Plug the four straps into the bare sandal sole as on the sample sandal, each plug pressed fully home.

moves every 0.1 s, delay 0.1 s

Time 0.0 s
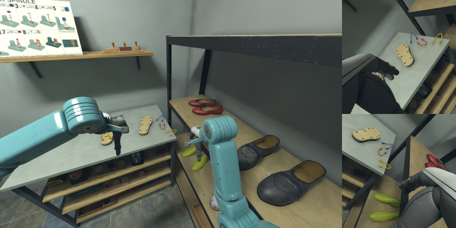C534 R527602333500600500493500600096t515488623i521606624m504606625e547610269 L450589332500600500507500400096t515512623i521394624m504394625e389564278 E495534

hold
Rm500498500
Ri498500500m500481499
Ri496500500m500456485
Ri495500500m501445462
Rm502460457
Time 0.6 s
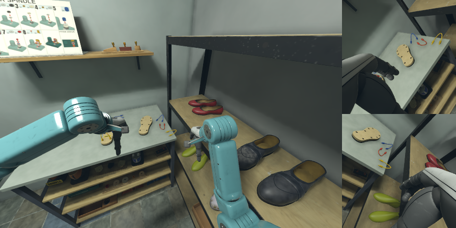C534 R527602333500600500493500600085t515488623i518605624m504571617e547610269 L450589332500600500507500400096t515512623i521394624m504394625e389564278 E495534

Ri498500500m502483470
hold
Rm500499494
Rm500500495
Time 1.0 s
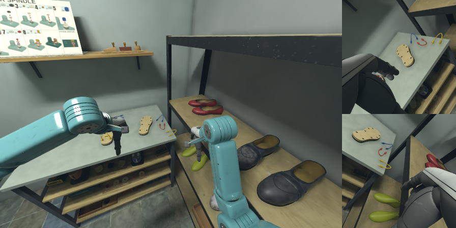C534 R527602333500600500493500600072t515488623i516605624m506544579e547610269 L450589332500600500507500400096t515512623i521394624m504394625e389564278 E495534

hold
L501502502501500498500
L503504505504501495500
L504507509506501492500e497516490
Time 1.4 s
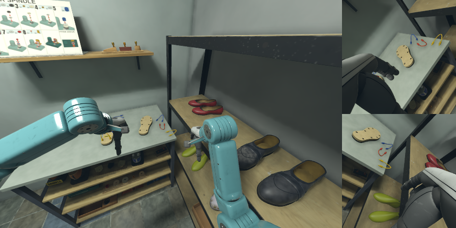C534 R527602333500600500493500600072t515488623i516605624m506544575e547610269 L451590332502600501507501400096t515512623i521394624m504394625e389565278 E495534

L504509511508501490500e497523486
L502509513511501488500e495526481
L499509514513500487500e494527477
L496508513515500488500e493527473
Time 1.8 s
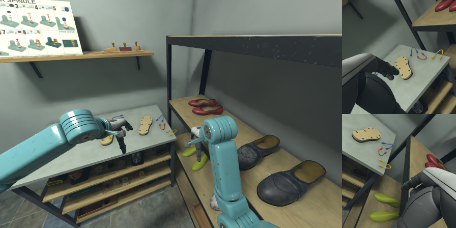C534 R527602333500600500493500600072t515488623i516605624m506544574e547610269 L453593338518597514506513401096t515512623i521394624m504394625e387573272 E495534

L492507511516500489500e493526469
L488506508517501491500e493524466
L486505505517501494500e494521465
L485504501516501496500e495517466
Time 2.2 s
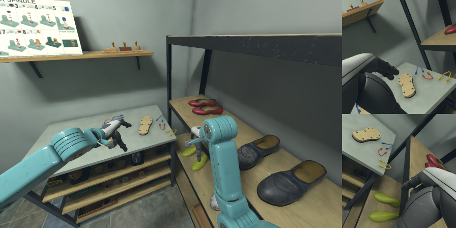C534 R527602333500600500493500600072t515488623i516605624m506544574e547610269 L450595343532588536509535407096t515512623i521394624m504394625e384584259 E495534

L485503498515501498500e495513467
L486503496513502500500e495510471
L489502495511502501500
L492502494509502501500
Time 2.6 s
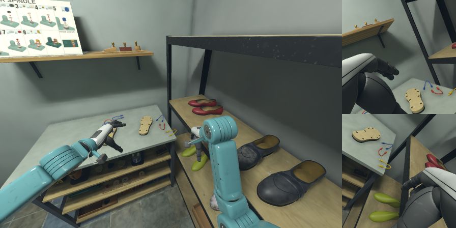C534 R527602333500600500493500600072t515488623i516605624m506544574e547610269 L443596343535578552508553416096t515512623i521394624m504394625e381590245 E495534

L495501495506501501500
L497501497503501501500
hold
hold
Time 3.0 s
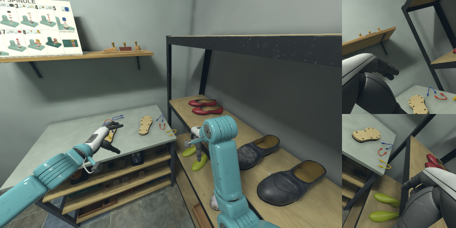C534 R527602333500600500493500600072t515488623i516605624m506544574e547610270 L441596341535574557505560420096t515512623i521394624m504394625e380591239 E495534

hold
R500499501
R500496505t500506501i500495501e506496507
R499492511t500511501i500489501e512492516
R498485522t500512501i500488501e518483529
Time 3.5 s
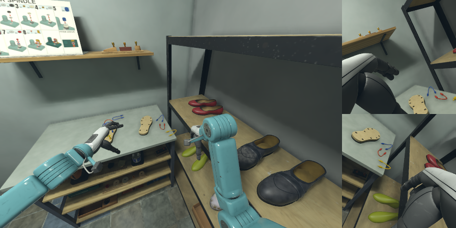C534 R527601334500600500493500600069t515489623i516604624m506544574e548610271 L442596341535574557505559420096t515512623i521394624m504394625e380590239 E495534

R497480529t500511499i499487495e519477536
R499485521t500511493i500487487e513482524
R500496505t500512485i501487483e508495506
R501510485t500510484i501490488e518508492
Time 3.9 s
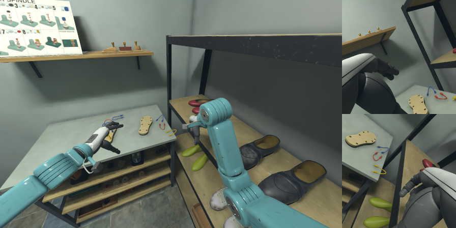C534 R526595343500600500493500600040t515508621i515582616m506544574e554602282 L442596341535574557505559420096t515512623i521394624m504394625e380591239 E495534

R502520472t501509489i501490495e530514484
R503518475t501511495i501491499e530510486
R502511484t501510498i501495500e522504492
R500506492t501510499i501495500e511501497
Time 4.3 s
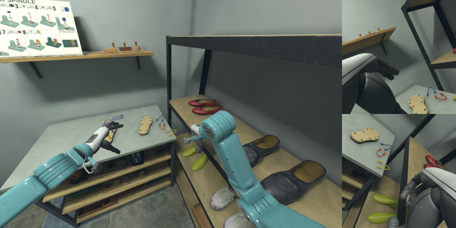C534 R527601334500600500493500600021t517521607i517570608m506544574e564606278 L441596341535574557505559420096t515512623i521394624m504394625e380590239 E495534

Rt500498500i500499500
R500500500500500500500t499497500i500497499m500500498
Rt500500499i501494498m500500497
Rm500500497
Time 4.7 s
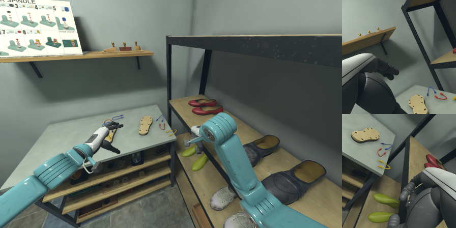C534 R527602334500600500493500600017t516523606i517566607m506544573e566606277 L441596341535574557505559420096t515512623i521394624m504394625e380590239 E495534

Rt501504499i501495499m500500497
Rt500504499m500500497
Rt500503501i499504502m500500504 B502502502
Rm500499504 B507511508
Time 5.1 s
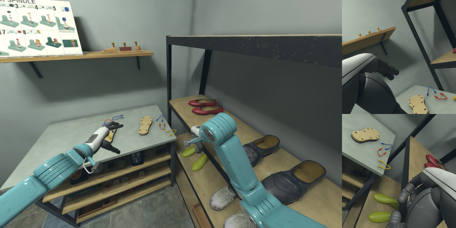C534 R527602334500600500493500600009t517528605i519561606m506544570e566606277 L441596341535574557505559420096t515512623i521394624m504394625e380590239 E495534

B514523517
Rm500500501 B520535526
Rm500501501 B525544532
B529549536
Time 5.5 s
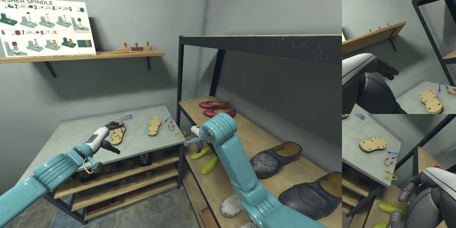C534 R526602334500600500493499600010t517529606i518565608m506543574e566606277 L441596341535574557505559420096t515512623i521394624m504394625e379591239 E495534

B529550537
B527547535
B524540530
B518530523
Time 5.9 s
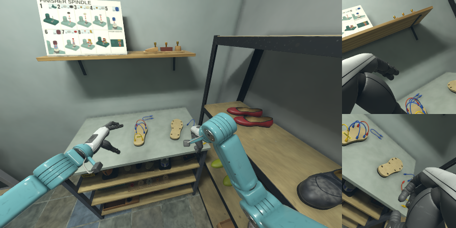C534 R527602334500600500493500600010t517529606i517566608m506544575e567606277 L442597341536574557505559420096t515512623i521394624m504394625e380590239 E495534

B511519514
B505507506
B506502505
B515503510
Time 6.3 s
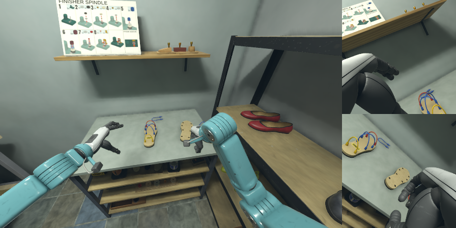C534 R527601334500600500493500600010t517529606i517566608m506544575e567606277 L442597341536574557505559420096t515512623i521394624m504394625e380590239 E495534

B527508518
B538513525
B546517531
B553519536
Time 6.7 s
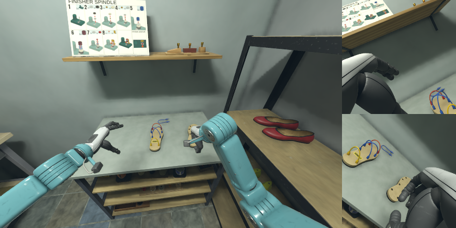C534 R527602334500600501493499600010t517529606i517566608m506544575e568606274 L441596341535574557505559420096t515512623i521394624m504394625e381591238 E495534

B557520539
B560521540
B561522541
B560522541
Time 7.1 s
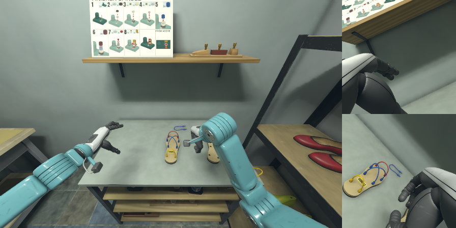C534 R527602334500600500493500600010t517529606i517566608m506544575e568606273 L441596341535574557505559420096t515512623i521394624m504394625e381590238 E495534

B556520539
B551518535
B545516531
B537513525
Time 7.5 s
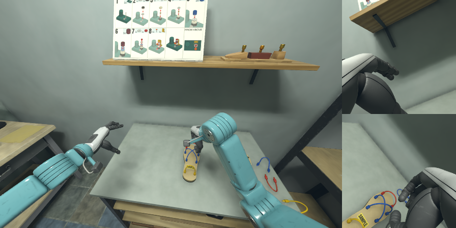C534 R527602334500600500493500600010t517529606i517566608m506544575e566606277 L442597341536574557505559420096t515512623i521394624m504394625e380590239 E495534

B527509519
B517505512
hold
hold
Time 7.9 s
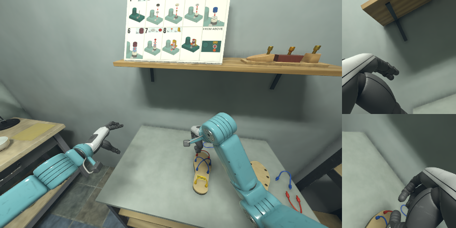C534 R527602334500600500493500600010t517529606i517566608m506544575e567606276 L442597341536574557505559420096t515512623i521394624m504394625e380590239 E495534

hold
hold
hold
hold
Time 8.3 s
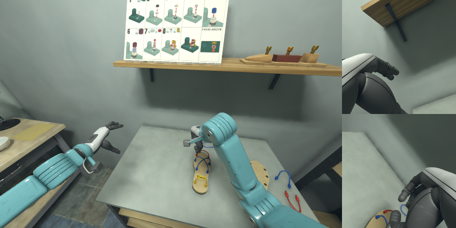C534 R527602334500600500493500600010t517529606i517566608m506544575e566606277 L442596341535574557505559420096t515512623i521394624m504394625e380590239 E495534

hold
hold
E492502
E470508
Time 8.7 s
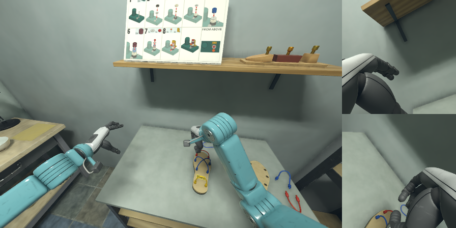C534 R526602334500600500493500600010t517529606i517566608m506544575e566606277 L441596341535574557505559420096t515512623i521394624m504394625e380590239 E495534

E437517
E404527
E381533
E372536
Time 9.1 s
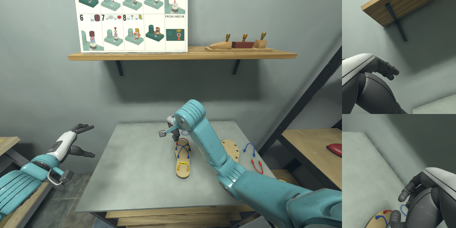C539 R495600338500600500465500594010t517529606i517566608m506544575e549604295 L411595321518574565528559425096t515512623i521394624m504394625e381589205 E479539

E379534
E400527
E434518
hold
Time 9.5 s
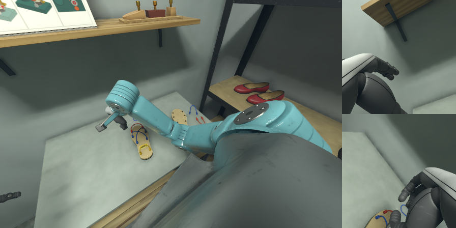C546 R446597326500600500427500568010t517529606i517566608m506544575e514601311 L379592273487574566559559445096t515512623i521394624m504394625e404586156 E452546

hold
hold
hold
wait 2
R504498504500502500500e504497508
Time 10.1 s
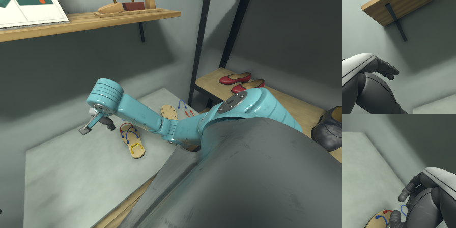C548 R435596319500600500419500559010t517529606i517566608m506544575e504601313 L375591259479574564565559452096t515512623i521394624m504394625e413585146 E445548

R510495510499504501500e511492522
R519491519498508502500e523483540
R529489527497512502500e533478546
R538489534496515503500e543477542
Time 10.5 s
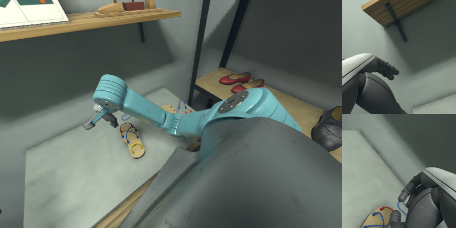C548 R438595322499600500422499562010t517529606i517566608m506544575e509597322 L375591259479574564565559452096t515512623i521394624m504394625e413585146 E445548

R543489538496518504500e552476538
R546491539496520505500e561470535
R547494539496520505500e569463529
R548498539496521505500e575456521
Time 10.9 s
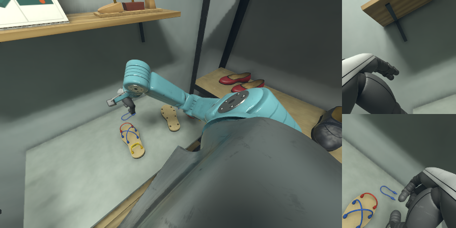C548 R457590338491600495442499581010t517529606i517566608m506544575e531586339 L375591259479574564565559452096t515512623i521394624m504394625e413585146 E445548

R548500537496522506500
R546502534497522506500
R543505532498521506500e548493483
R543509531499522506500e539512473
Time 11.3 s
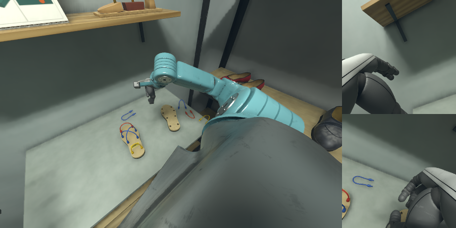C548 R477590354481598494470500596010t517529606i517566608m506544575e561571342 L375591259479574564565559452096t515512623i521394624m504394625e413585146 E445548

R547513532500524507500e532526464
R550517532500526507500e527531459
R551522531501528507500e521531457
R549527528502529507500e516529457
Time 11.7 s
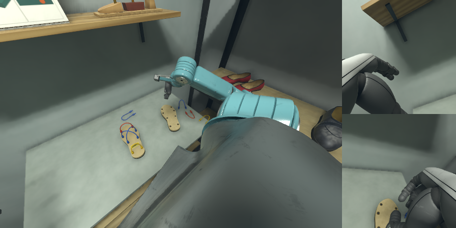C548 R496594367469595501504500600010t517529606i517566608m506544575e575580328 L375591259479574564565559452096t515512623i521394624m504394625e413585146 E445548

R547531525502529507500
R545535521503529508500e501532455
R541540518504529507500
R537546513505530507500
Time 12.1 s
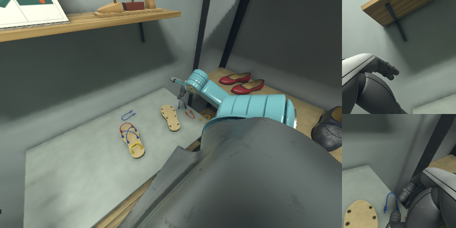C548 R516606378461590518544500590010t517529606i517566608m506544575e580591309 L375591259479574564565559452096t515512623i521394624m504394625e413585146 E445548

R532550509506530506500
R526554504506529505500e478526464
R519558500507528505500e472524468
R511557497506524504500e469522473
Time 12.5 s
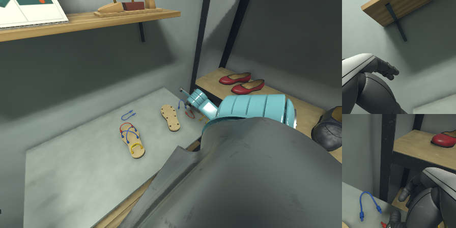C548 R530625384466584542577500563010t517529606i517566608m506544575e574602294 L375591259479574564565559452096t515512623i521394624m504394625e413585146 E445548

R503551495505519503500e468519480
R498539497503513501500e474513489
R497525500502507500500
R498512501
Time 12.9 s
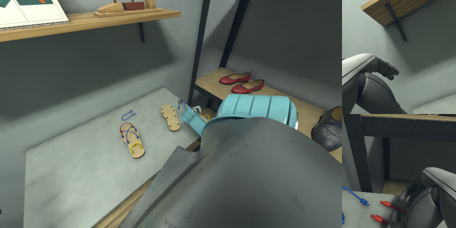C548 R534645383475579556592500540010t517529606i517566608m506544575e562610285 L375591259479574564565559452096t515512623i521394624m504394625e413585146 E445548

R499505500
R499501500
hold
hold
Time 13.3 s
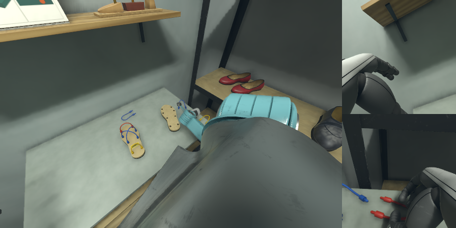C548 R533649384478579558593500537010t517529606i517566608m506544575e560611285 L375591259479574564565559452096t515512623i521394624m504394625e413585146 E445548

R499501501
R498501502
R498502502
R497503503500501500500
R497503503
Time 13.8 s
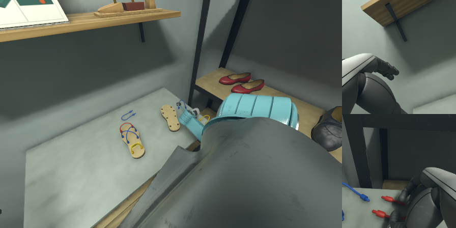C548 R533650385478579557593500537010t517529606i517566608m506544575e559611286 L375591259479574564565559452096t515512623i521394624m504394625e413585146 E445548

R496503503
R496503503
R496503503
R497503503
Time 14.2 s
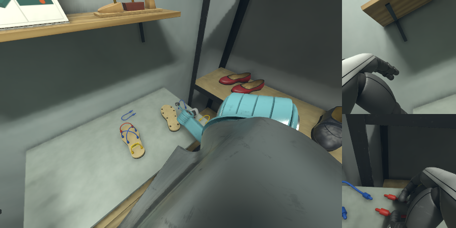C548 R531651386478579558593500536010t517529606i517566608m506544575e557612287 L375591259479574564565559452096t515512623i521394624m504394625e413585146 E445548

R497503503500501500500
R497503503
R497503502
R497503502
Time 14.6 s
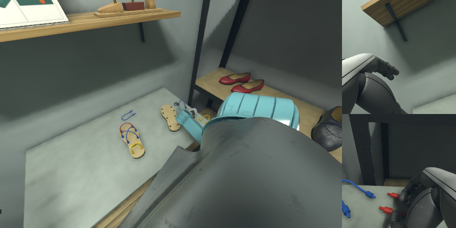C548 R530652387479579558594500535010t517529606i517566608m506544575e555612289 L375591259479574564565559452096t515512623i521394624m504394625e413585146 E445548

R497503503
R497504503
R498504503500501500500
R498503503
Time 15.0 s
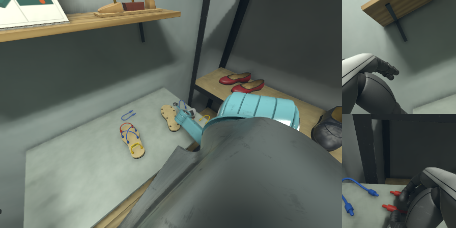C548 R529654388479579558594500535010t517529606i517566608m506544575e553612290 L375591259479574564565559452096t515512623i521394624m504394625e413585146 E445548

R499503503
R500503502
R501503502
R501503502
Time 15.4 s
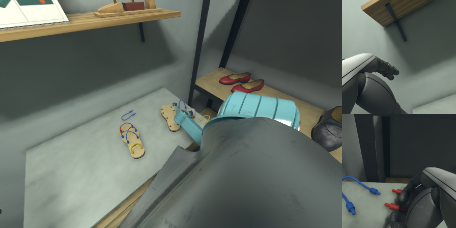C548 R528655389479579558594500534010t517529606i517566608m506544575e552613291 L375591259479574564565559452096t515512623i521394624m504394625e413585146 E445548

R502503502
R502503501
R501503501
R501504501
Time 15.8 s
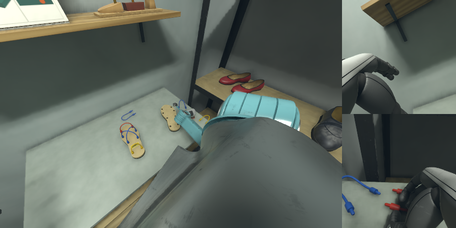C548 R529657390479579558594500534010t517529606i517566608m506544575e552612291 L375591259479574564565559452096t515512623i521394624m504394625e413585146 E445548

R501504502
R501503502
R501503502
R501503501
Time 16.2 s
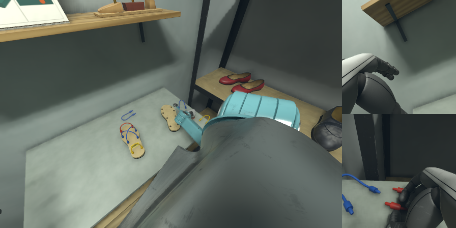C548 R529658391479579558594500534010t517529606i517566608m506544575e552612292 L375591259479574564565559452096t515512623i521394624m504394625e413585146 E445548

R501503501
R502503502
R502503502
R501503502
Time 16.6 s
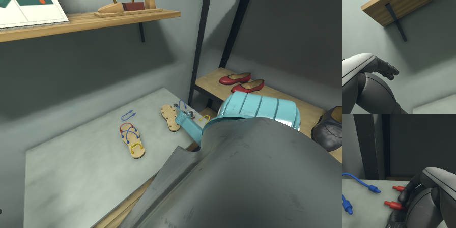C548 R530660392479579558594500534010t517529606i517566608m506544575e551612292 L375591259479574564565559452096t515512623i521394624m504394625e413585146 E445548

R501504501
R500500500
R500500499t500499500
hold
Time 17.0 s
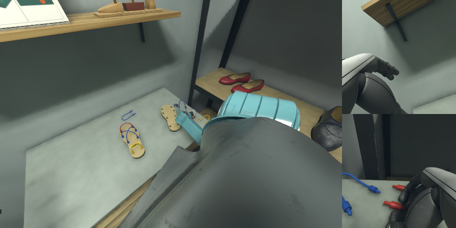C548 R530660392479579558594500534010t517529606i518565608m506544575e551612293 L375591259479574564565559452096t515512623i521394624m504394625e413585146 E445548

hold
hold
hold
R500501500500499501500t500501500i500498499
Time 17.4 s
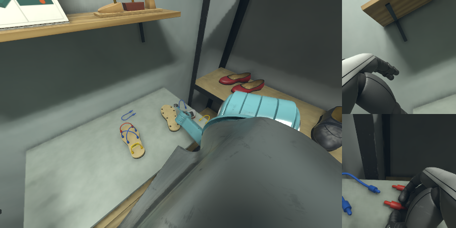C548 R530660392479579558594500534011t517529606i518565608m506544575e551612292 L375591259479574564565559452096t515512623i521394624m504394625e413585146 E445548

R499502500499498501500t500505500i500495500
R499502500499498500500
Ri500496500
Ri501495500
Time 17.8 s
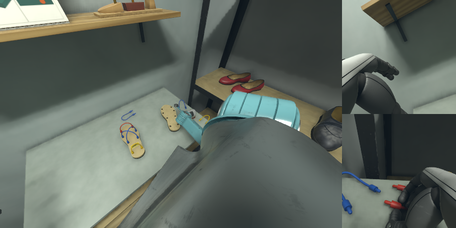C548 R530660392478579557593500536006t518532606i518562608m506544575e552612292 L375591259479574564565559452096t515512623i521394624m504394625e413585146 E445548

Rt500501500
R500501500t500502500i501496500
Rt500499500i499500500
Rt500501499i500498499m500500499
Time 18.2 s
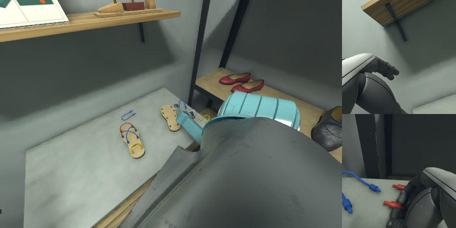C548 R530660392478579557593500536002t518534606i519558608m506544575e552612292 L375591259479574564565559452096t515512623i521394624m504394625e413585146 E445548

Rt500504498i500495498m500500497
Rt500505498i501494498
Rt500505498m500500497
Ri501495498m500500497
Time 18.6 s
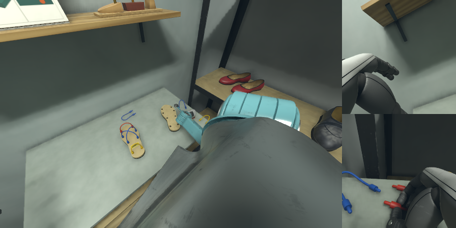C548 R530660392478579557593500536001t518534606i519556607m506544572e552612292 L375591259479574564565559452096t515512623i521394624m504394625e413585146 E445548

Rt500506498m500500497
R500499500m500500497
R501494499m500500497
R503486497t501504498m500500497
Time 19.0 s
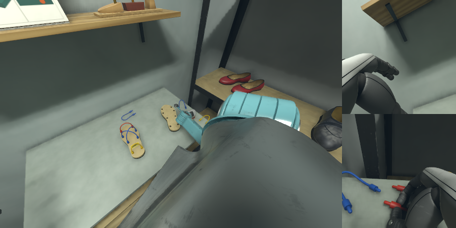C548 R530660392477579557593500536000t518535606i519556607m507544569e552612292 L375591259479574564565559452096t515512623i521394624m504394625e413585146 E445548

R509474493t500502499i500497499m500500497
R515463489500499500500i500498499m500501498
R521454485498495499500m500501500e534489489
R525450482495489497500i500497498m500500501e545482492
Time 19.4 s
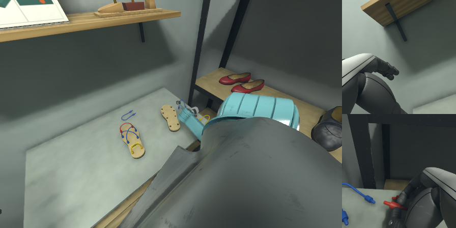C548 R533650389477579557593501537001t518534606i519556608m507544565e557611289 L375591259479574564565559452096t515512623i521394624m504394625e413585146 E445548

R526449481492483495500t500503498i501496498e552474495
R525450481491478493500t501504498m500500499e555466497
R523453482491475491500i501495498m500501498e553460500
R520458484490474489500t501505498e547458501
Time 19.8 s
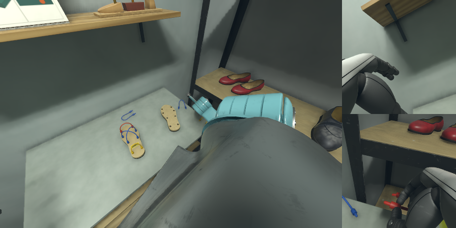C548 R544629380471586542582499557001t518534606i519556608m507544565e578601286 L375591259479574564565559452096t515512623i521394624m504394625e413585146 E445548

R516463486491473488500i501495497e539457502
R513467488492473488500t500504498i501497498m500500499e531461501
R511472489494473487500e517477498
R509475491495473486500t500502499i500498499m500499501e505493497
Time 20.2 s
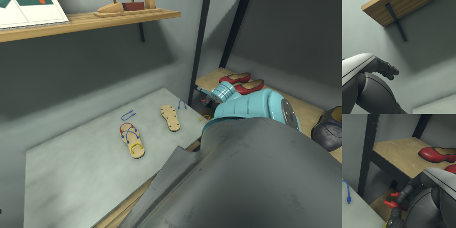C548 R551613373475595520554497584001t518534606i519556607m507545563e595583286 L375591259479574564565559452096t515512623i521394624m504394625e413585146 E445548

R507478492497474486500m500499502e500499498
R506480493498474486500t500503499i500497499e500500500
R505483494499473485500t500504498i501496498e501499501
R503485495501473485500t500502499i501498499e499501502
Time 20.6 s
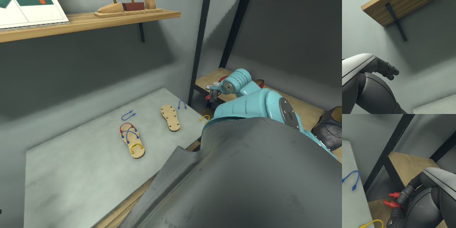C548 R555603368490599507516494598001t518534606i519556608m507544565e597581285 L375591259479574564565559452096t515512623i521394624m504394625e413585146 E445548

R501487496503474485500i500497499m500500501e501499500
R500489497504474486500i500498499e499501500
R498491498505473486500m500500501e501499497
R497493499507473487500m500500501e498503496
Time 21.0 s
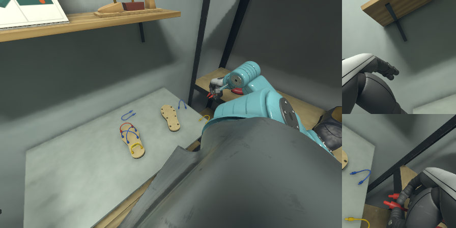C548 R557597367508599510476492597001t518534606i519556608m507544566e597581285 L375591259479574564565559452096t515512623i521394624m504394625e413585146 E445548

R496495500509474487500e497505494
R494496500510474488500e500502491
R493498501510474490500
R492501502511474491500e497505489
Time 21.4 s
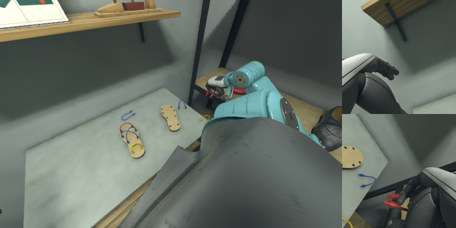C548 R555594367520594528439490578001t518534606i519556608m507544566e597582282 L375591259479574564565559452096t515512623i521394624m504394625e413585146 E445548

R491503503513474492500t500503499i501496498e492512489
R489505504514473493500t500504498m500500499e494508489
R488507505514473495500i501495497m500501498
R487509507515474496500t500505498m500500497
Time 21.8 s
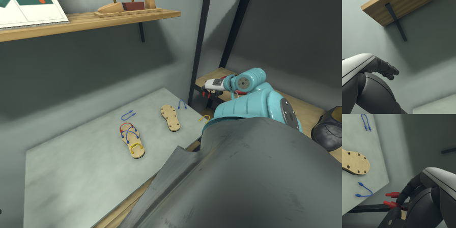C548 R551595369515584551413487547001t518534606i519556608m507544566e595585278 L375591259479574564565559452096t515512623i521394624m504394625e413585146 E445548

R485511508516474498500t500506497i500494497m500501498
R484513509516474499500
R482516510515474501500m500500499e490513509
R480518511515474502500t500505498i501495498m500500499e485518515
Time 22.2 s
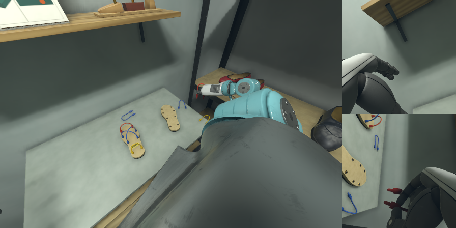C548 R544599373494570571401485507001t518534606i519556608m507545563e594586276 L375591259479574564565559452096t515512623i521394624m504394625e413585146 E445548

R480519512514476503500t500504499i501497499
R482518511511480503500t500503499m500500502
R487514509508486502500m500499503
R492509505505492501500m500499503
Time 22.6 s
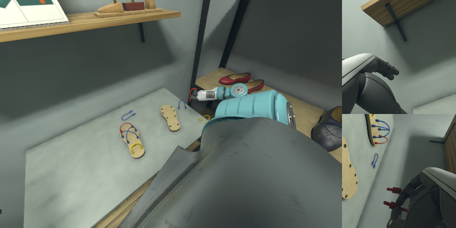C548 R534606379466555576406483471001t518534607i519556608m507545563e587593283 L375591259479574564565559452096t515512623i521394624m504394625e413585146 E445548

R496504502502496501500
hold
hold
R499499500
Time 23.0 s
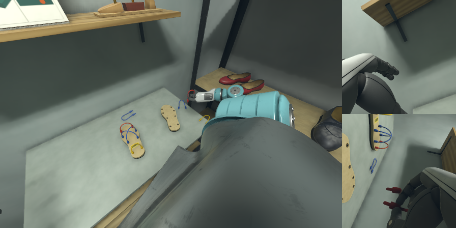C548 R532608380459551576409483462001t518534607i519556608m507544566e585595286 L375591259479574564565559452096t515512623i521394624m504394625e413585146 E445548

R495499497500501500500
R488498494500503500500t500504498
R476499492500507499500
R464501492500510499500
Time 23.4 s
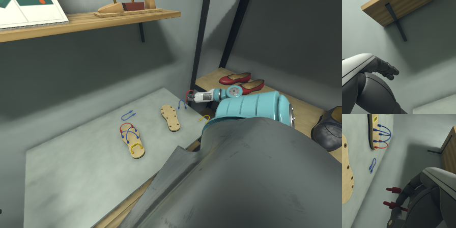C548 R529608379461551577408483464001t518534607i519556608m507544566e585596285 L375591259479574564565559452096t515512623i521394624m504394625e413585146 E445548

R456508499500513500500
R452516509500515501500i500496498
R457523520500515501500t500505498m500500499
R465529529500515500500t501506498i501495498m500501498e452528512
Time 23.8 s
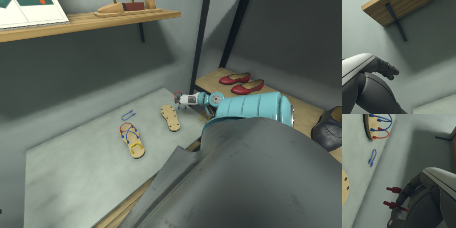C548 R513612380476551582403483482001t518534607i519556608m507544566e579601284 L375591259479574564565559452096t515512623i521394624m504394625e413585146 E445548

R474534534500514500500t501506497i501494497e450525513
R481536537500512500500t501507497m500501498e456517515
R490539538500510500500i501493496e465510519
R496541537500509500500e473504521
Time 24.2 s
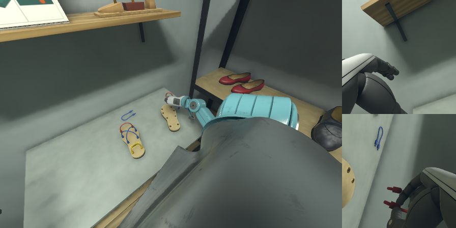C548 R501625394492551586402483501001t518535607i519556608m507545564e560610290 L375591259479574564565559452096t515512623i521394624m504394625e413585146 E445548

R500540531499508499500e484500522
R502536524499506499500e493496521
R503528515e499496516
R503518507500501500500e502497509
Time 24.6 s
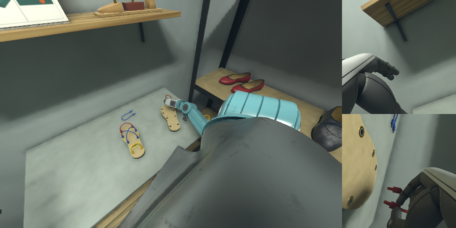C548 R501641407502551586402483512001t518535607i519556608m507545563e552611299 L375591259479574564565559452096t515512623i521394624m504394625e413585146 E445548

R502509502i501494497e501498504
Rt500504498i501496498e501499501
Rm500499501
Rm500499502
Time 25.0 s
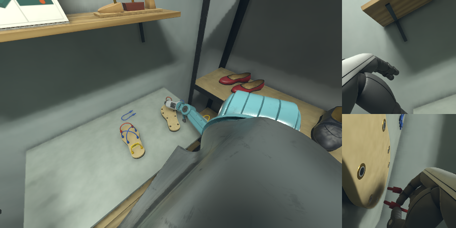C548 R501646409503551586402483513001t518535607i519556608m507545563e553610302 L375591259479574564565559452096t515512623i521394624m504394625e413585146 E445548

hold
hold
R500501499500500498500
R500501499500500496500
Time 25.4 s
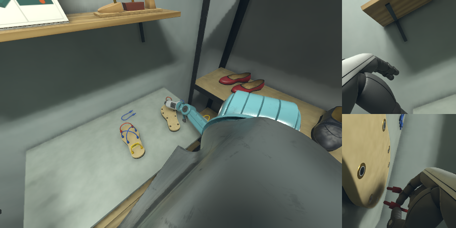C548 R502646408503551586402483513000t518534607i519556608m507544565e553610301 L375591259479574564565559452096t515512623i521394624m504394625e413585146 E445548

R499501498500500492500
R499502497500499490500
R500502498500500491500
R500502499500500494500
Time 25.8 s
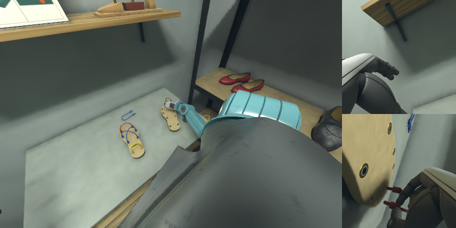C548 R502646408508550586401495512000t518534607i519556608m507544565e549611300 L375591259479574564565559452096t515512623i521394624m504394625e413585146 E445548

hold
hold
hold
R499500500501500501500
R499501500502500504500
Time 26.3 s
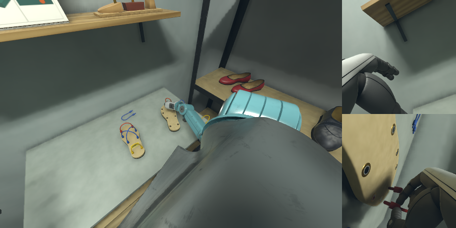C548 R502647407510550586401498513000t518534607i519556608m507544565e547612299 L375591259479574564565559452096t515512623i521394624m504394625e413585146 E445548

R500502500503500505500
R501503500502500504500
R500503500501500503500
R500503500
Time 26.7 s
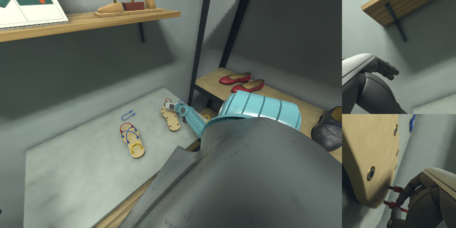C548 R501647408508547588401492513000t518534607i519556608m507544565e550611300 L375591259479574564565559452096t515512623i521394624m504394625e413585146 E445548

R500503500
R500503500
R500504499499499500500
R500504498496499500500
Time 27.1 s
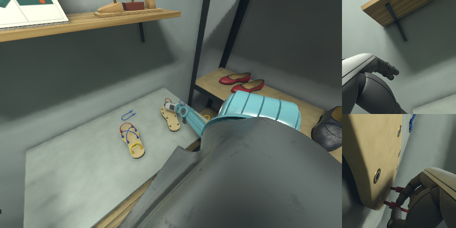C548 R501648408507547588401491513000t518534607i519556608m507544565e552610301 L375591259479574564565559452096t515512623i521394624m504394625e413585146 E445548

R500503498495500500500
Rm500500501
hold
hold
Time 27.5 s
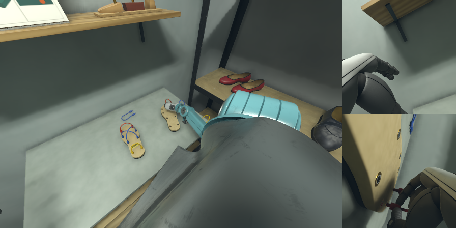C548 R501650407506551586401491512001t517534607i519556608m507544565e551610300 L375591259479574564565559452096t515512623i521394624m504394625e413585146 E445548

R500502500t501505498
R500503500t501507496i501493496
R500505500t502510495i502491495m500500499
R500507499t502512494i502489493m500501498
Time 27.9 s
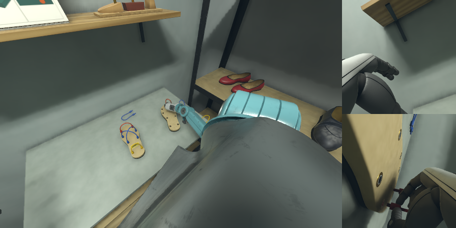C548 R501650407506551586401491512001t517534607i519556608m507544566e551610301 L375591259479574564565559452096t515512623i521394624m504394625e413585146 E445548

R500509498t502514493i502487492
R501510498t503515492i501486491m500500498
R501509499t504517491i501484489m500500499
R500509499t504518489i503483487
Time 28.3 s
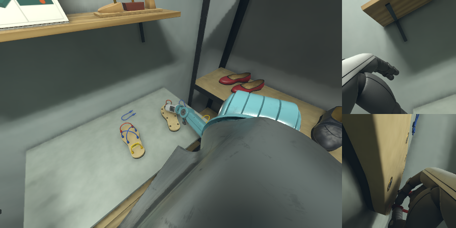C548 R501652407506551586401491513001t516535606i519556609m507545564e552610302 L375591259479574564565559452096t515512623i521394624m504394625e413585146 E445548

hold
Re500500500
hold
hold
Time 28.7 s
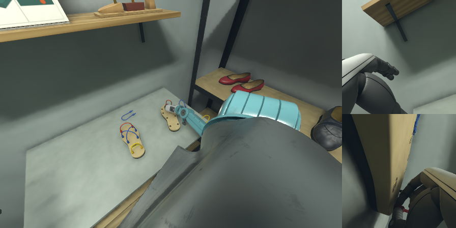C548 R501653407506551586401491513000t516535606i519556609m507545563e553609302 L375591259479574564565559452096t515512623i521394624m504394625e413585146 E445548

R500505499t504516491i503484488m500500499
R500503499t503511495i502488493
R500501499t501504499i501496498m499500500
R500500499t499500500i498500500m500500501
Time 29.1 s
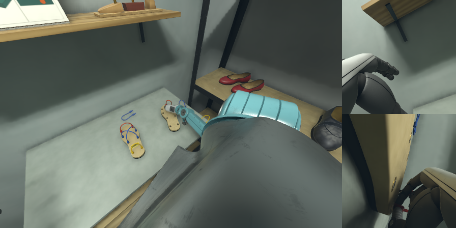C548 R501653407506551586401491513000t517535606i520556609m507545562e552610302 L375591259479574564565559452096t515512623i521394624m504394625e413585146 E445548

Rt498498500i497502500
Rt500497500i499503500
Rt500496501i499503500
R500498500t500494500i499507500m500499502
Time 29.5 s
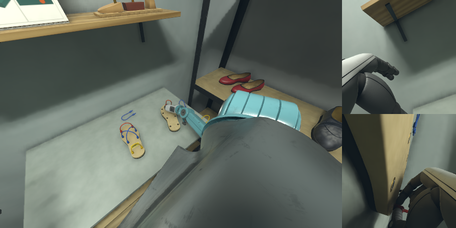C548 R501653406506552585401491513003t516533606i519558609m507545563e552610301 L375591259479574564565559452096t515512623i521394624m504394625e413585146 E445548

R499495497t501495500i499507499m500499505
R499492494t501498500m500500506
R497488492499501501500m500500506
R494484491499502501500m500500505
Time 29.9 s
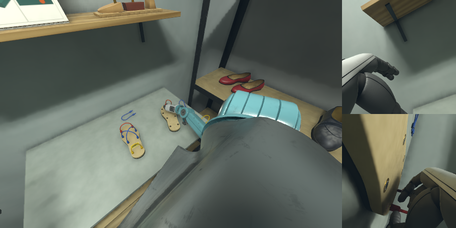C548 R501651405506552585401491512012t517528607i518565608m507544568e551611299 L375591259479574564565559452096t515512623i521394624m504394625e413585146 E445548

R491480488498504502500m500499504
R489479487497506502500e474508480
R486486494495509504500
R483496501494512505500
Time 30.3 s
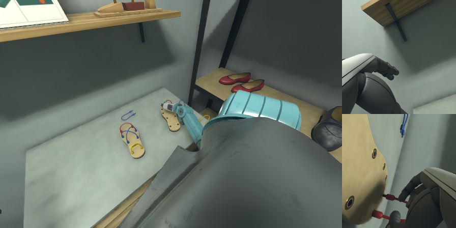C548 R498643400509554583402489518011t517528607i518566608m507543573e543614291 L375591259479574564565559452096t515512623i521394624m504394625e413585146 E445548

R483502503494512505500i500499500
R485503502495510504500
R490502502496507504500e479498500
R494501502497505503500e491498502
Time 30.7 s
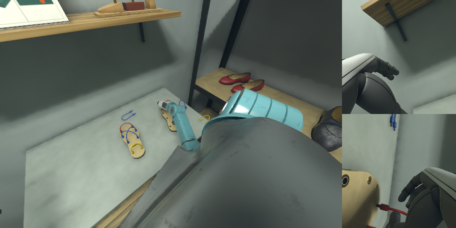C548 R492643401517561577407485533011t517528607i518565608m507543574e525615289 L375591259479574564565559452096t515512623i521394624m504394625e413585146 E445548

R497501501
hold
hold
hold
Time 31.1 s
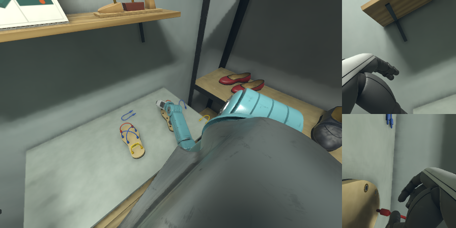C548 R490644401520565574410483539011t517528607i518565608m507543574e522614289 L375591259479574564565559452096t515512623i521394624m504394625e413585146 E445548

hold
Re514502504
Re528502510
Re534500513
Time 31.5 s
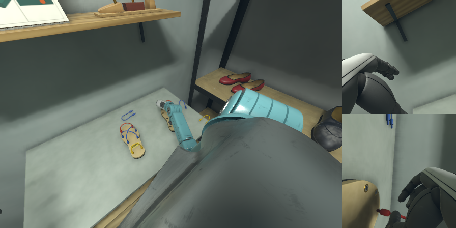C548 R490643401520565574409483539011t517528607i518565608m507543574e524614290 L375591259479574564565559452096t515512623i521394624m504394625e413585146 E445548

Re534497515
R500500500e533496517
Re531494518
Re530491520
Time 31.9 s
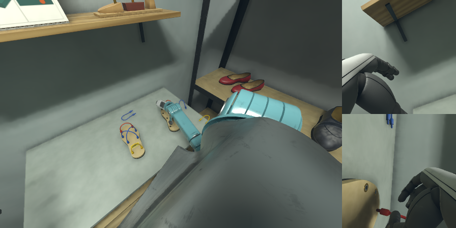C548 R490643401520564574409483539011t517528607i518565608m507543574e538614295 L375591259479574564565559452096t515512623i521394624m504394625e413585146 E445548

Re529489521
Re527487523
Re525485524
Re523482525
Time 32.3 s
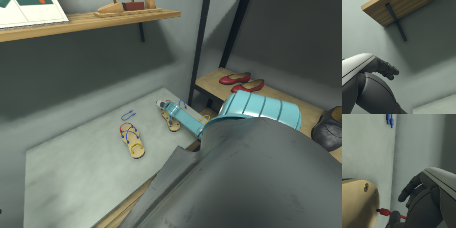C548 R490643401520564574409483539011t517528607i518565608m507543574e551609304 L375591259479574564565559452096t515512623i521394624m504394625e413585146 E445548

R499500500e519481525
R498495498500503501500e509490514
R498491497502506502500e497503498
R496494497505512503500e478517481
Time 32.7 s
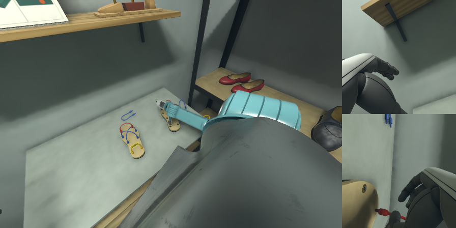C548 R489642400522564574411482541011t517528607i518565608m507543574e558603312 L375591259479574564565559452096t515512623i521394624m504394625e413585146 E445548

R495500498507517503500e462523472
R496507501506516503500e462518476
R499512504504510502500
R501509503502505500500
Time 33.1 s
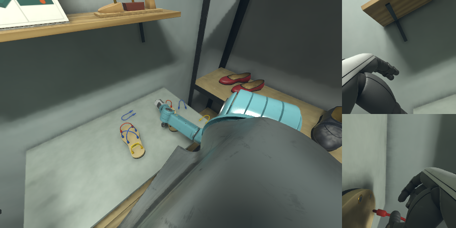C548 R489643401534559573422475557011t517528607i518565608m507543574e546610304 L375591259479574564565559452096t515512623i521394624m504394625e413585146 E445548

R501504501
hold
hold
R500501502
R502502504
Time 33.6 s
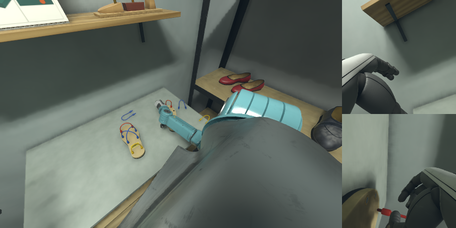C548 R489645401536558573423474559011t517528607i518565608m507543574e542611303 L375591259479574564565559452096t515512623i521394624m504394625e413585146 E445548

R504504507501500500500
R505507509
R505508511
R506507511
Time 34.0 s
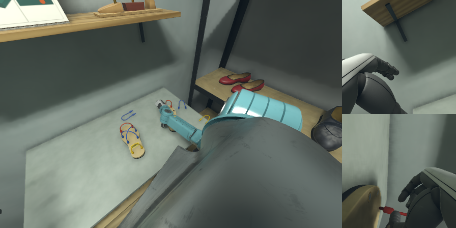C548 R490646404536558573423474559011t517528607i518565608m507543574e542611304 L375591259479574564565559452096t515512623i521394624m504394625e413585146 E445548

R504506508
R503504505t500503500i500497500
Rt500505500i500495500
R501501501i501495500
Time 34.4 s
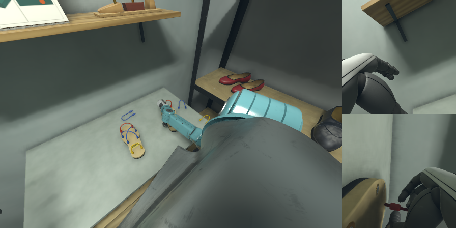C548 R492649407536558573423474559010t517529607i518564608m507543574e541610306 L375591259479574564565559452096t515512623i521394624m504394625e413585146 E445548

Ri501495500
Rt501502500i501495500
Rt500502500i500495500
Rt500503500i500499500
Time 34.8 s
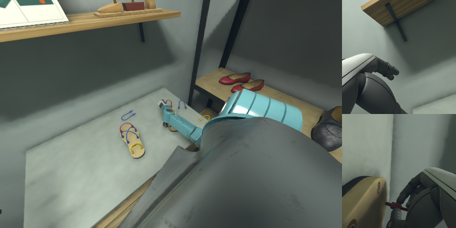C548 R492649408536558573423474559003t517533607i519559608m507543574e541610306 L375591259479574564565559452096t515512623i521394624m504394625e413585146 E445548

Rt500500499i500498499
Rt501502497i501496497m500500498
Rt501504496i501494496m500500497
Rt500506497i501493497m500500497
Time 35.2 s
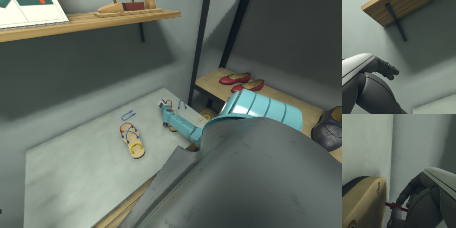C548 R492649408536558573423474559001t518534606i519556608m507543573e541610306 L375591259479574564565559452096t515512623i521394624m504394625e413585146 E445548

Rt500505498m500500497
Ri501494497m500500497
R500497500500498500500t501506497i502493496m500500497
R499493499499495499500m500500497
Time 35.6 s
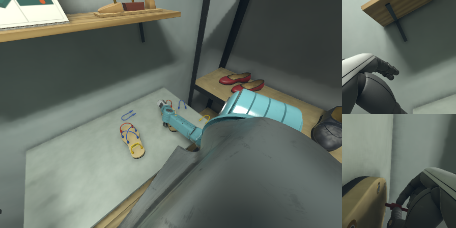C548 R492649408536558573423474559000t518534606i519556608m507543569e541610306 L375591259479574564565559452096t515512623i521394624m504394625e413585146 E445548

R496492497497488497500m500500497
R494493495496482495500m500500497
R493495493495478494500t500507496i500492495
R492496491495475493500t501509495i501490494m500501498
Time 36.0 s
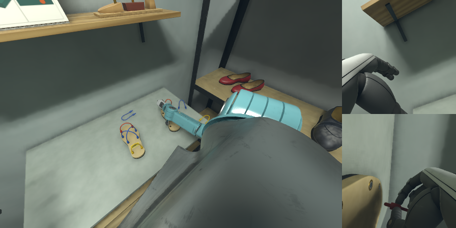C548 R490646406527559576414479546000t518534606i520556608m507543565e550607310 L375591259479574564565559452096t515512623i521394624m504394625e413585146 E445548

R491498491495473491500t501511494i502489493
R492499491495473491500t501512493i502488492m500501499
R494500493496476492500t501514493i501487491
R495501494497480493500t501515492i503486491
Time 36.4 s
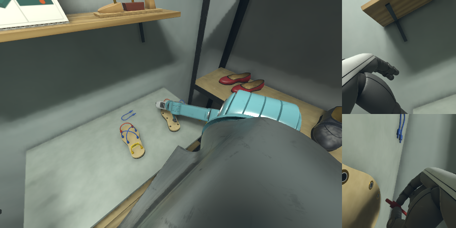C548 R486645403505562578401493512000t518535606i519555608m507544563e564591325 L375591259479574564565559452096t515512623i521394624m504394625e413585146 E445548

R496502497498485494500
R498503499499491496500
R500502499500496499500t501513493i502487492
Rt501509495i502491494m500501499
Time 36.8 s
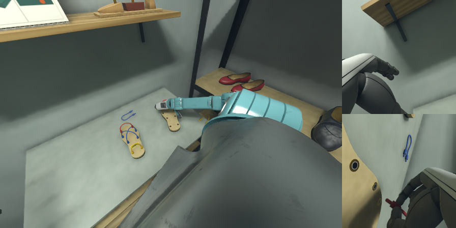C548 R484646401493564576401501489000t518535606i519555608m507545563e565580335 L375591259479574564565559452096t515512623i521394624m504394625e413585146 E445548

R500500500t501506497i501493496
hold
hold
hold
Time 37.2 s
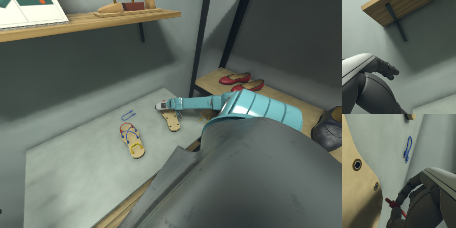C548 R484647401492564576401501488001t518534606i519555608m507546562e565579335 L375591259479574564565559452096t515512623i521394624m504394625e413585146 E445548

R499500501501500500500
R499501502503500500500
R498502504507500500500
R498502506509500501500
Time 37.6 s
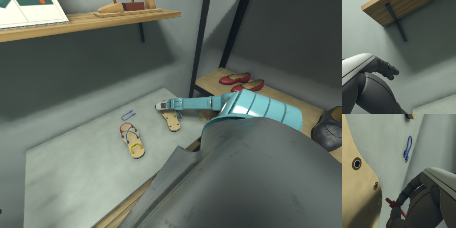C548 R483647401492563577401501488001t519534606i519555608m507546562e565581334 L375591259479574564565559452096t515512623i521394624m504394625e413585146 E445548

R499502505508500501500
R500502503505500500500
R500501501503501500500
R500500501
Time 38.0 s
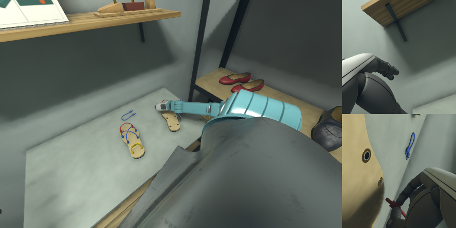C548 R483647403491554583401502488001t519534606i519555608m507546562e563588329 L375591259479574564565559452096t515512623i521394624m504394625e413585146 E445548

R499500500500500500500
hold
R500500500
R500501500501500499500
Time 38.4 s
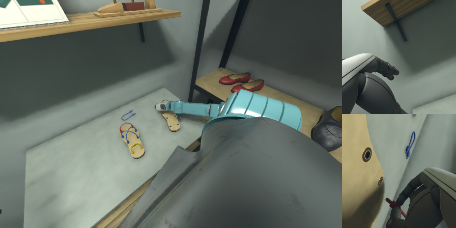C548 R483647404492553584401502489001t519534606i519555608m507546562e563589329 L375591259479574564565559452096t515512623i521394624m504394625e413585146 E445548

R500501499504500497500
R500502498507500494500
R500502497507500494500
R500502498506500496500
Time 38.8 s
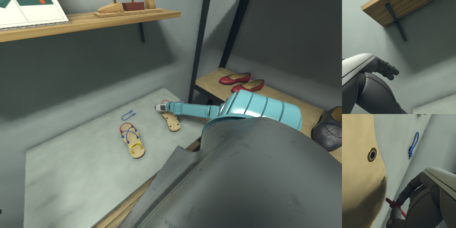C548 R483648403494549587401507489001t519534606i519555608m507546562e562590327 L375591259479574564565559452096t515512623i521394624m504394625e413585146 E445548

R500502499
R500503499501501499500
R500503499
R500503499
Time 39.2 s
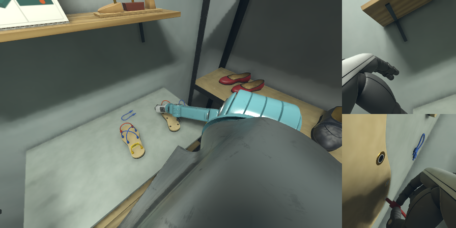C548 R483648403496545589401511490001t519534606i519555608m507546562e562593325 L375591259479574564565559452096t515512623i521394624m504394625e413585146 E445548

R500502499
hold
Rt499507496i501494496
hold
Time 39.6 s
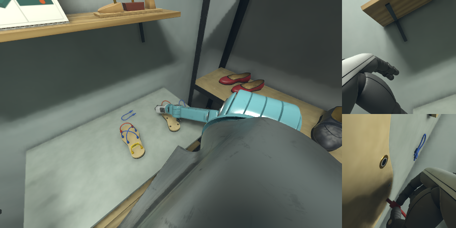C548 R483649403497545589401511491001t519534606i519555608m507546562e561594324 L375591259479574564565559452096t515512623i521394624m504394625e413585146 E445548

hold
R500501498499500500500t500505497i501495497
R500501497497500499500t500504498i501496498
R501502496496500499500
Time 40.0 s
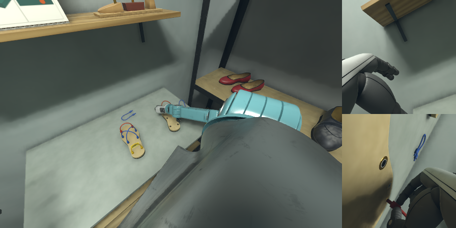C548 R483649402497546589401511491001t518534606i519555608m507546562e561594324 L375591259479574564565559452096t515512623i521394624m504394625e413585146 E445548

R501502496497500500500m500499501
R501502497498500500500t500503498i501496498
Rt500504498
Ri501495497
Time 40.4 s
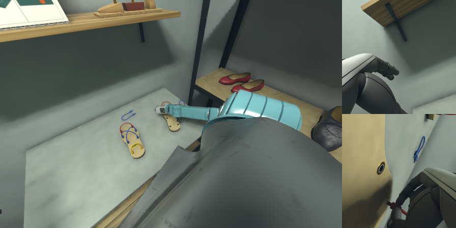C548 R484650401497549587401511490001t518534606i519556609m507545563e563591326 L375591259479574564565559452096t515512623i521394624m504394625e413585146 E445548

Rt500505497
Rt500507496i501492495
R500501500t501513493i502487492m500500501
R500502500t502517489i504483488
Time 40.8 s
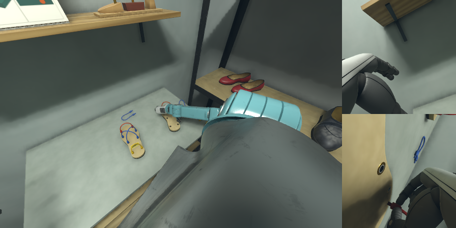C548 R484650401497549587401511490001t517534606i519556609m507545563e563591326 L375591259479574564565559452096t515512623i521394624m504394625e413585146 E445548

R501504500
R502507499t503518489i503482488m500500499
R502508499
R503509499
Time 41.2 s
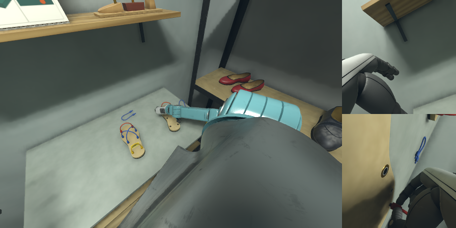C548 R483651401497549587401511490000t517535606i518556609m507545563e562592325 L375591259479574564565559452096t515512623i521394624m504394625e413585146 E445548

R503510498
R504511498
R504511498
hold
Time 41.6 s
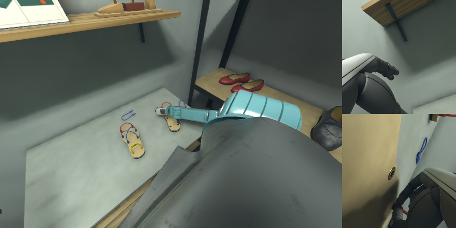C548 R484653401496548587401511490000t516535606i518556609m507545563e561594325 L375591259479574564565559452096t515512623i521394624m504394625e413585146 E445548

hold
hold
hold
hold
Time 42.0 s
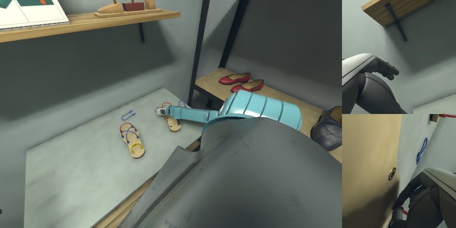C548 R484653401496549587401511490000t516535606i519556609m507545563e561594324 L375591259479574564565559452096t515512623i521394624m504394625e413585147 E445548

hold
hold
hold
hold
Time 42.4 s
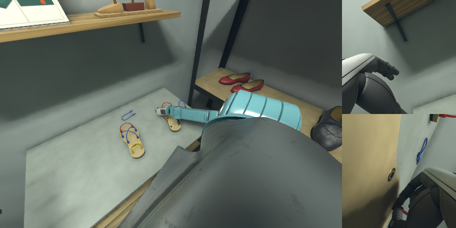C548 R484653401496549587401511490000t516535606i519556609m507545563e561594324 L375591259479574564565559452096t515512623i521394624m504394625e413585147 E445548

hold
hold
R500506500t505517490i504484490
R500503500t503512494i502489494
R500501500t501504498i501496498
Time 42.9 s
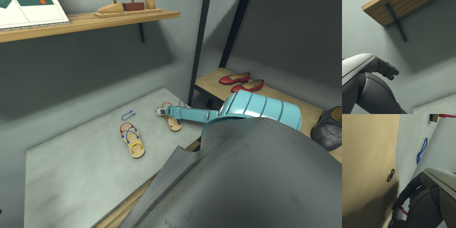C548 R484653401496549587401511490000t516535606i518556609m507545563e562594324 L375591259479574564565559452096t515512623i521394624m504394625e413585146 E445548

R500499500t500499500i500501500
Rt500498500
Rt500498500i500502500
R499499500t500497500i500503500
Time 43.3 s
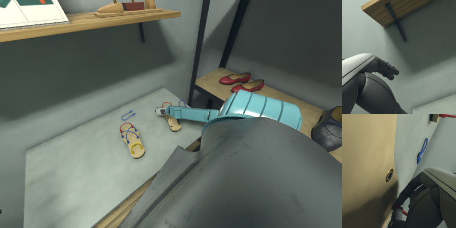C548 R484653400497549587401512490003t516533607i518557609m507545563e562593324 L375591259479574564565559452096t515512623i521394624m504394625e413585146 E445548

R499498500t500494501i499508499m500500502
Rt501494500i499508499m500499506
Rt501498499i499505499
Rm499500506
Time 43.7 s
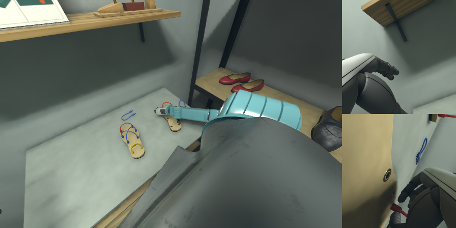C548 R484652400497549587401512490012t516527607i518565608m507544567e562593325 L375591259479574564565559452096t515512623i521394624m504394625e413585146 E445548

Rt501502500m499500506
R500499499
R500496495
R500491490
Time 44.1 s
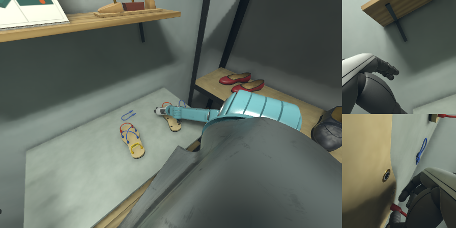C548 R484652400497549587401511490011t517528606i517565608m506543573e562593325 L375591259479574564565559452096t515512623i521394624m504394625e413585146 E445548

R499481480499501500500
R498472473496503500500
R503467473489508501500
R510468478481513502500
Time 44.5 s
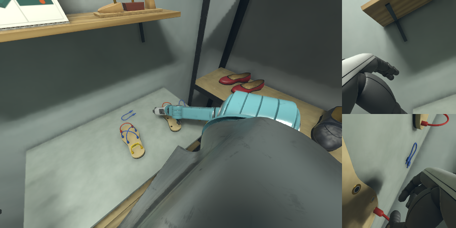C548 R484643390500553585401511493011t517529607i517566608m506543573e568589325 L375591259479574564565559452096t515512623i521394624m504394625e413585146 E445548

R518477491477516503500m500500501
R526487505475517504500
R533496518475517506500
R536503526476516507500
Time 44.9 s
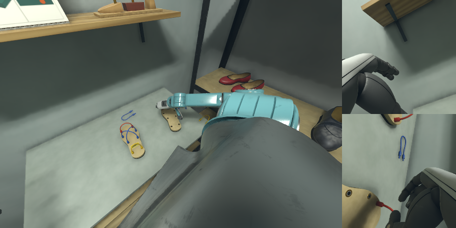C548 R491635387512575565401507510010t517529607i517566608m506543574e575575332 L375591259479574564565559452096t515512623i521394624m504394625e413585146 E445548

R534509529480514507500
R530512528484512507500
R529515528486510506500
R528518530488509506500
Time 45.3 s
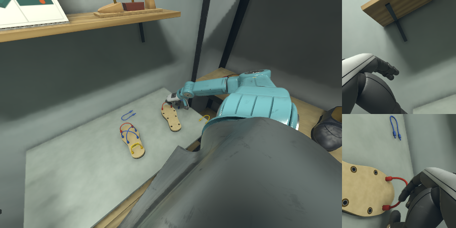C548 R507640398513593534405502531010t517529606i517566608m506543574e576560338 L375591259479574564565559452096t515512623i521394624m504394625e413585146 E445548

R525521528491508506500
R515520517494504504500
R507515508
R502507503500501500500
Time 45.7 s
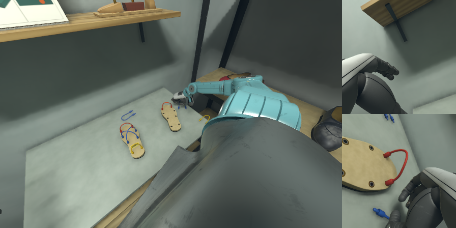C548 R516648407509597522408500539010t517529607i517566608m506543574e572566339 L375591259479574564565559452096t515512623i521394624m504394625e413585146 E445548

R500502501500501500500
R500500500
hold
R500501500
R500503501
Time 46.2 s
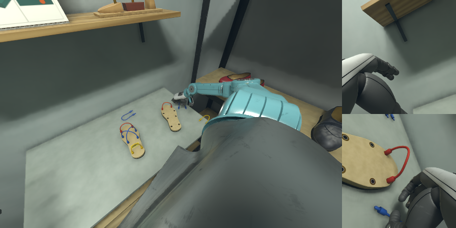C548 R516649408509597522408500539010t517529607i517566608m506543574e571568338 L375591259479574564565559452096t515512623i521394624m504394625e413585146 E445548

R500507502
R501512504
R502516505500501500500
R501519504
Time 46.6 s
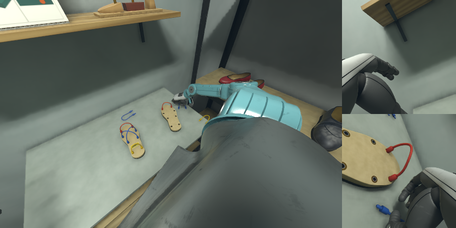C548 R517652409509597522408500539010t517529607i517566608m506543574e569571338 L375591259479574564565559452096t515512623i521394624m504394625e413585146 E445548

R501518503
R500514501
R500509500t500503500i500497500
R500504500t500505500i500495500
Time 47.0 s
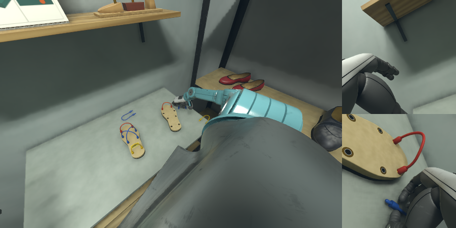C548 R517659410509597522408500540010t517529607i517566608m506543574e564578336 L375591259479574564565559452096t515512623i521394624m504394625e413585146 E445548

hold
R501502500i500495500
Ri500495500
Rt500501500
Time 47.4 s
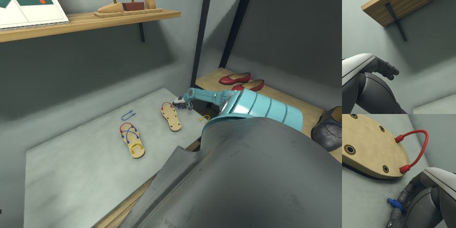C548 R517660410509597522408499540003t517534607i518561607m506543574e563579336 L375591259479574564565559452096t515512623i521394624m504394625e413585146 E445548

Rt500502500i500500501
Rt500500499i500499500
Rt501501498i501497498m500500498
Rt501503497i501495497m500500497
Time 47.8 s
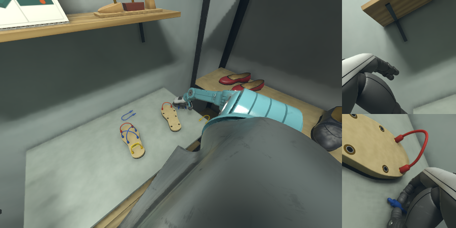C548 R517660410509597522408499540002t517534607i518559608m506543574e563579336 L375591259479574564565559452096t515512623i521394624m504394625e413585146 E445548

Rm500500497
Rt500505498i500495499m500500497
Rt500504499m500500497
Rm500500497
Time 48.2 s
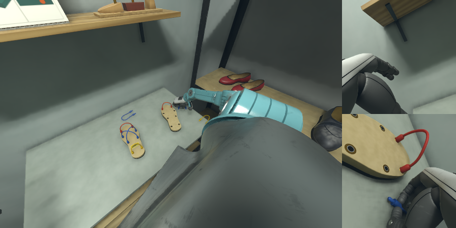C548 R517660410509597522408500540000t518535605i519557606m506543571e563579336 L375591259479574564565559452096t515512623i521394624m504394625e413585146 E445548

R500501500t501505498m500500497
R500500500i501495498m500500497
R500494499
R499486497t500505499i501496499m500500497
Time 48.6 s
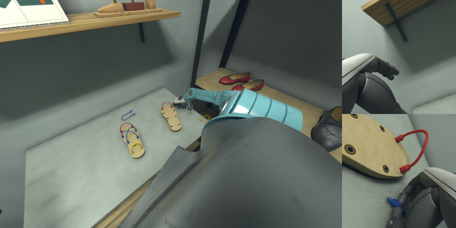C548 R517660410509597522408500540000t518535606i519557607m506543567e563579336 L375591259479574564565559452096t515512623i521394624m504394625e413585146 E445548

R497473491500501500500t499503499i500498499m500501498
R494466483500502500500t499502499i500498499m500501499
R491466476500504500500t500502499m500501501e522454507
R489469471499506500500t501503499i501496498e518461503
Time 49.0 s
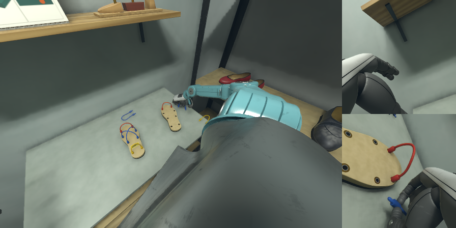C548 R516650406510597522409500541001t517535606i518557608m506544564e571568338 L375591259479574564565559452096t515512623i521394624m504394625e413585146 E445548

R486472467499507501500t501504498e515471499
R484476464499508501500t501505498i501495498m500500499e515488493
R484479462499510500500i501495497m500500498e517508485
R484482458500513500500t500505498e514524481
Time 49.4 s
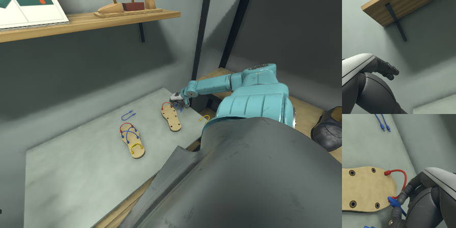C548 R510638392512597521413500550001t518535606i519557608m506545565e578556337 L375591259479574564565559452096t515512623i521394624m504394625e413585146 E445548

R481484452500514500500t500506498i501494497
R479490448500515500500
R479496446500516500500
R479503446500517500500
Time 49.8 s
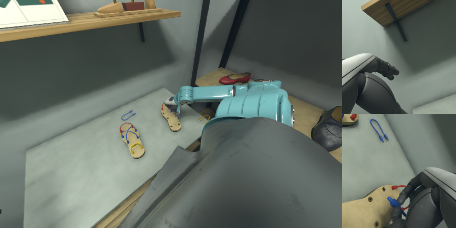C548 R502632372516597518425500566000t518535606i519556607m506545563e582567330 L375591259479574564565559452096t515512623i521394624m504394625e413585146 E445548

R479510447500517500500
R479517448500517500500
R480523450499516499500
R482529454499515499500
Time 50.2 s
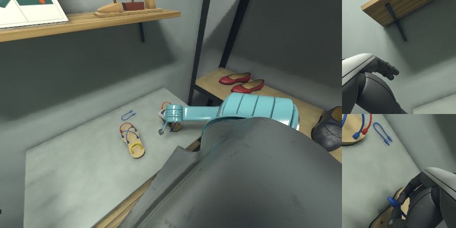C548 R493636350519597514444499583000t518535606i519556608m506545563e571589322 L375591259479574564565559452096t515512623i521394624m504394625e413585146 E445548

R484536458500515500500
R487539466500513500500
R490538475500509500500
R495528486500506500500
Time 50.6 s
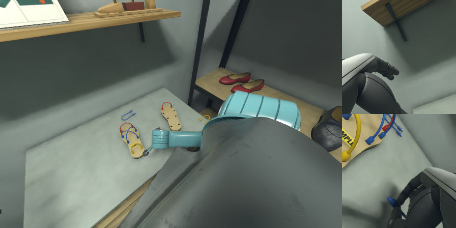C548 R486650332522597509463500593000t518535606i519556608m506545563e558606307 L375591259479574564565559452096t515512623i521394624m504394625e413585146 E445548

R499516494e496503495
R500509499t501505498i501495498
R500507500500500500500t500503499i500497499
R500505499t500502499m500500501
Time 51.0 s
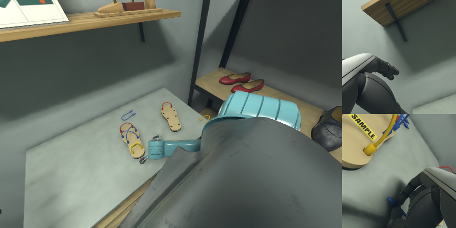C548 R484658328522597508468500595000t518535606i519556608m506545563e555609303 L375591259479574564565559452096t515512623i521394624m504394625e413585146 E445548

R500502500m500500502
Rm500500503
hold
hold
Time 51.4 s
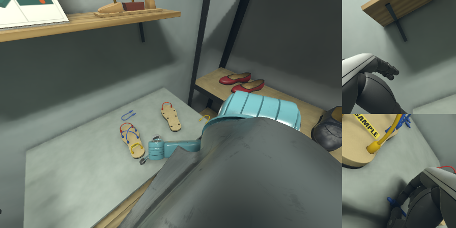C548 R484660328522597507469500595001t518534607i518556608m506544565e555609302 L375591259479574564565559452096t515512623i521394624m504394625e413585146 E445548

hold
Ri500497498
R500501500t500501499i500499499
Rt500499500i500501500
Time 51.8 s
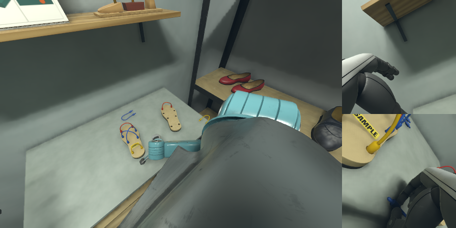C548 R484660328522597507468500595001t518534607i518557608m506544566e555609302 L375591259479574564565559452096t515512623i521394624m504394625e413585146 E445548

R500499500t500499500i500501500
R500493500t500498500i500502500
R502487500500500501500t500497500i500502500
R506480498498498505500t500495501i499505500
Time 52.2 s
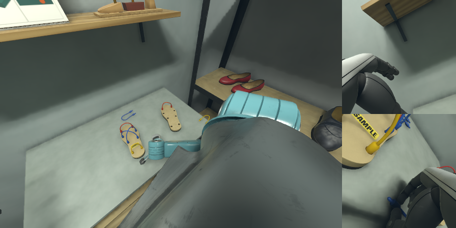C548 R484659328522597507468500595003t517533607i518558608m506545566e555609302 L375591259479574564565559452096t515512623i521394624m504394625e413585146 E445548

R511476497495495511500t500496500i499506499m500499504
R514482497492491518500t500498500m500499505
R516490497490489522500m500500506
R516496496489489524500m500500504e557450516
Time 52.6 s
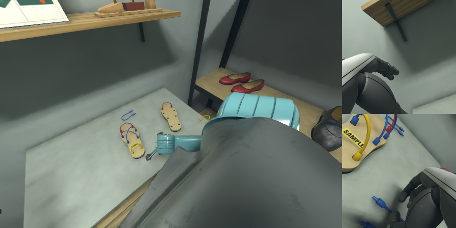C548 R488650326507600502462500592011t517528607i518564607m506544569e568602305 L375591259479574564565559452096t515512623i521394624m504394625e413585146 E445548

R514498495487489524500
R513500495486488524500m500500502
R512501495485488523500m500500501
R510503495485489520500
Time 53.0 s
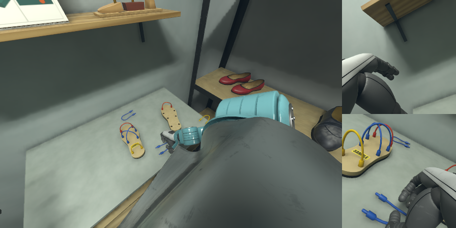C548 R493649324473595483446500584011t517528607i518565607m506543573e589581311 L375591259479574564565559452096t515512623i521394624m504394625e413585146 E445548

R506504495487491517500
R502505496491494512500
R500505496495496507500
R499503497497498504500
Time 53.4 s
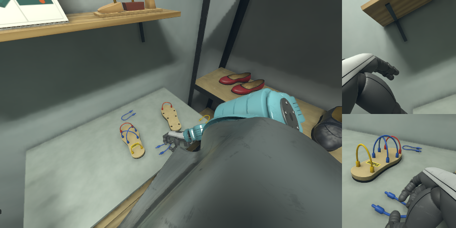C548 R495650321455581462436500577011t517528607i517565607m506543574e592572313 L375591259479574564565559452096t515512623i521394624m504394625e413585146 E445548

hold
R500500500500500500500
hold
hold
R498498502500497500500
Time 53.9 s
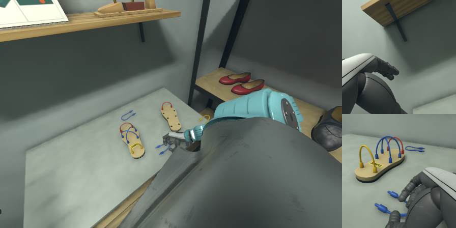C548 R495651320453578459434500575011t517528607i518565607m506543574e592573314 L375591259479574564565559452096t515512623i521394624m504394625e413585146 E445548

R496497504500495500500
R495499504500494500500
R495502502500495500500
R496502500500497500500
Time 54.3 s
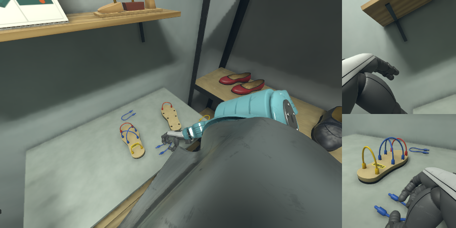C548 R494650321456579457430500571011t517528607i518565607m506543574e590570319 L375591259479574564565559452096t515512623i521394624m504394625e413585146 E445548

hold
hold
hold
R499502499500503500500
R497504496500506500500
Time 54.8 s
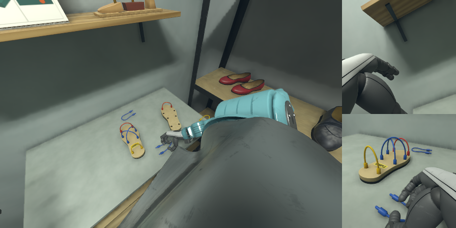C548 R493651321457579456428500570011t517528607i517565607m506543574e588570321 L375591259479574564565559452096t515512623i521394624m504394625e413585146 E445548

R493507492500510500500
R490510490500513500500
R490514490500514500500
R492516491500512500500
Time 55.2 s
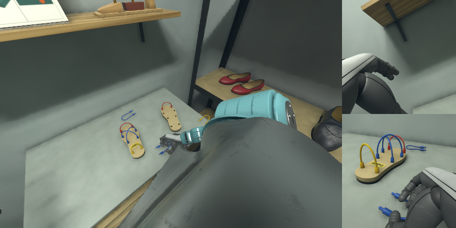C548 R490654319451578462438500579011t517528607i518565607m506543574e590580310 L375591259479574564565559452096t515512623i521394624m504394625e413585146 E445548

R495514495500507500500
R498510498t500503500i500498501
Rt500505500i500496501
R500502500i500495500
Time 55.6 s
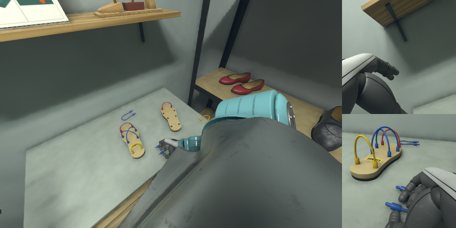C548 R487659317447578467448500585011t517528607i518565607m506543574e588589299 L375591259479574564565559452096t515512623i521394624m504394625e413585146 E445548

Rt500503500i501494500
Ri501494500
Rt500502500i501495500
Rt500502500
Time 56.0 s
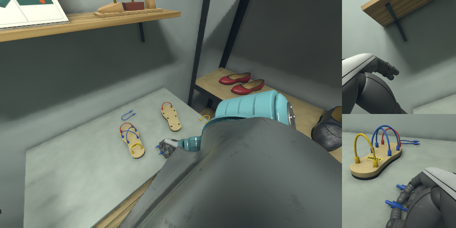C548 R487660317447578467448500585002t518533607i518558608m506543574e588589298 L375591259479574564565559452096t515512623i521394624m504394625e413585146 E445548

Rt500500499i500497499
Rt500503497i500495497m500500498
Rt500503498m500500497
Rt500502499m500500497
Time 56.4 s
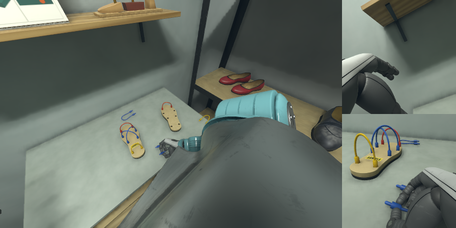C548 R487660317447578467448500585001t518533606i518556608m506543573e588589298 L375591259479574564565559452096t515512623i521394624m504394625e413585146 E445548

Ri500497499m500500497
R500499500t500502499m500500497
R500494500m500500497
R499486500501500499500i501496498m500500497
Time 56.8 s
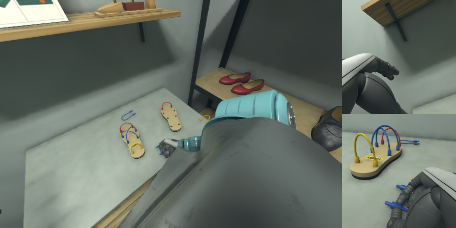C548 R487660317447578467448500585001t518534606i519556608m506543570e588589298 L375591259479574564565559452096t515512623i521394624m504394625e413585146 E445548

R496473501502499497500m500501498
R493462504504497494500e503482526
R493461511510494487500t500503499e495477543
R495466519515492481500i501495497m500500499
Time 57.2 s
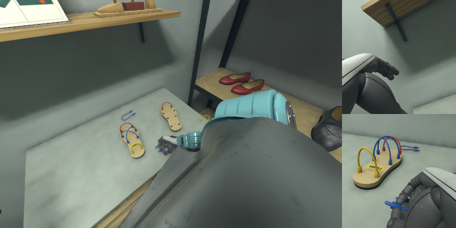C548 R486652317450581469447500585001t518534606i519556608m506544566e590584304 L375591259479574564565559452096t515512623i521394624m504394625e413585146 E445548

R500474525517490479500t501504498m500500498
R504480528518490479500t501505498i501494497m500500497
R506485532520490479500t501504498i501495498
R507489534521490480500t500502499i500497499m500500499
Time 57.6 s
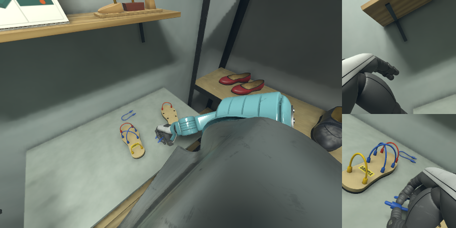C548 R486639326477596483436499577001t518534606i519556608m506544565e583575324 L375592259479574564565559452096t515512623i521394624m504394625e413585146 E445548

R509492536521490481500i500497498m500500501
R512494538521491482500m500500502
R514497540522491483500
R514500541523491483500
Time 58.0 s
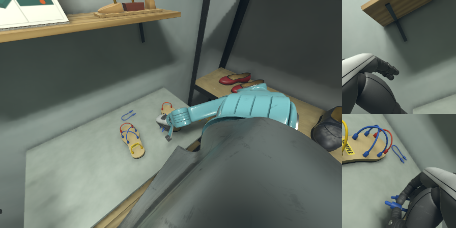C548 R492635345510598516424497565001t518534606i519556608m506544564e577570333 L375592259479574564565559452096t515512623i521394624m504394625e413585146 E445548

R516504542524491484500
R518507544525491486500
R520511546526491487500
R520515545525491487500i501496498
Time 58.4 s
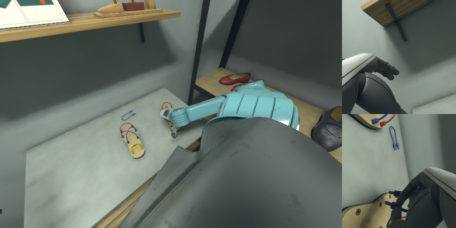C548 R500635364527582551415496553001t518534606i519556608m506544565e576569334 L375592259479574564565559452096t515512623i521394624m504394625e413585146 E445548

R519520540522492489500t500503498
R516523533518493493500t500505498i501494497m500500499e499514493
R511522520511496496500
R505516509505498498500t500506497i501493496m500501498
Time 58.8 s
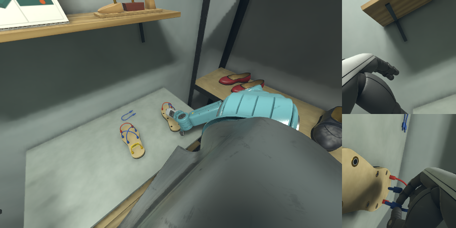C548 R508642383531556577409495541001t518534606i519556608m506544565e576574331 L375591259479574564565559452096t515512623i521394624m504394625e413585146 E445548

R501508502i501494497
Rt501503499i501496498
Rm500499501
Rm500499502
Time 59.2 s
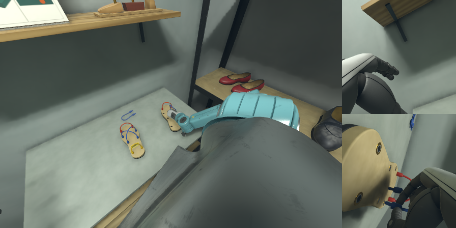C548 R510646385531552580408495539001t517534606i519555608m506545563e575577330 L375591259479574564565559452096t515512623i521394624m504394625e413585146 E445548

hold
hold
hold
R500502500
R500505501
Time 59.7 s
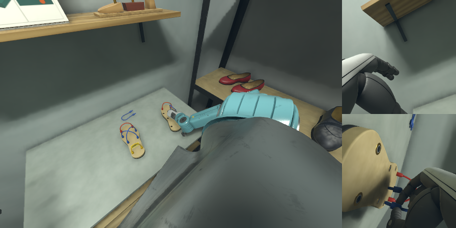C548 R510646385531552580408495539001t518534606i519555608m506544565e575577330 L375591259479574564565559452096t515512623i521394624m504394625e413585146 E445548

R500506500
R500505500500500499500
R500504500
R500504500
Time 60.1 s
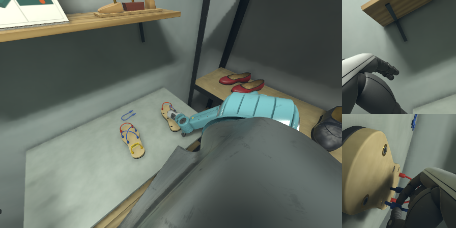C548 R510648385531552580408495539001t518534606i519555608m506544565e575579329 L375591259479574564565559452096t515512623i521394624m504394625e413585146 E445548

R500504500
R500503500
R500503499501500500500
R499504499502500499500
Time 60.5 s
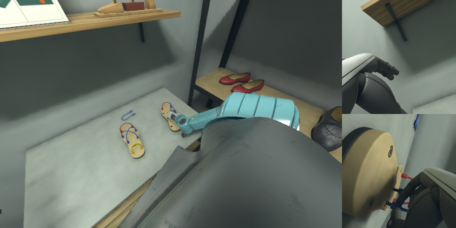C548 R510649385531552580408495539001t518534606i519555608m506544565e574580329 L375591259479574564565559452096t515512623i521394624m504394625e413585146 E445548

R500504499m500500501
R500502500501500500500t501504498i501495498
R500501500t501505498i501494497m500500499
Rm500501498
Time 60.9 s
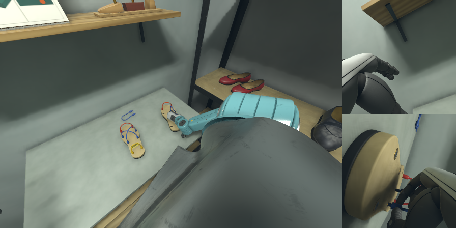C548 R509650385531550581408495539001t518534606i519555608m506544566e574581328 L375591259479574564565559452096t515512623i521394624m504394625e413585146 E445548

Rt501506497i501493496
Rt501507497m500500498
Rm500500499
Rt501509496i501491495
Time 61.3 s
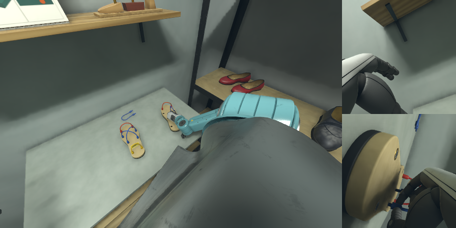C548 R509650385531549581408495539001t517534606i519555608m506545564e574581328 L375591259479574564565559452096t515512623i521394624m504394625e413585146 E445548

R500501500t502515492i503486491m500500501
R500502500t503518490i504484489
R501505499t503518489i504483489m500500499
R501508499m500500499
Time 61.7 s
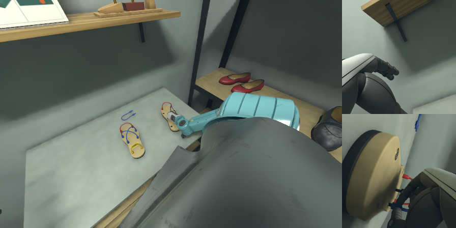C548 R510651385531549581408495539000t517534606i519555608m506545564e574582327 L375591259479574564565559452096t515512623i521394624m504394625e413585146 E445548

R501510498
R501510498
hold
hold
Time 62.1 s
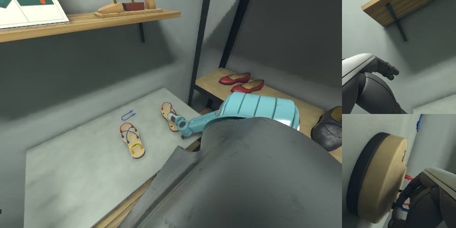C548 R510652385531549581408494539000t516535606i519555608m506545563e573583327 L375591259479574564565559452096t515512623i521394624m504394625e413585146 E445548

hold
R501505499t504514493i503485490
R501503500t503510496i502489494
R501501500t501503498i501496498
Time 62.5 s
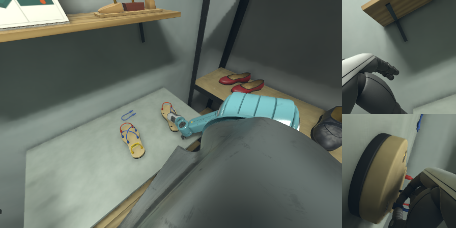C548 R510653385531549581408494539000t516535606i519555609m506545563e573583327 L375591259479574564565559452096t515512623i521394624m504394625e413585146 E445548

R500499500t499500500i499500500
Rt499499500i498501500
R500499501t499497500i499501499
R500499500t500497501i499502499
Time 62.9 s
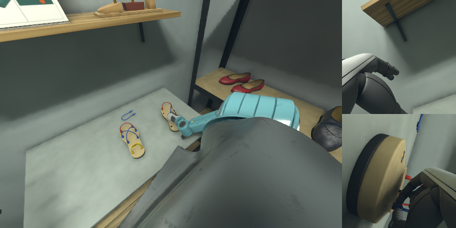C548 R510652384531550581408495539002t516534606i519557609m506545563e573583327 L375591259479574564565559452096t515512623i521394624m504394625e413585146 E445548

R499498499t500494500i499507499m500500502
R498496494t501494501i499510499m500499506
R495493491500501500500t501497499i499506499m500498507
R486487490497505504500t502501500m500499507
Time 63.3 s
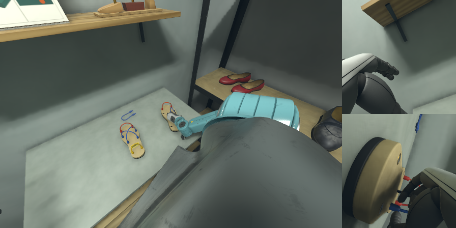C548 R509651383531550581408495539012t516527607i518565608m506544567e574582327 L375591259479574564565559452096t515512623i521394624m504394625e413585146 E445548

R477483491495510508500m500500505
R475484498494514510500t501501500m500501504
R477488505494515511500
R484492506495511510500
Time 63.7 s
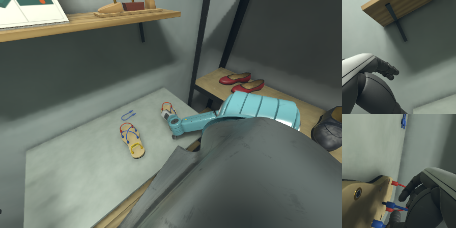C548 R500645380537559572416488553011t517529606i517566607m506544573e570587326 L375591259479574564565559452096t515512623i521394624m504394625e413585146 E445548

R491496504497507506500
R497498501499503503500
R499499501
hold
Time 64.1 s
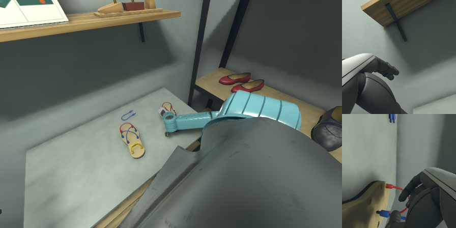C548 R497643382538565566423483561011t517529606i517566608m506544574e566591325 L375591259479574564565559452096t515512623i521394624m504394625e413585146 E445548

hold
R498498499501503500500e495503501
R497497498503507500500e489509497
R496499499505513500500
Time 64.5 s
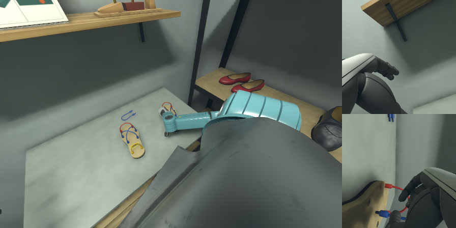C548 R496643381540564566425482563011t517529606i517566608m506544574e565591325 L375591259479574564565559452096t515512623i521394624m504394625e413585146 E445548

R496503500506517500500
R499505502506514500500
R502505504504509500500
R503504504
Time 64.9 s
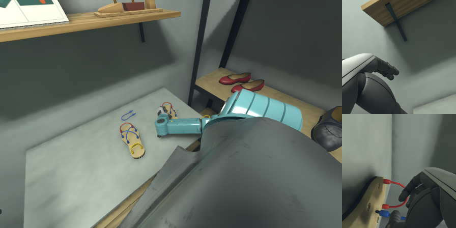C548 R496644382553559561439477576011t517529606i517566607m506544574e556599321 L375591259479574564565559452096t515512623i521394624m504394625e413585146 E445548

hold
R500500500500500500500
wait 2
R501501501
R503503503
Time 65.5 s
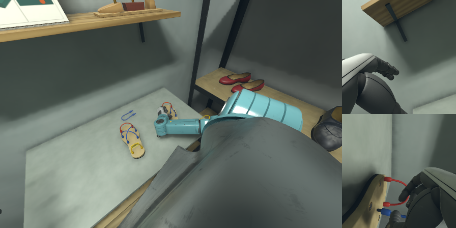C548 R497644382554558560440476577011t517529606i517566608m506544574e554600320 L375591259479574564565559452096t515512623i521394624m504394625e413585146 E445548

R505505506
R507506509
R509507510
R509508509
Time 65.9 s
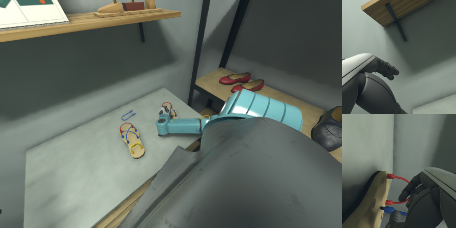C548 R499647385554558560440476577011t517529606i517566608m506544574e555599321 L375591259479574564565559452096t515512623i521394624m504394625e413585146 E445548

R506507506
R503504504t500502500i500497500
R502502502t500504500i500495500
R501501501
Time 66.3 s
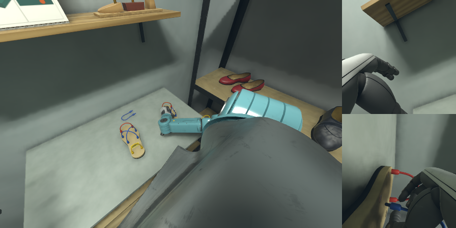C548 R502649388554558560440476577010t517530606i518564608m506544574e556599321 L375591259479574564565559452096t515512623i521394624m504394625e413585146 E445548

Rt500503500i500495500
Rt500502500i500495500
Rt500502500i500495500
Rt500502500i500495500
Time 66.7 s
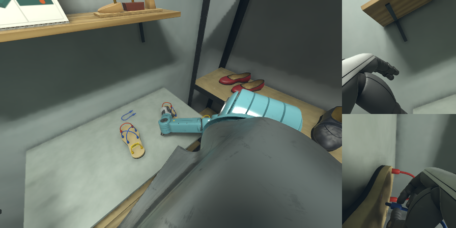C548 R502649388554558560440476577003t517534606i518558608m507544574e556599321 L375591259479574564565559452096t515512623i521394624m504394625e413585146 E445548

Rt501500500i500499500
Rt500500499i500498499
Rt501503497i501497497m500500497
Rt500505497i501495497
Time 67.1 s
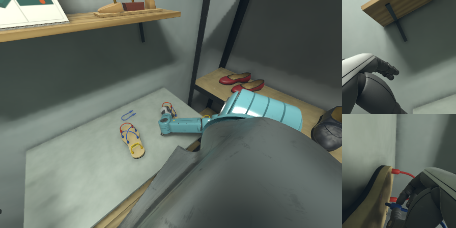C548 R502649388554558560440476577002t518534606i518557608m507544574e556599321 L375591259479574564565559452096t515512623i521394624m504394625e413585146 E445548

Rt500506498i501494497m500500497
R500499500499500500500t500506498i501493497m500500497
R498496500498499499500t501507497i502492496m500500497
R494492501497497498500t501506497i501493496m500500497
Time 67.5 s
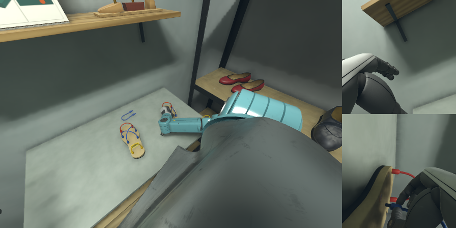C548 R502649388554559560440477577001t518534606i519556608m507544570e556599321 L375591259479574564565559452096t515512623i521394624m504394625e413585146 E445548

R486491504494493497500m500500497
R478492505490489495500m500500497
R475495505488487493500m500500497
R476498505488487492500
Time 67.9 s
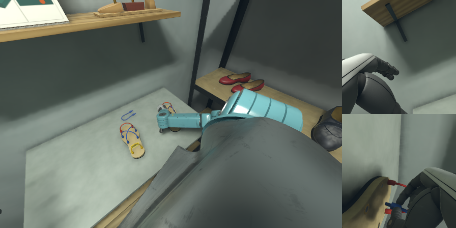C548 R494646389551562559430489571000t518534606i519556608m507544566e555596325 L375591259479574564565559452096t515512623i521394624m504394625e413585146 E445548

R483502504491490494500m500501498
R490504502495494497500t500508496i501492496m500501498
R496503501498497499500t500507496i501493496
Rt500507497
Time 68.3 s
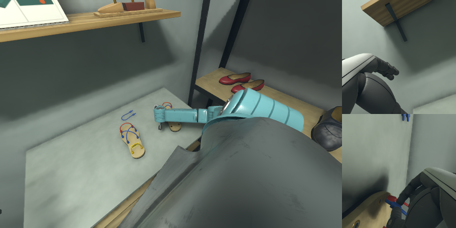C548 R488647391548565559422502562001t518534606i519555608m507545563e552594329 L375591259479574564565559452096t515512623i521394624m504394625e413585146 E445548

R500500500i501494496
hold
hold
hold
R500500500501500498500
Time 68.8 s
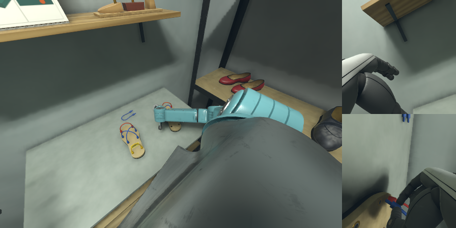C548 R488647391548565559421502562001t518535606i519555608m507545563e552594329 L375591259479574564565559452096t515512623i521394624m504394625e413585146 E445548

R500501500503500496500
R500501500506500493500e492503500
R500502500508500491500
R499502500510500490500t500507496i502493496
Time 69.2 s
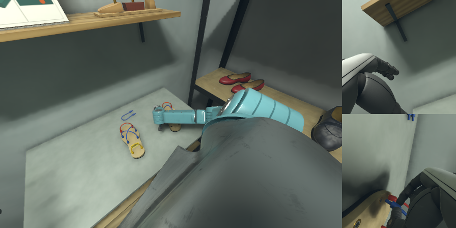C548 R488647391552558562421504562001t518535606i519555608m507545563e550595328 L375591259479574564565559452096t515512623i521394624m504394625e413585146 E445548

R500502500510501490500t500506497
R500501499507500493500
R499500500505500495500i500494496
hold
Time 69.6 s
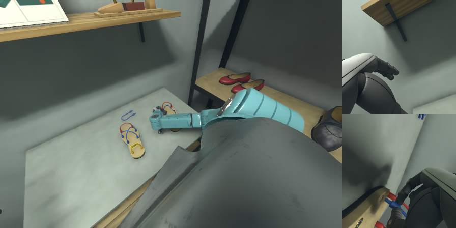C548 R488647391559543568422506563001t518535606i520555608m507545563e545597327 L375591259479574564565559452096t515512623i521394624m504394625e413585146 E445548

hold
hold
R500500500
R500501500502500496500
R500502500504500493500
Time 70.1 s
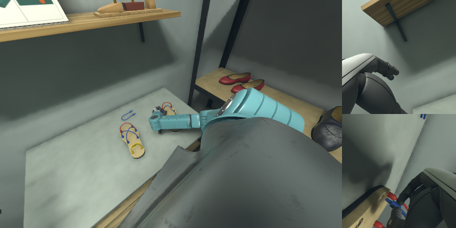C548 R488647391560541569423507563001t518535606i519555608m507545563e544598327 L375591259479574564565559452096t515512623i521394624m504394625e413585146 E445548

R500503499504500494500
R500503499503501495500
R500503500502501497500
R499503500
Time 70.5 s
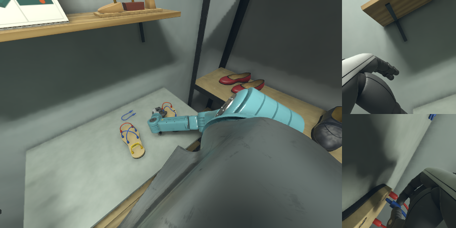C548 R489647391563532570424510564001t518535606i519555608m507545563e541599325 L375591259479574564565559452096t515512623i521394624m504394625e413585146 E445548

R500503500
R500503500
hold
hold
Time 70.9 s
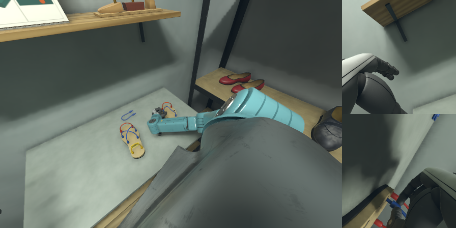C548 R489649391564531570424510564001t518535606i519555608m507545563e540600325 L375591259479574564565559452096t515512623i521394624m504394625e413585146 E445548

hold
R500501500499500500500t499505497i501495497
R499501499498500501500t499504498i501496498
R499502499498500502500
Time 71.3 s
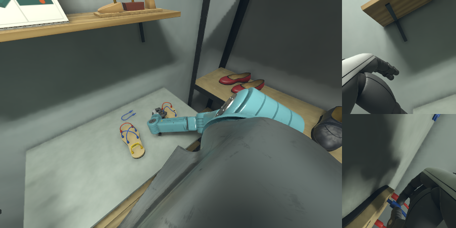C548 R488649391564532570424511564001t518535606i519556608m507545563e540600325 L375591259479574564565559452096t515512623i521394624m504394625e413585146 E445548

R499502499497500502500t500503498i501497498
R500502499498500502500t500502499m500500501
hold
Rm500499502
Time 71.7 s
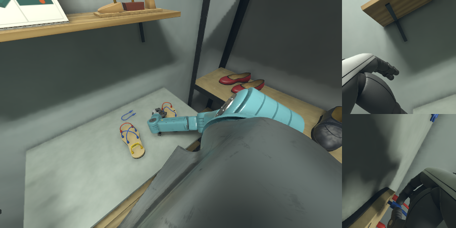C548 R488650391563536569424510564001t517535606i519556608m507545563e541599325 L375591259479574564565559452096t515512623i521394624m504394625e413585146 E445548

hold
Rm500499502
Rt500504498i500495498
R500501500t501507496i501493496
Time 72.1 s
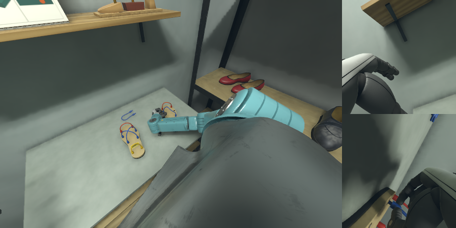C548 R488650391563536569424510564001t517534606i519556608m507544565e541599325 L375591259479574564565559452096t515512623i521394624m504394625e413585146 E445548

R500503500t501508496i501492496m500501499
R500505499i502491496m500501498
R500506498t501510495i502490494
R501507498t502512494i503488493
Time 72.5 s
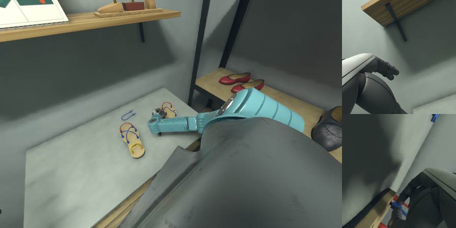C548 R488650391563536569424510564001t517535606i519556608m507545564e540600325 L375591259479574564565559452096t515512623i521394624m504394625e413585146 E445548

R501507498t503514493i503487492m500500499
R501508498t503515491i504485490
R502507498t503517490i504483489
Ri504483488
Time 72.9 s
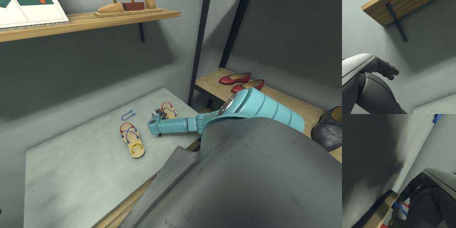C548 R488652391563535570424509564000t516535606i518556608m507545563e540600324 L375591259479574564565559452096t515512623i521394624m504394625e413585146 E445548

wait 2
R501504499t503514492i503485490
R501502499t502510495i502490494
R500500500t501503498i501496498
R500499500t500499500i500501500
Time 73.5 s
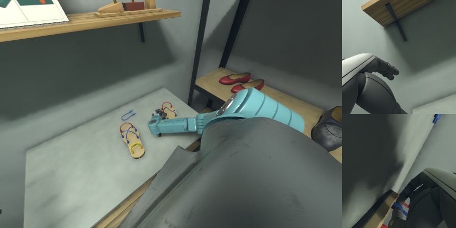C548 R488652390562536569424509564000t516535606i519556609m507545563e540600324 L375591259479574564565559452096t515512623i521394624m504394625e413585146 E445548

Rt500499500
Rt500498500i500502500
R500499500t500497500i500503500
R499498500t500494501i499508500m500500502
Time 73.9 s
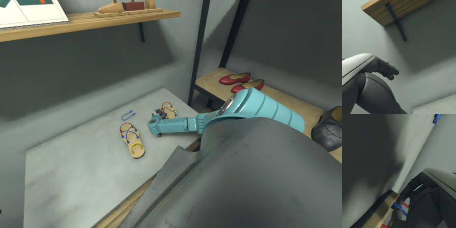C548 R488652390563536569424510564003t516533606i519558609m507545563e540600324 L375591259479574564565559452096t515512623i521394624m504394625e413585146 E445548

Ri499507499m500499506
Rt501498500
Rm500500506
Rm499500506
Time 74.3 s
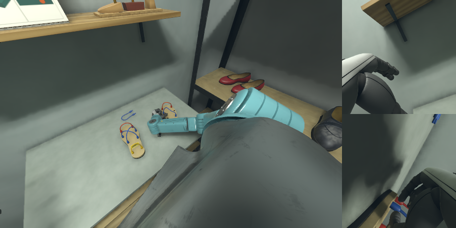C548 R488651390563536569424510564011t517528607i518565608m507544568e540600324 L375591259479574564565559452096t515512623i521394624m504394625e413585146 E445548

hold
Rm500500503 Li499500500m500507500
Li497500500m500533494
Li495500500m501555473
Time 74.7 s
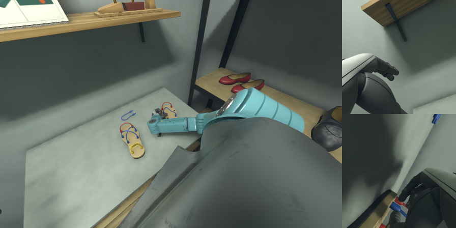C548 R488651390563536569424510564011t517529606i518566608m506544574e540600324 L375591259479574564565559452096t515512623i521394624m504395625e413585146 E445548

Lm502550457
Li497500500m502527461
hold
hold
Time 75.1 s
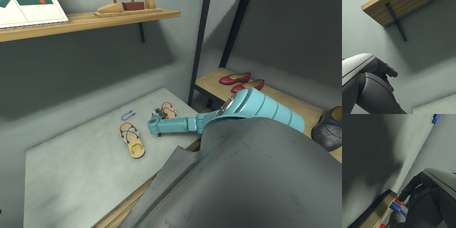C548 R488651390563536569424510564011t517529606i518566608m506544574e540600324 L375591259479574564565559452072t515512623i516395624m506456581e413585146 E445548

Lm500500495
R500500499 Lt500498501i500507502
R497496497 L501500499499498498500t500492501i500512501
R492490494 L501500497498494496500t500488501i500515498
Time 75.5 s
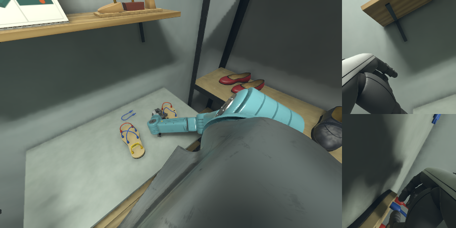C548 R488651390563536569424510564011t517529606i518566608m506544574e540600324 L375591259479574564565559452071t515512623i515396624m506456575e413585146 E445548

R484479489 L498504489497489493500t500487501i500511494
R477470485499500501500e490497504 L494510479496485490500i500511487
R470462482498500505500 L487517466495482487500i501512485
R466457479497500508500 L481522456496481486500t500499497i501511489
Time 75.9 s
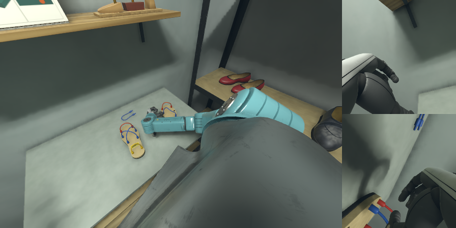C548 R480641385562538569423509563011t517529606i518566608m506544574e538600325 L373594252478580556579548463044t516497626i515418615m506456575e414587146 E445548

R465456476495500512500 L478525452497482487500t500495493i501510495
R466456475493499516500 L476525452498483488500t500490485
R467456473492498519500 L476525453499485489500t500489484i501505500e508484476
R468457471492497520500 L475526453500486490500t501490488i501505500e508482477
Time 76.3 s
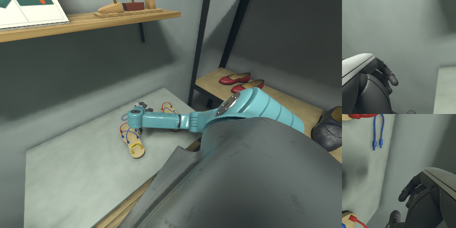C548 R464623375551555566422499562011t517529606i518566608m506544574e532600325 L363605232481586548594530484030t516488615i517430608m506456575e418583137 E445548

R470458468491495521500 L475526453500487491500t501490495i501505500e508483481
R471459466490494522500 L475526453500487492500t501490498i500503500e507486485
R473461465489493523500 L475526454501488492500t500497500
R474463464489492524500 L474526454502488492500t500501499i500503499m500500498
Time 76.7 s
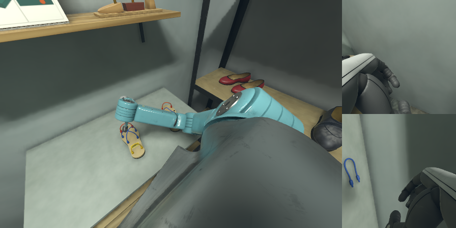C548 R450606360525576560420481557011t517529606i518566608m506544574e525600324 L352616212484588545599517503015t517476606i518434608m506456575e422576128 E445548

R476464462489490524500e491504491 L473525453502488492500t500499500i500501500m500500499
R478465460488489525500e493505491 L474525454501489493500t501496500
R481467460488487525500 L476523459501491494500i500499500m500500501
R483471460488486524500 L479520465502492495500t500500499i500500499
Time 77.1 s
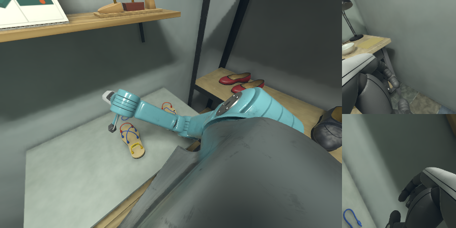C548 R439591343486588546423461550011t517529606i518566608m506544574e520602320 L341627192487588545598505519013t517474607i518435608m506456573e423572125 E445548

R484473459488485523500 L485514475501494496500t500498499i500503499m500500499
R486475459489484523500 L492509485500496498500t499500500i500501500m500500501
R489478459489483523500 L496504494t500498500i500502500m500500499
R492481458489482522500 Lt500499501i499498501m500500501
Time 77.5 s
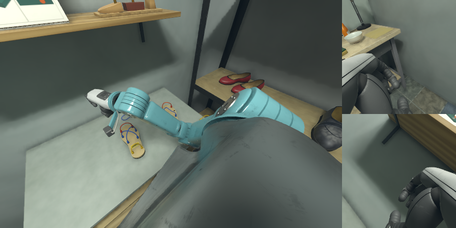C548 R431580327452583528428445542011t517529606i518566608m506544574e521606313 L335632183488588545597500526011t517473606i518437607m506457573e422571126 E445548

R495483459490481521500 L500500500500500500500i500498500
R496486460491480520500
R499490463492481518500
R501494469493483516500
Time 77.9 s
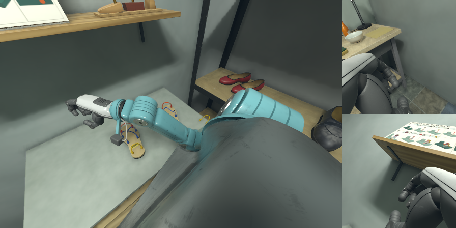C548 R427571306423563495439428531011t517529606i518566608m506544574e529610307 L335633183487588545596500526011t517471607i518435607m506457574e422571126 E445548

R502497478495488511500
R502500487497492507500
R501500494
R500500498
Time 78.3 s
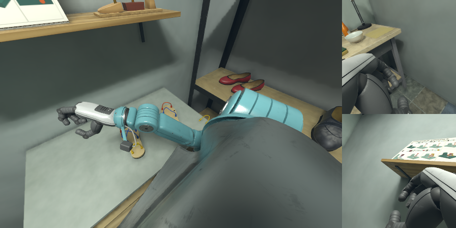C548 R428570297416551479445421527011t517529606i518566608m506544574e537611306 L335633183487588545596500526011t517471607i518435607m506457574e422571126 E445548

hold
hold
hold
B500499496
B501497488
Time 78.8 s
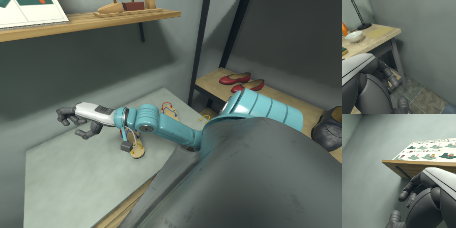C548 R428569297416551479445421527011t517529606i518566608m506544574e537611306 L335633183487588545596500526011t517471607i518435607m506457574e422571126 E445548

B502494478
B503492470
B503490462
B504488454
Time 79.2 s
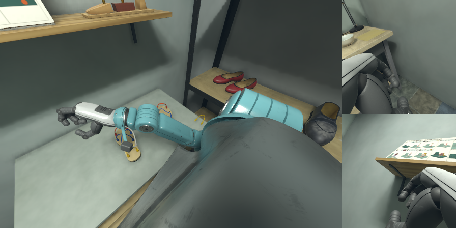C548 R428569297416551479445421527011t517529606i518566608m506544574e537611306 L335633183487588545596500526011t517471607i518435607m506457574e422571126 E445548

B504486447
B504484441
B505482435
B505481431
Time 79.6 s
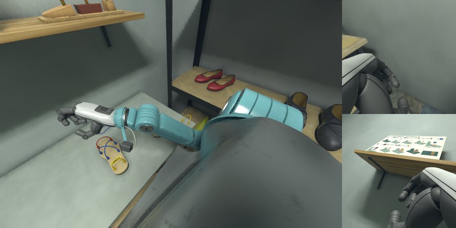C548 R428569297416551479445421527011t517529606i518566608m506544574e537611306 L335633183487588545596500526011t517471607i518435607m506457574e422571126 E445548

B505480427
B506479423
B506479421
B505479420
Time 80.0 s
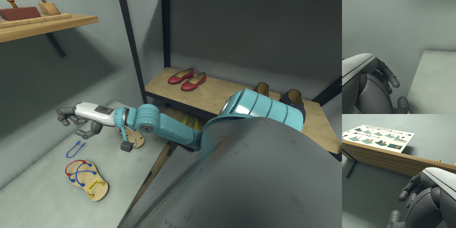C548 R428569297416551479445421527011t517529606i518566608m506544574e537611306 L335633183487588545596500526011t517471607i518435607m506457574e422571126 E445548

B505479420
B506479421
B506479423
B505480426
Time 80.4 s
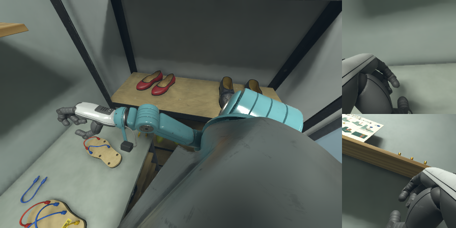C548 R428569297416551479445421527011t517529606i518566608m506544574e540610306 L335633183487588545596500526011t517471607i518435607m506457574e419571130 E445548

B505481429
B505482433
B505483439
B504485446
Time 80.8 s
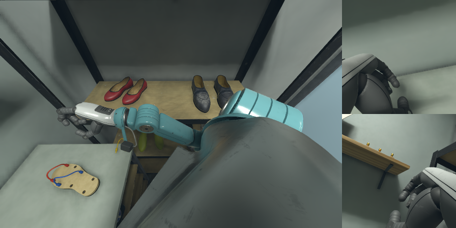C548 R428569297416551479445421527011t517529606i518566608m506544574e537610306 L335633183487588545596500527011t517471607i518435607m506457574e422571126 E445548

B503488452
B503490459
B503491467
B502493476
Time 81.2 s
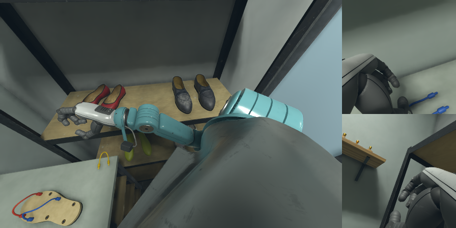C548 R427569297416551479445421527011t517529606i518566608m506544574e537611306 L335633183487588545596500527011t517471607i518435607m506457574e422571126 E445548

B501496485
B501498493
hold
hold
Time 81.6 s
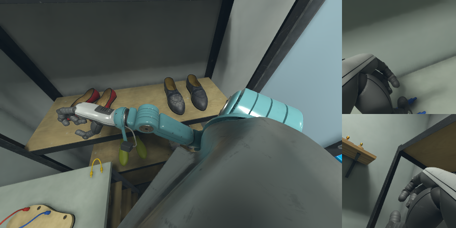C548 R427569297416551479445421527011t517529606i518566608m506544574e537611306 L335633183487588545596500527011t517471607i518435607m506457574e422571126 E445548

hold
hold
E505500
E521501
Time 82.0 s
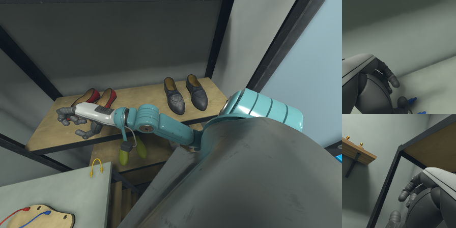C548 R428569297416551479445421527011t517529606i518566608m506544574e537611306 L335633183487588545596500526011t517471607i518435607m506457574e422571126 E445548

E547504
E578507
E608509
E632511
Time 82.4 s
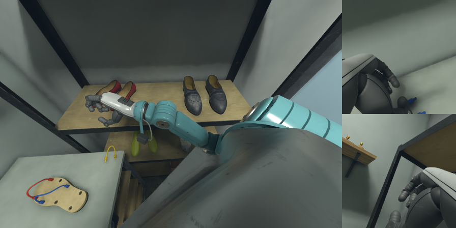C549 R445569311414551498453421538011t517529606i518566608m506544574e553610296 L329632221498588547600500504011t517471607i518435607m506457574e400571146 E458549

E648512
E654512
E651512
E639511
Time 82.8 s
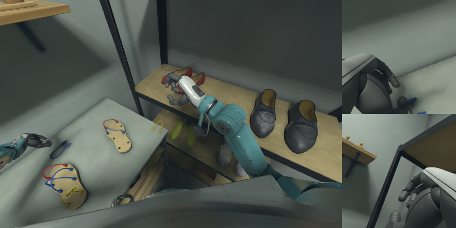C552 R504568328430551550485421559011t517529606i518566608m506544574e582609251 L358631325526588539582500443011t517471607i518435607m506457574e370570222 E495552

E618510
E590508
E557505
hold
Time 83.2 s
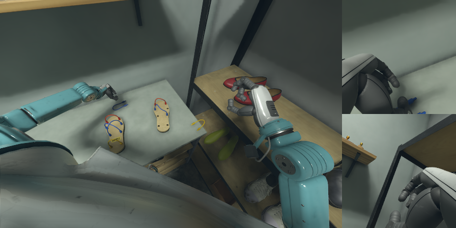C555 R551567314463551578515421559011t517529606i518566608m506544574e582608209 L421630382542588521545500411011t517471607i518435607m506457574e382569286 E524554

hold
hold
hold
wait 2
L497498499
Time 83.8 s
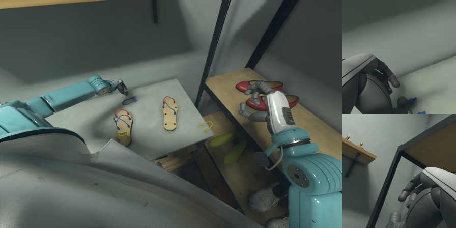C555 R556567310468551580519421558011t517529606i518566608m506544574e580608203 L431630387543588519539500408011t517471607i518435607m506457574e386569293 E528555

L495499497
L495513496500501500500
L496529497
L500537499500501500500
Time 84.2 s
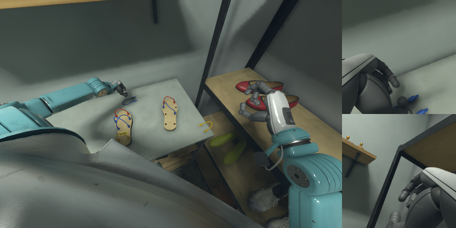C555 R556567310468551580519421558011t517529606i518566608m506544574e580608203 L429634386543588518538500408011t517471607i518435607m506457574e385569292 E528555

L505535502
L508526502
L507516502
L503508501
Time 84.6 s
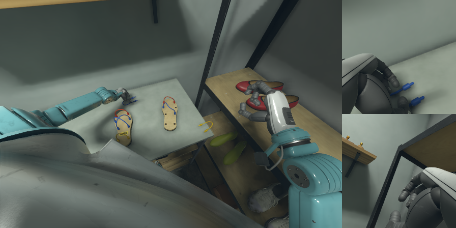C555 R556567310468551580519421558011t517529606i518566608m506544574e580608203 L431647386544588518538500407011t517471607i518435607m506457574e391579292 E528555

hold
hold
hold
L501502501500501500500
L503505501
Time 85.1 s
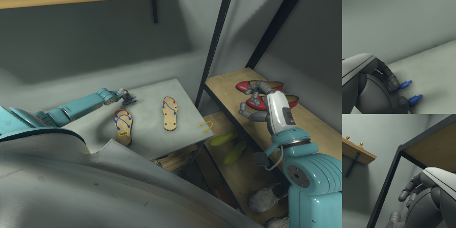C555 R556567310468551580519421558011t517529606i518566608m506544574e580608203 L431648386543588518538500407011t517471607i518435607m506457574e393581292 E528555

L506510502500501500500
L509514503500502500500
L508517503500502500500
L505517502
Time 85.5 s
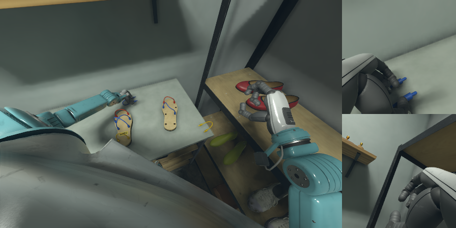C555 R556567310468551580519421558011t517529606i518566608m506544574e580608203 L434653387544588517535500406011t517471607i518435607m506457574e395583293 E528555

L503513501500501500500
L501508500t500497500i500502501
L500507499t500495499i500503501
L499507499t500495500i500504501
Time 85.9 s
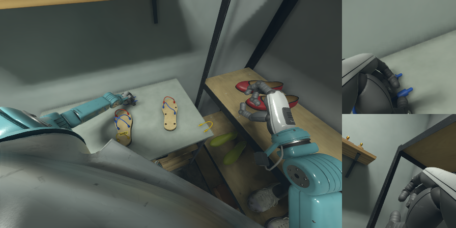C555 R556567310468551580519421558011t517529606i518566608m506544574e580608204 L435656388544588517534501406010t517471607i518436607m506457574e399586295 E528555

Li500504501
Li500505500
Lt500498500i501505500
Lt500498500i501505500
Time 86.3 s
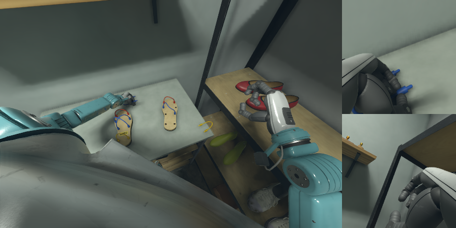C555 R556567310468551580519421558011t517529606i518566608m506544574e580608203 L435658388544588517534501406002t518466607i518441608m506457574e399586295 E528555

Lt500501499i500501499
Lt500498498i500502498m500500498
Lt500496497i500504497m500500497
Li501504498m500500497
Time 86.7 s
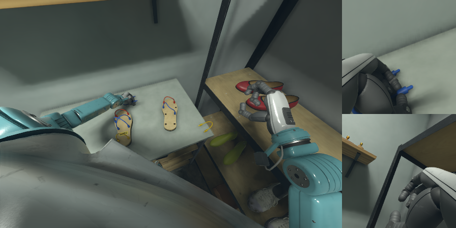C555 R556567310468551580519421558011t517529606i518566608m506544574e580608203 L435658388544588516534500406001t518466606i519443607m506457573e399586295 E528555

Lt500496499m500500497
Lt500498500i500503500m500500497
L500500500m500500497
L500494500t500497499i500504499m500500497
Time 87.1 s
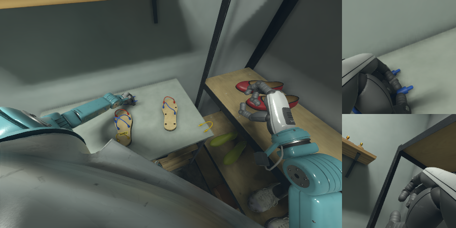C555 R556567310468551580519421558011t517529606i518566608m506544574e580608203 L435658388544588516534500406000t518465606i519443607m506456570e399586295 E528555

L498487501i501504498m500500497
L494472504t500498499i500502498m500500497
L490460506499503501500m500499498
L490450507497510507500
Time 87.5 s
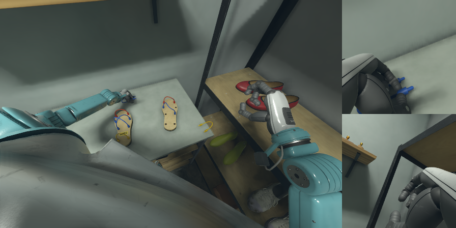C555 R556567310468551580519421558011t517529606i518566608m506544574e580608203 L433649389544588516534500406000t518465606i519444608m506456565e396583295 E528555

L491447506496517512500t501497499i501503499
L496452503496522515500i501504498m500500499
L502461500497525517500t501496498
L508470498498525518500m500499498
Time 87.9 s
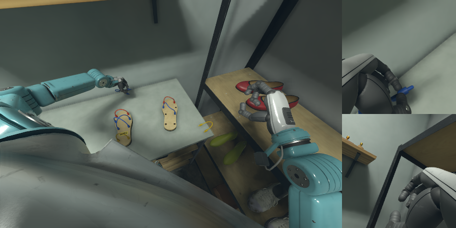C555 R556567310468551580519421558011t517529606i518566608m506544574e580608203 L430629390529596502509500400001t518465606i519444608m506456564e388563301 E528555

L512476496499525518500t500497499i500503499
L515481494501525517500t500498499i500502499m500500501
L518485492503526517500
L520489490505526517500m500501502
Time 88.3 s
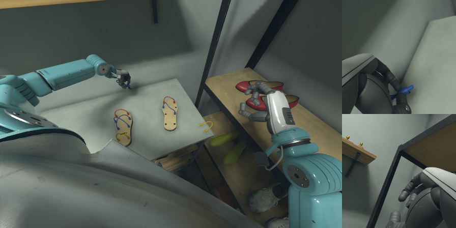C555 R556567310468551580519421558011t517529606i518566608m506544574e580608203 L433621388506600496477498403001t518465606i519444608m506455563e388557305 E528555

L522492489507525516500
L525495488508525515500
L527498487509525515500
L529501486510525514500
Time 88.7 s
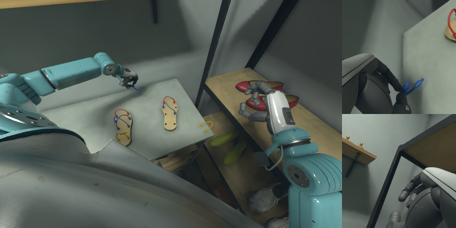C555 R556567310468551580519421558011t517529606i518566608m506544574e580608203 L443617383480597512439497421000t518465606i519444608m506456565e389557306 E528555

L530503485512525513500t500498500i500503499m500500501
L532506484513525512500t500498500
L534510482514525510500t499499501i500501501m500500509
L528510485512520507500t499497501i500503501
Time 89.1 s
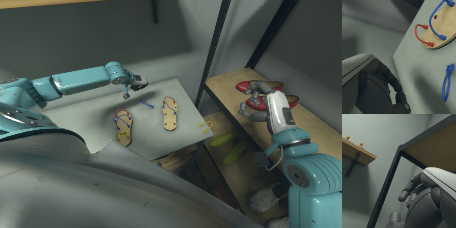C555 R556567310468551580519421558011t517529606i518566608m506544574e580608203 L456618377471588539415495448000t518463605i519447607m506456566e391560307 E528555

L515506492506510503500t499497501
Lt500496501m500500502
Lt500498500i500501500
L500500500500500500500t501498498i501503498m500500499
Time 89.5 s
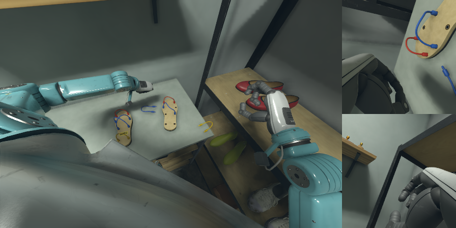C555 R556567310468551580519421558011t517529606i518566608m506544574e580608203 L462620374473583550409495460000t517460607i519448609m506456574e392564306 E528555

Lm500500497
Lm500500497
Lt500498499
Lt500500499i500500499
Lt500506502i499494500m500500501
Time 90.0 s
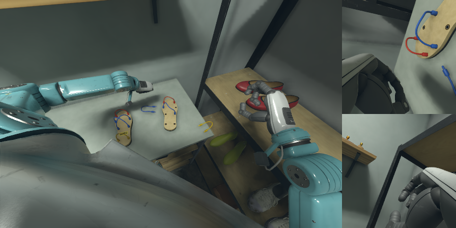C555 R556567310468551580519421558011t517529606i518566608m506544574e580608203 L462620374473583550409495460000t518460606i520449608m507456571e392564306 E528555

Lt500510501i498488500m500500503
Lt500510502i498488501m500500502
Li499492500m500500502
Lt500503499
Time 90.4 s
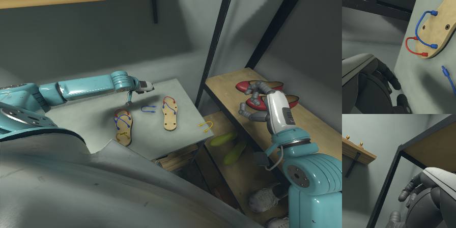C555 R556567310468551580519421558011t517529606i518566608m506544574e580608203 L462620374473583550409495460006t518469607i518438608m507457573e392564306 E528555

Lt500501499
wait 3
L500499500
hold
L500498500
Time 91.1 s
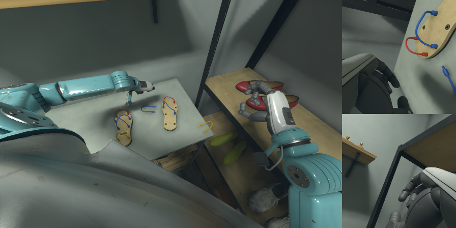C555 R556567310468551580519421558011t517529606i518566608m506544574e580608203 L462620374473583550409495460011t517471607i518435608m507457574e392564306 E528555

L500497500
L500496500
L500495500
L500496500
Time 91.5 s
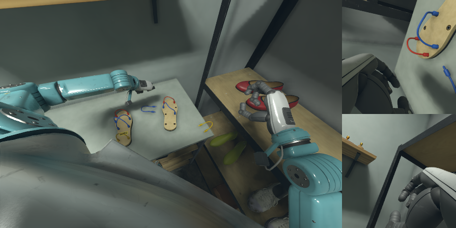C555 R556567310468551580519421558011t517529606i518566608m506544574e580608203 L462619374473583550409495460011t517471607i518435608m507457574e392563306 E528555

hold
L500499500
hold
hold
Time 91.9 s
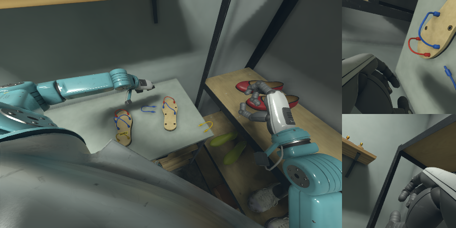C555 R556567310468551580519421558011t517529606i518566608m506544574e580608203 L462618374473583550409495460011t517471607i518435608m507457574e392562306 E528555

hold
L500502500499497499500
L501504499497493498500
L503508497494487496500
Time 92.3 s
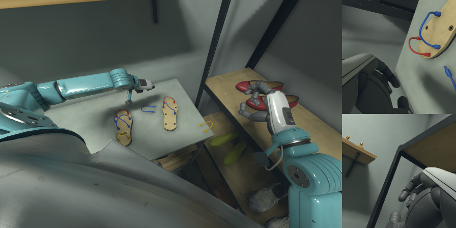C555 R556567310468551580519421558011t517529606i518566608m506544574e580608203 L462618374473583548410495457011t517471607i518435608m507457574e392563306 E528555

L504511496491482493500
L505516495489477490500
L506519494489473489500
L507521493490472488500
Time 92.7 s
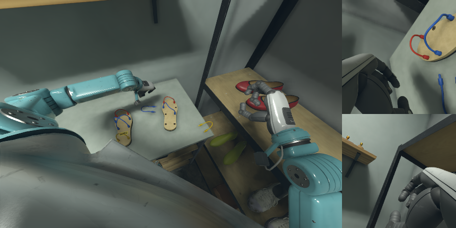C555 R556567310468551580519421558011t517529606i518566608m506544574e580608203 L464624372472592527426497433011t517471607i518435608m507457574e396570307 E528555

L508522493492472486500
L507524492493472485500
L506525493494473485500
L505528494496475486500
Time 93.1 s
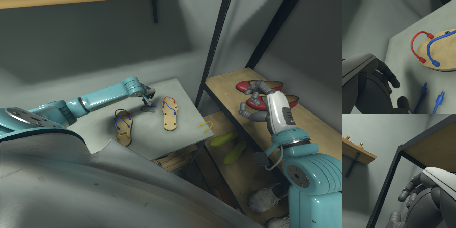C555 R556567310468551580519421558011t517529606i518566608m506544574e580608203 L467634368485599505459499409011t517471607i518435608m507457574e402581304 E528555

L504530494498479488500
L503525496499487492500
L502518498500494496500
L500509500
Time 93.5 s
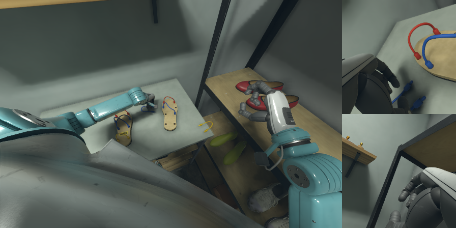C555 R556567310468551580519421558011t517529606i518566608m506544574e580608203 L469644365499600500482499402011t517471607i518435608m507457574e406590298 E528555

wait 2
L500500500
hold
L500503500500499500500
L499506499
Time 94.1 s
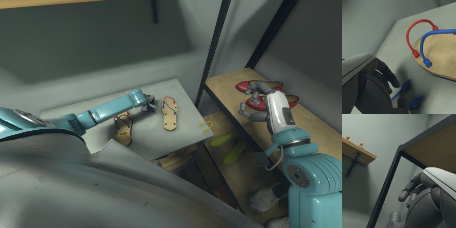C555 R556567310468551580519421558011t517529606i518566608m506544574e580608203 L469647365500600500484500401011t517471607i518435608m507457574e407591297 E528555

L497512497500499500500
L496517496500499500500
L497519497
L498519498500499500500
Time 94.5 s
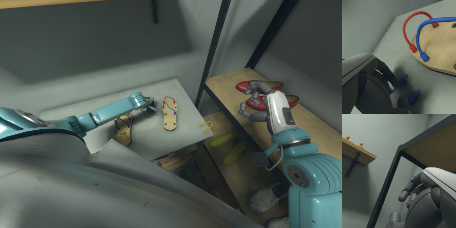C555 R556567310468551580519421558011t517529606i518566608m506544574e580608203 L468651365500600500486500401011t517471607i518435608m507457574e407592296 E528555

L498514499
L499509499t500497500i500502500
L500505500t500495500i500505500
hold
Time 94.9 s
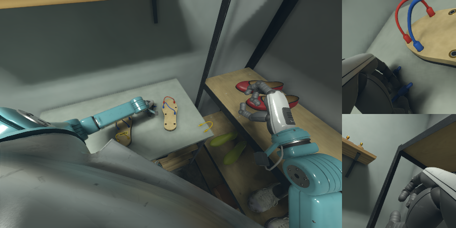C555 R556567310468551580519421558011t517529606i518566608m506544574e580608203 L468658364500600500487500401010t518471607i518435607m507457574e409594294 E528555

Li500505501
Lt500498500i500505501
L500501500i501505500
Lt500500499i500501500
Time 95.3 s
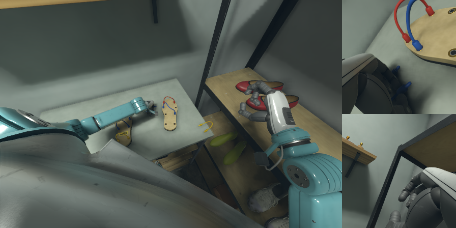C555 R556567310468551580519421558011t517529606i518566608m506544574e580608203 L468658364500600500487500401003t517466607i518441608m507457574e409594294 E528555

Li500501499
Lt501497498i501503498m500500497
Lt501496497i501505497
Li501504498m500500497
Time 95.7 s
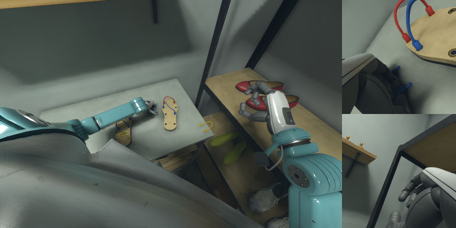C555 R556567310468551580519421558011t517529606i518566608m506544574e580608203 L468658364500600500487500401002t518466606i519443607m507457573e409594294 E528555

Lt500495498i500505498m500500497
L500499500m500500497
L500494500m500500497
L500485501i501505498m500500497e494493505
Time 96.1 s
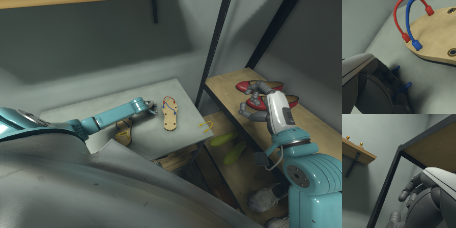C555 R556567310468551580519421558011t517529606i518566608m506544574e580608203 L468658364500600500487500401000t518465606i519444607m507456569e409594294 E528555

L500470502e491488508
L500457503500498500500m500500497e491486510
L501446505500493500500e495487513
L501440508500488500500
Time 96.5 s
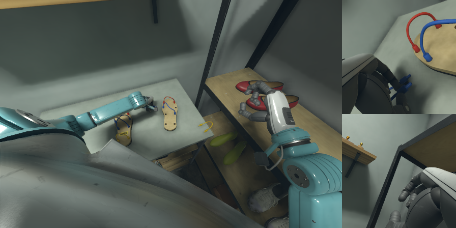C555 R556567310468551580519421558011t517529606i518566608m506544574e580608203 L468647365500600500488500401000t518465606i519444607m507456566e406590297 E528555

L501442512500481500500m500499498
L501451515499474500500
L502471516499470500500
L502494516500468500500
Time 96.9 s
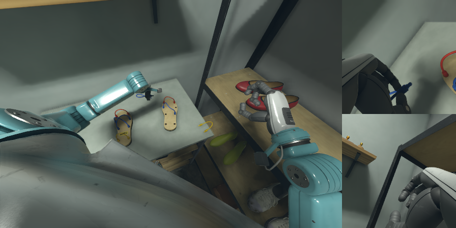C555 R556567310468551580519421558011t517529606i518566608m506544574e580608203 L468623369500600500515500401001t518465606i519444607m507456563e412588304 E528555

L502519515500468501500
L502538514500469501500
L501553512500473501500e535512500
L501560510501477500500e532510498
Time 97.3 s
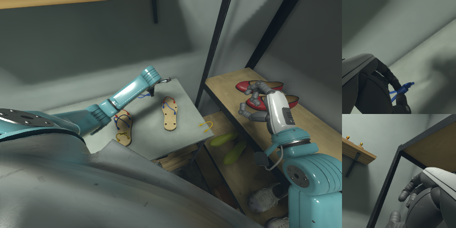C555 R556567310468551580519421558011t517529606i518566608m506544574e580608203 L469628376500600499558499418001t518465606i519444607m507455563e429594308 E528555

L500558506501483500500
L500550503501489500500
L500534501501494500500
L500518501501497500500
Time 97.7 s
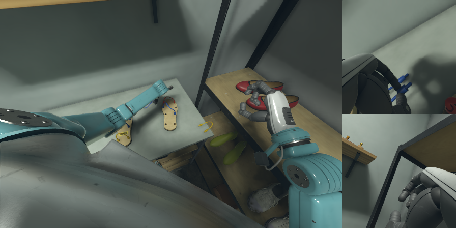C555 R556567310468551580519421558011t517529606i518566608m506544574e580608203 L469651379500600500577500437001t518465606i519444607m507455563e441597307 E528555

L500509501
L500507500
L500505500
hold
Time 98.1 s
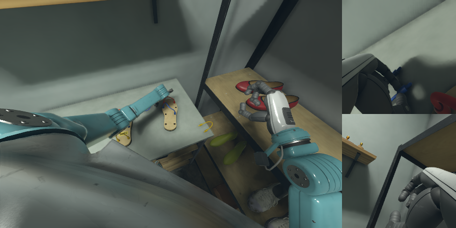C555 R556567310468551580519421558011t517529606i518566608m506544574e580608203 L469657379500600500579500439001t518465606i519444607m507455563e444597307 E528555

hold
hold
hold
L500501500t500498499i500502499
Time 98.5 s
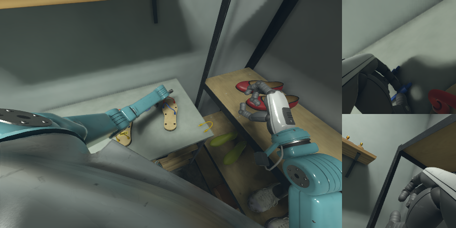C555 R556567310468551580519421558011t517529606i518566608m506544574e580608203 L469658379500600500579500439001t518465606i519444607m507455563e444597307 E528555

Lt500500499i500501500
Lt500501500i500499500
L500499500t500502500i500498500
L500494500t500503501
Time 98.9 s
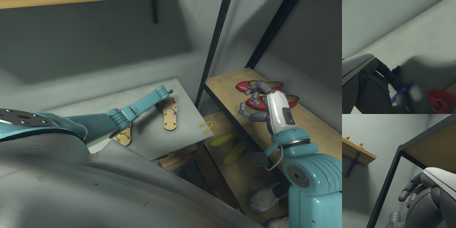C555 R556567310468551580519421558011t517529606i518566608m506544574e580608203 L469658379500600500579500439002t518466606i518443608m507455563e444597307 E528555

L499488499t500503500i500497500
L498479497503500497500t500504501i499494500m500501504
L496475494508500494500t500502500i499494500m500502507
L493481492514500490500m500501508
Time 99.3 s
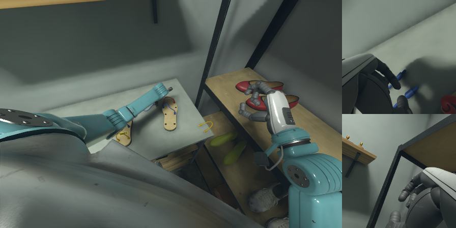C555 R556567310468551580519421558011t517529606i518566608m506544574e580608203 L469651378503600504579500439009t518471607i518438608m507456565e441598306 E528555

L491490490518500486500m500500506e461509473
L492496490520500484500m499499504e461508468
L493500491521500484500e467507467
L495503493519500486500m500500502e475505470
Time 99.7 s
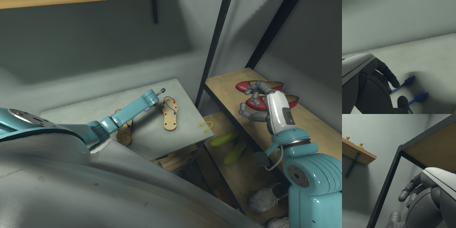C555 R556567310468551580519421558011t517529606i518566608m506544574e580608203 L466647376520594526579500439010t518471606i518435608m506457572e425602295 E528555

L497504496516500488500
L499505499511500492500
L501507501507500495500
hold
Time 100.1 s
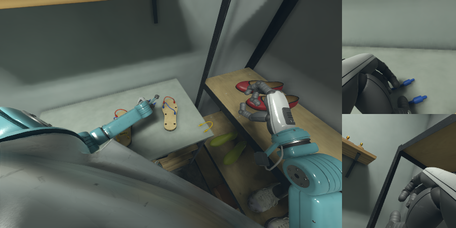C555 R556567310468551580519421558011t517529606i518566608m506544574e580608203 L466648375536581546579500439010t518471606i517435608m506457574e418603285 E528555

hold
hold
L502502502
L504504505
L507507508
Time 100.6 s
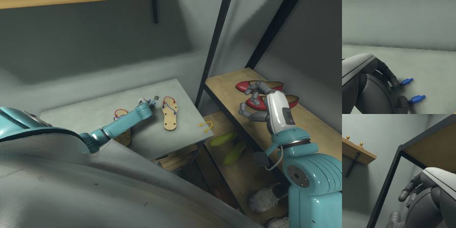C555 R556567310468551580519421558011t517529606i518566608m506544574e580608203 L466649375538579549579500439010t518471606i517435608m506457574e418604284 E528555

L509511511500501500500
L509515511
L507516509
L503513505
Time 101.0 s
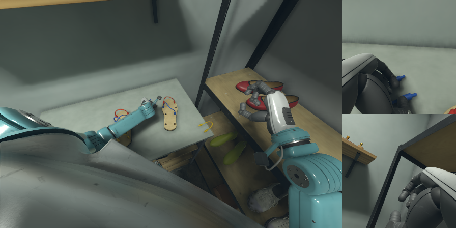C555 R556567310468551580519421558011t517529606i518566608m506544574e580608203 L469653379538579548579500438010t518471606i517435608m506457574e424605287 E528555

L501508502t500497500i500503500
L500505500t500495500i501505500
Li501505500
Li501505500
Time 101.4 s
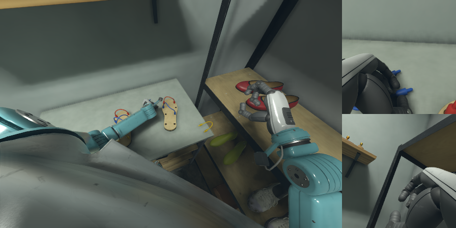C555 R556567310468551580519421558011t517529606i518566608m506544574e580608203 L471658381538579548578500438008t518469606i518436608m506457574e426606287 E528555

Li500505500
Lt500499500i500505500
Lt500502500i500501500
Lt500498498i501503498m500500499
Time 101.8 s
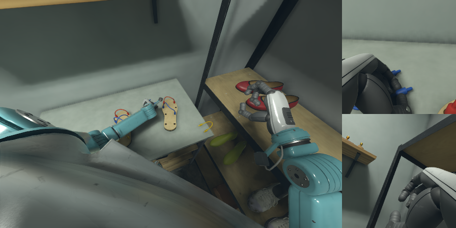C555 R556567310468551580519421558011t517529606i518566608m506544574e580608203 L471658381538579548578500438001t518466607i518443608m507457574e426606287 E528555

Lt500495498i501505497m500500497
Lt500496498
L500501500t500498499i500502499m500500497
Lm500500497
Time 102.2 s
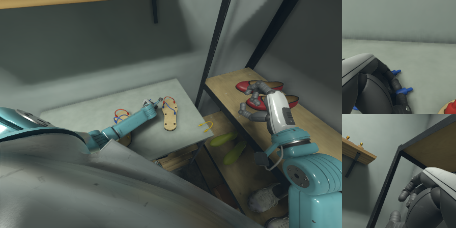C555 R556567310468551580519421558011t517529606i518566608m506544574e580608203 L471658381538579548578500438000t518466606i519444607m507457572e426606287 E528555

L500500500t500497499i501503499m500500497
L500494499i501504499m500500497
L499486497m500500497e491497501
L498472492500502500500t500498499i500503498
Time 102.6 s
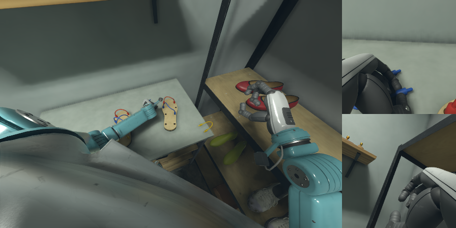C555 R556567310468551580519421558011t517529606i518566608m506544574e580608203 L471658381538579548578500438000t518466606i519444608m507457569e426606287 E528555

L498461486498504501500i500503498m500499498
L498454480495512505500
L499453476492520508500t500497499e460476509
L501459476490525511500t500496498i501504498m500500499e460469516
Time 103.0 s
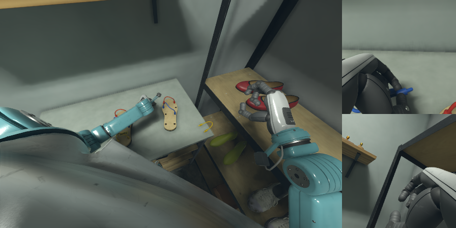C555 R556567310468551580519421558011t517529606i518566608m506544574e580608203 L470642375539581543573500432001t518466606i519444608m507456565e416602287 E528555

L503468479490528513500i501505498m500500498e468468519
L504474483492528514500t501495497i501505497e475469520
L504478485493528514500t501494497i501506497
L505482487494528515500m500499499
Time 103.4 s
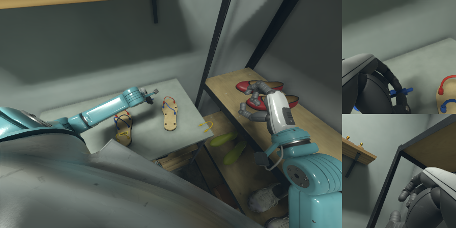C555 R556567310468551580519421558011t517529606i518566608m506544574e580608203 L471628364535592517542501409001t518465606i519444608m507456564e402589294 E528555

L506485488495528515500
L506487489498527515500t500495498i501505497
L507490490499527515500t500496499i501504498
L507492491501527515500t500498499i501503499
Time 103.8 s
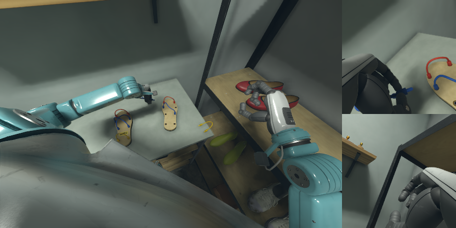C555 R556567310468551580519421558011t517529606i518566608m506544574e580608203 L472621358516599501502500400001t518465606i519444608m507455563e398579301 E528555

L508494492502528515500m500501502
L508496493504528515500
L509498494506527515500i500503498m500501502
L509500494507527514500
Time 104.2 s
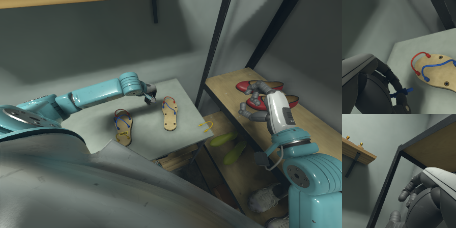C555 R556567310468551580519421558011t517529606i518566608m506544574e580608203 L474619355496600501467500406001t518465606i519444608m507455564e399575306 E528555

L509502495508527513500
L509504496510527511500
L510505496511527510500
L510507497512527510500
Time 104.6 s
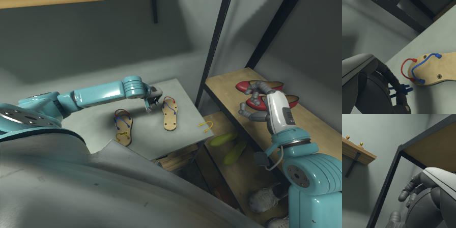C555 R556567310468551580519421558011t517529606i518566608m506544574e580608203 L478619353479595521429500430000t518465606i519444608m507456565e400574308 E528555

L510509498513527509500m500500501
L510512499513527507500
L510514500514528505500
L511517501515528504500t500497499m500500499
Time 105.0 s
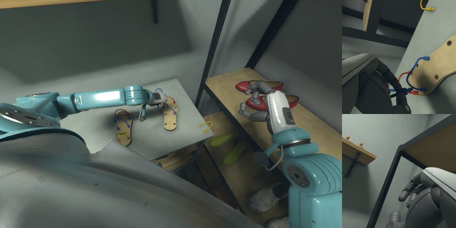C555 R556567310468551580519421558011t517529606i518566608m506544574e580608203 L482623353481586547407499463000t518465606i519444608m507456566e398573307 E528555

L511519502515527503500t500496498i501504497m500499498
L511522504515527501500i501505497
L511526505515527499500t501495497m500499498
L511529506514525498500t501494497i501506497
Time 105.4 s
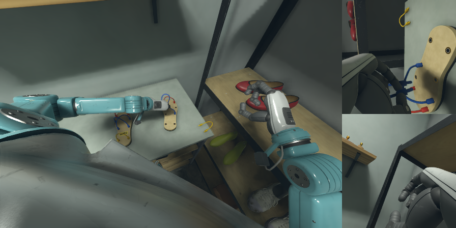C555 R556567310468551580519421558011t517529606i518566608m506544574e580608203 L487629355498574567400499498001t518465606i519444608m507455564e397573305 E528555

L510530506511521497500t501495498
L506525503507514498500t500497499i500504498
L503518501503507499500t500498499i500503499m500501501
L501509500501502499500m500501502
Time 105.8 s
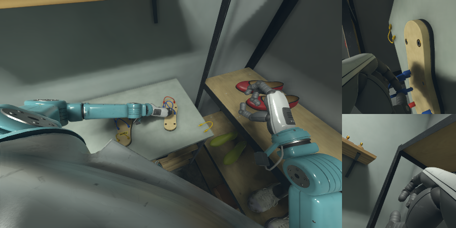C555 R556567310468551580519421558011t517529606i518566608m506544574e580608203 L492642357526560576406499533001t518465606i519444608m507455563e400578304 E528555

hold
L500500500500500500500m500500502
hold
hold
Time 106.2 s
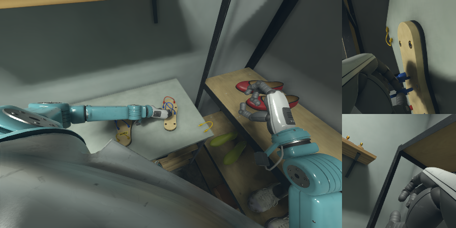C555 R556567310468551580519421558011t517529606i518566608m506544574e580608203 L493644357528559576406499535001t518465606i519444608m507456565e401579304 E528555

hold
L501502500501500498500
L501504500502500495500
L500505500502500495500
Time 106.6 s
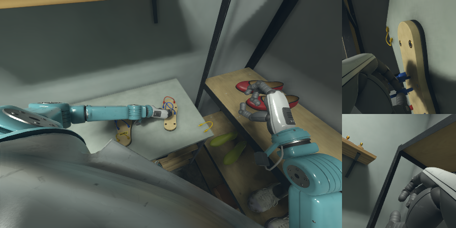C555 R556567310468551580519421558011t517529606i518566608m506544574e580608203 L493644357528558576406500535001t518465606i519444608m507456566e401580303 E528555

L499504500501500496500
L500504500501500498500
L500504500
L500503500
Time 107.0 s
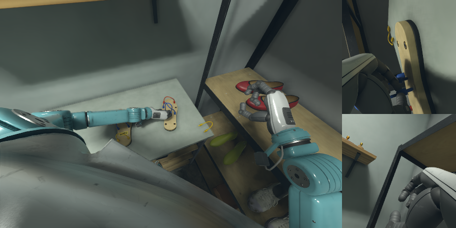C555 R556567310468551580519421558011t517529606i518566608m506544574e580608203 L493646358532555578406505535001t518465606i519444608m507456566e401585299 E528555

L500503499
L500504499501500500500
L500504499502500499500
Lt500498499i501503498
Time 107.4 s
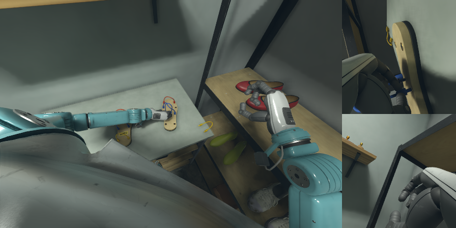C555 R556567310468551580519421558011t517529606i518566608m506544574e580608203 L493647357532554578406504535001t518465606i519444608m507456566e402586298 E528555

L500502500501499500500t500497499i501504498
Lt500498499i501503498m500500499
L500501500500500500500
Lt500497499i500504498
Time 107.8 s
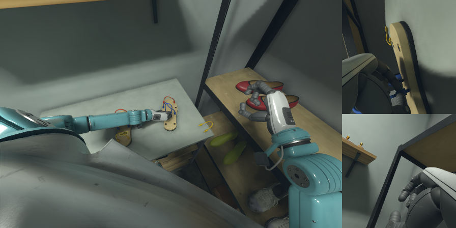C555 R556567310468551580519421558011t517529606i518566608m506544574e580608203 L493648357532552579406504535001t517465606i519444608m507456566e402588296 E528555

Lt500498499i500503498
hold
Li500502499
Lt500499500i500501500
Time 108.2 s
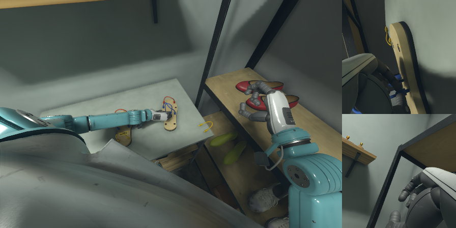C555 R556567310468551580519421558011t517529606i518566608m506544574e580608203 L493648357532552579406504535001t517465606i519444608m507456565e402588296 E528555

Lt500501500i500499500
L500499501t500502500
Lt500503501i500498500
Lt500503501i500497500
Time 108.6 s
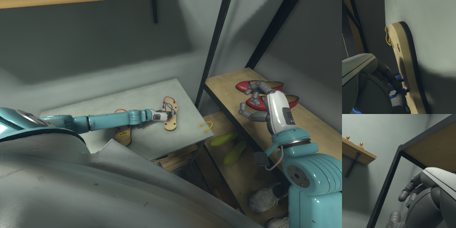C555 R556567310468551580519421558011t517529606i518566608m506544574e580608203 L493648357532553579406504535002t517466606i518443608m507456565e402587296 E528555

Lt500504500i499493500m500500502
Lt500501500i499495500m500501505
Lm500500506
Lt501499500m500500506
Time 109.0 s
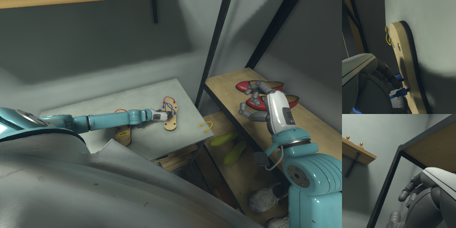C555 R556567310468551580519421558011t517529606i518566608m506544574e580608203 L493648357532552579406504535009t517470606i518437608m507456567e402587296 E528555

Lt501500500
L501500500497501502500m499500503
L501499501494502505500
L500498503493502506500m500500501
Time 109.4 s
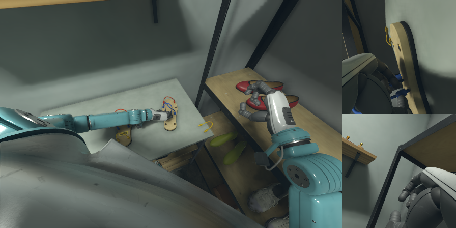C555 R556567310468551580519421558011t517529606i518566608m506544574e580608203 L493648357532554578407504535008t518470607i518436608m506456573e402586298 E528555

L499498503493502506500
hold
hold
hold
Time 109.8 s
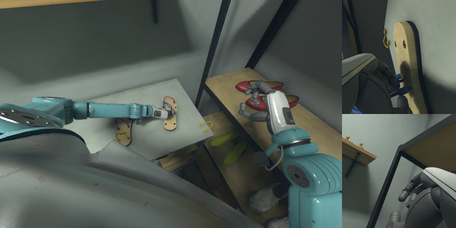C555 R556567310468551580519421558011t517529606i518566608m506544574e580608203 L493647358529562573407500537008t518470607i518436608m506456574e403577308 E528555

Lt500497500i500503500
L500501500t500495500i501505500
Li501505500
Li501505500
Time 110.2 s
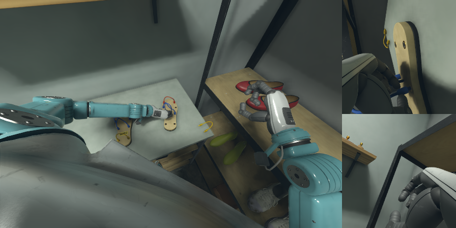C555 R556567310468551580519421558011t517529606i518566608m506544574e580608203 L493648358529563572407500538005t518467607i518439608m507456574e403577308 E528555

Lt500503500i500505500
Lt500502499i500501499
Lt500498498i500503498m500500499
Lt501494497i501505497m500500497
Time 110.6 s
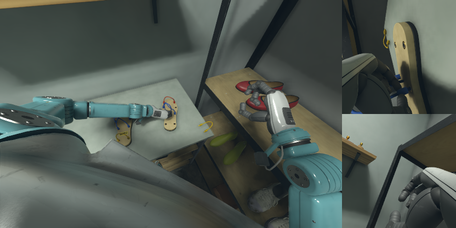C555 R556567310468551580519421558011t517529606i518566608m506544574e580608203 L493648358529563572407500538003t518468607i518443608m507456574e403577308 E528555

hold
Lt501495498i501506497m500500497
Lt500495498m500500497
Lm500500497
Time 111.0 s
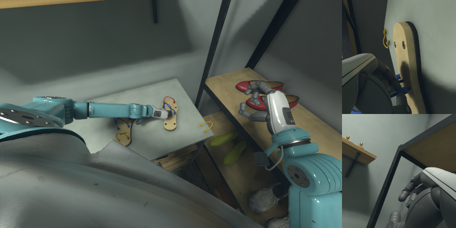C555 R556567310468551580519421558011t517529606i518566608m506544574e580608203 L493648358529563572407500538001t518466606i519444607m507456571e403577308 E528555

Lt500495498m500500497
hold
L500501500m500500497
hold
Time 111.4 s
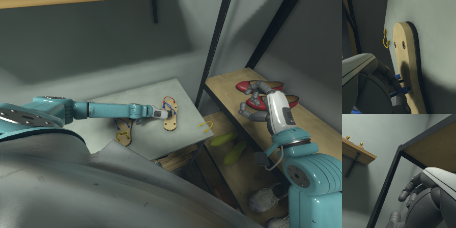C555 R556567310468551580519421558011t517529606i518566608m506544574e580608203 L493648358529563572407500538001t518466606i519444607m507456567e403577308 E528555

Lm500500497
Lt501493497i501507497m500499498
Lt502488494i503512493m500499499
L500501499t502483491i503516490
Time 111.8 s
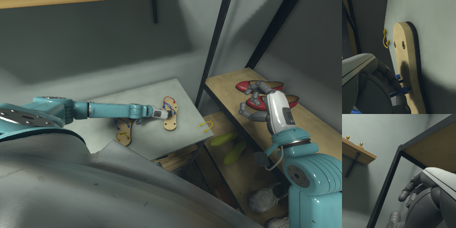C555 R556567310468551580519421558011t517529606i518566608m506544574e580608203 L493648358529563572407500538001t518466606i519444607m507456564e403577308 E528555

L500503499
L499506499i504517489m500500499
L498508499
L498509500
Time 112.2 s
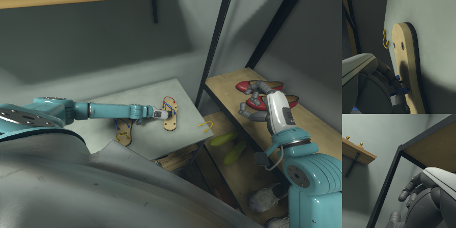C555 R556567310468551580519421558011t517529606i518566608m506544574e580608203 L493649358529563572407500538000t517464605i519444608m507455563e403578307 E528555

L498510500
L497510499
L497510499
hold
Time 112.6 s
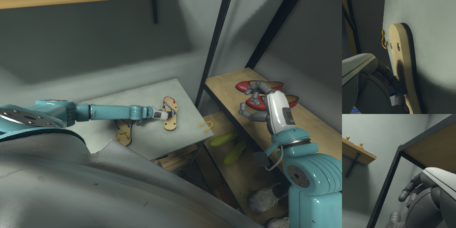C555 R556567310468551580519421558011t517529606i518566608m506544574e580608204 L493650358530562572407501538000t516464605i519444608m507455563e403580307 E528555

hold
L498506500t504487494i503514492
L499503500t503491496i502510495
L500500501t501497499i501504499
L500498501t500501500i500500499
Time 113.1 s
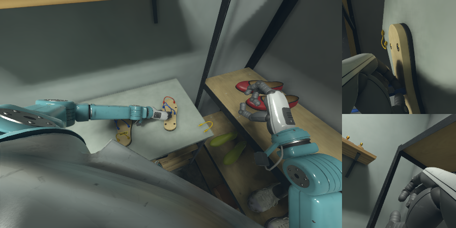C555 R556567310468551580519421558011t517529606i518566608m506544574e580608203 L493650358530563572407500538000t515464605i519444608m507455563e403579307 E528555

Li500499500
L501499501t500502499i500499499
L501499500t500503500i500498499
L500498499t499506501i499493499m500500502
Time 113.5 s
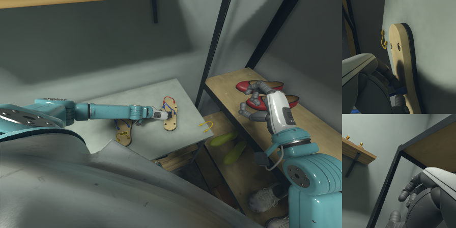C555 R556567310468551580519421558011t517529606i518566608m506544574e580608203 L493650357529563572407500537002t515466605i518442608m507455563e403579307 E528555

L499496497t501506501i499493500m500501506
L499492495t501503501m500502507
L499488493t502500500i500499500m500501507
L499485490499499500500m500500505
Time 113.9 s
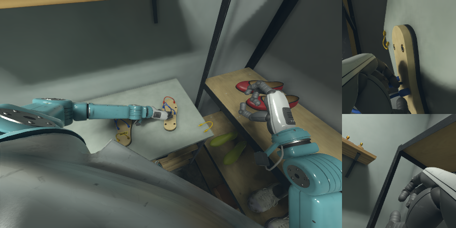C555 R556567310468551580519421558011t517529606i518566608m506544574e580608203 L493648356529563572407500538011t516472606i518435608m507457568e402578307 E528555

L500481487499498499500t501499500m499499504
L502479485499498498500
L508488486498495495500
L514498489497491492500m500500501
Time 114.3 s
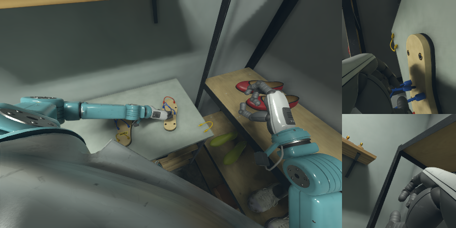C555 R556567310468551580519421558011t517529606i518566608m506544574e580608203 L492641352528563572407501536011t517471606i518435608m506456573e398574305 E528555

L515504491497490492500
L513504494498492493500
L509503496499494495500
L506503498499496496500
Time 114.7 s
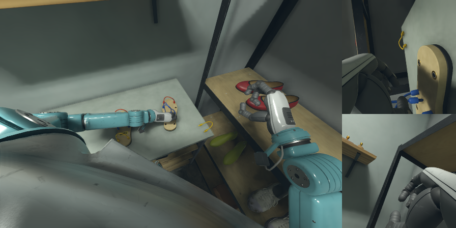C555 R556567310468551580519421558011t517529606i518566608m506544574e580608203 L498640347526563573404513523010t517471606i518435608m506456574e400585296 E528555

L503502499
L501501499500499499500
hold
hold
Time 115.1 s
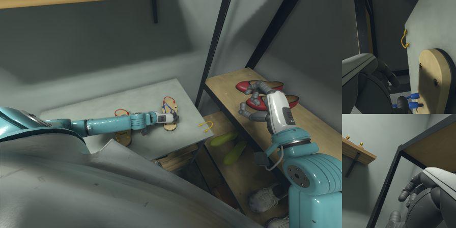C555 R556567310468551580519421558011t517529606i518566608m506544574e580608203 L500641347526563573403517519010t517471606i518435608m506456574e401589293 E528555

L501499500501498502500
L501497499501496504500
L503497500502492508500e508505503
L505499502503488511500
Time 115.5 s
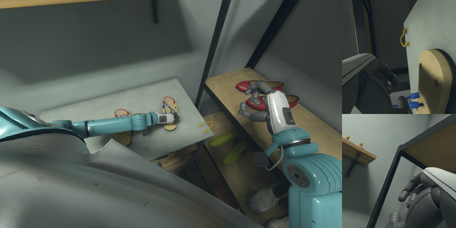C555 R556567310468551580519421558011t517529606i518566608m506544574e580608203 L500641346522563574402514516010t517471606i518435608m506456574e402590292 E528555

L507500504504487513500
L507502505503487513500
L505504506502490510500
L502505506501494506500
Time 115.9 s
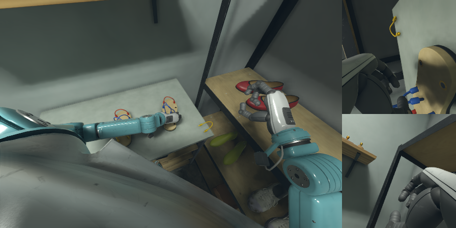C555 R556567310468551580519421558011t517529606i518566608m506544574e580608203 L501641348497561579400496499010t517471606i518435608m506456574e411596293 E528555

L500503505
hold
hold
hold
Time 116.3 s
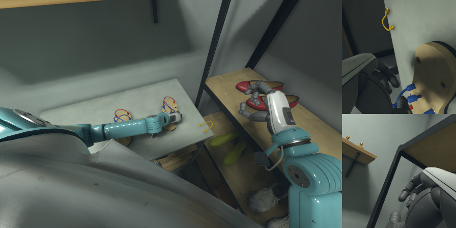C555 R556567310468551580519421558011t517529606i518566608m506544574e580608203 L502642350489560580401491493010t517471606i518435608m506456574e414598293 E528555

L499501502
L498503505
L498505509
L498506512501500500500
L498507513
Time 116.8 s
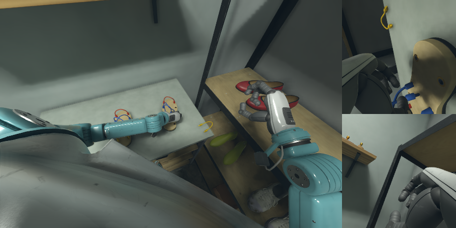C555 R556567310468551580519421558011t517529606i518566608m506544574e580608203 L501643352489560580401491493010t517471606i518435608m506456574e415598294 E528555

L498507513501500499500
L498506510
L499504506t500498500i500502500
L498504505t500495500i500504501
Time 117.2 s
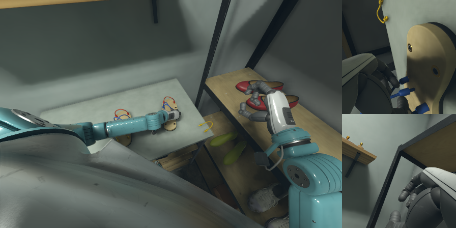C555 R556567310468551580519421558011t517529606i518566608m506544574e580608203 L501646357490559580401492493010t517471606i518435607m506456574e415598294 E528555

hold
Li500503501
Li500504501
Lt501498500i500499501
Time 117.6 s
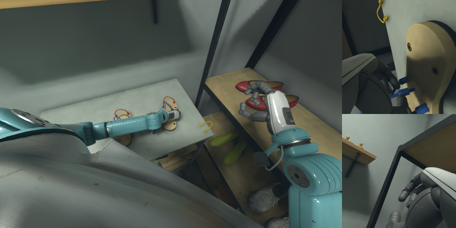C555 R556567310468551580519421558011t517529606i518566608m506544574e580608204 L501646357491559580400493494005t517468607i518438607m506456574e416598295 E528555

Lt501497500
Lt500497500
Lt500497500
hold
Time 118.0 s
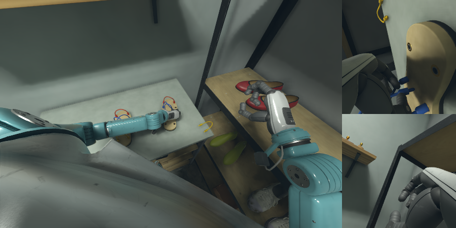C555 R556567310468551580519421558011t517529606i518566608m506544574e580608204 L501646358491559580400493494003t518465607i518438607m506456574e416598295 E528555

Lt500498500
hold
hold
Lt500499500
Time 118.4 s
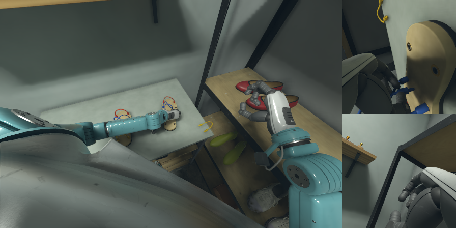C555 R556567310468551580519421558011t517529606i518566608m506544574e580608204 L501646358491559580400493494000t518463607i518438607m506456574e416598295 E528555

Lt500498500
hold
hold
Lt500497499
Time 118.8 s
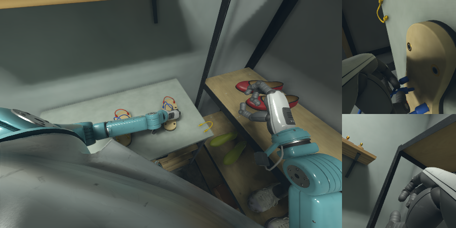C555 R556567310468551580519421558011t517529606i518566608m506544574e580608204 L501646358491559580400493494000t518461607i518438607m506456574e416598295 E528555

hold
Lt500501499i500500501
Lt500499498i500503500m500500498
L498502501t501497497i501505499m500500497
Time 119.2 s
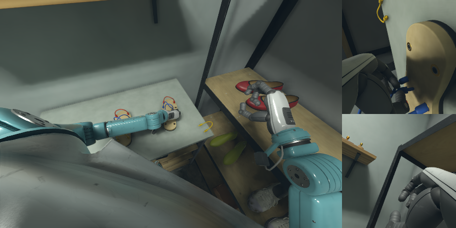C555 R556567310468551580519421558011t517529606i518566608m506544574e580608204 L501646358491559580400493494000t518460607i518438607m506456574e416598295 E528555

L499501499m500500497
L498502500t501496498m500500497
L498503501m500500497
Lm500500497
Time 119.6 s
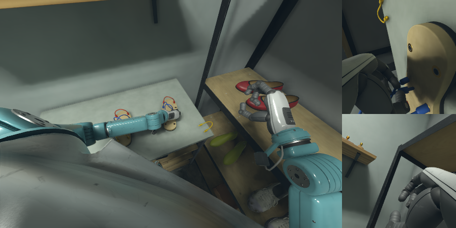C555 R556567310468551580519421558011t517529606i518566608m506544574e580608203 L501646357491559580400493494000t518461606i518439607m506456571e416598295 E528555

Lm500500497
Lm500500497
hold
Lm500500497
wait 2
L499502499m500499498
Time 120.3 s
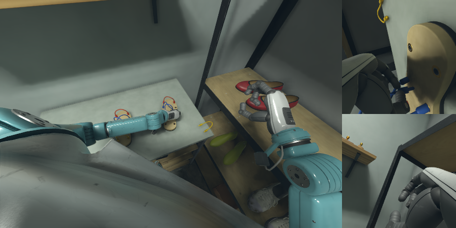C555 R556567310468551580519421558011t517529606i518566608m506544574e580608203 L501646357490559580400493494000t518461606i518439607m506456564e416598295 E528555

L499500497
L498499493
L498499491
L498500491
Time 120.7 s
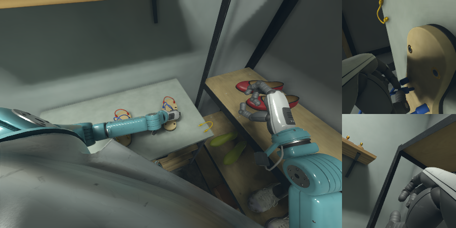C555 R556567310468551580519421558011t517529606i518566608m506544574e580608203 L501645356490559580401492493000t518461606i519439607m506455563e415598294 E528555

L498501493
L499501496
hold
hold
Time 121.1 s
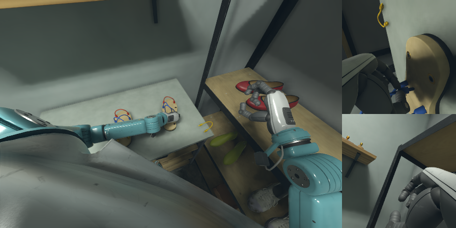C555 R556567310468551580519421558011t517529606i518566608m506544574e580608203 L500645353490559580401492493000t518461606i519439607m506455563e414598292 E528555

Lt500497499i500503499
L500501500t500499500i500501500
Lt500501500i500499500
Lt500502500i500498500
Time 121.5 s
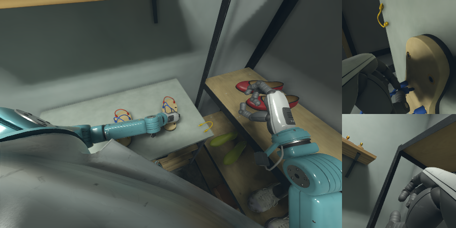C555 R556567310468551580519421558011t517529606i518566608m506544574e580608203 L500646353490559580401492493000t518461606i518439607m506455563e414598292 E528555

Lt500503500i500497500
Lt500508500i499495500m500501503
Lt500508500i500497500m500501506
Li499500500
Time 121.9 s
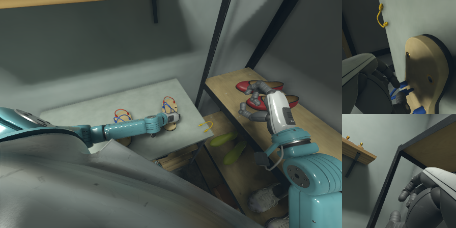C555 R556567310468551580519421558011t517529606i518566608m506544574e580608203 L500646353490559580401492493004t518465606i518435608m506455563e414598292 E528555

Li500501500m500500506
Lm500500506
Lt500501500
L501501500m500500503
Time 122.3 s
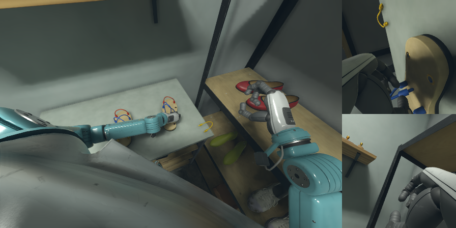C555 R556567310468551580519421558011t517529606i518566608m506544574e580608203 L500646353490559580401492493010t518470606i518435608m506456570e414598292 E528555

hold
L502500500
hold
hold
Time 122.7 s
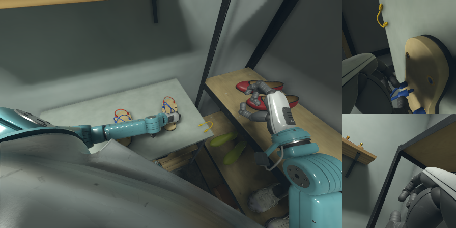C555 R556567310468551580519421558011t517529606i518566608m506544574e580608203 L500646353490559580401492493010t518471606i518435608m506456574e415599292 E528555

L500501500
hold
hold
L500500501498501500500
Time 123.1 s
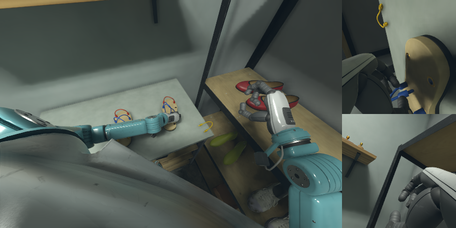C555 R556567310468551580519421558011t517529606i518566608m506544574e580608203 L500646353490559580401492493010t518471606i518435608m506456574e415599292 E528555

L499500503496502499500
L499501506493504499500
L498502506490506499500
L498501506491505499500
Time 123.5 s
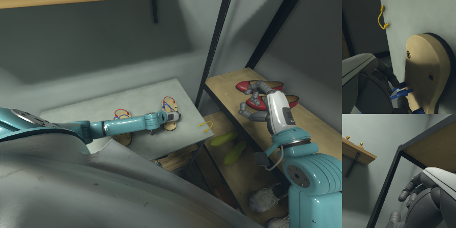C555 R556567310468551580519421558011t517529606i518566608m506544574e580608203 L500647354494565576400492498010t518471606i518435608m506456574e414596295 E528555

L499500504494503499500
L500500502
hold
hold
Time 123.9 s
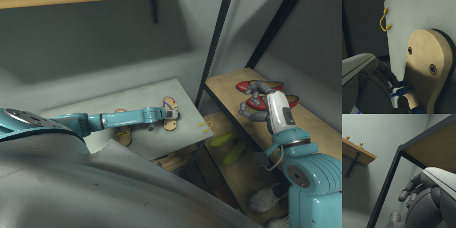C555 R556567310468551580519421558011t517529606i518566608m506544574e580608203 L500647355497570571400493503010t518471606i518435608m506456574e412592301 E528555

Lt500497500i500503500
Lt500495500i500505500
hold
Li501505500
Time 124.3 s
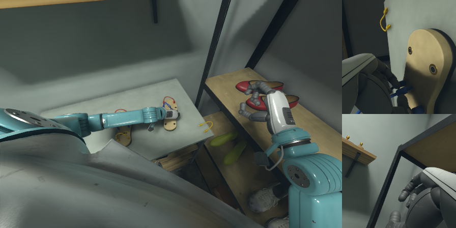C555 R556567310468551580519421558011t517529606i518566608m506544574e580608203 L500647355497570571400493503005t518468606i518438608m506456574e412592301 E528555

Li501505500
Lt500499500i501505500
Lt500502500i500501500
Lt500500499i500501499m500500499
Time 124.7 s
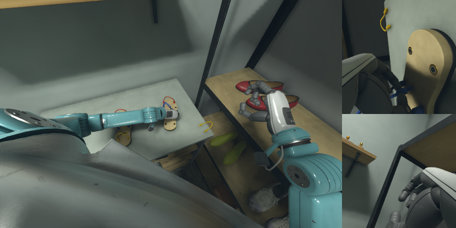C555 R556567310468551580519421558011t517529606i518566608m506544574e580608203 L500647355497570571400493503002t518466607i519443608m506456574e412592301 E528555

Lt500497498i500503497m500500497
Lt500495498i500505497
Lt500495498i501505498m500500497
Li501505498m500500497
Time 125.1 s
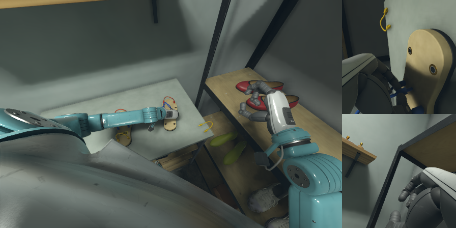C555 R556567310468551580519421558011t517529606i518566608m506544574e580608203 L500647355497570571400493503001t518466606i519444607m506456571e412592301 E528555

Lt501495498m500500497
Li501505498m500500497
Lm500500497
Lm500500497
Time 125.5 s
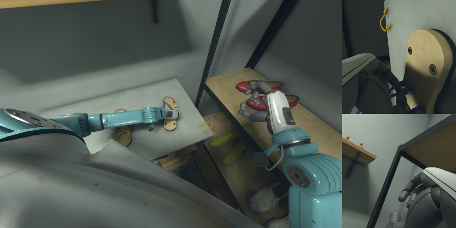C555 R556567310468551580519421558011t517529606i518566608m506544574e580608203 L500647355497570571400493503000t518465606i519444607m506456568e412592301 E528555

hold
Lt500495498m500500497
hold
Lt501493497i501507496m500499498
L502498495t502488494i502511493m500499500
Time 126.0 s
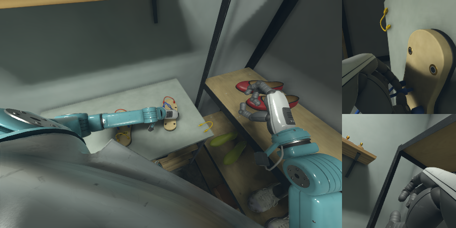C555 R556567310468551580519421558011t517529606i518566608m506544574e580608203 L500647355497570571400493503000t518465606i519444608m506456563e412592301 E528555

L506494490500499500500t502485492i503514491
L515487487501495500500
L521482488502488499500i503515491m500500499
L521485497503480498500
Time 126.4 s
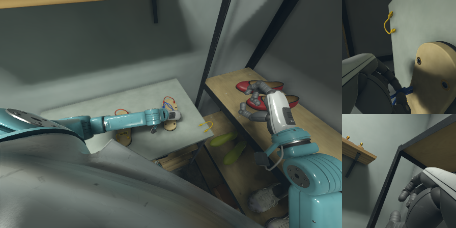C555 R556567310468551580519421558011t517529606i518566608m506544574e580608203 L504643351494570572400494497000t518465606i519444608m506455563e414594299 E528555

L518490507505474498500e545526485
L515494514506471499500
L512497518506470500500
L509500520506470501500
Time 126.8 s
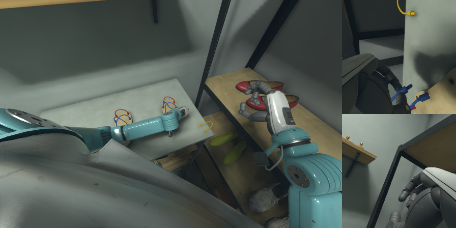C555 R556567310468551580519421558011t517529606i518566608m506544574e580608203 L510639354468565569408498460000t518465606i519445608m506455563e432604293 E528555

L507501522506471501500
L504503524506471501500
L501506524505471502500
L497508522505474502500
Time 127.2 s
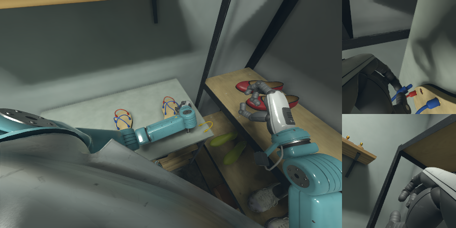C555 R556567310468551580519421558011t517529606i518566608m506544574e580608203 L512640362443561556430501428000t518465606i519445608m506455562e455607291 E528555

L494508520504478502500
L491508514503485502500
L491507508502492501500
L493505504
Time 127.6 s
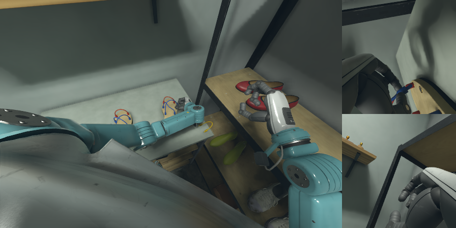C555 R556567310468551580519421558011t517529606i518566608m506544574e580608203 L508643370425555537458504409000t518465606i519445608m506455562e472600294 E528555

hold
hold
hold
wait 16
L500500500500500503500e502497504
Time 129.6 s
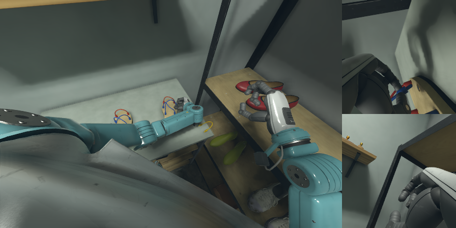C555 R556567310468551580519421558011t517529606i518566608m506544574e580608203 L507644371425555536459505409000t518465606i519445608m506455562e472600295 E528555

L500501500500500506500e504494507
L499502501501500509500
L498502501502500512500e511490507
L498501501502500511500
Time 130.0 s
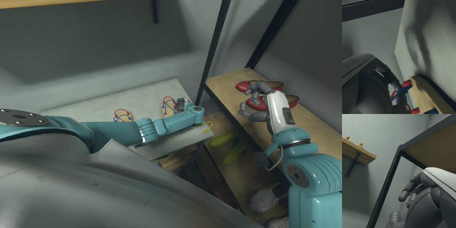C555 R556567310468551580519421558011t517529606i518566608m506544574e580608203 L507644371422551537459502409000t518465606i519445608m506455562e474598297 E528555

L498500501501500508500
hold
hold
L500500500
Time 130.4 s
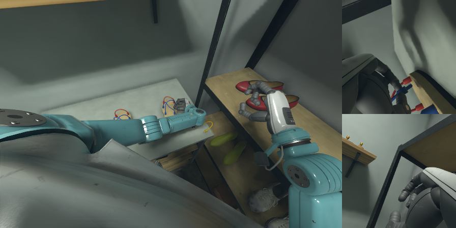C555 R556567310468551580519421558011t517529606i518566608m506544574e580608203 L506644371416538538459499409000t518465606i519445608m506455562e478595298 E528555

hold
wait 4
L500501501i503515489e499497504
L499503501e500497505
L499503501e500497503
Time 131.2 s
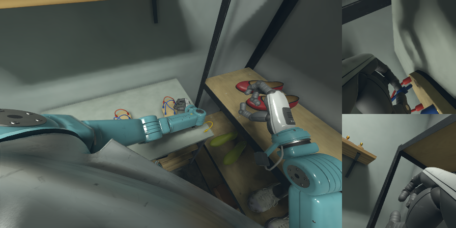C555 R556567310468551580519421558011t517529606i518566608m506544574e580608203 L506644371416539538458499409000t518465606i519445608m506455562e478595299 E528555

L499503500e501498502
L500503500e502497502
L500503500e502497502
L501503499e503497502
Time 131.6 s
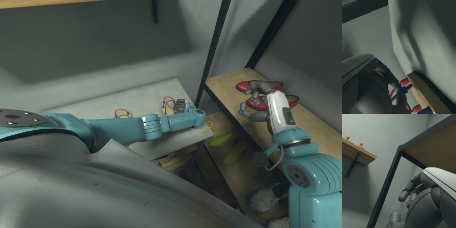C555 R556567310468551580519421558011t517529606i518566608m506544574e580608203 L506646371416539538459499409000t518465606i519445608m506455562e479594300 E528555

L501503500
hold
hold
hold
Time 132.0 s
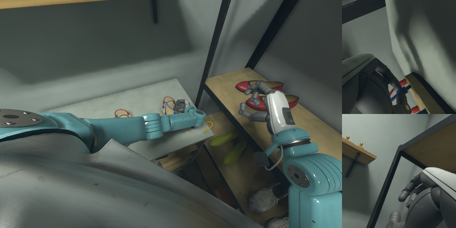C555 R556567310468551580519421558011t517529606i518566608m506544574e580608203 L506647371416539538459499409000t518465606i519445608m506455562e480593300 E528555

L501501500t500488494i503513491
L502501499500500499500t500490496i502511493
L502502499499500498500t500492496i502510493
L502502499t500493497i501509494e499498504
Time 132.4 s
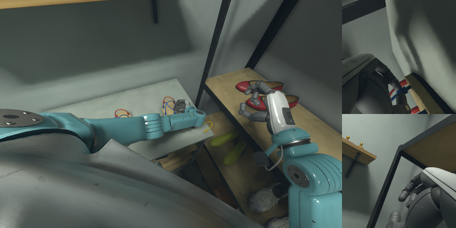C555 R556567310468551580519421558011t517529606i518566608m506544574e580608203 L506647371416539538459499409000t518465606i519445608m506455562e480593300 E528555

L502502498499500499500i498509494e500498504
L499499500500500500500t501494497i498508494e499502498
L498498501
hold
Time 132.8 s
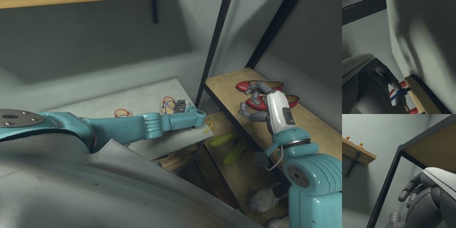C555 R556567310468551580519421558011t517529606i518566608m506544574e580608203 L506648371417541537459499409000t517465606i519445608m506455562e479593301 E528555

hold
L500500500500500501500
hold
L501500499t501490496i501511493m500500501
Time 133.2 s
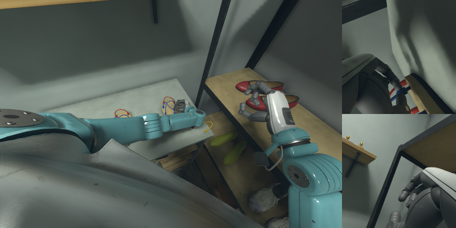C555 R556567310468551580519421558011t517529606i518566608m506544574e580608203 L506647371416540538459499409000t517465606i520445608m506455562e479593300 E528555

L502501499t502484492i503516489
L502503498t502483491i501517488
L501505498t503482490i501518487
L500506499t504484491i503516488m500500499e503497502
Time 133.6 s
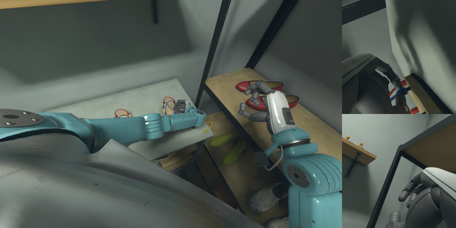C555 R556567310468551580519421558011t517529606i518566608m506544574e580608203 L506648371416539537459499409000t516465606i520445608m506455563e481593300 E528555

L500507499t504483490i504518487e503496502
L499508500e504497500
L498509499e505498499
L497510499
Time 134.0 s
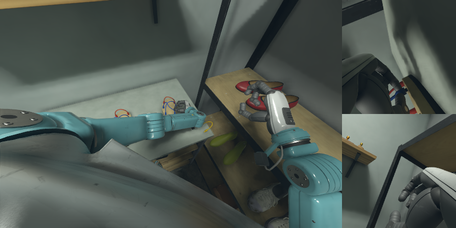C555 R556567310468551580519421558011t517529606i518566608m506544574e580608204 L507649371416539538458499409000t516464606i519445608m506455562e482591301 E528555

hold
hold
hold
hold
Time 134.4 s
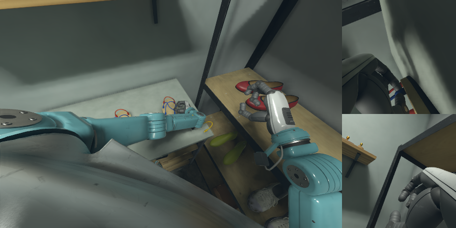C555 R556567311468551580519421558011t517529606i518566608m506544574e580608204 L507650371416539538458500409000t515464606i519445608m506455562e483591301 E528555

L498504499t505484492i504516488
L498502499t504489495i503512492
L499500500t501496499i501504498
L500499500t500501500i500499500e498498504
L499499500t499501500e499497504
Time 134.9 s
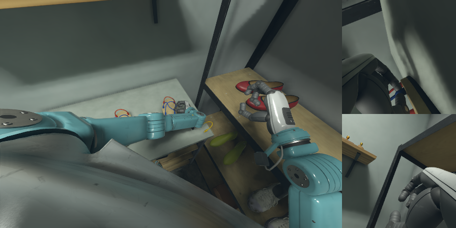C555 R556567310468551580519421558011t517529606i518566608m506544574e580608203 L507650371416540538458499409000t516465606i519445608m506455562e482591301 E528555

L499499501t500502500i500498499e499498502
L500499500t500503501i500498500e500499501
Lt499506500i499493500m500500502e501499501
Lt500508501i499492500m500501506
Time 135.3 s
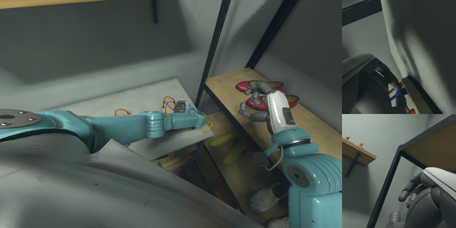C555 R556567310468551580519421558011t517529606i518566608m506544574e580608203 L507649370416540538459499409003t516467606i518442608m506455562e482590302 E528555

L501500500t501504500m500502507
L501500499t502499500i500498500m500501507
Lt502497499m500500506
Lt501498499
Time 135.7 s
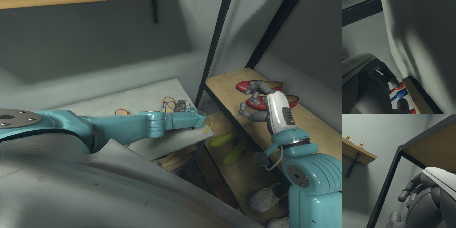C555 R556567310468551580519421558011t517529606i518566608m506544574e580608203 L507649370416540538459499409013t516473607i518435608m506457569e482590302 E528555

L500499500
L502494499
L504486498m500500501
L505472497500500499500e482498515
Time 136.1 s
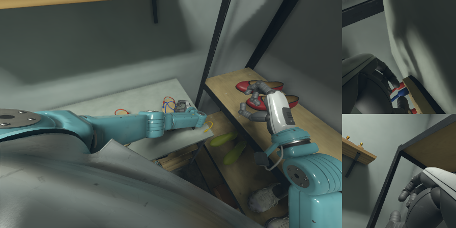C555 R556567310468551580519421558011t517529606i518566608m506544574e580608203 L507648370416540537459499409010t517471606i518435608m506457574e481590302 E528555

L502459497500499497500e474496521
L493453500501498491500e463497524
L483451503502497485500e455497524
L474450505502496479500
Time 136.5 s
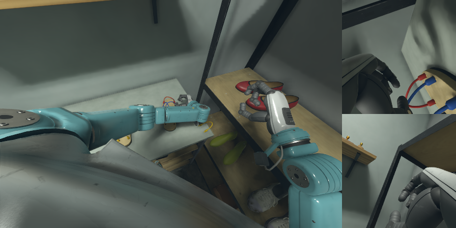C555 R556567310468551580519421558011t517529606i518566608m506544574e580608203 L509636369418543537459500409010t517471606i518435608m506457574e470589310 E528555

L466448507503496474500
L461449509505497470500
L459452510506498469500
L459454510507499469500
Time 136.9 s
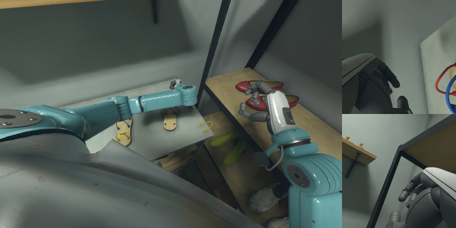C555 R556567310468551580519421558011t517529606i518566608m506544574e580608203 L496612372439571536467519408010t517471606i518435608m506457574e446587317 E528555

L459456510508501469500e434485493
L459458510509503469500
L459459510510505470500
L462462509511506473500
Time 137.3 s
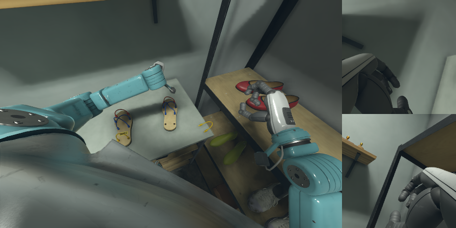C555 R556567310468551580519421558011t517529606i518566608m506544574e580608203 L480594377477586545480541411010t517471606i518435608m506457574e417581315 E528555

L467467507511507476500
L470471507511507478500
L476476506509507482500e460451476
L484482504508507487500e474467480
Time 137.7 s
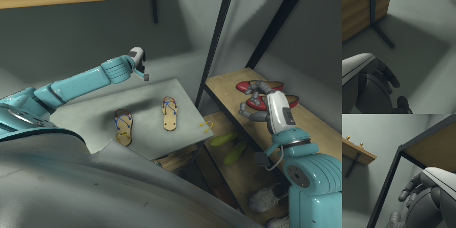C555 R556567310468551580519421558011t517529606i518566608m506544574e580608203 L468581380510581557489558419010t517471606i518435608m506457574e390565303 E528555

L488486504507506489500e486496479
L488489504506505490500e493517477
L487491503505504492500e497523478
L491494502504502495500e499518485
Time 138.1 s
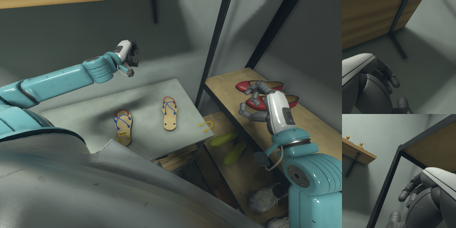C555 R556567310468551580519421558011t517529606i518566608m506544574e580608203 L462572382532571563494568427010t517471606i518435608m506457574e382560294 E528555

Le501509494
hold
L500500500500500500500
hold
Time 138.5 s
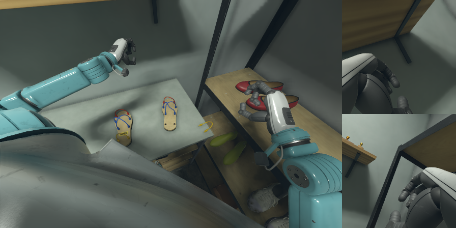C555 R556567310468551580519421558011t517529606i518566608m506544574e580608203 L459570383538566565496571430010t517471606i518435608m506457574e382565290 E528555

hold
B498502505
B492508519
B485515536
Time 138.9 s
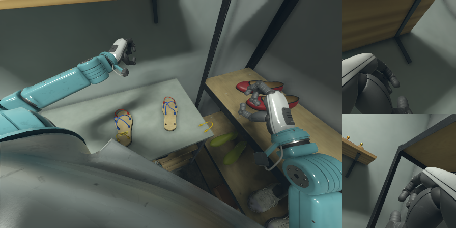C555 R556567310468551580519421558011t517529606i518566608m506544574e580608203 L459570383538566565496571430010t517471606i518435608m506457574e382565290 E528555

B479521550
B476523556
B477521553
B482517542
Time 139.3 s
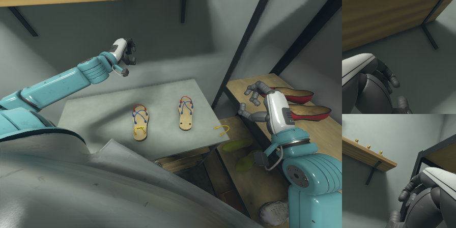C555 R556567310468551580519421558011t517529606i518566608m506544574e581608203 L459570383538566565496571430010t517471606i518435608m506457574e383565290 E528555

B490510525
hold
hold
hold
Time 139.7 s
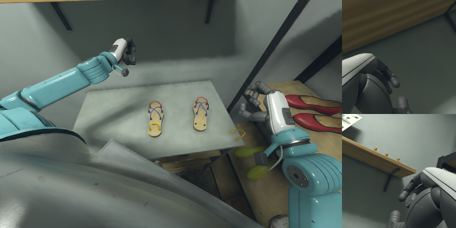C555 R556567310468551580519421558011t517529606i518566608m506544574e581608203 L460570383539566565496571430010t517471606i518435608m506457574e383565290 E528555

hold
hold
hold
hold
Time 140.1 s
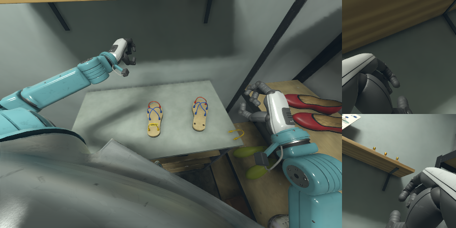C555 R556567310468551580519421558011t517529606i518566608m506544574e580608203 L459570383538566565496571430010t517471606i518435608m506457574e383565290 E528555

hold
hold
R502505501497500499500
R507512501494500498500
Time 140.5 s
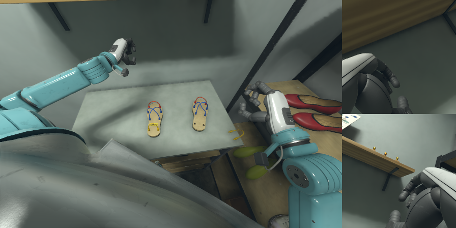C555 R556567310468551580519421558011t517529606i518566608m506544574e580608203 L459570383538566565496571430010t517471606i518435608m506457574e382565290 E528555

R513523502489501497500
R518534504485501495500
R522542505482500493500
R525548506480499491500
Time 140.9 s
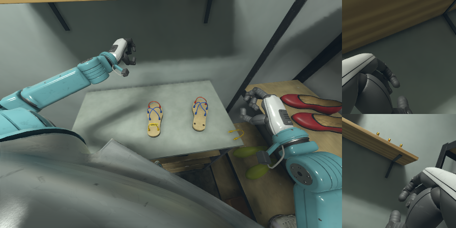C555 R560575311470561574517428567011t517529606i518566608m506544574e586606202 L459570383538566565496571430010t517471606i518435608m506457574e382565290 E528555

R527550506480498489500
R527550506480497487500
R527550506481496486500
R526551506482496485500
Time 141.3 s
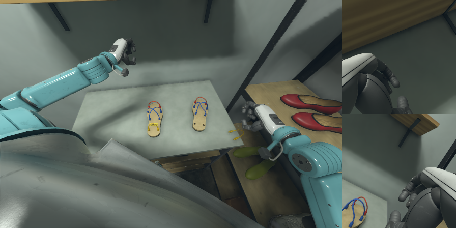C555 R573599313481585549505451587011t517529606i518566608m506544574e597599203 L459570383538566565496571430010t517471606i518435608m506457574e382565290 E528555

R526551505483495484500
R525551506484494484500
R525551506485493483500
R524551506486492482500
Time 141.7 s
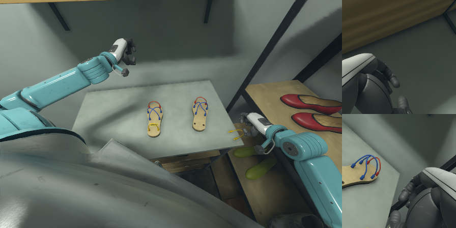C555 R585622314499597524489476596011t517529606i518566608m506544574e603594210 L459570383538566565496571430010t517471606i518435608m506457574e382565290 E528555

R521547505489492484500
R517541504491493487500
R511529503495496491500
R506518502498498496500
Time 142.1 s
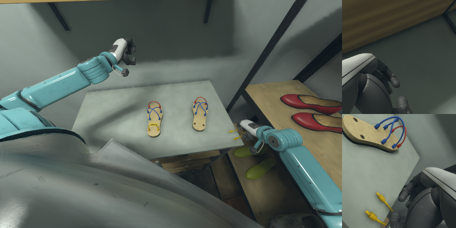C555 R595642315520598508475497597011t517529606i518566608m506544574e602593218 L459570383538566565496571430010t517471606i518435608m506457574e382565290 E528555

R502509500
R501502500500500500500
R500500500
hold
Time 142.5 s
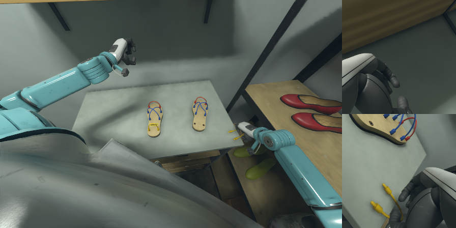C555 R597647316523597506473500596011t517529606i518566608m506544574e601593219 L459570383538566565496571430010t517471606i518435608m506457574e382565290 E528555

hold
R500503499500499500500
R500506499500498500500
R500512499500496500500
R499516499500494500500
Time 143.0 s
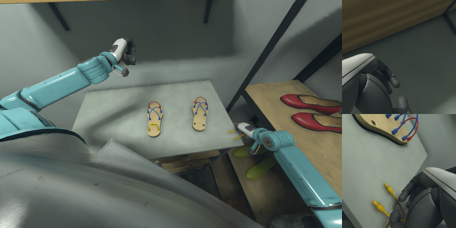C555 R596649316523597507471500596011t517529606i518566608m506544574e601593219 L459570383538566565496571430010t517471606i518435608m506457574e382565290 E528555

R499518499500495500500
R500518499500496500500
R500514499
R500509500t500503500i500497500
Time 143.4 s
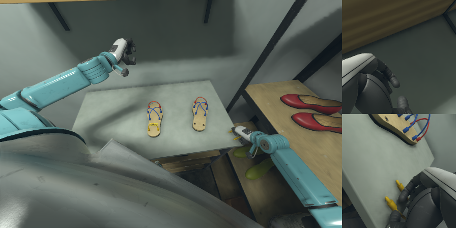C555 R596656315522597508464500593011t517529606i518566608m506544574e600594219 L459570383538566565496571430010t517471606i518435608m506457574e382565290 E528555

R499505500t500505500i500495500
R500503500
Ri500495500
Ri500495500
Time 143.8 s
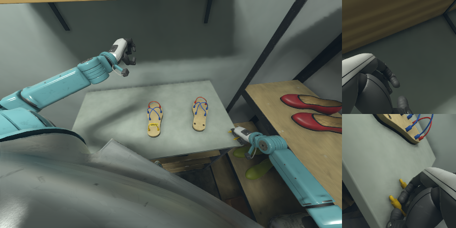C555 R596658315522597509464500593005t517533606i518562607m506544574e600594220 L459570383538566565496571430010t517471606i518435608m506457574e382565290 E528555

Rt500501500
Rt500502500i500496501
Rt500500499i500499500
Rt501502498i501498498m500500498
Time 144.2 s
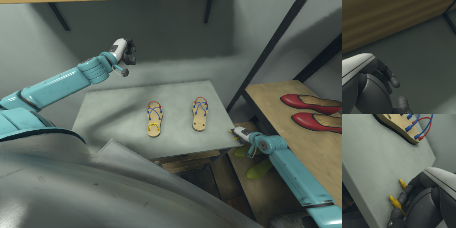C555 R596658316522597509464500593002t517534607i518557608m507544574e600594220 L459570383538566565496571430010t517471606i518435608m506457574e382565290 E528555

Rt501504497i501496497m500500497
Rm500500497
Rt500505498i500495499m500500497
R500499499m500500497
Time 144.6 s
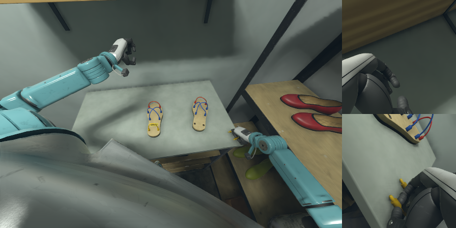C555 R596658315522597509464500593001t518535605i519557606m507544571e600594220 L459570383538566565496571430010t517471606i518435608m506457574e382565290 E528555

R499494498m500500497
R497488496t501505498i501495498m500500497
R493476491m500500497
R488466484t501503500i501497499m500500497
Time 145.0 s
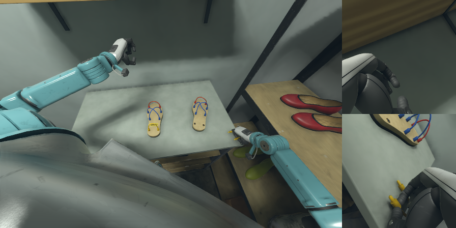C555 R595654314522597508464500593000t517535606i519556608m507544567e600594218 L459570383538566565496571430010t517471606i518435608m506457574e382565290 E528555

R482458478500502500500
R477455474500505500500t500503499
R473454473500509500500t500504498i500496498m500501499
R470455473499512500500t500505497i500495497m500501499
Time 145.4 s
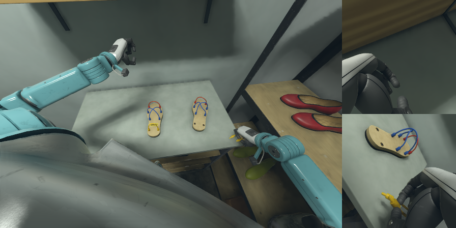C555 R588639306523597508467500595001t518534607i519556608m507544565e604592210 L459570383538566565496571430010t517471606i518435608m506457574e382565290 E528555

R467458475499517500500m500501499
R465462480500522500500t501506498i501494497m500500499
R468476491500526500500m500500499
R473492504499529500500
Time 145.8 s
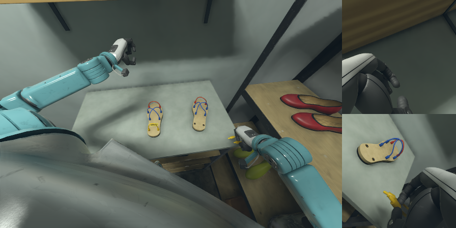C555 R573620295524597502496499600001t517535606i519556608m507545564e600596210 L459570383538566565496571430010t517471606i518435608m506457574e382565290 E528555

R480512520499530500500
R488529532500529500500
R496540537500524500500
R502544539500520499500
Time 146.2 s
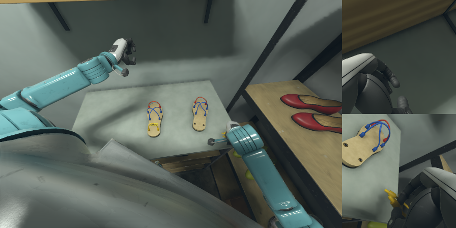C555 R566627303522597491538501593000t517535607i519556608m507545563e583604224 L459570383538566565496571430010t517471606i518435608m506457574e382564290 E528555

R506547538500516499500
R507548536501513500500
R508546531501510500500
R508540524501507500500
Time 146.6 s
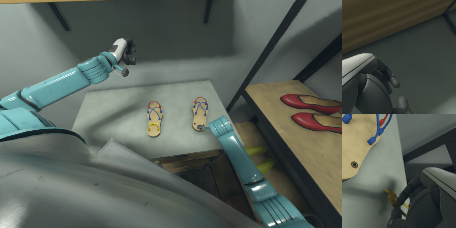C555 R568644317520597485557501582000t517535607i519556608m507545563e571604235 L459570383538566565496571430010t517471606i518435608m506457574e382564290 E528555

R505526515501504500500
R502515507
R502509503
R502507502501500500500
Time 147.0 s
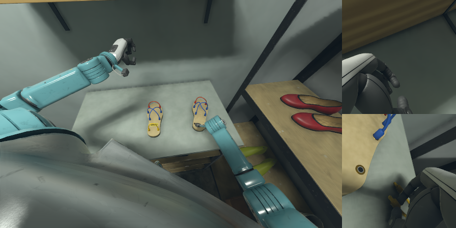C555 R570656324519597484563500578000t517535607i519556608m507545563e566601242 L459570383538566565496571430010t517471606i518435608m506457574e382565290 E528555

hold
R500501501
R500501500
hold
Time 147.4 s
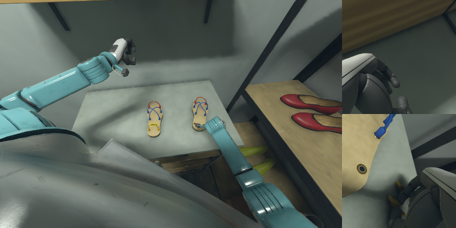C555 R570657325519597485563500578000t517535607i519556608m507545563e565601242 L459570383538566565496571430010t517471606i518435608m506457574e382565290 E528555

hold
Rt501504498i501496498
R500501500t500501499i500499499
Rt500499500i500501500
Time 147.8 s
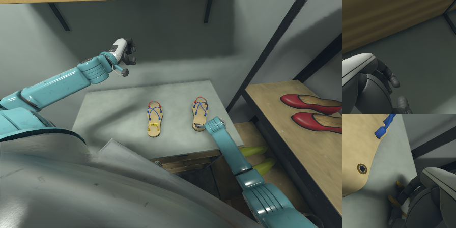C555 R570658325519597485563500578001t518535607i519556608m507545563e565601242 L459570383538566565496571430010t517471606i518435608m506457574e382565290 E528555

R500500500t500499500i500501500
R500495500t500498500i500502500e505499501
R501488499500500501500t500497500i500502500
R503479498503500505500t500494501i499507500m500500502
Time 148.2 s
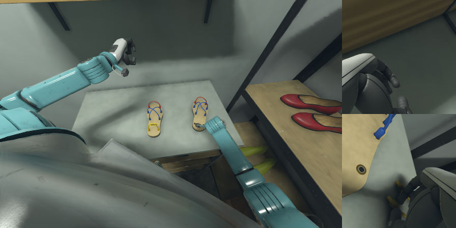C555 R570656325519597485563500578004t517533607i518558608m507545563e566601242 L459570383538566565496571430010t517471606i518435608m506457574e382564290 E528555

R505475496507500509500t500496500m500499505
R507481494512500515500t500498500m500500506
R508490493515500519500m500500506
R509496494516500521500m500500505e524506465
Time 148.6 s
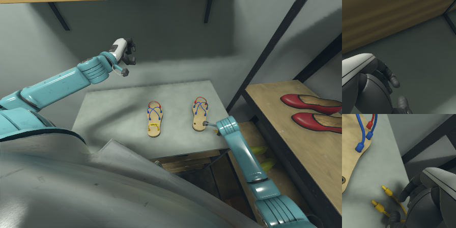C555 R572648323502600498563500578011t517528607i518565608m507544568e572603235 L459570383538566565496571430010t517471606i518435608m506457574e382564290 E528555

R508498494517500521500m500499504e523504465
R507500494517500522500m500499503
R506502495517500522500
R505503497515500519500
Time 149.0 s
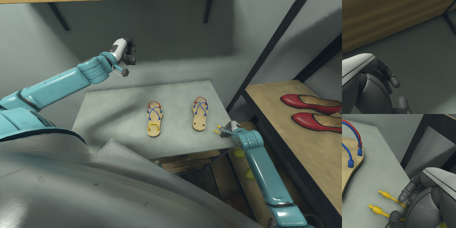C555 R574647321472593522563500578011t517528607i518565608m507543574e580606220 L459570383538566565496571430010t517471606i518435608m506457574e382565290 E528555

R503505498513500516500
R500506500509500512500
R499505501506501507500
R499503501
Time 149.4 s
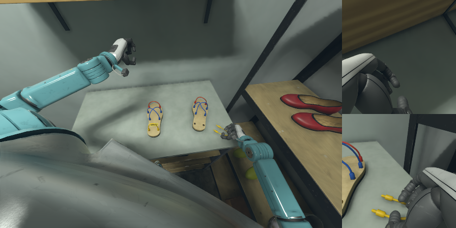C555 R574648322454581536562500578011t517528607i518565608m507543574e583606212 L459570383538566565496571430010t517471606i518435608m506457574e382565290 E528555

R499502500501500501500
hold
hold
R498502501
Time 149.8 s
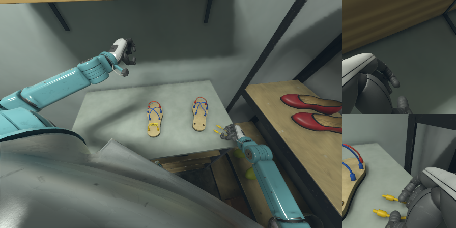C555 R574649322452579539563500578011t517528607i518565608m507543574e583607211 L459570383538566565496571430010t517471606i518435608m506457574e382565290 E528555

R495504503
R491507507500499500500
R489511509
R489514508500499500500
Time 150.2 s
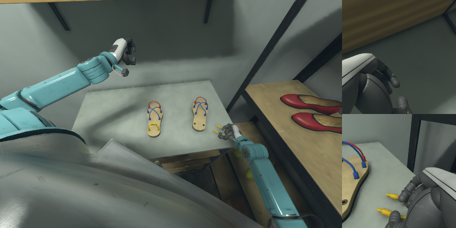C555 R571651324452579539562500578011t517528607i518565608m507543574e581607213 L459570383538566565496571430010t517471606i518435608m506457574e382565290 E528555

R491516506
R495513503500499500500
R498509501t500503500i500497500
R500505500t500506500i500495500
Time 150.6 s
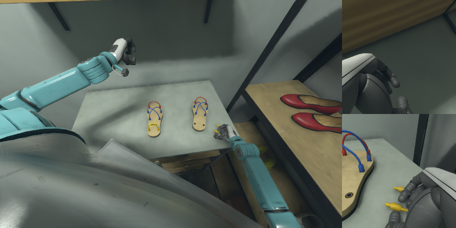C555 R568657326451579538561500579011t517528607i518565608m507543574e578608216 L459570383538566565496571430010t517471606i518435608m506457574e382565290 E528555

Ri501495500
R500502500i501495500
Ri501495500
Ri500495500
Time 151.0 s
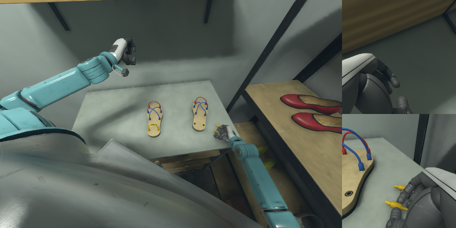C555 R568658326451578538561500579002t518534607i519559608m507543574e578608217 L459570383538566565496571430010t517471606i518435608m506457574e382565290 E528555

Rt500498499i500498499
Rt500502498i501496498m500500499
Rt500505497i501494497m500500497
Rt500506497
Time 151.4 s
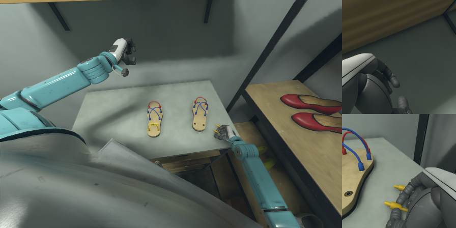C555 R568658326451579538561500579001t518533606i519556608m507543573e578608217 L459570383538566565496571430010t517471606i518435608m506457574e382565290 E528555

Rt500506498m500500497
R500500500i501494498m500500497
R500494500i501494497m500500497
R500486500m500500497
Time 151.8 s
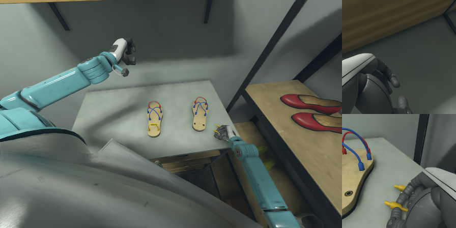C555 R568658326451579538561500579000t518534606i519556608m507543570e578608217 L459570383538566565496571430010t517471606i518435608m506457574e382565290 E528555

R498472501499499499500t500504498i501496498m500500497
R496460502498497497500t500502499i500498499m500500497
R493452505496490492500m500501498e520488513
R491451506493483487500t500503498i501496498
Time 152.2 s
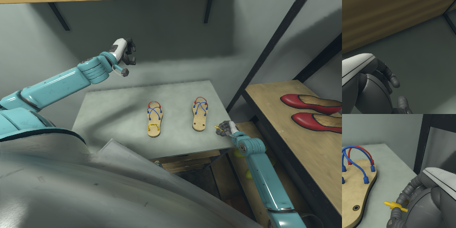C555 R567645326453581534558500581001t518534606i519556608m507544565e579607216 L459570383538566565496571430010t517471606i518435608m506457574e382565290 E528555

R491458506491480483500t500504498m500501499
R490467505492478481500i501495497m500501499
R490474505494478480500t500505498i501494497m500500498
R491479505495478480500
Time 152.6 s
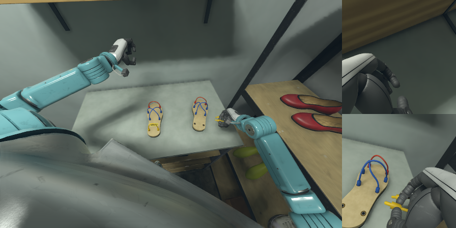C555 R563629328469594512531498595001t518534606i519556608m507545564e589599228 L459570383538566565496571430010t517471606i518435608m506457574e382565290 E528555

R490484506497478480500m500500499
R491488506499478479500t500503498i500497498
R491491505501479479500t500502499m500500501
R491493504502479480500m500500502
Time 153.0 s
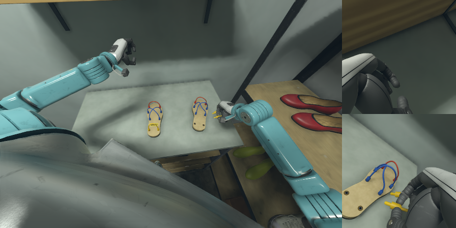C555 R561622330497600503499497600001t518534606i519556608m507545563e593591239 L459570383538566565496571430010t517471606i518435608m506457574e382565290 E528555

R490496504504478481500
R491499505506478481500m500500502
R491503504508479481500
R491505503509479481500
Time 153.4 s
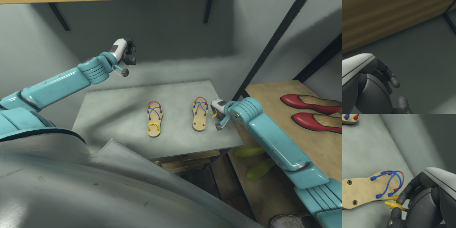C555 R558621332524596513466496594001t518534606i519556608m507545565e593587243 L459570383538566565496571430010t517471606i518435608m506457574e382565290 E528555

R491508503511479482500
R492510504513479483500
R492514503514479485500
R492518502515479486500
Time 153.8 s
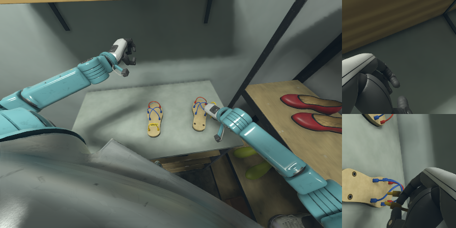C555 R555624335541583539438494578001t518534606i519556608m507545566e595587242 L459570383538566565496571430010t517471606i518435608m506457574e382565290 E528555

R493523502516479487500
R494527503517479488500t500503499
R495532502516481490500i501496498
R495534501514484493500
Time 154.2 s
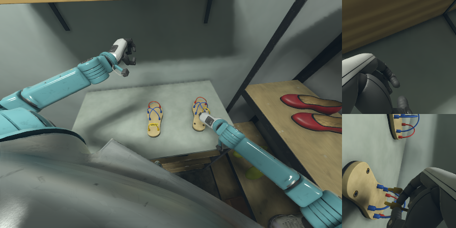C555 R552632337540565565418493557001t518534606i519556608m507545566e596590236 L459570383538566565496571430010t517471606i518435608m506457574e382565290 E528555

R496528500509490496500
R498519499504495498500
R499509500
R500503500
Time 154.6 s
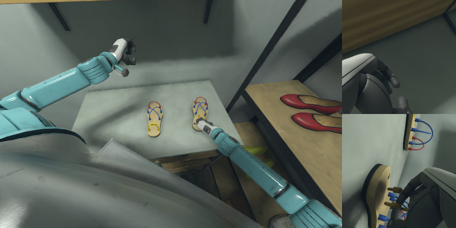C555 R550643338532552579409493542001t518534607i519556608m507545566e591597231 L459570383538566565496571430010t517471606i518435608m506457574e382565290 E528555

hold
hold
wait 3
R500499501
hold
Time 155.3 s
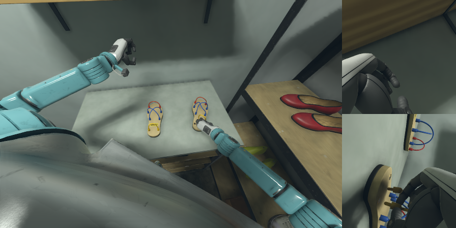C555 R550644338532552579409493541001t518534607i519556608m507545566e590597231 L459570383538566565496571430010t517471606i518435608m506457574e382565290 E528555

hold
hold
hold
R500501499
R500503499501500501500
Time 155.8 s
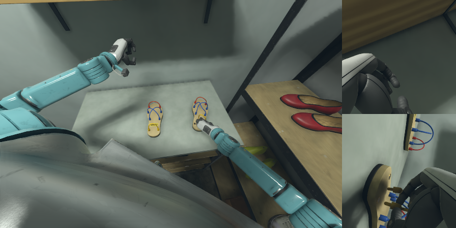C555 R550644338532552579409493541001t518534607i519556608m507545566e590597231 L459570383538566565496571430010t517471606i518435608m506457574e382565290 E528555

R500505498501500502500
R500505498
R500505499
R500504500
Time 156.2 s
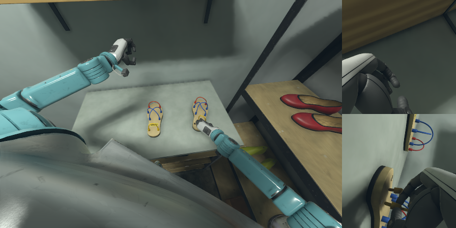C555 R550646337531552580409491541001t518534607i519556608m507545566e589598230 L459570383538566565496571430010t517471606i518435608m506457574e382565290 E528555

R499503500
R499503500
R500503500501500500500
R500504500502500499500
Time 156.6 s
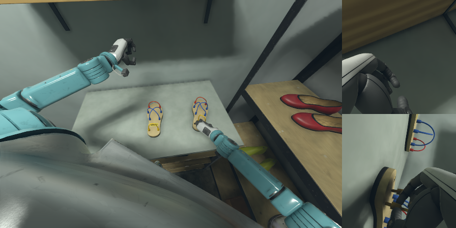C555 R550647337531551580409491541001t518534607i519556608m507545566e588599229 L459570383538566565496571430010t517471606i518435608m506457574e382565290 E528555

R500504499502500499500
Rt501504498
R500502500i501495498m500500499
Rt501505498m500500498
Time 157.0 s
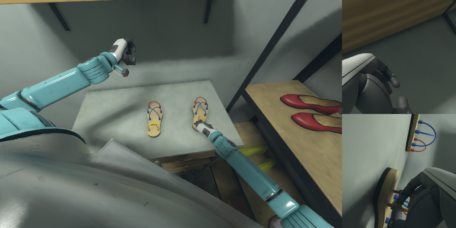C555 R550648337532549581409491541001t517534606i519556608m507545566e586601228 L459570383538566565496571430010t517471606i518435608m506457574e382565290 E528555

Rt501504498
Rt501505498
Rt502509496i501491495
R500502500t502515492i502486491m500500501
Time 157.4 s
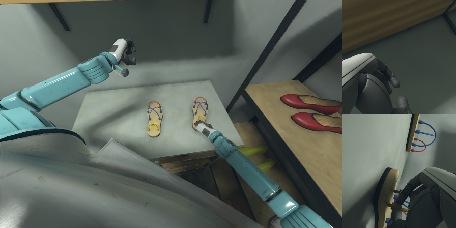C555 R550648337532549581409491541001t517534606i519555608m507545564e586601228 L459570383538566565496571430010t517471606i518435608m506457574e382565290 E528555

R500504500t503518490i503484489m499500500
R501506499i504483489
R501507499m500500499
R501508499
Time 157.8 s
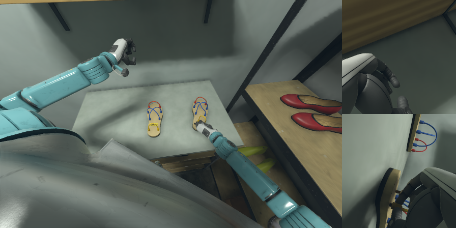C555 R550649337532549581409491541000t517535606i519555608m506545564e585601228 L459570383538566565496571430010t517471606i518435608m506457574e382565290 E528555

R501509498i504483488
R501511498
R502512498
hold
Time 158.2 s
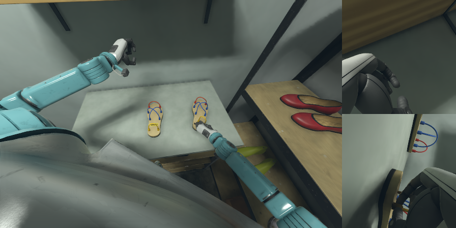C555 R550650337531549582409490541000t515535606i519555609m507545563e584602227 L459570383538566565496571430010t517471606i518435608m506457574e382565291 E528555

hold
hold
R501506499t505514492i503485490m500501499
R501503499t503510496i502489494
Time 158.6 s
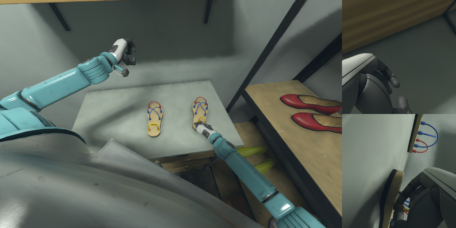C555 R550651337531549582409490541000t514536606i519556609m507545563e584603227 L459570383538566565496571430010t517471606i518435608m506457574e382565291 E528555

R501501500t501503498i501496498m500499500
R501499500t500499500i500501500m500499501
R501498500t500499500
Rt500498500i500502500
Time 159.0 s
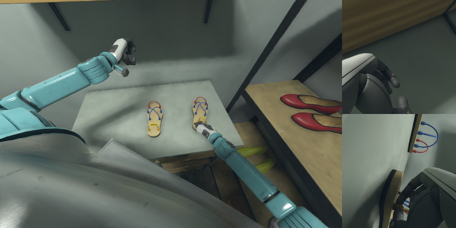C555 R550650337532549581409491541001t515535606i519557609m507544563e585602227 L459570383538566565496571430010t517471606i518435608m506457574e382565290 E528555

R500499500t500497500i500502500
R499498499t500494500i499507499m500500502
R497496495t501494500i498509498m500499506
R494493491500501501500t502498500i499506499m500499507
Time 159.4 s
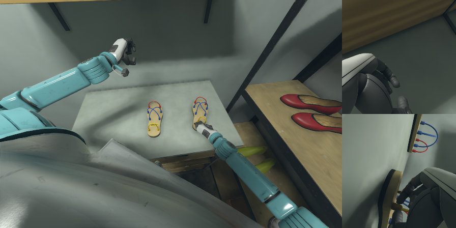C555 R550650336532549581409491541006t514531606i518560609m507544564e585602227 L459570383538566565496571430010t517471606i518435608m506457574e382565290 E528555

R486488490498505503500i500502500m500500506
R478482492495509506500t502501500m500500505e496503500
R474483499493513508500
R477487506492514509500
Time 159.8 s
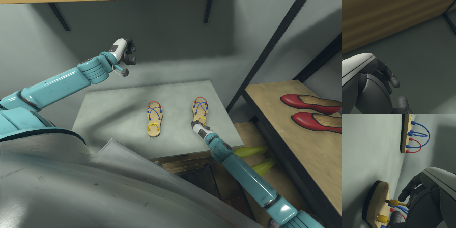C555 R543644333536555575414488550011t517529606i518566608m507543573e585603225 L459570383538566565496571430010t517471606i518435608m506457574e382565290 E528555

R483492507494511508500
R491495505497507505500
R497498502499504503500
R499499501
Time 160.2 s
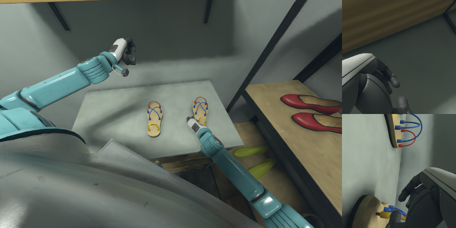C555 R537641335540564566424484563011t517529606i518566608m507543574e577605229 L459570383538566565496571430010t517471606i518435608m506457574e382564290 E528555

R500500500500500500500
hold
R500500500
R498499499500503499500
R497498498501507498500
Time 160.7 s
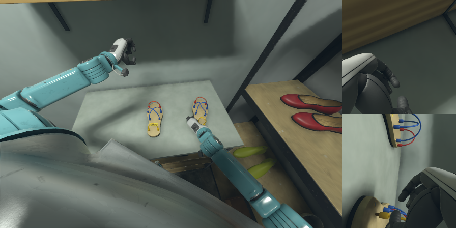C555 R537641335541564565424484563011t517529606i518566608m507543574e576605229 L459570383538566565496571430010t517471606i518435608m506457574e382564290 E528555

R496498499502512497500
R497500501503517496500
R499504503502515497500
R501505505501509498500
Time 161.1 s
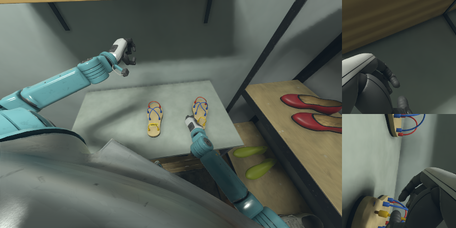C555 R536641334555561558437485576011t517529606i518566608m507543574e565609227 L459570383538566565496571430010t517471606i518435608m506457574e382564290 E528555

R502503504500504499500
R501501501
hold
hold
hold
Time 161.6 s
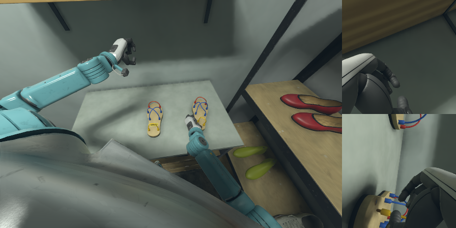C555 R537642335559560554441485580011t517529606i518566608m507543574e559609228 L459570383538566565496571430010t517471606i518435608m506457574e382564290 E528555

hold
R502502501
R504503503
R506505506501500499500
R508507508
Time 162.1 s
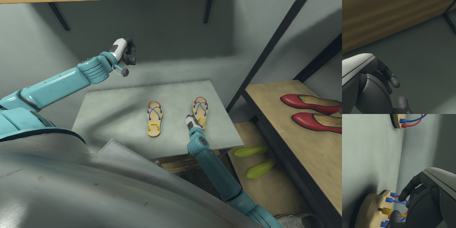C555 R538642336559560554441485580011t517529606i518566608m507543574e560609228 L459570383538566565496571430010t517471606i518435608m506457574e382564290 E528555

R510508509
R510507509
R507506507
R504504504t500502501i500497500
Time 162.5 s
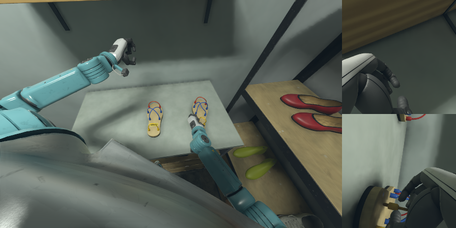C555 R542646340559559555441485580011t517529606i518566608m507543574e560608230 L459570383538566565496571430010t517471606i518435608m506457574e382564290 E528555

R502502502t500504501i500495500
R501501501i500495500
Rt501503500i501495500
Ri501495500
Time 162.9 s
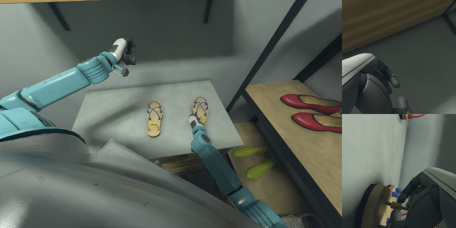C555 R543647341559559555441485580005t517532607i518561608m507543574e560608231 L459570383538566565496571430010t517471606i518435608m506457574e382564290 E528555

Rt500502500i501495500
Rt500502500i501495500
Rt500499499i500499499
Rt500501498i500498498
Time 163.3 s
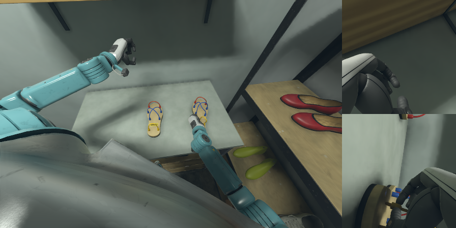C555 R543647341559559555441485579001t518534607i519556609m507543574e560608231 L459570383538566565496571430010t517471606i518435608m506457574e382564290 E528555

Rt500504497i500496497m500500497
Rt500506497i501494497
R500499500t500507497i501493497m500500497
R498494500499498500500t501511495i502489494m500500497
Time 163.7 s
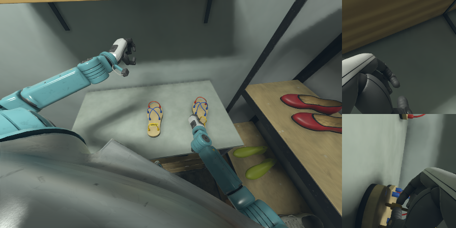C555 R543647341559559555441485580000t518534606i519556608m507543571e560608231 L459570383538566565496571430010t517471606i518435608m506457574e382564290 E528555

R495490499496494499500t501508496i502491495m500500497
R491490498492488497500t501506497i502493496m500500497
R488494497488484495500i501493496m500500497
R489499497489485495500t500507497m500500497
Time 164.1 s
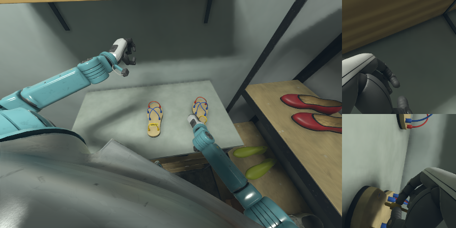C555 R540643340554562557432493573000t518534606i520556608m507543567e565606233 L459570383538566565496571430010t517471606i518435608m506457574e382564290 E528555

R492503498493490497500t500509496i501491495m500500497
R497504499496495499500t500508496i501492495
Rt500506497i501494496m500501498
hold
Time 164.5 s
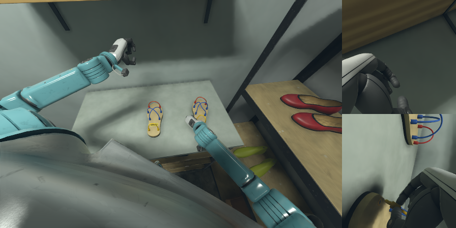C555 R537644339550565558423503563000t518534606i519555608m507544564e572602237 L459570383538566565496571430010t517471606i518435608m506457574e382565290 E528555

Rm500501499
hold
hold
R499500500502500498500
R499500500503500496500
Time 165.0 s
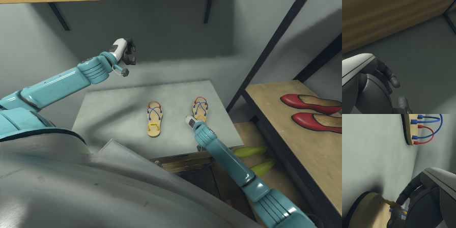C555 R538644339550565558423503564001t518534606i519555608m507545563e572602238 L459570383538566565496571430010t517471606i518435608m506457574e382564290 E528555

R499501500506500494500
R500501500508500492500
R500502500509500491500
R500502500509500490500
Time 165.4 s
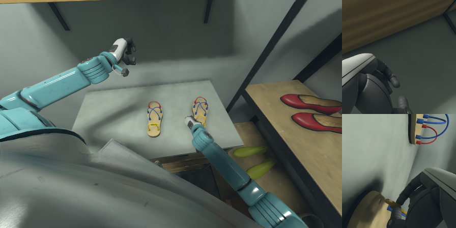C555 R537644340556554563423504564001t518534606i519555608m507545563e569604235 L459570383538566565496571430010t517471606i518435608m506457574e382564290 E528555

R499501500507500492500e493503496
R499500500504500495500
R500500500502500498500
hold
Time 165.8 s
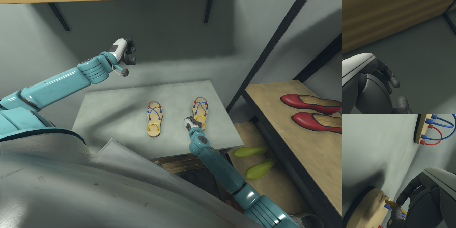C555 R537644340560543567424507564001t518534606i519555608m507545563e566606234 L459570383538566565496571430010t517471606i518435608m506457574e382564290 E528555

hold
R500501500
R501503500502500498500
R501505500503500497500
R500505500502500497500
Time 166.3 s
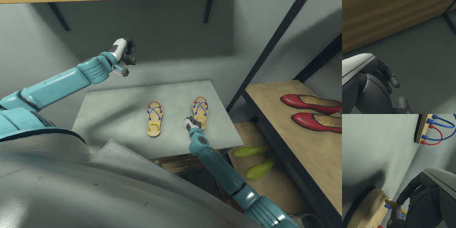C555 R538645340561541568424506564001t518534606i519555608m507545563e565606233 L459570383538566565496571430010t517471606i518435608m506457574e382565290 E528555

R500504500
R500503500
R500503500
R499504499
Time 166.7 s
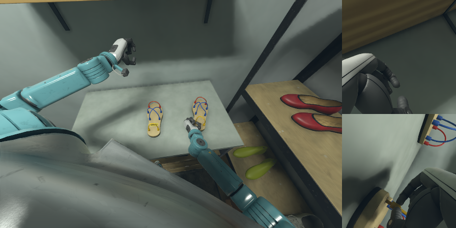C555 R538646340562538569424507565001t518534606i519555608m507545563e564607233 L459570383538566565496571430010t517471606i518435608m506457574e382565290 E528555

R499504499
hold
R500502499
Rt501508496i502492496
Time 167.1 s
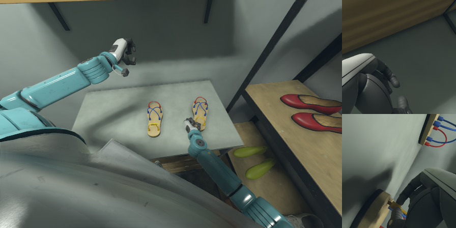C555 R538647340562538569424507565001t518535606i519556608m507545563e563607233 L459570383538566565496571430010t517471606i518435608m506457574e382565290 E528555

Rt501510495i502491495
Rt501513493i502488492
R501502500t502515491i503485490
R501503499t502516490i502484489
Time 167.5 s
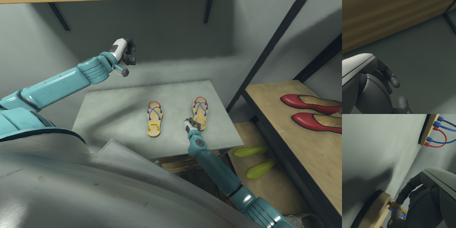C555 R537648340562538569424507565000t518535606i520556608m507545563e563607232 L459570383538566565496571430010t517471606i518435608m506457574e382565290 E528555

R502504499
R501506499
R502508498
R502509498
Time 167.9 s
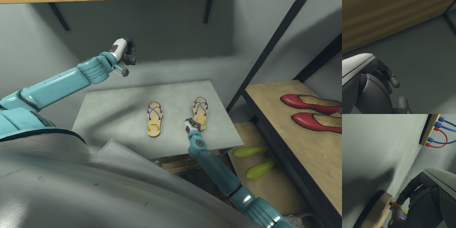C555 R538649340562538569424507564000t517535606i519556608m507545563e563607232 L459570383538566565496571430010t517471606i518435608m506457574e382565290 E528555

R502510498
R502510498
R502510498
hold
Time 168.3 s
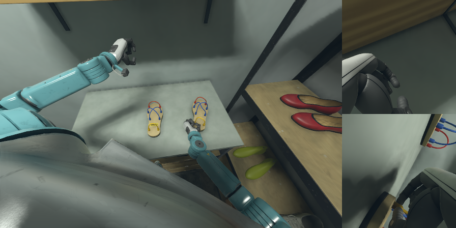C555 R538650340562538569424507564000t516536605i519556608m507545563e562607232 L459570383538566565496571430010t517471606i518435608m506457574e382565291 E528555

hold
R502505499499501500500t505512494i503486491
R501503499t503508496i502490494
R501501500t501503499i501497498
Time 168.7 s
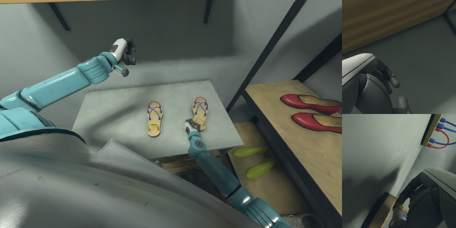C555 R538650339562538569424506565000t516535605i519556608m507545563e562607232 L459570383538566565496571430010t517471606i518435608m506457574e382565291 E528555

R501499500t499500500i500501500
Rt499499500
R501499501t500497501i500502500
R500498500t500496501i500502500
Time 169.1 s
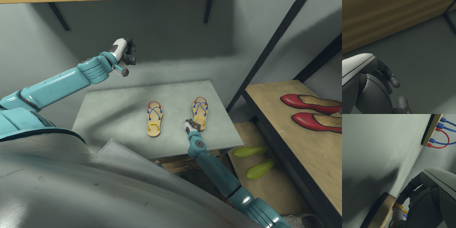C555 R538650339562539568424507565001t515535606i518557609m507545563e562607232 L459570383538566565496571430010t517471606i518435608m506457574e382565290 E528555

R499498500t500494500i499507500m500500502
Rt501494500i499507499m500499506
Rt501498500
Rt502500500m500500506
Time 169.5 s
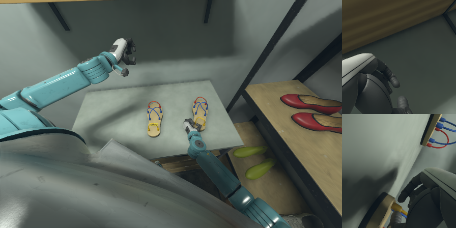C555 R537650339562538568424507565012t516528606i518564608m507544567e562607232 L459570383538566565496571430010t517471606i518435608m506457574e382564290 E528555

Rm499500506
R499499499
R497495497
R494489493m500500501
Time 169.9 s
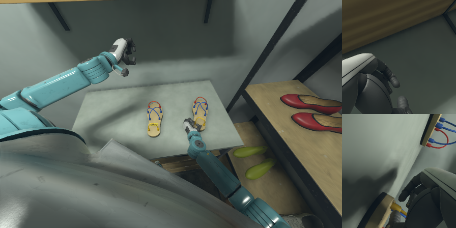C555 R537649339562538568424507565011t517528606i518566608m506544573e562607232 L459570383538566565496571430010t517471606i518435608m506457574e382565290 E528555

R491477490
R489465487
R488454486
R487448486e508498500
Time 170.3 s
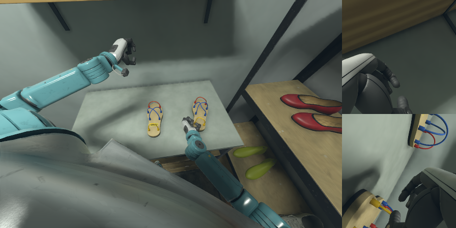C555 R533638334562538568424507565011t517528606i518566608m506543574e564608229 L459570383538566565496571430010t517471606i518435608m506457574e382565290 E528555

R487450487e505498504
R489458487
R491472489
R493484493
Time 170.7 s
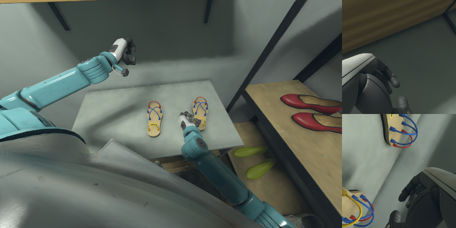C555 R528619329562539568424507565011t517528606i518566608m506543574e566607230 L459570383538566565496571430010t517471606i518435608m506457574e382564290 E528555

R496493496
hold
hold
hold
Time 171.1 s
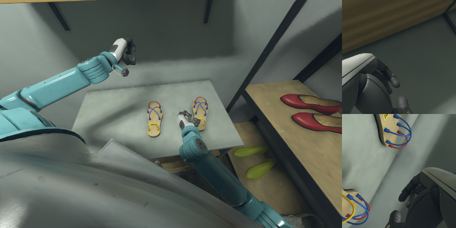C555 R527615327562538568424507565011t517528606i518566608m506543574e565608230 L459570383538566565496571430010t517471606i518435608m506457574e382564290 E528555

hold
hold
hold
hold
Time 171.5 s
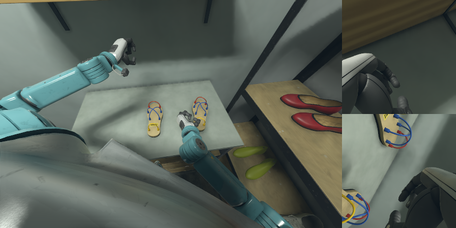C555 R527615327562538568424507565011t517528606i518566608m506543574e565608230 L459570383538566565496571430010t517471606i518435608m506457574e382564290 E528555

hold
hold
hold
hold
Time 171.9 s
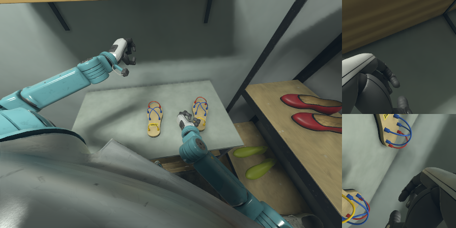C555 R527615327562538568424507565011t517528606i518566608m506543574e565608230 L459570383538566565496571430010t517471606i518435608m506457574e382564290 E528555

done
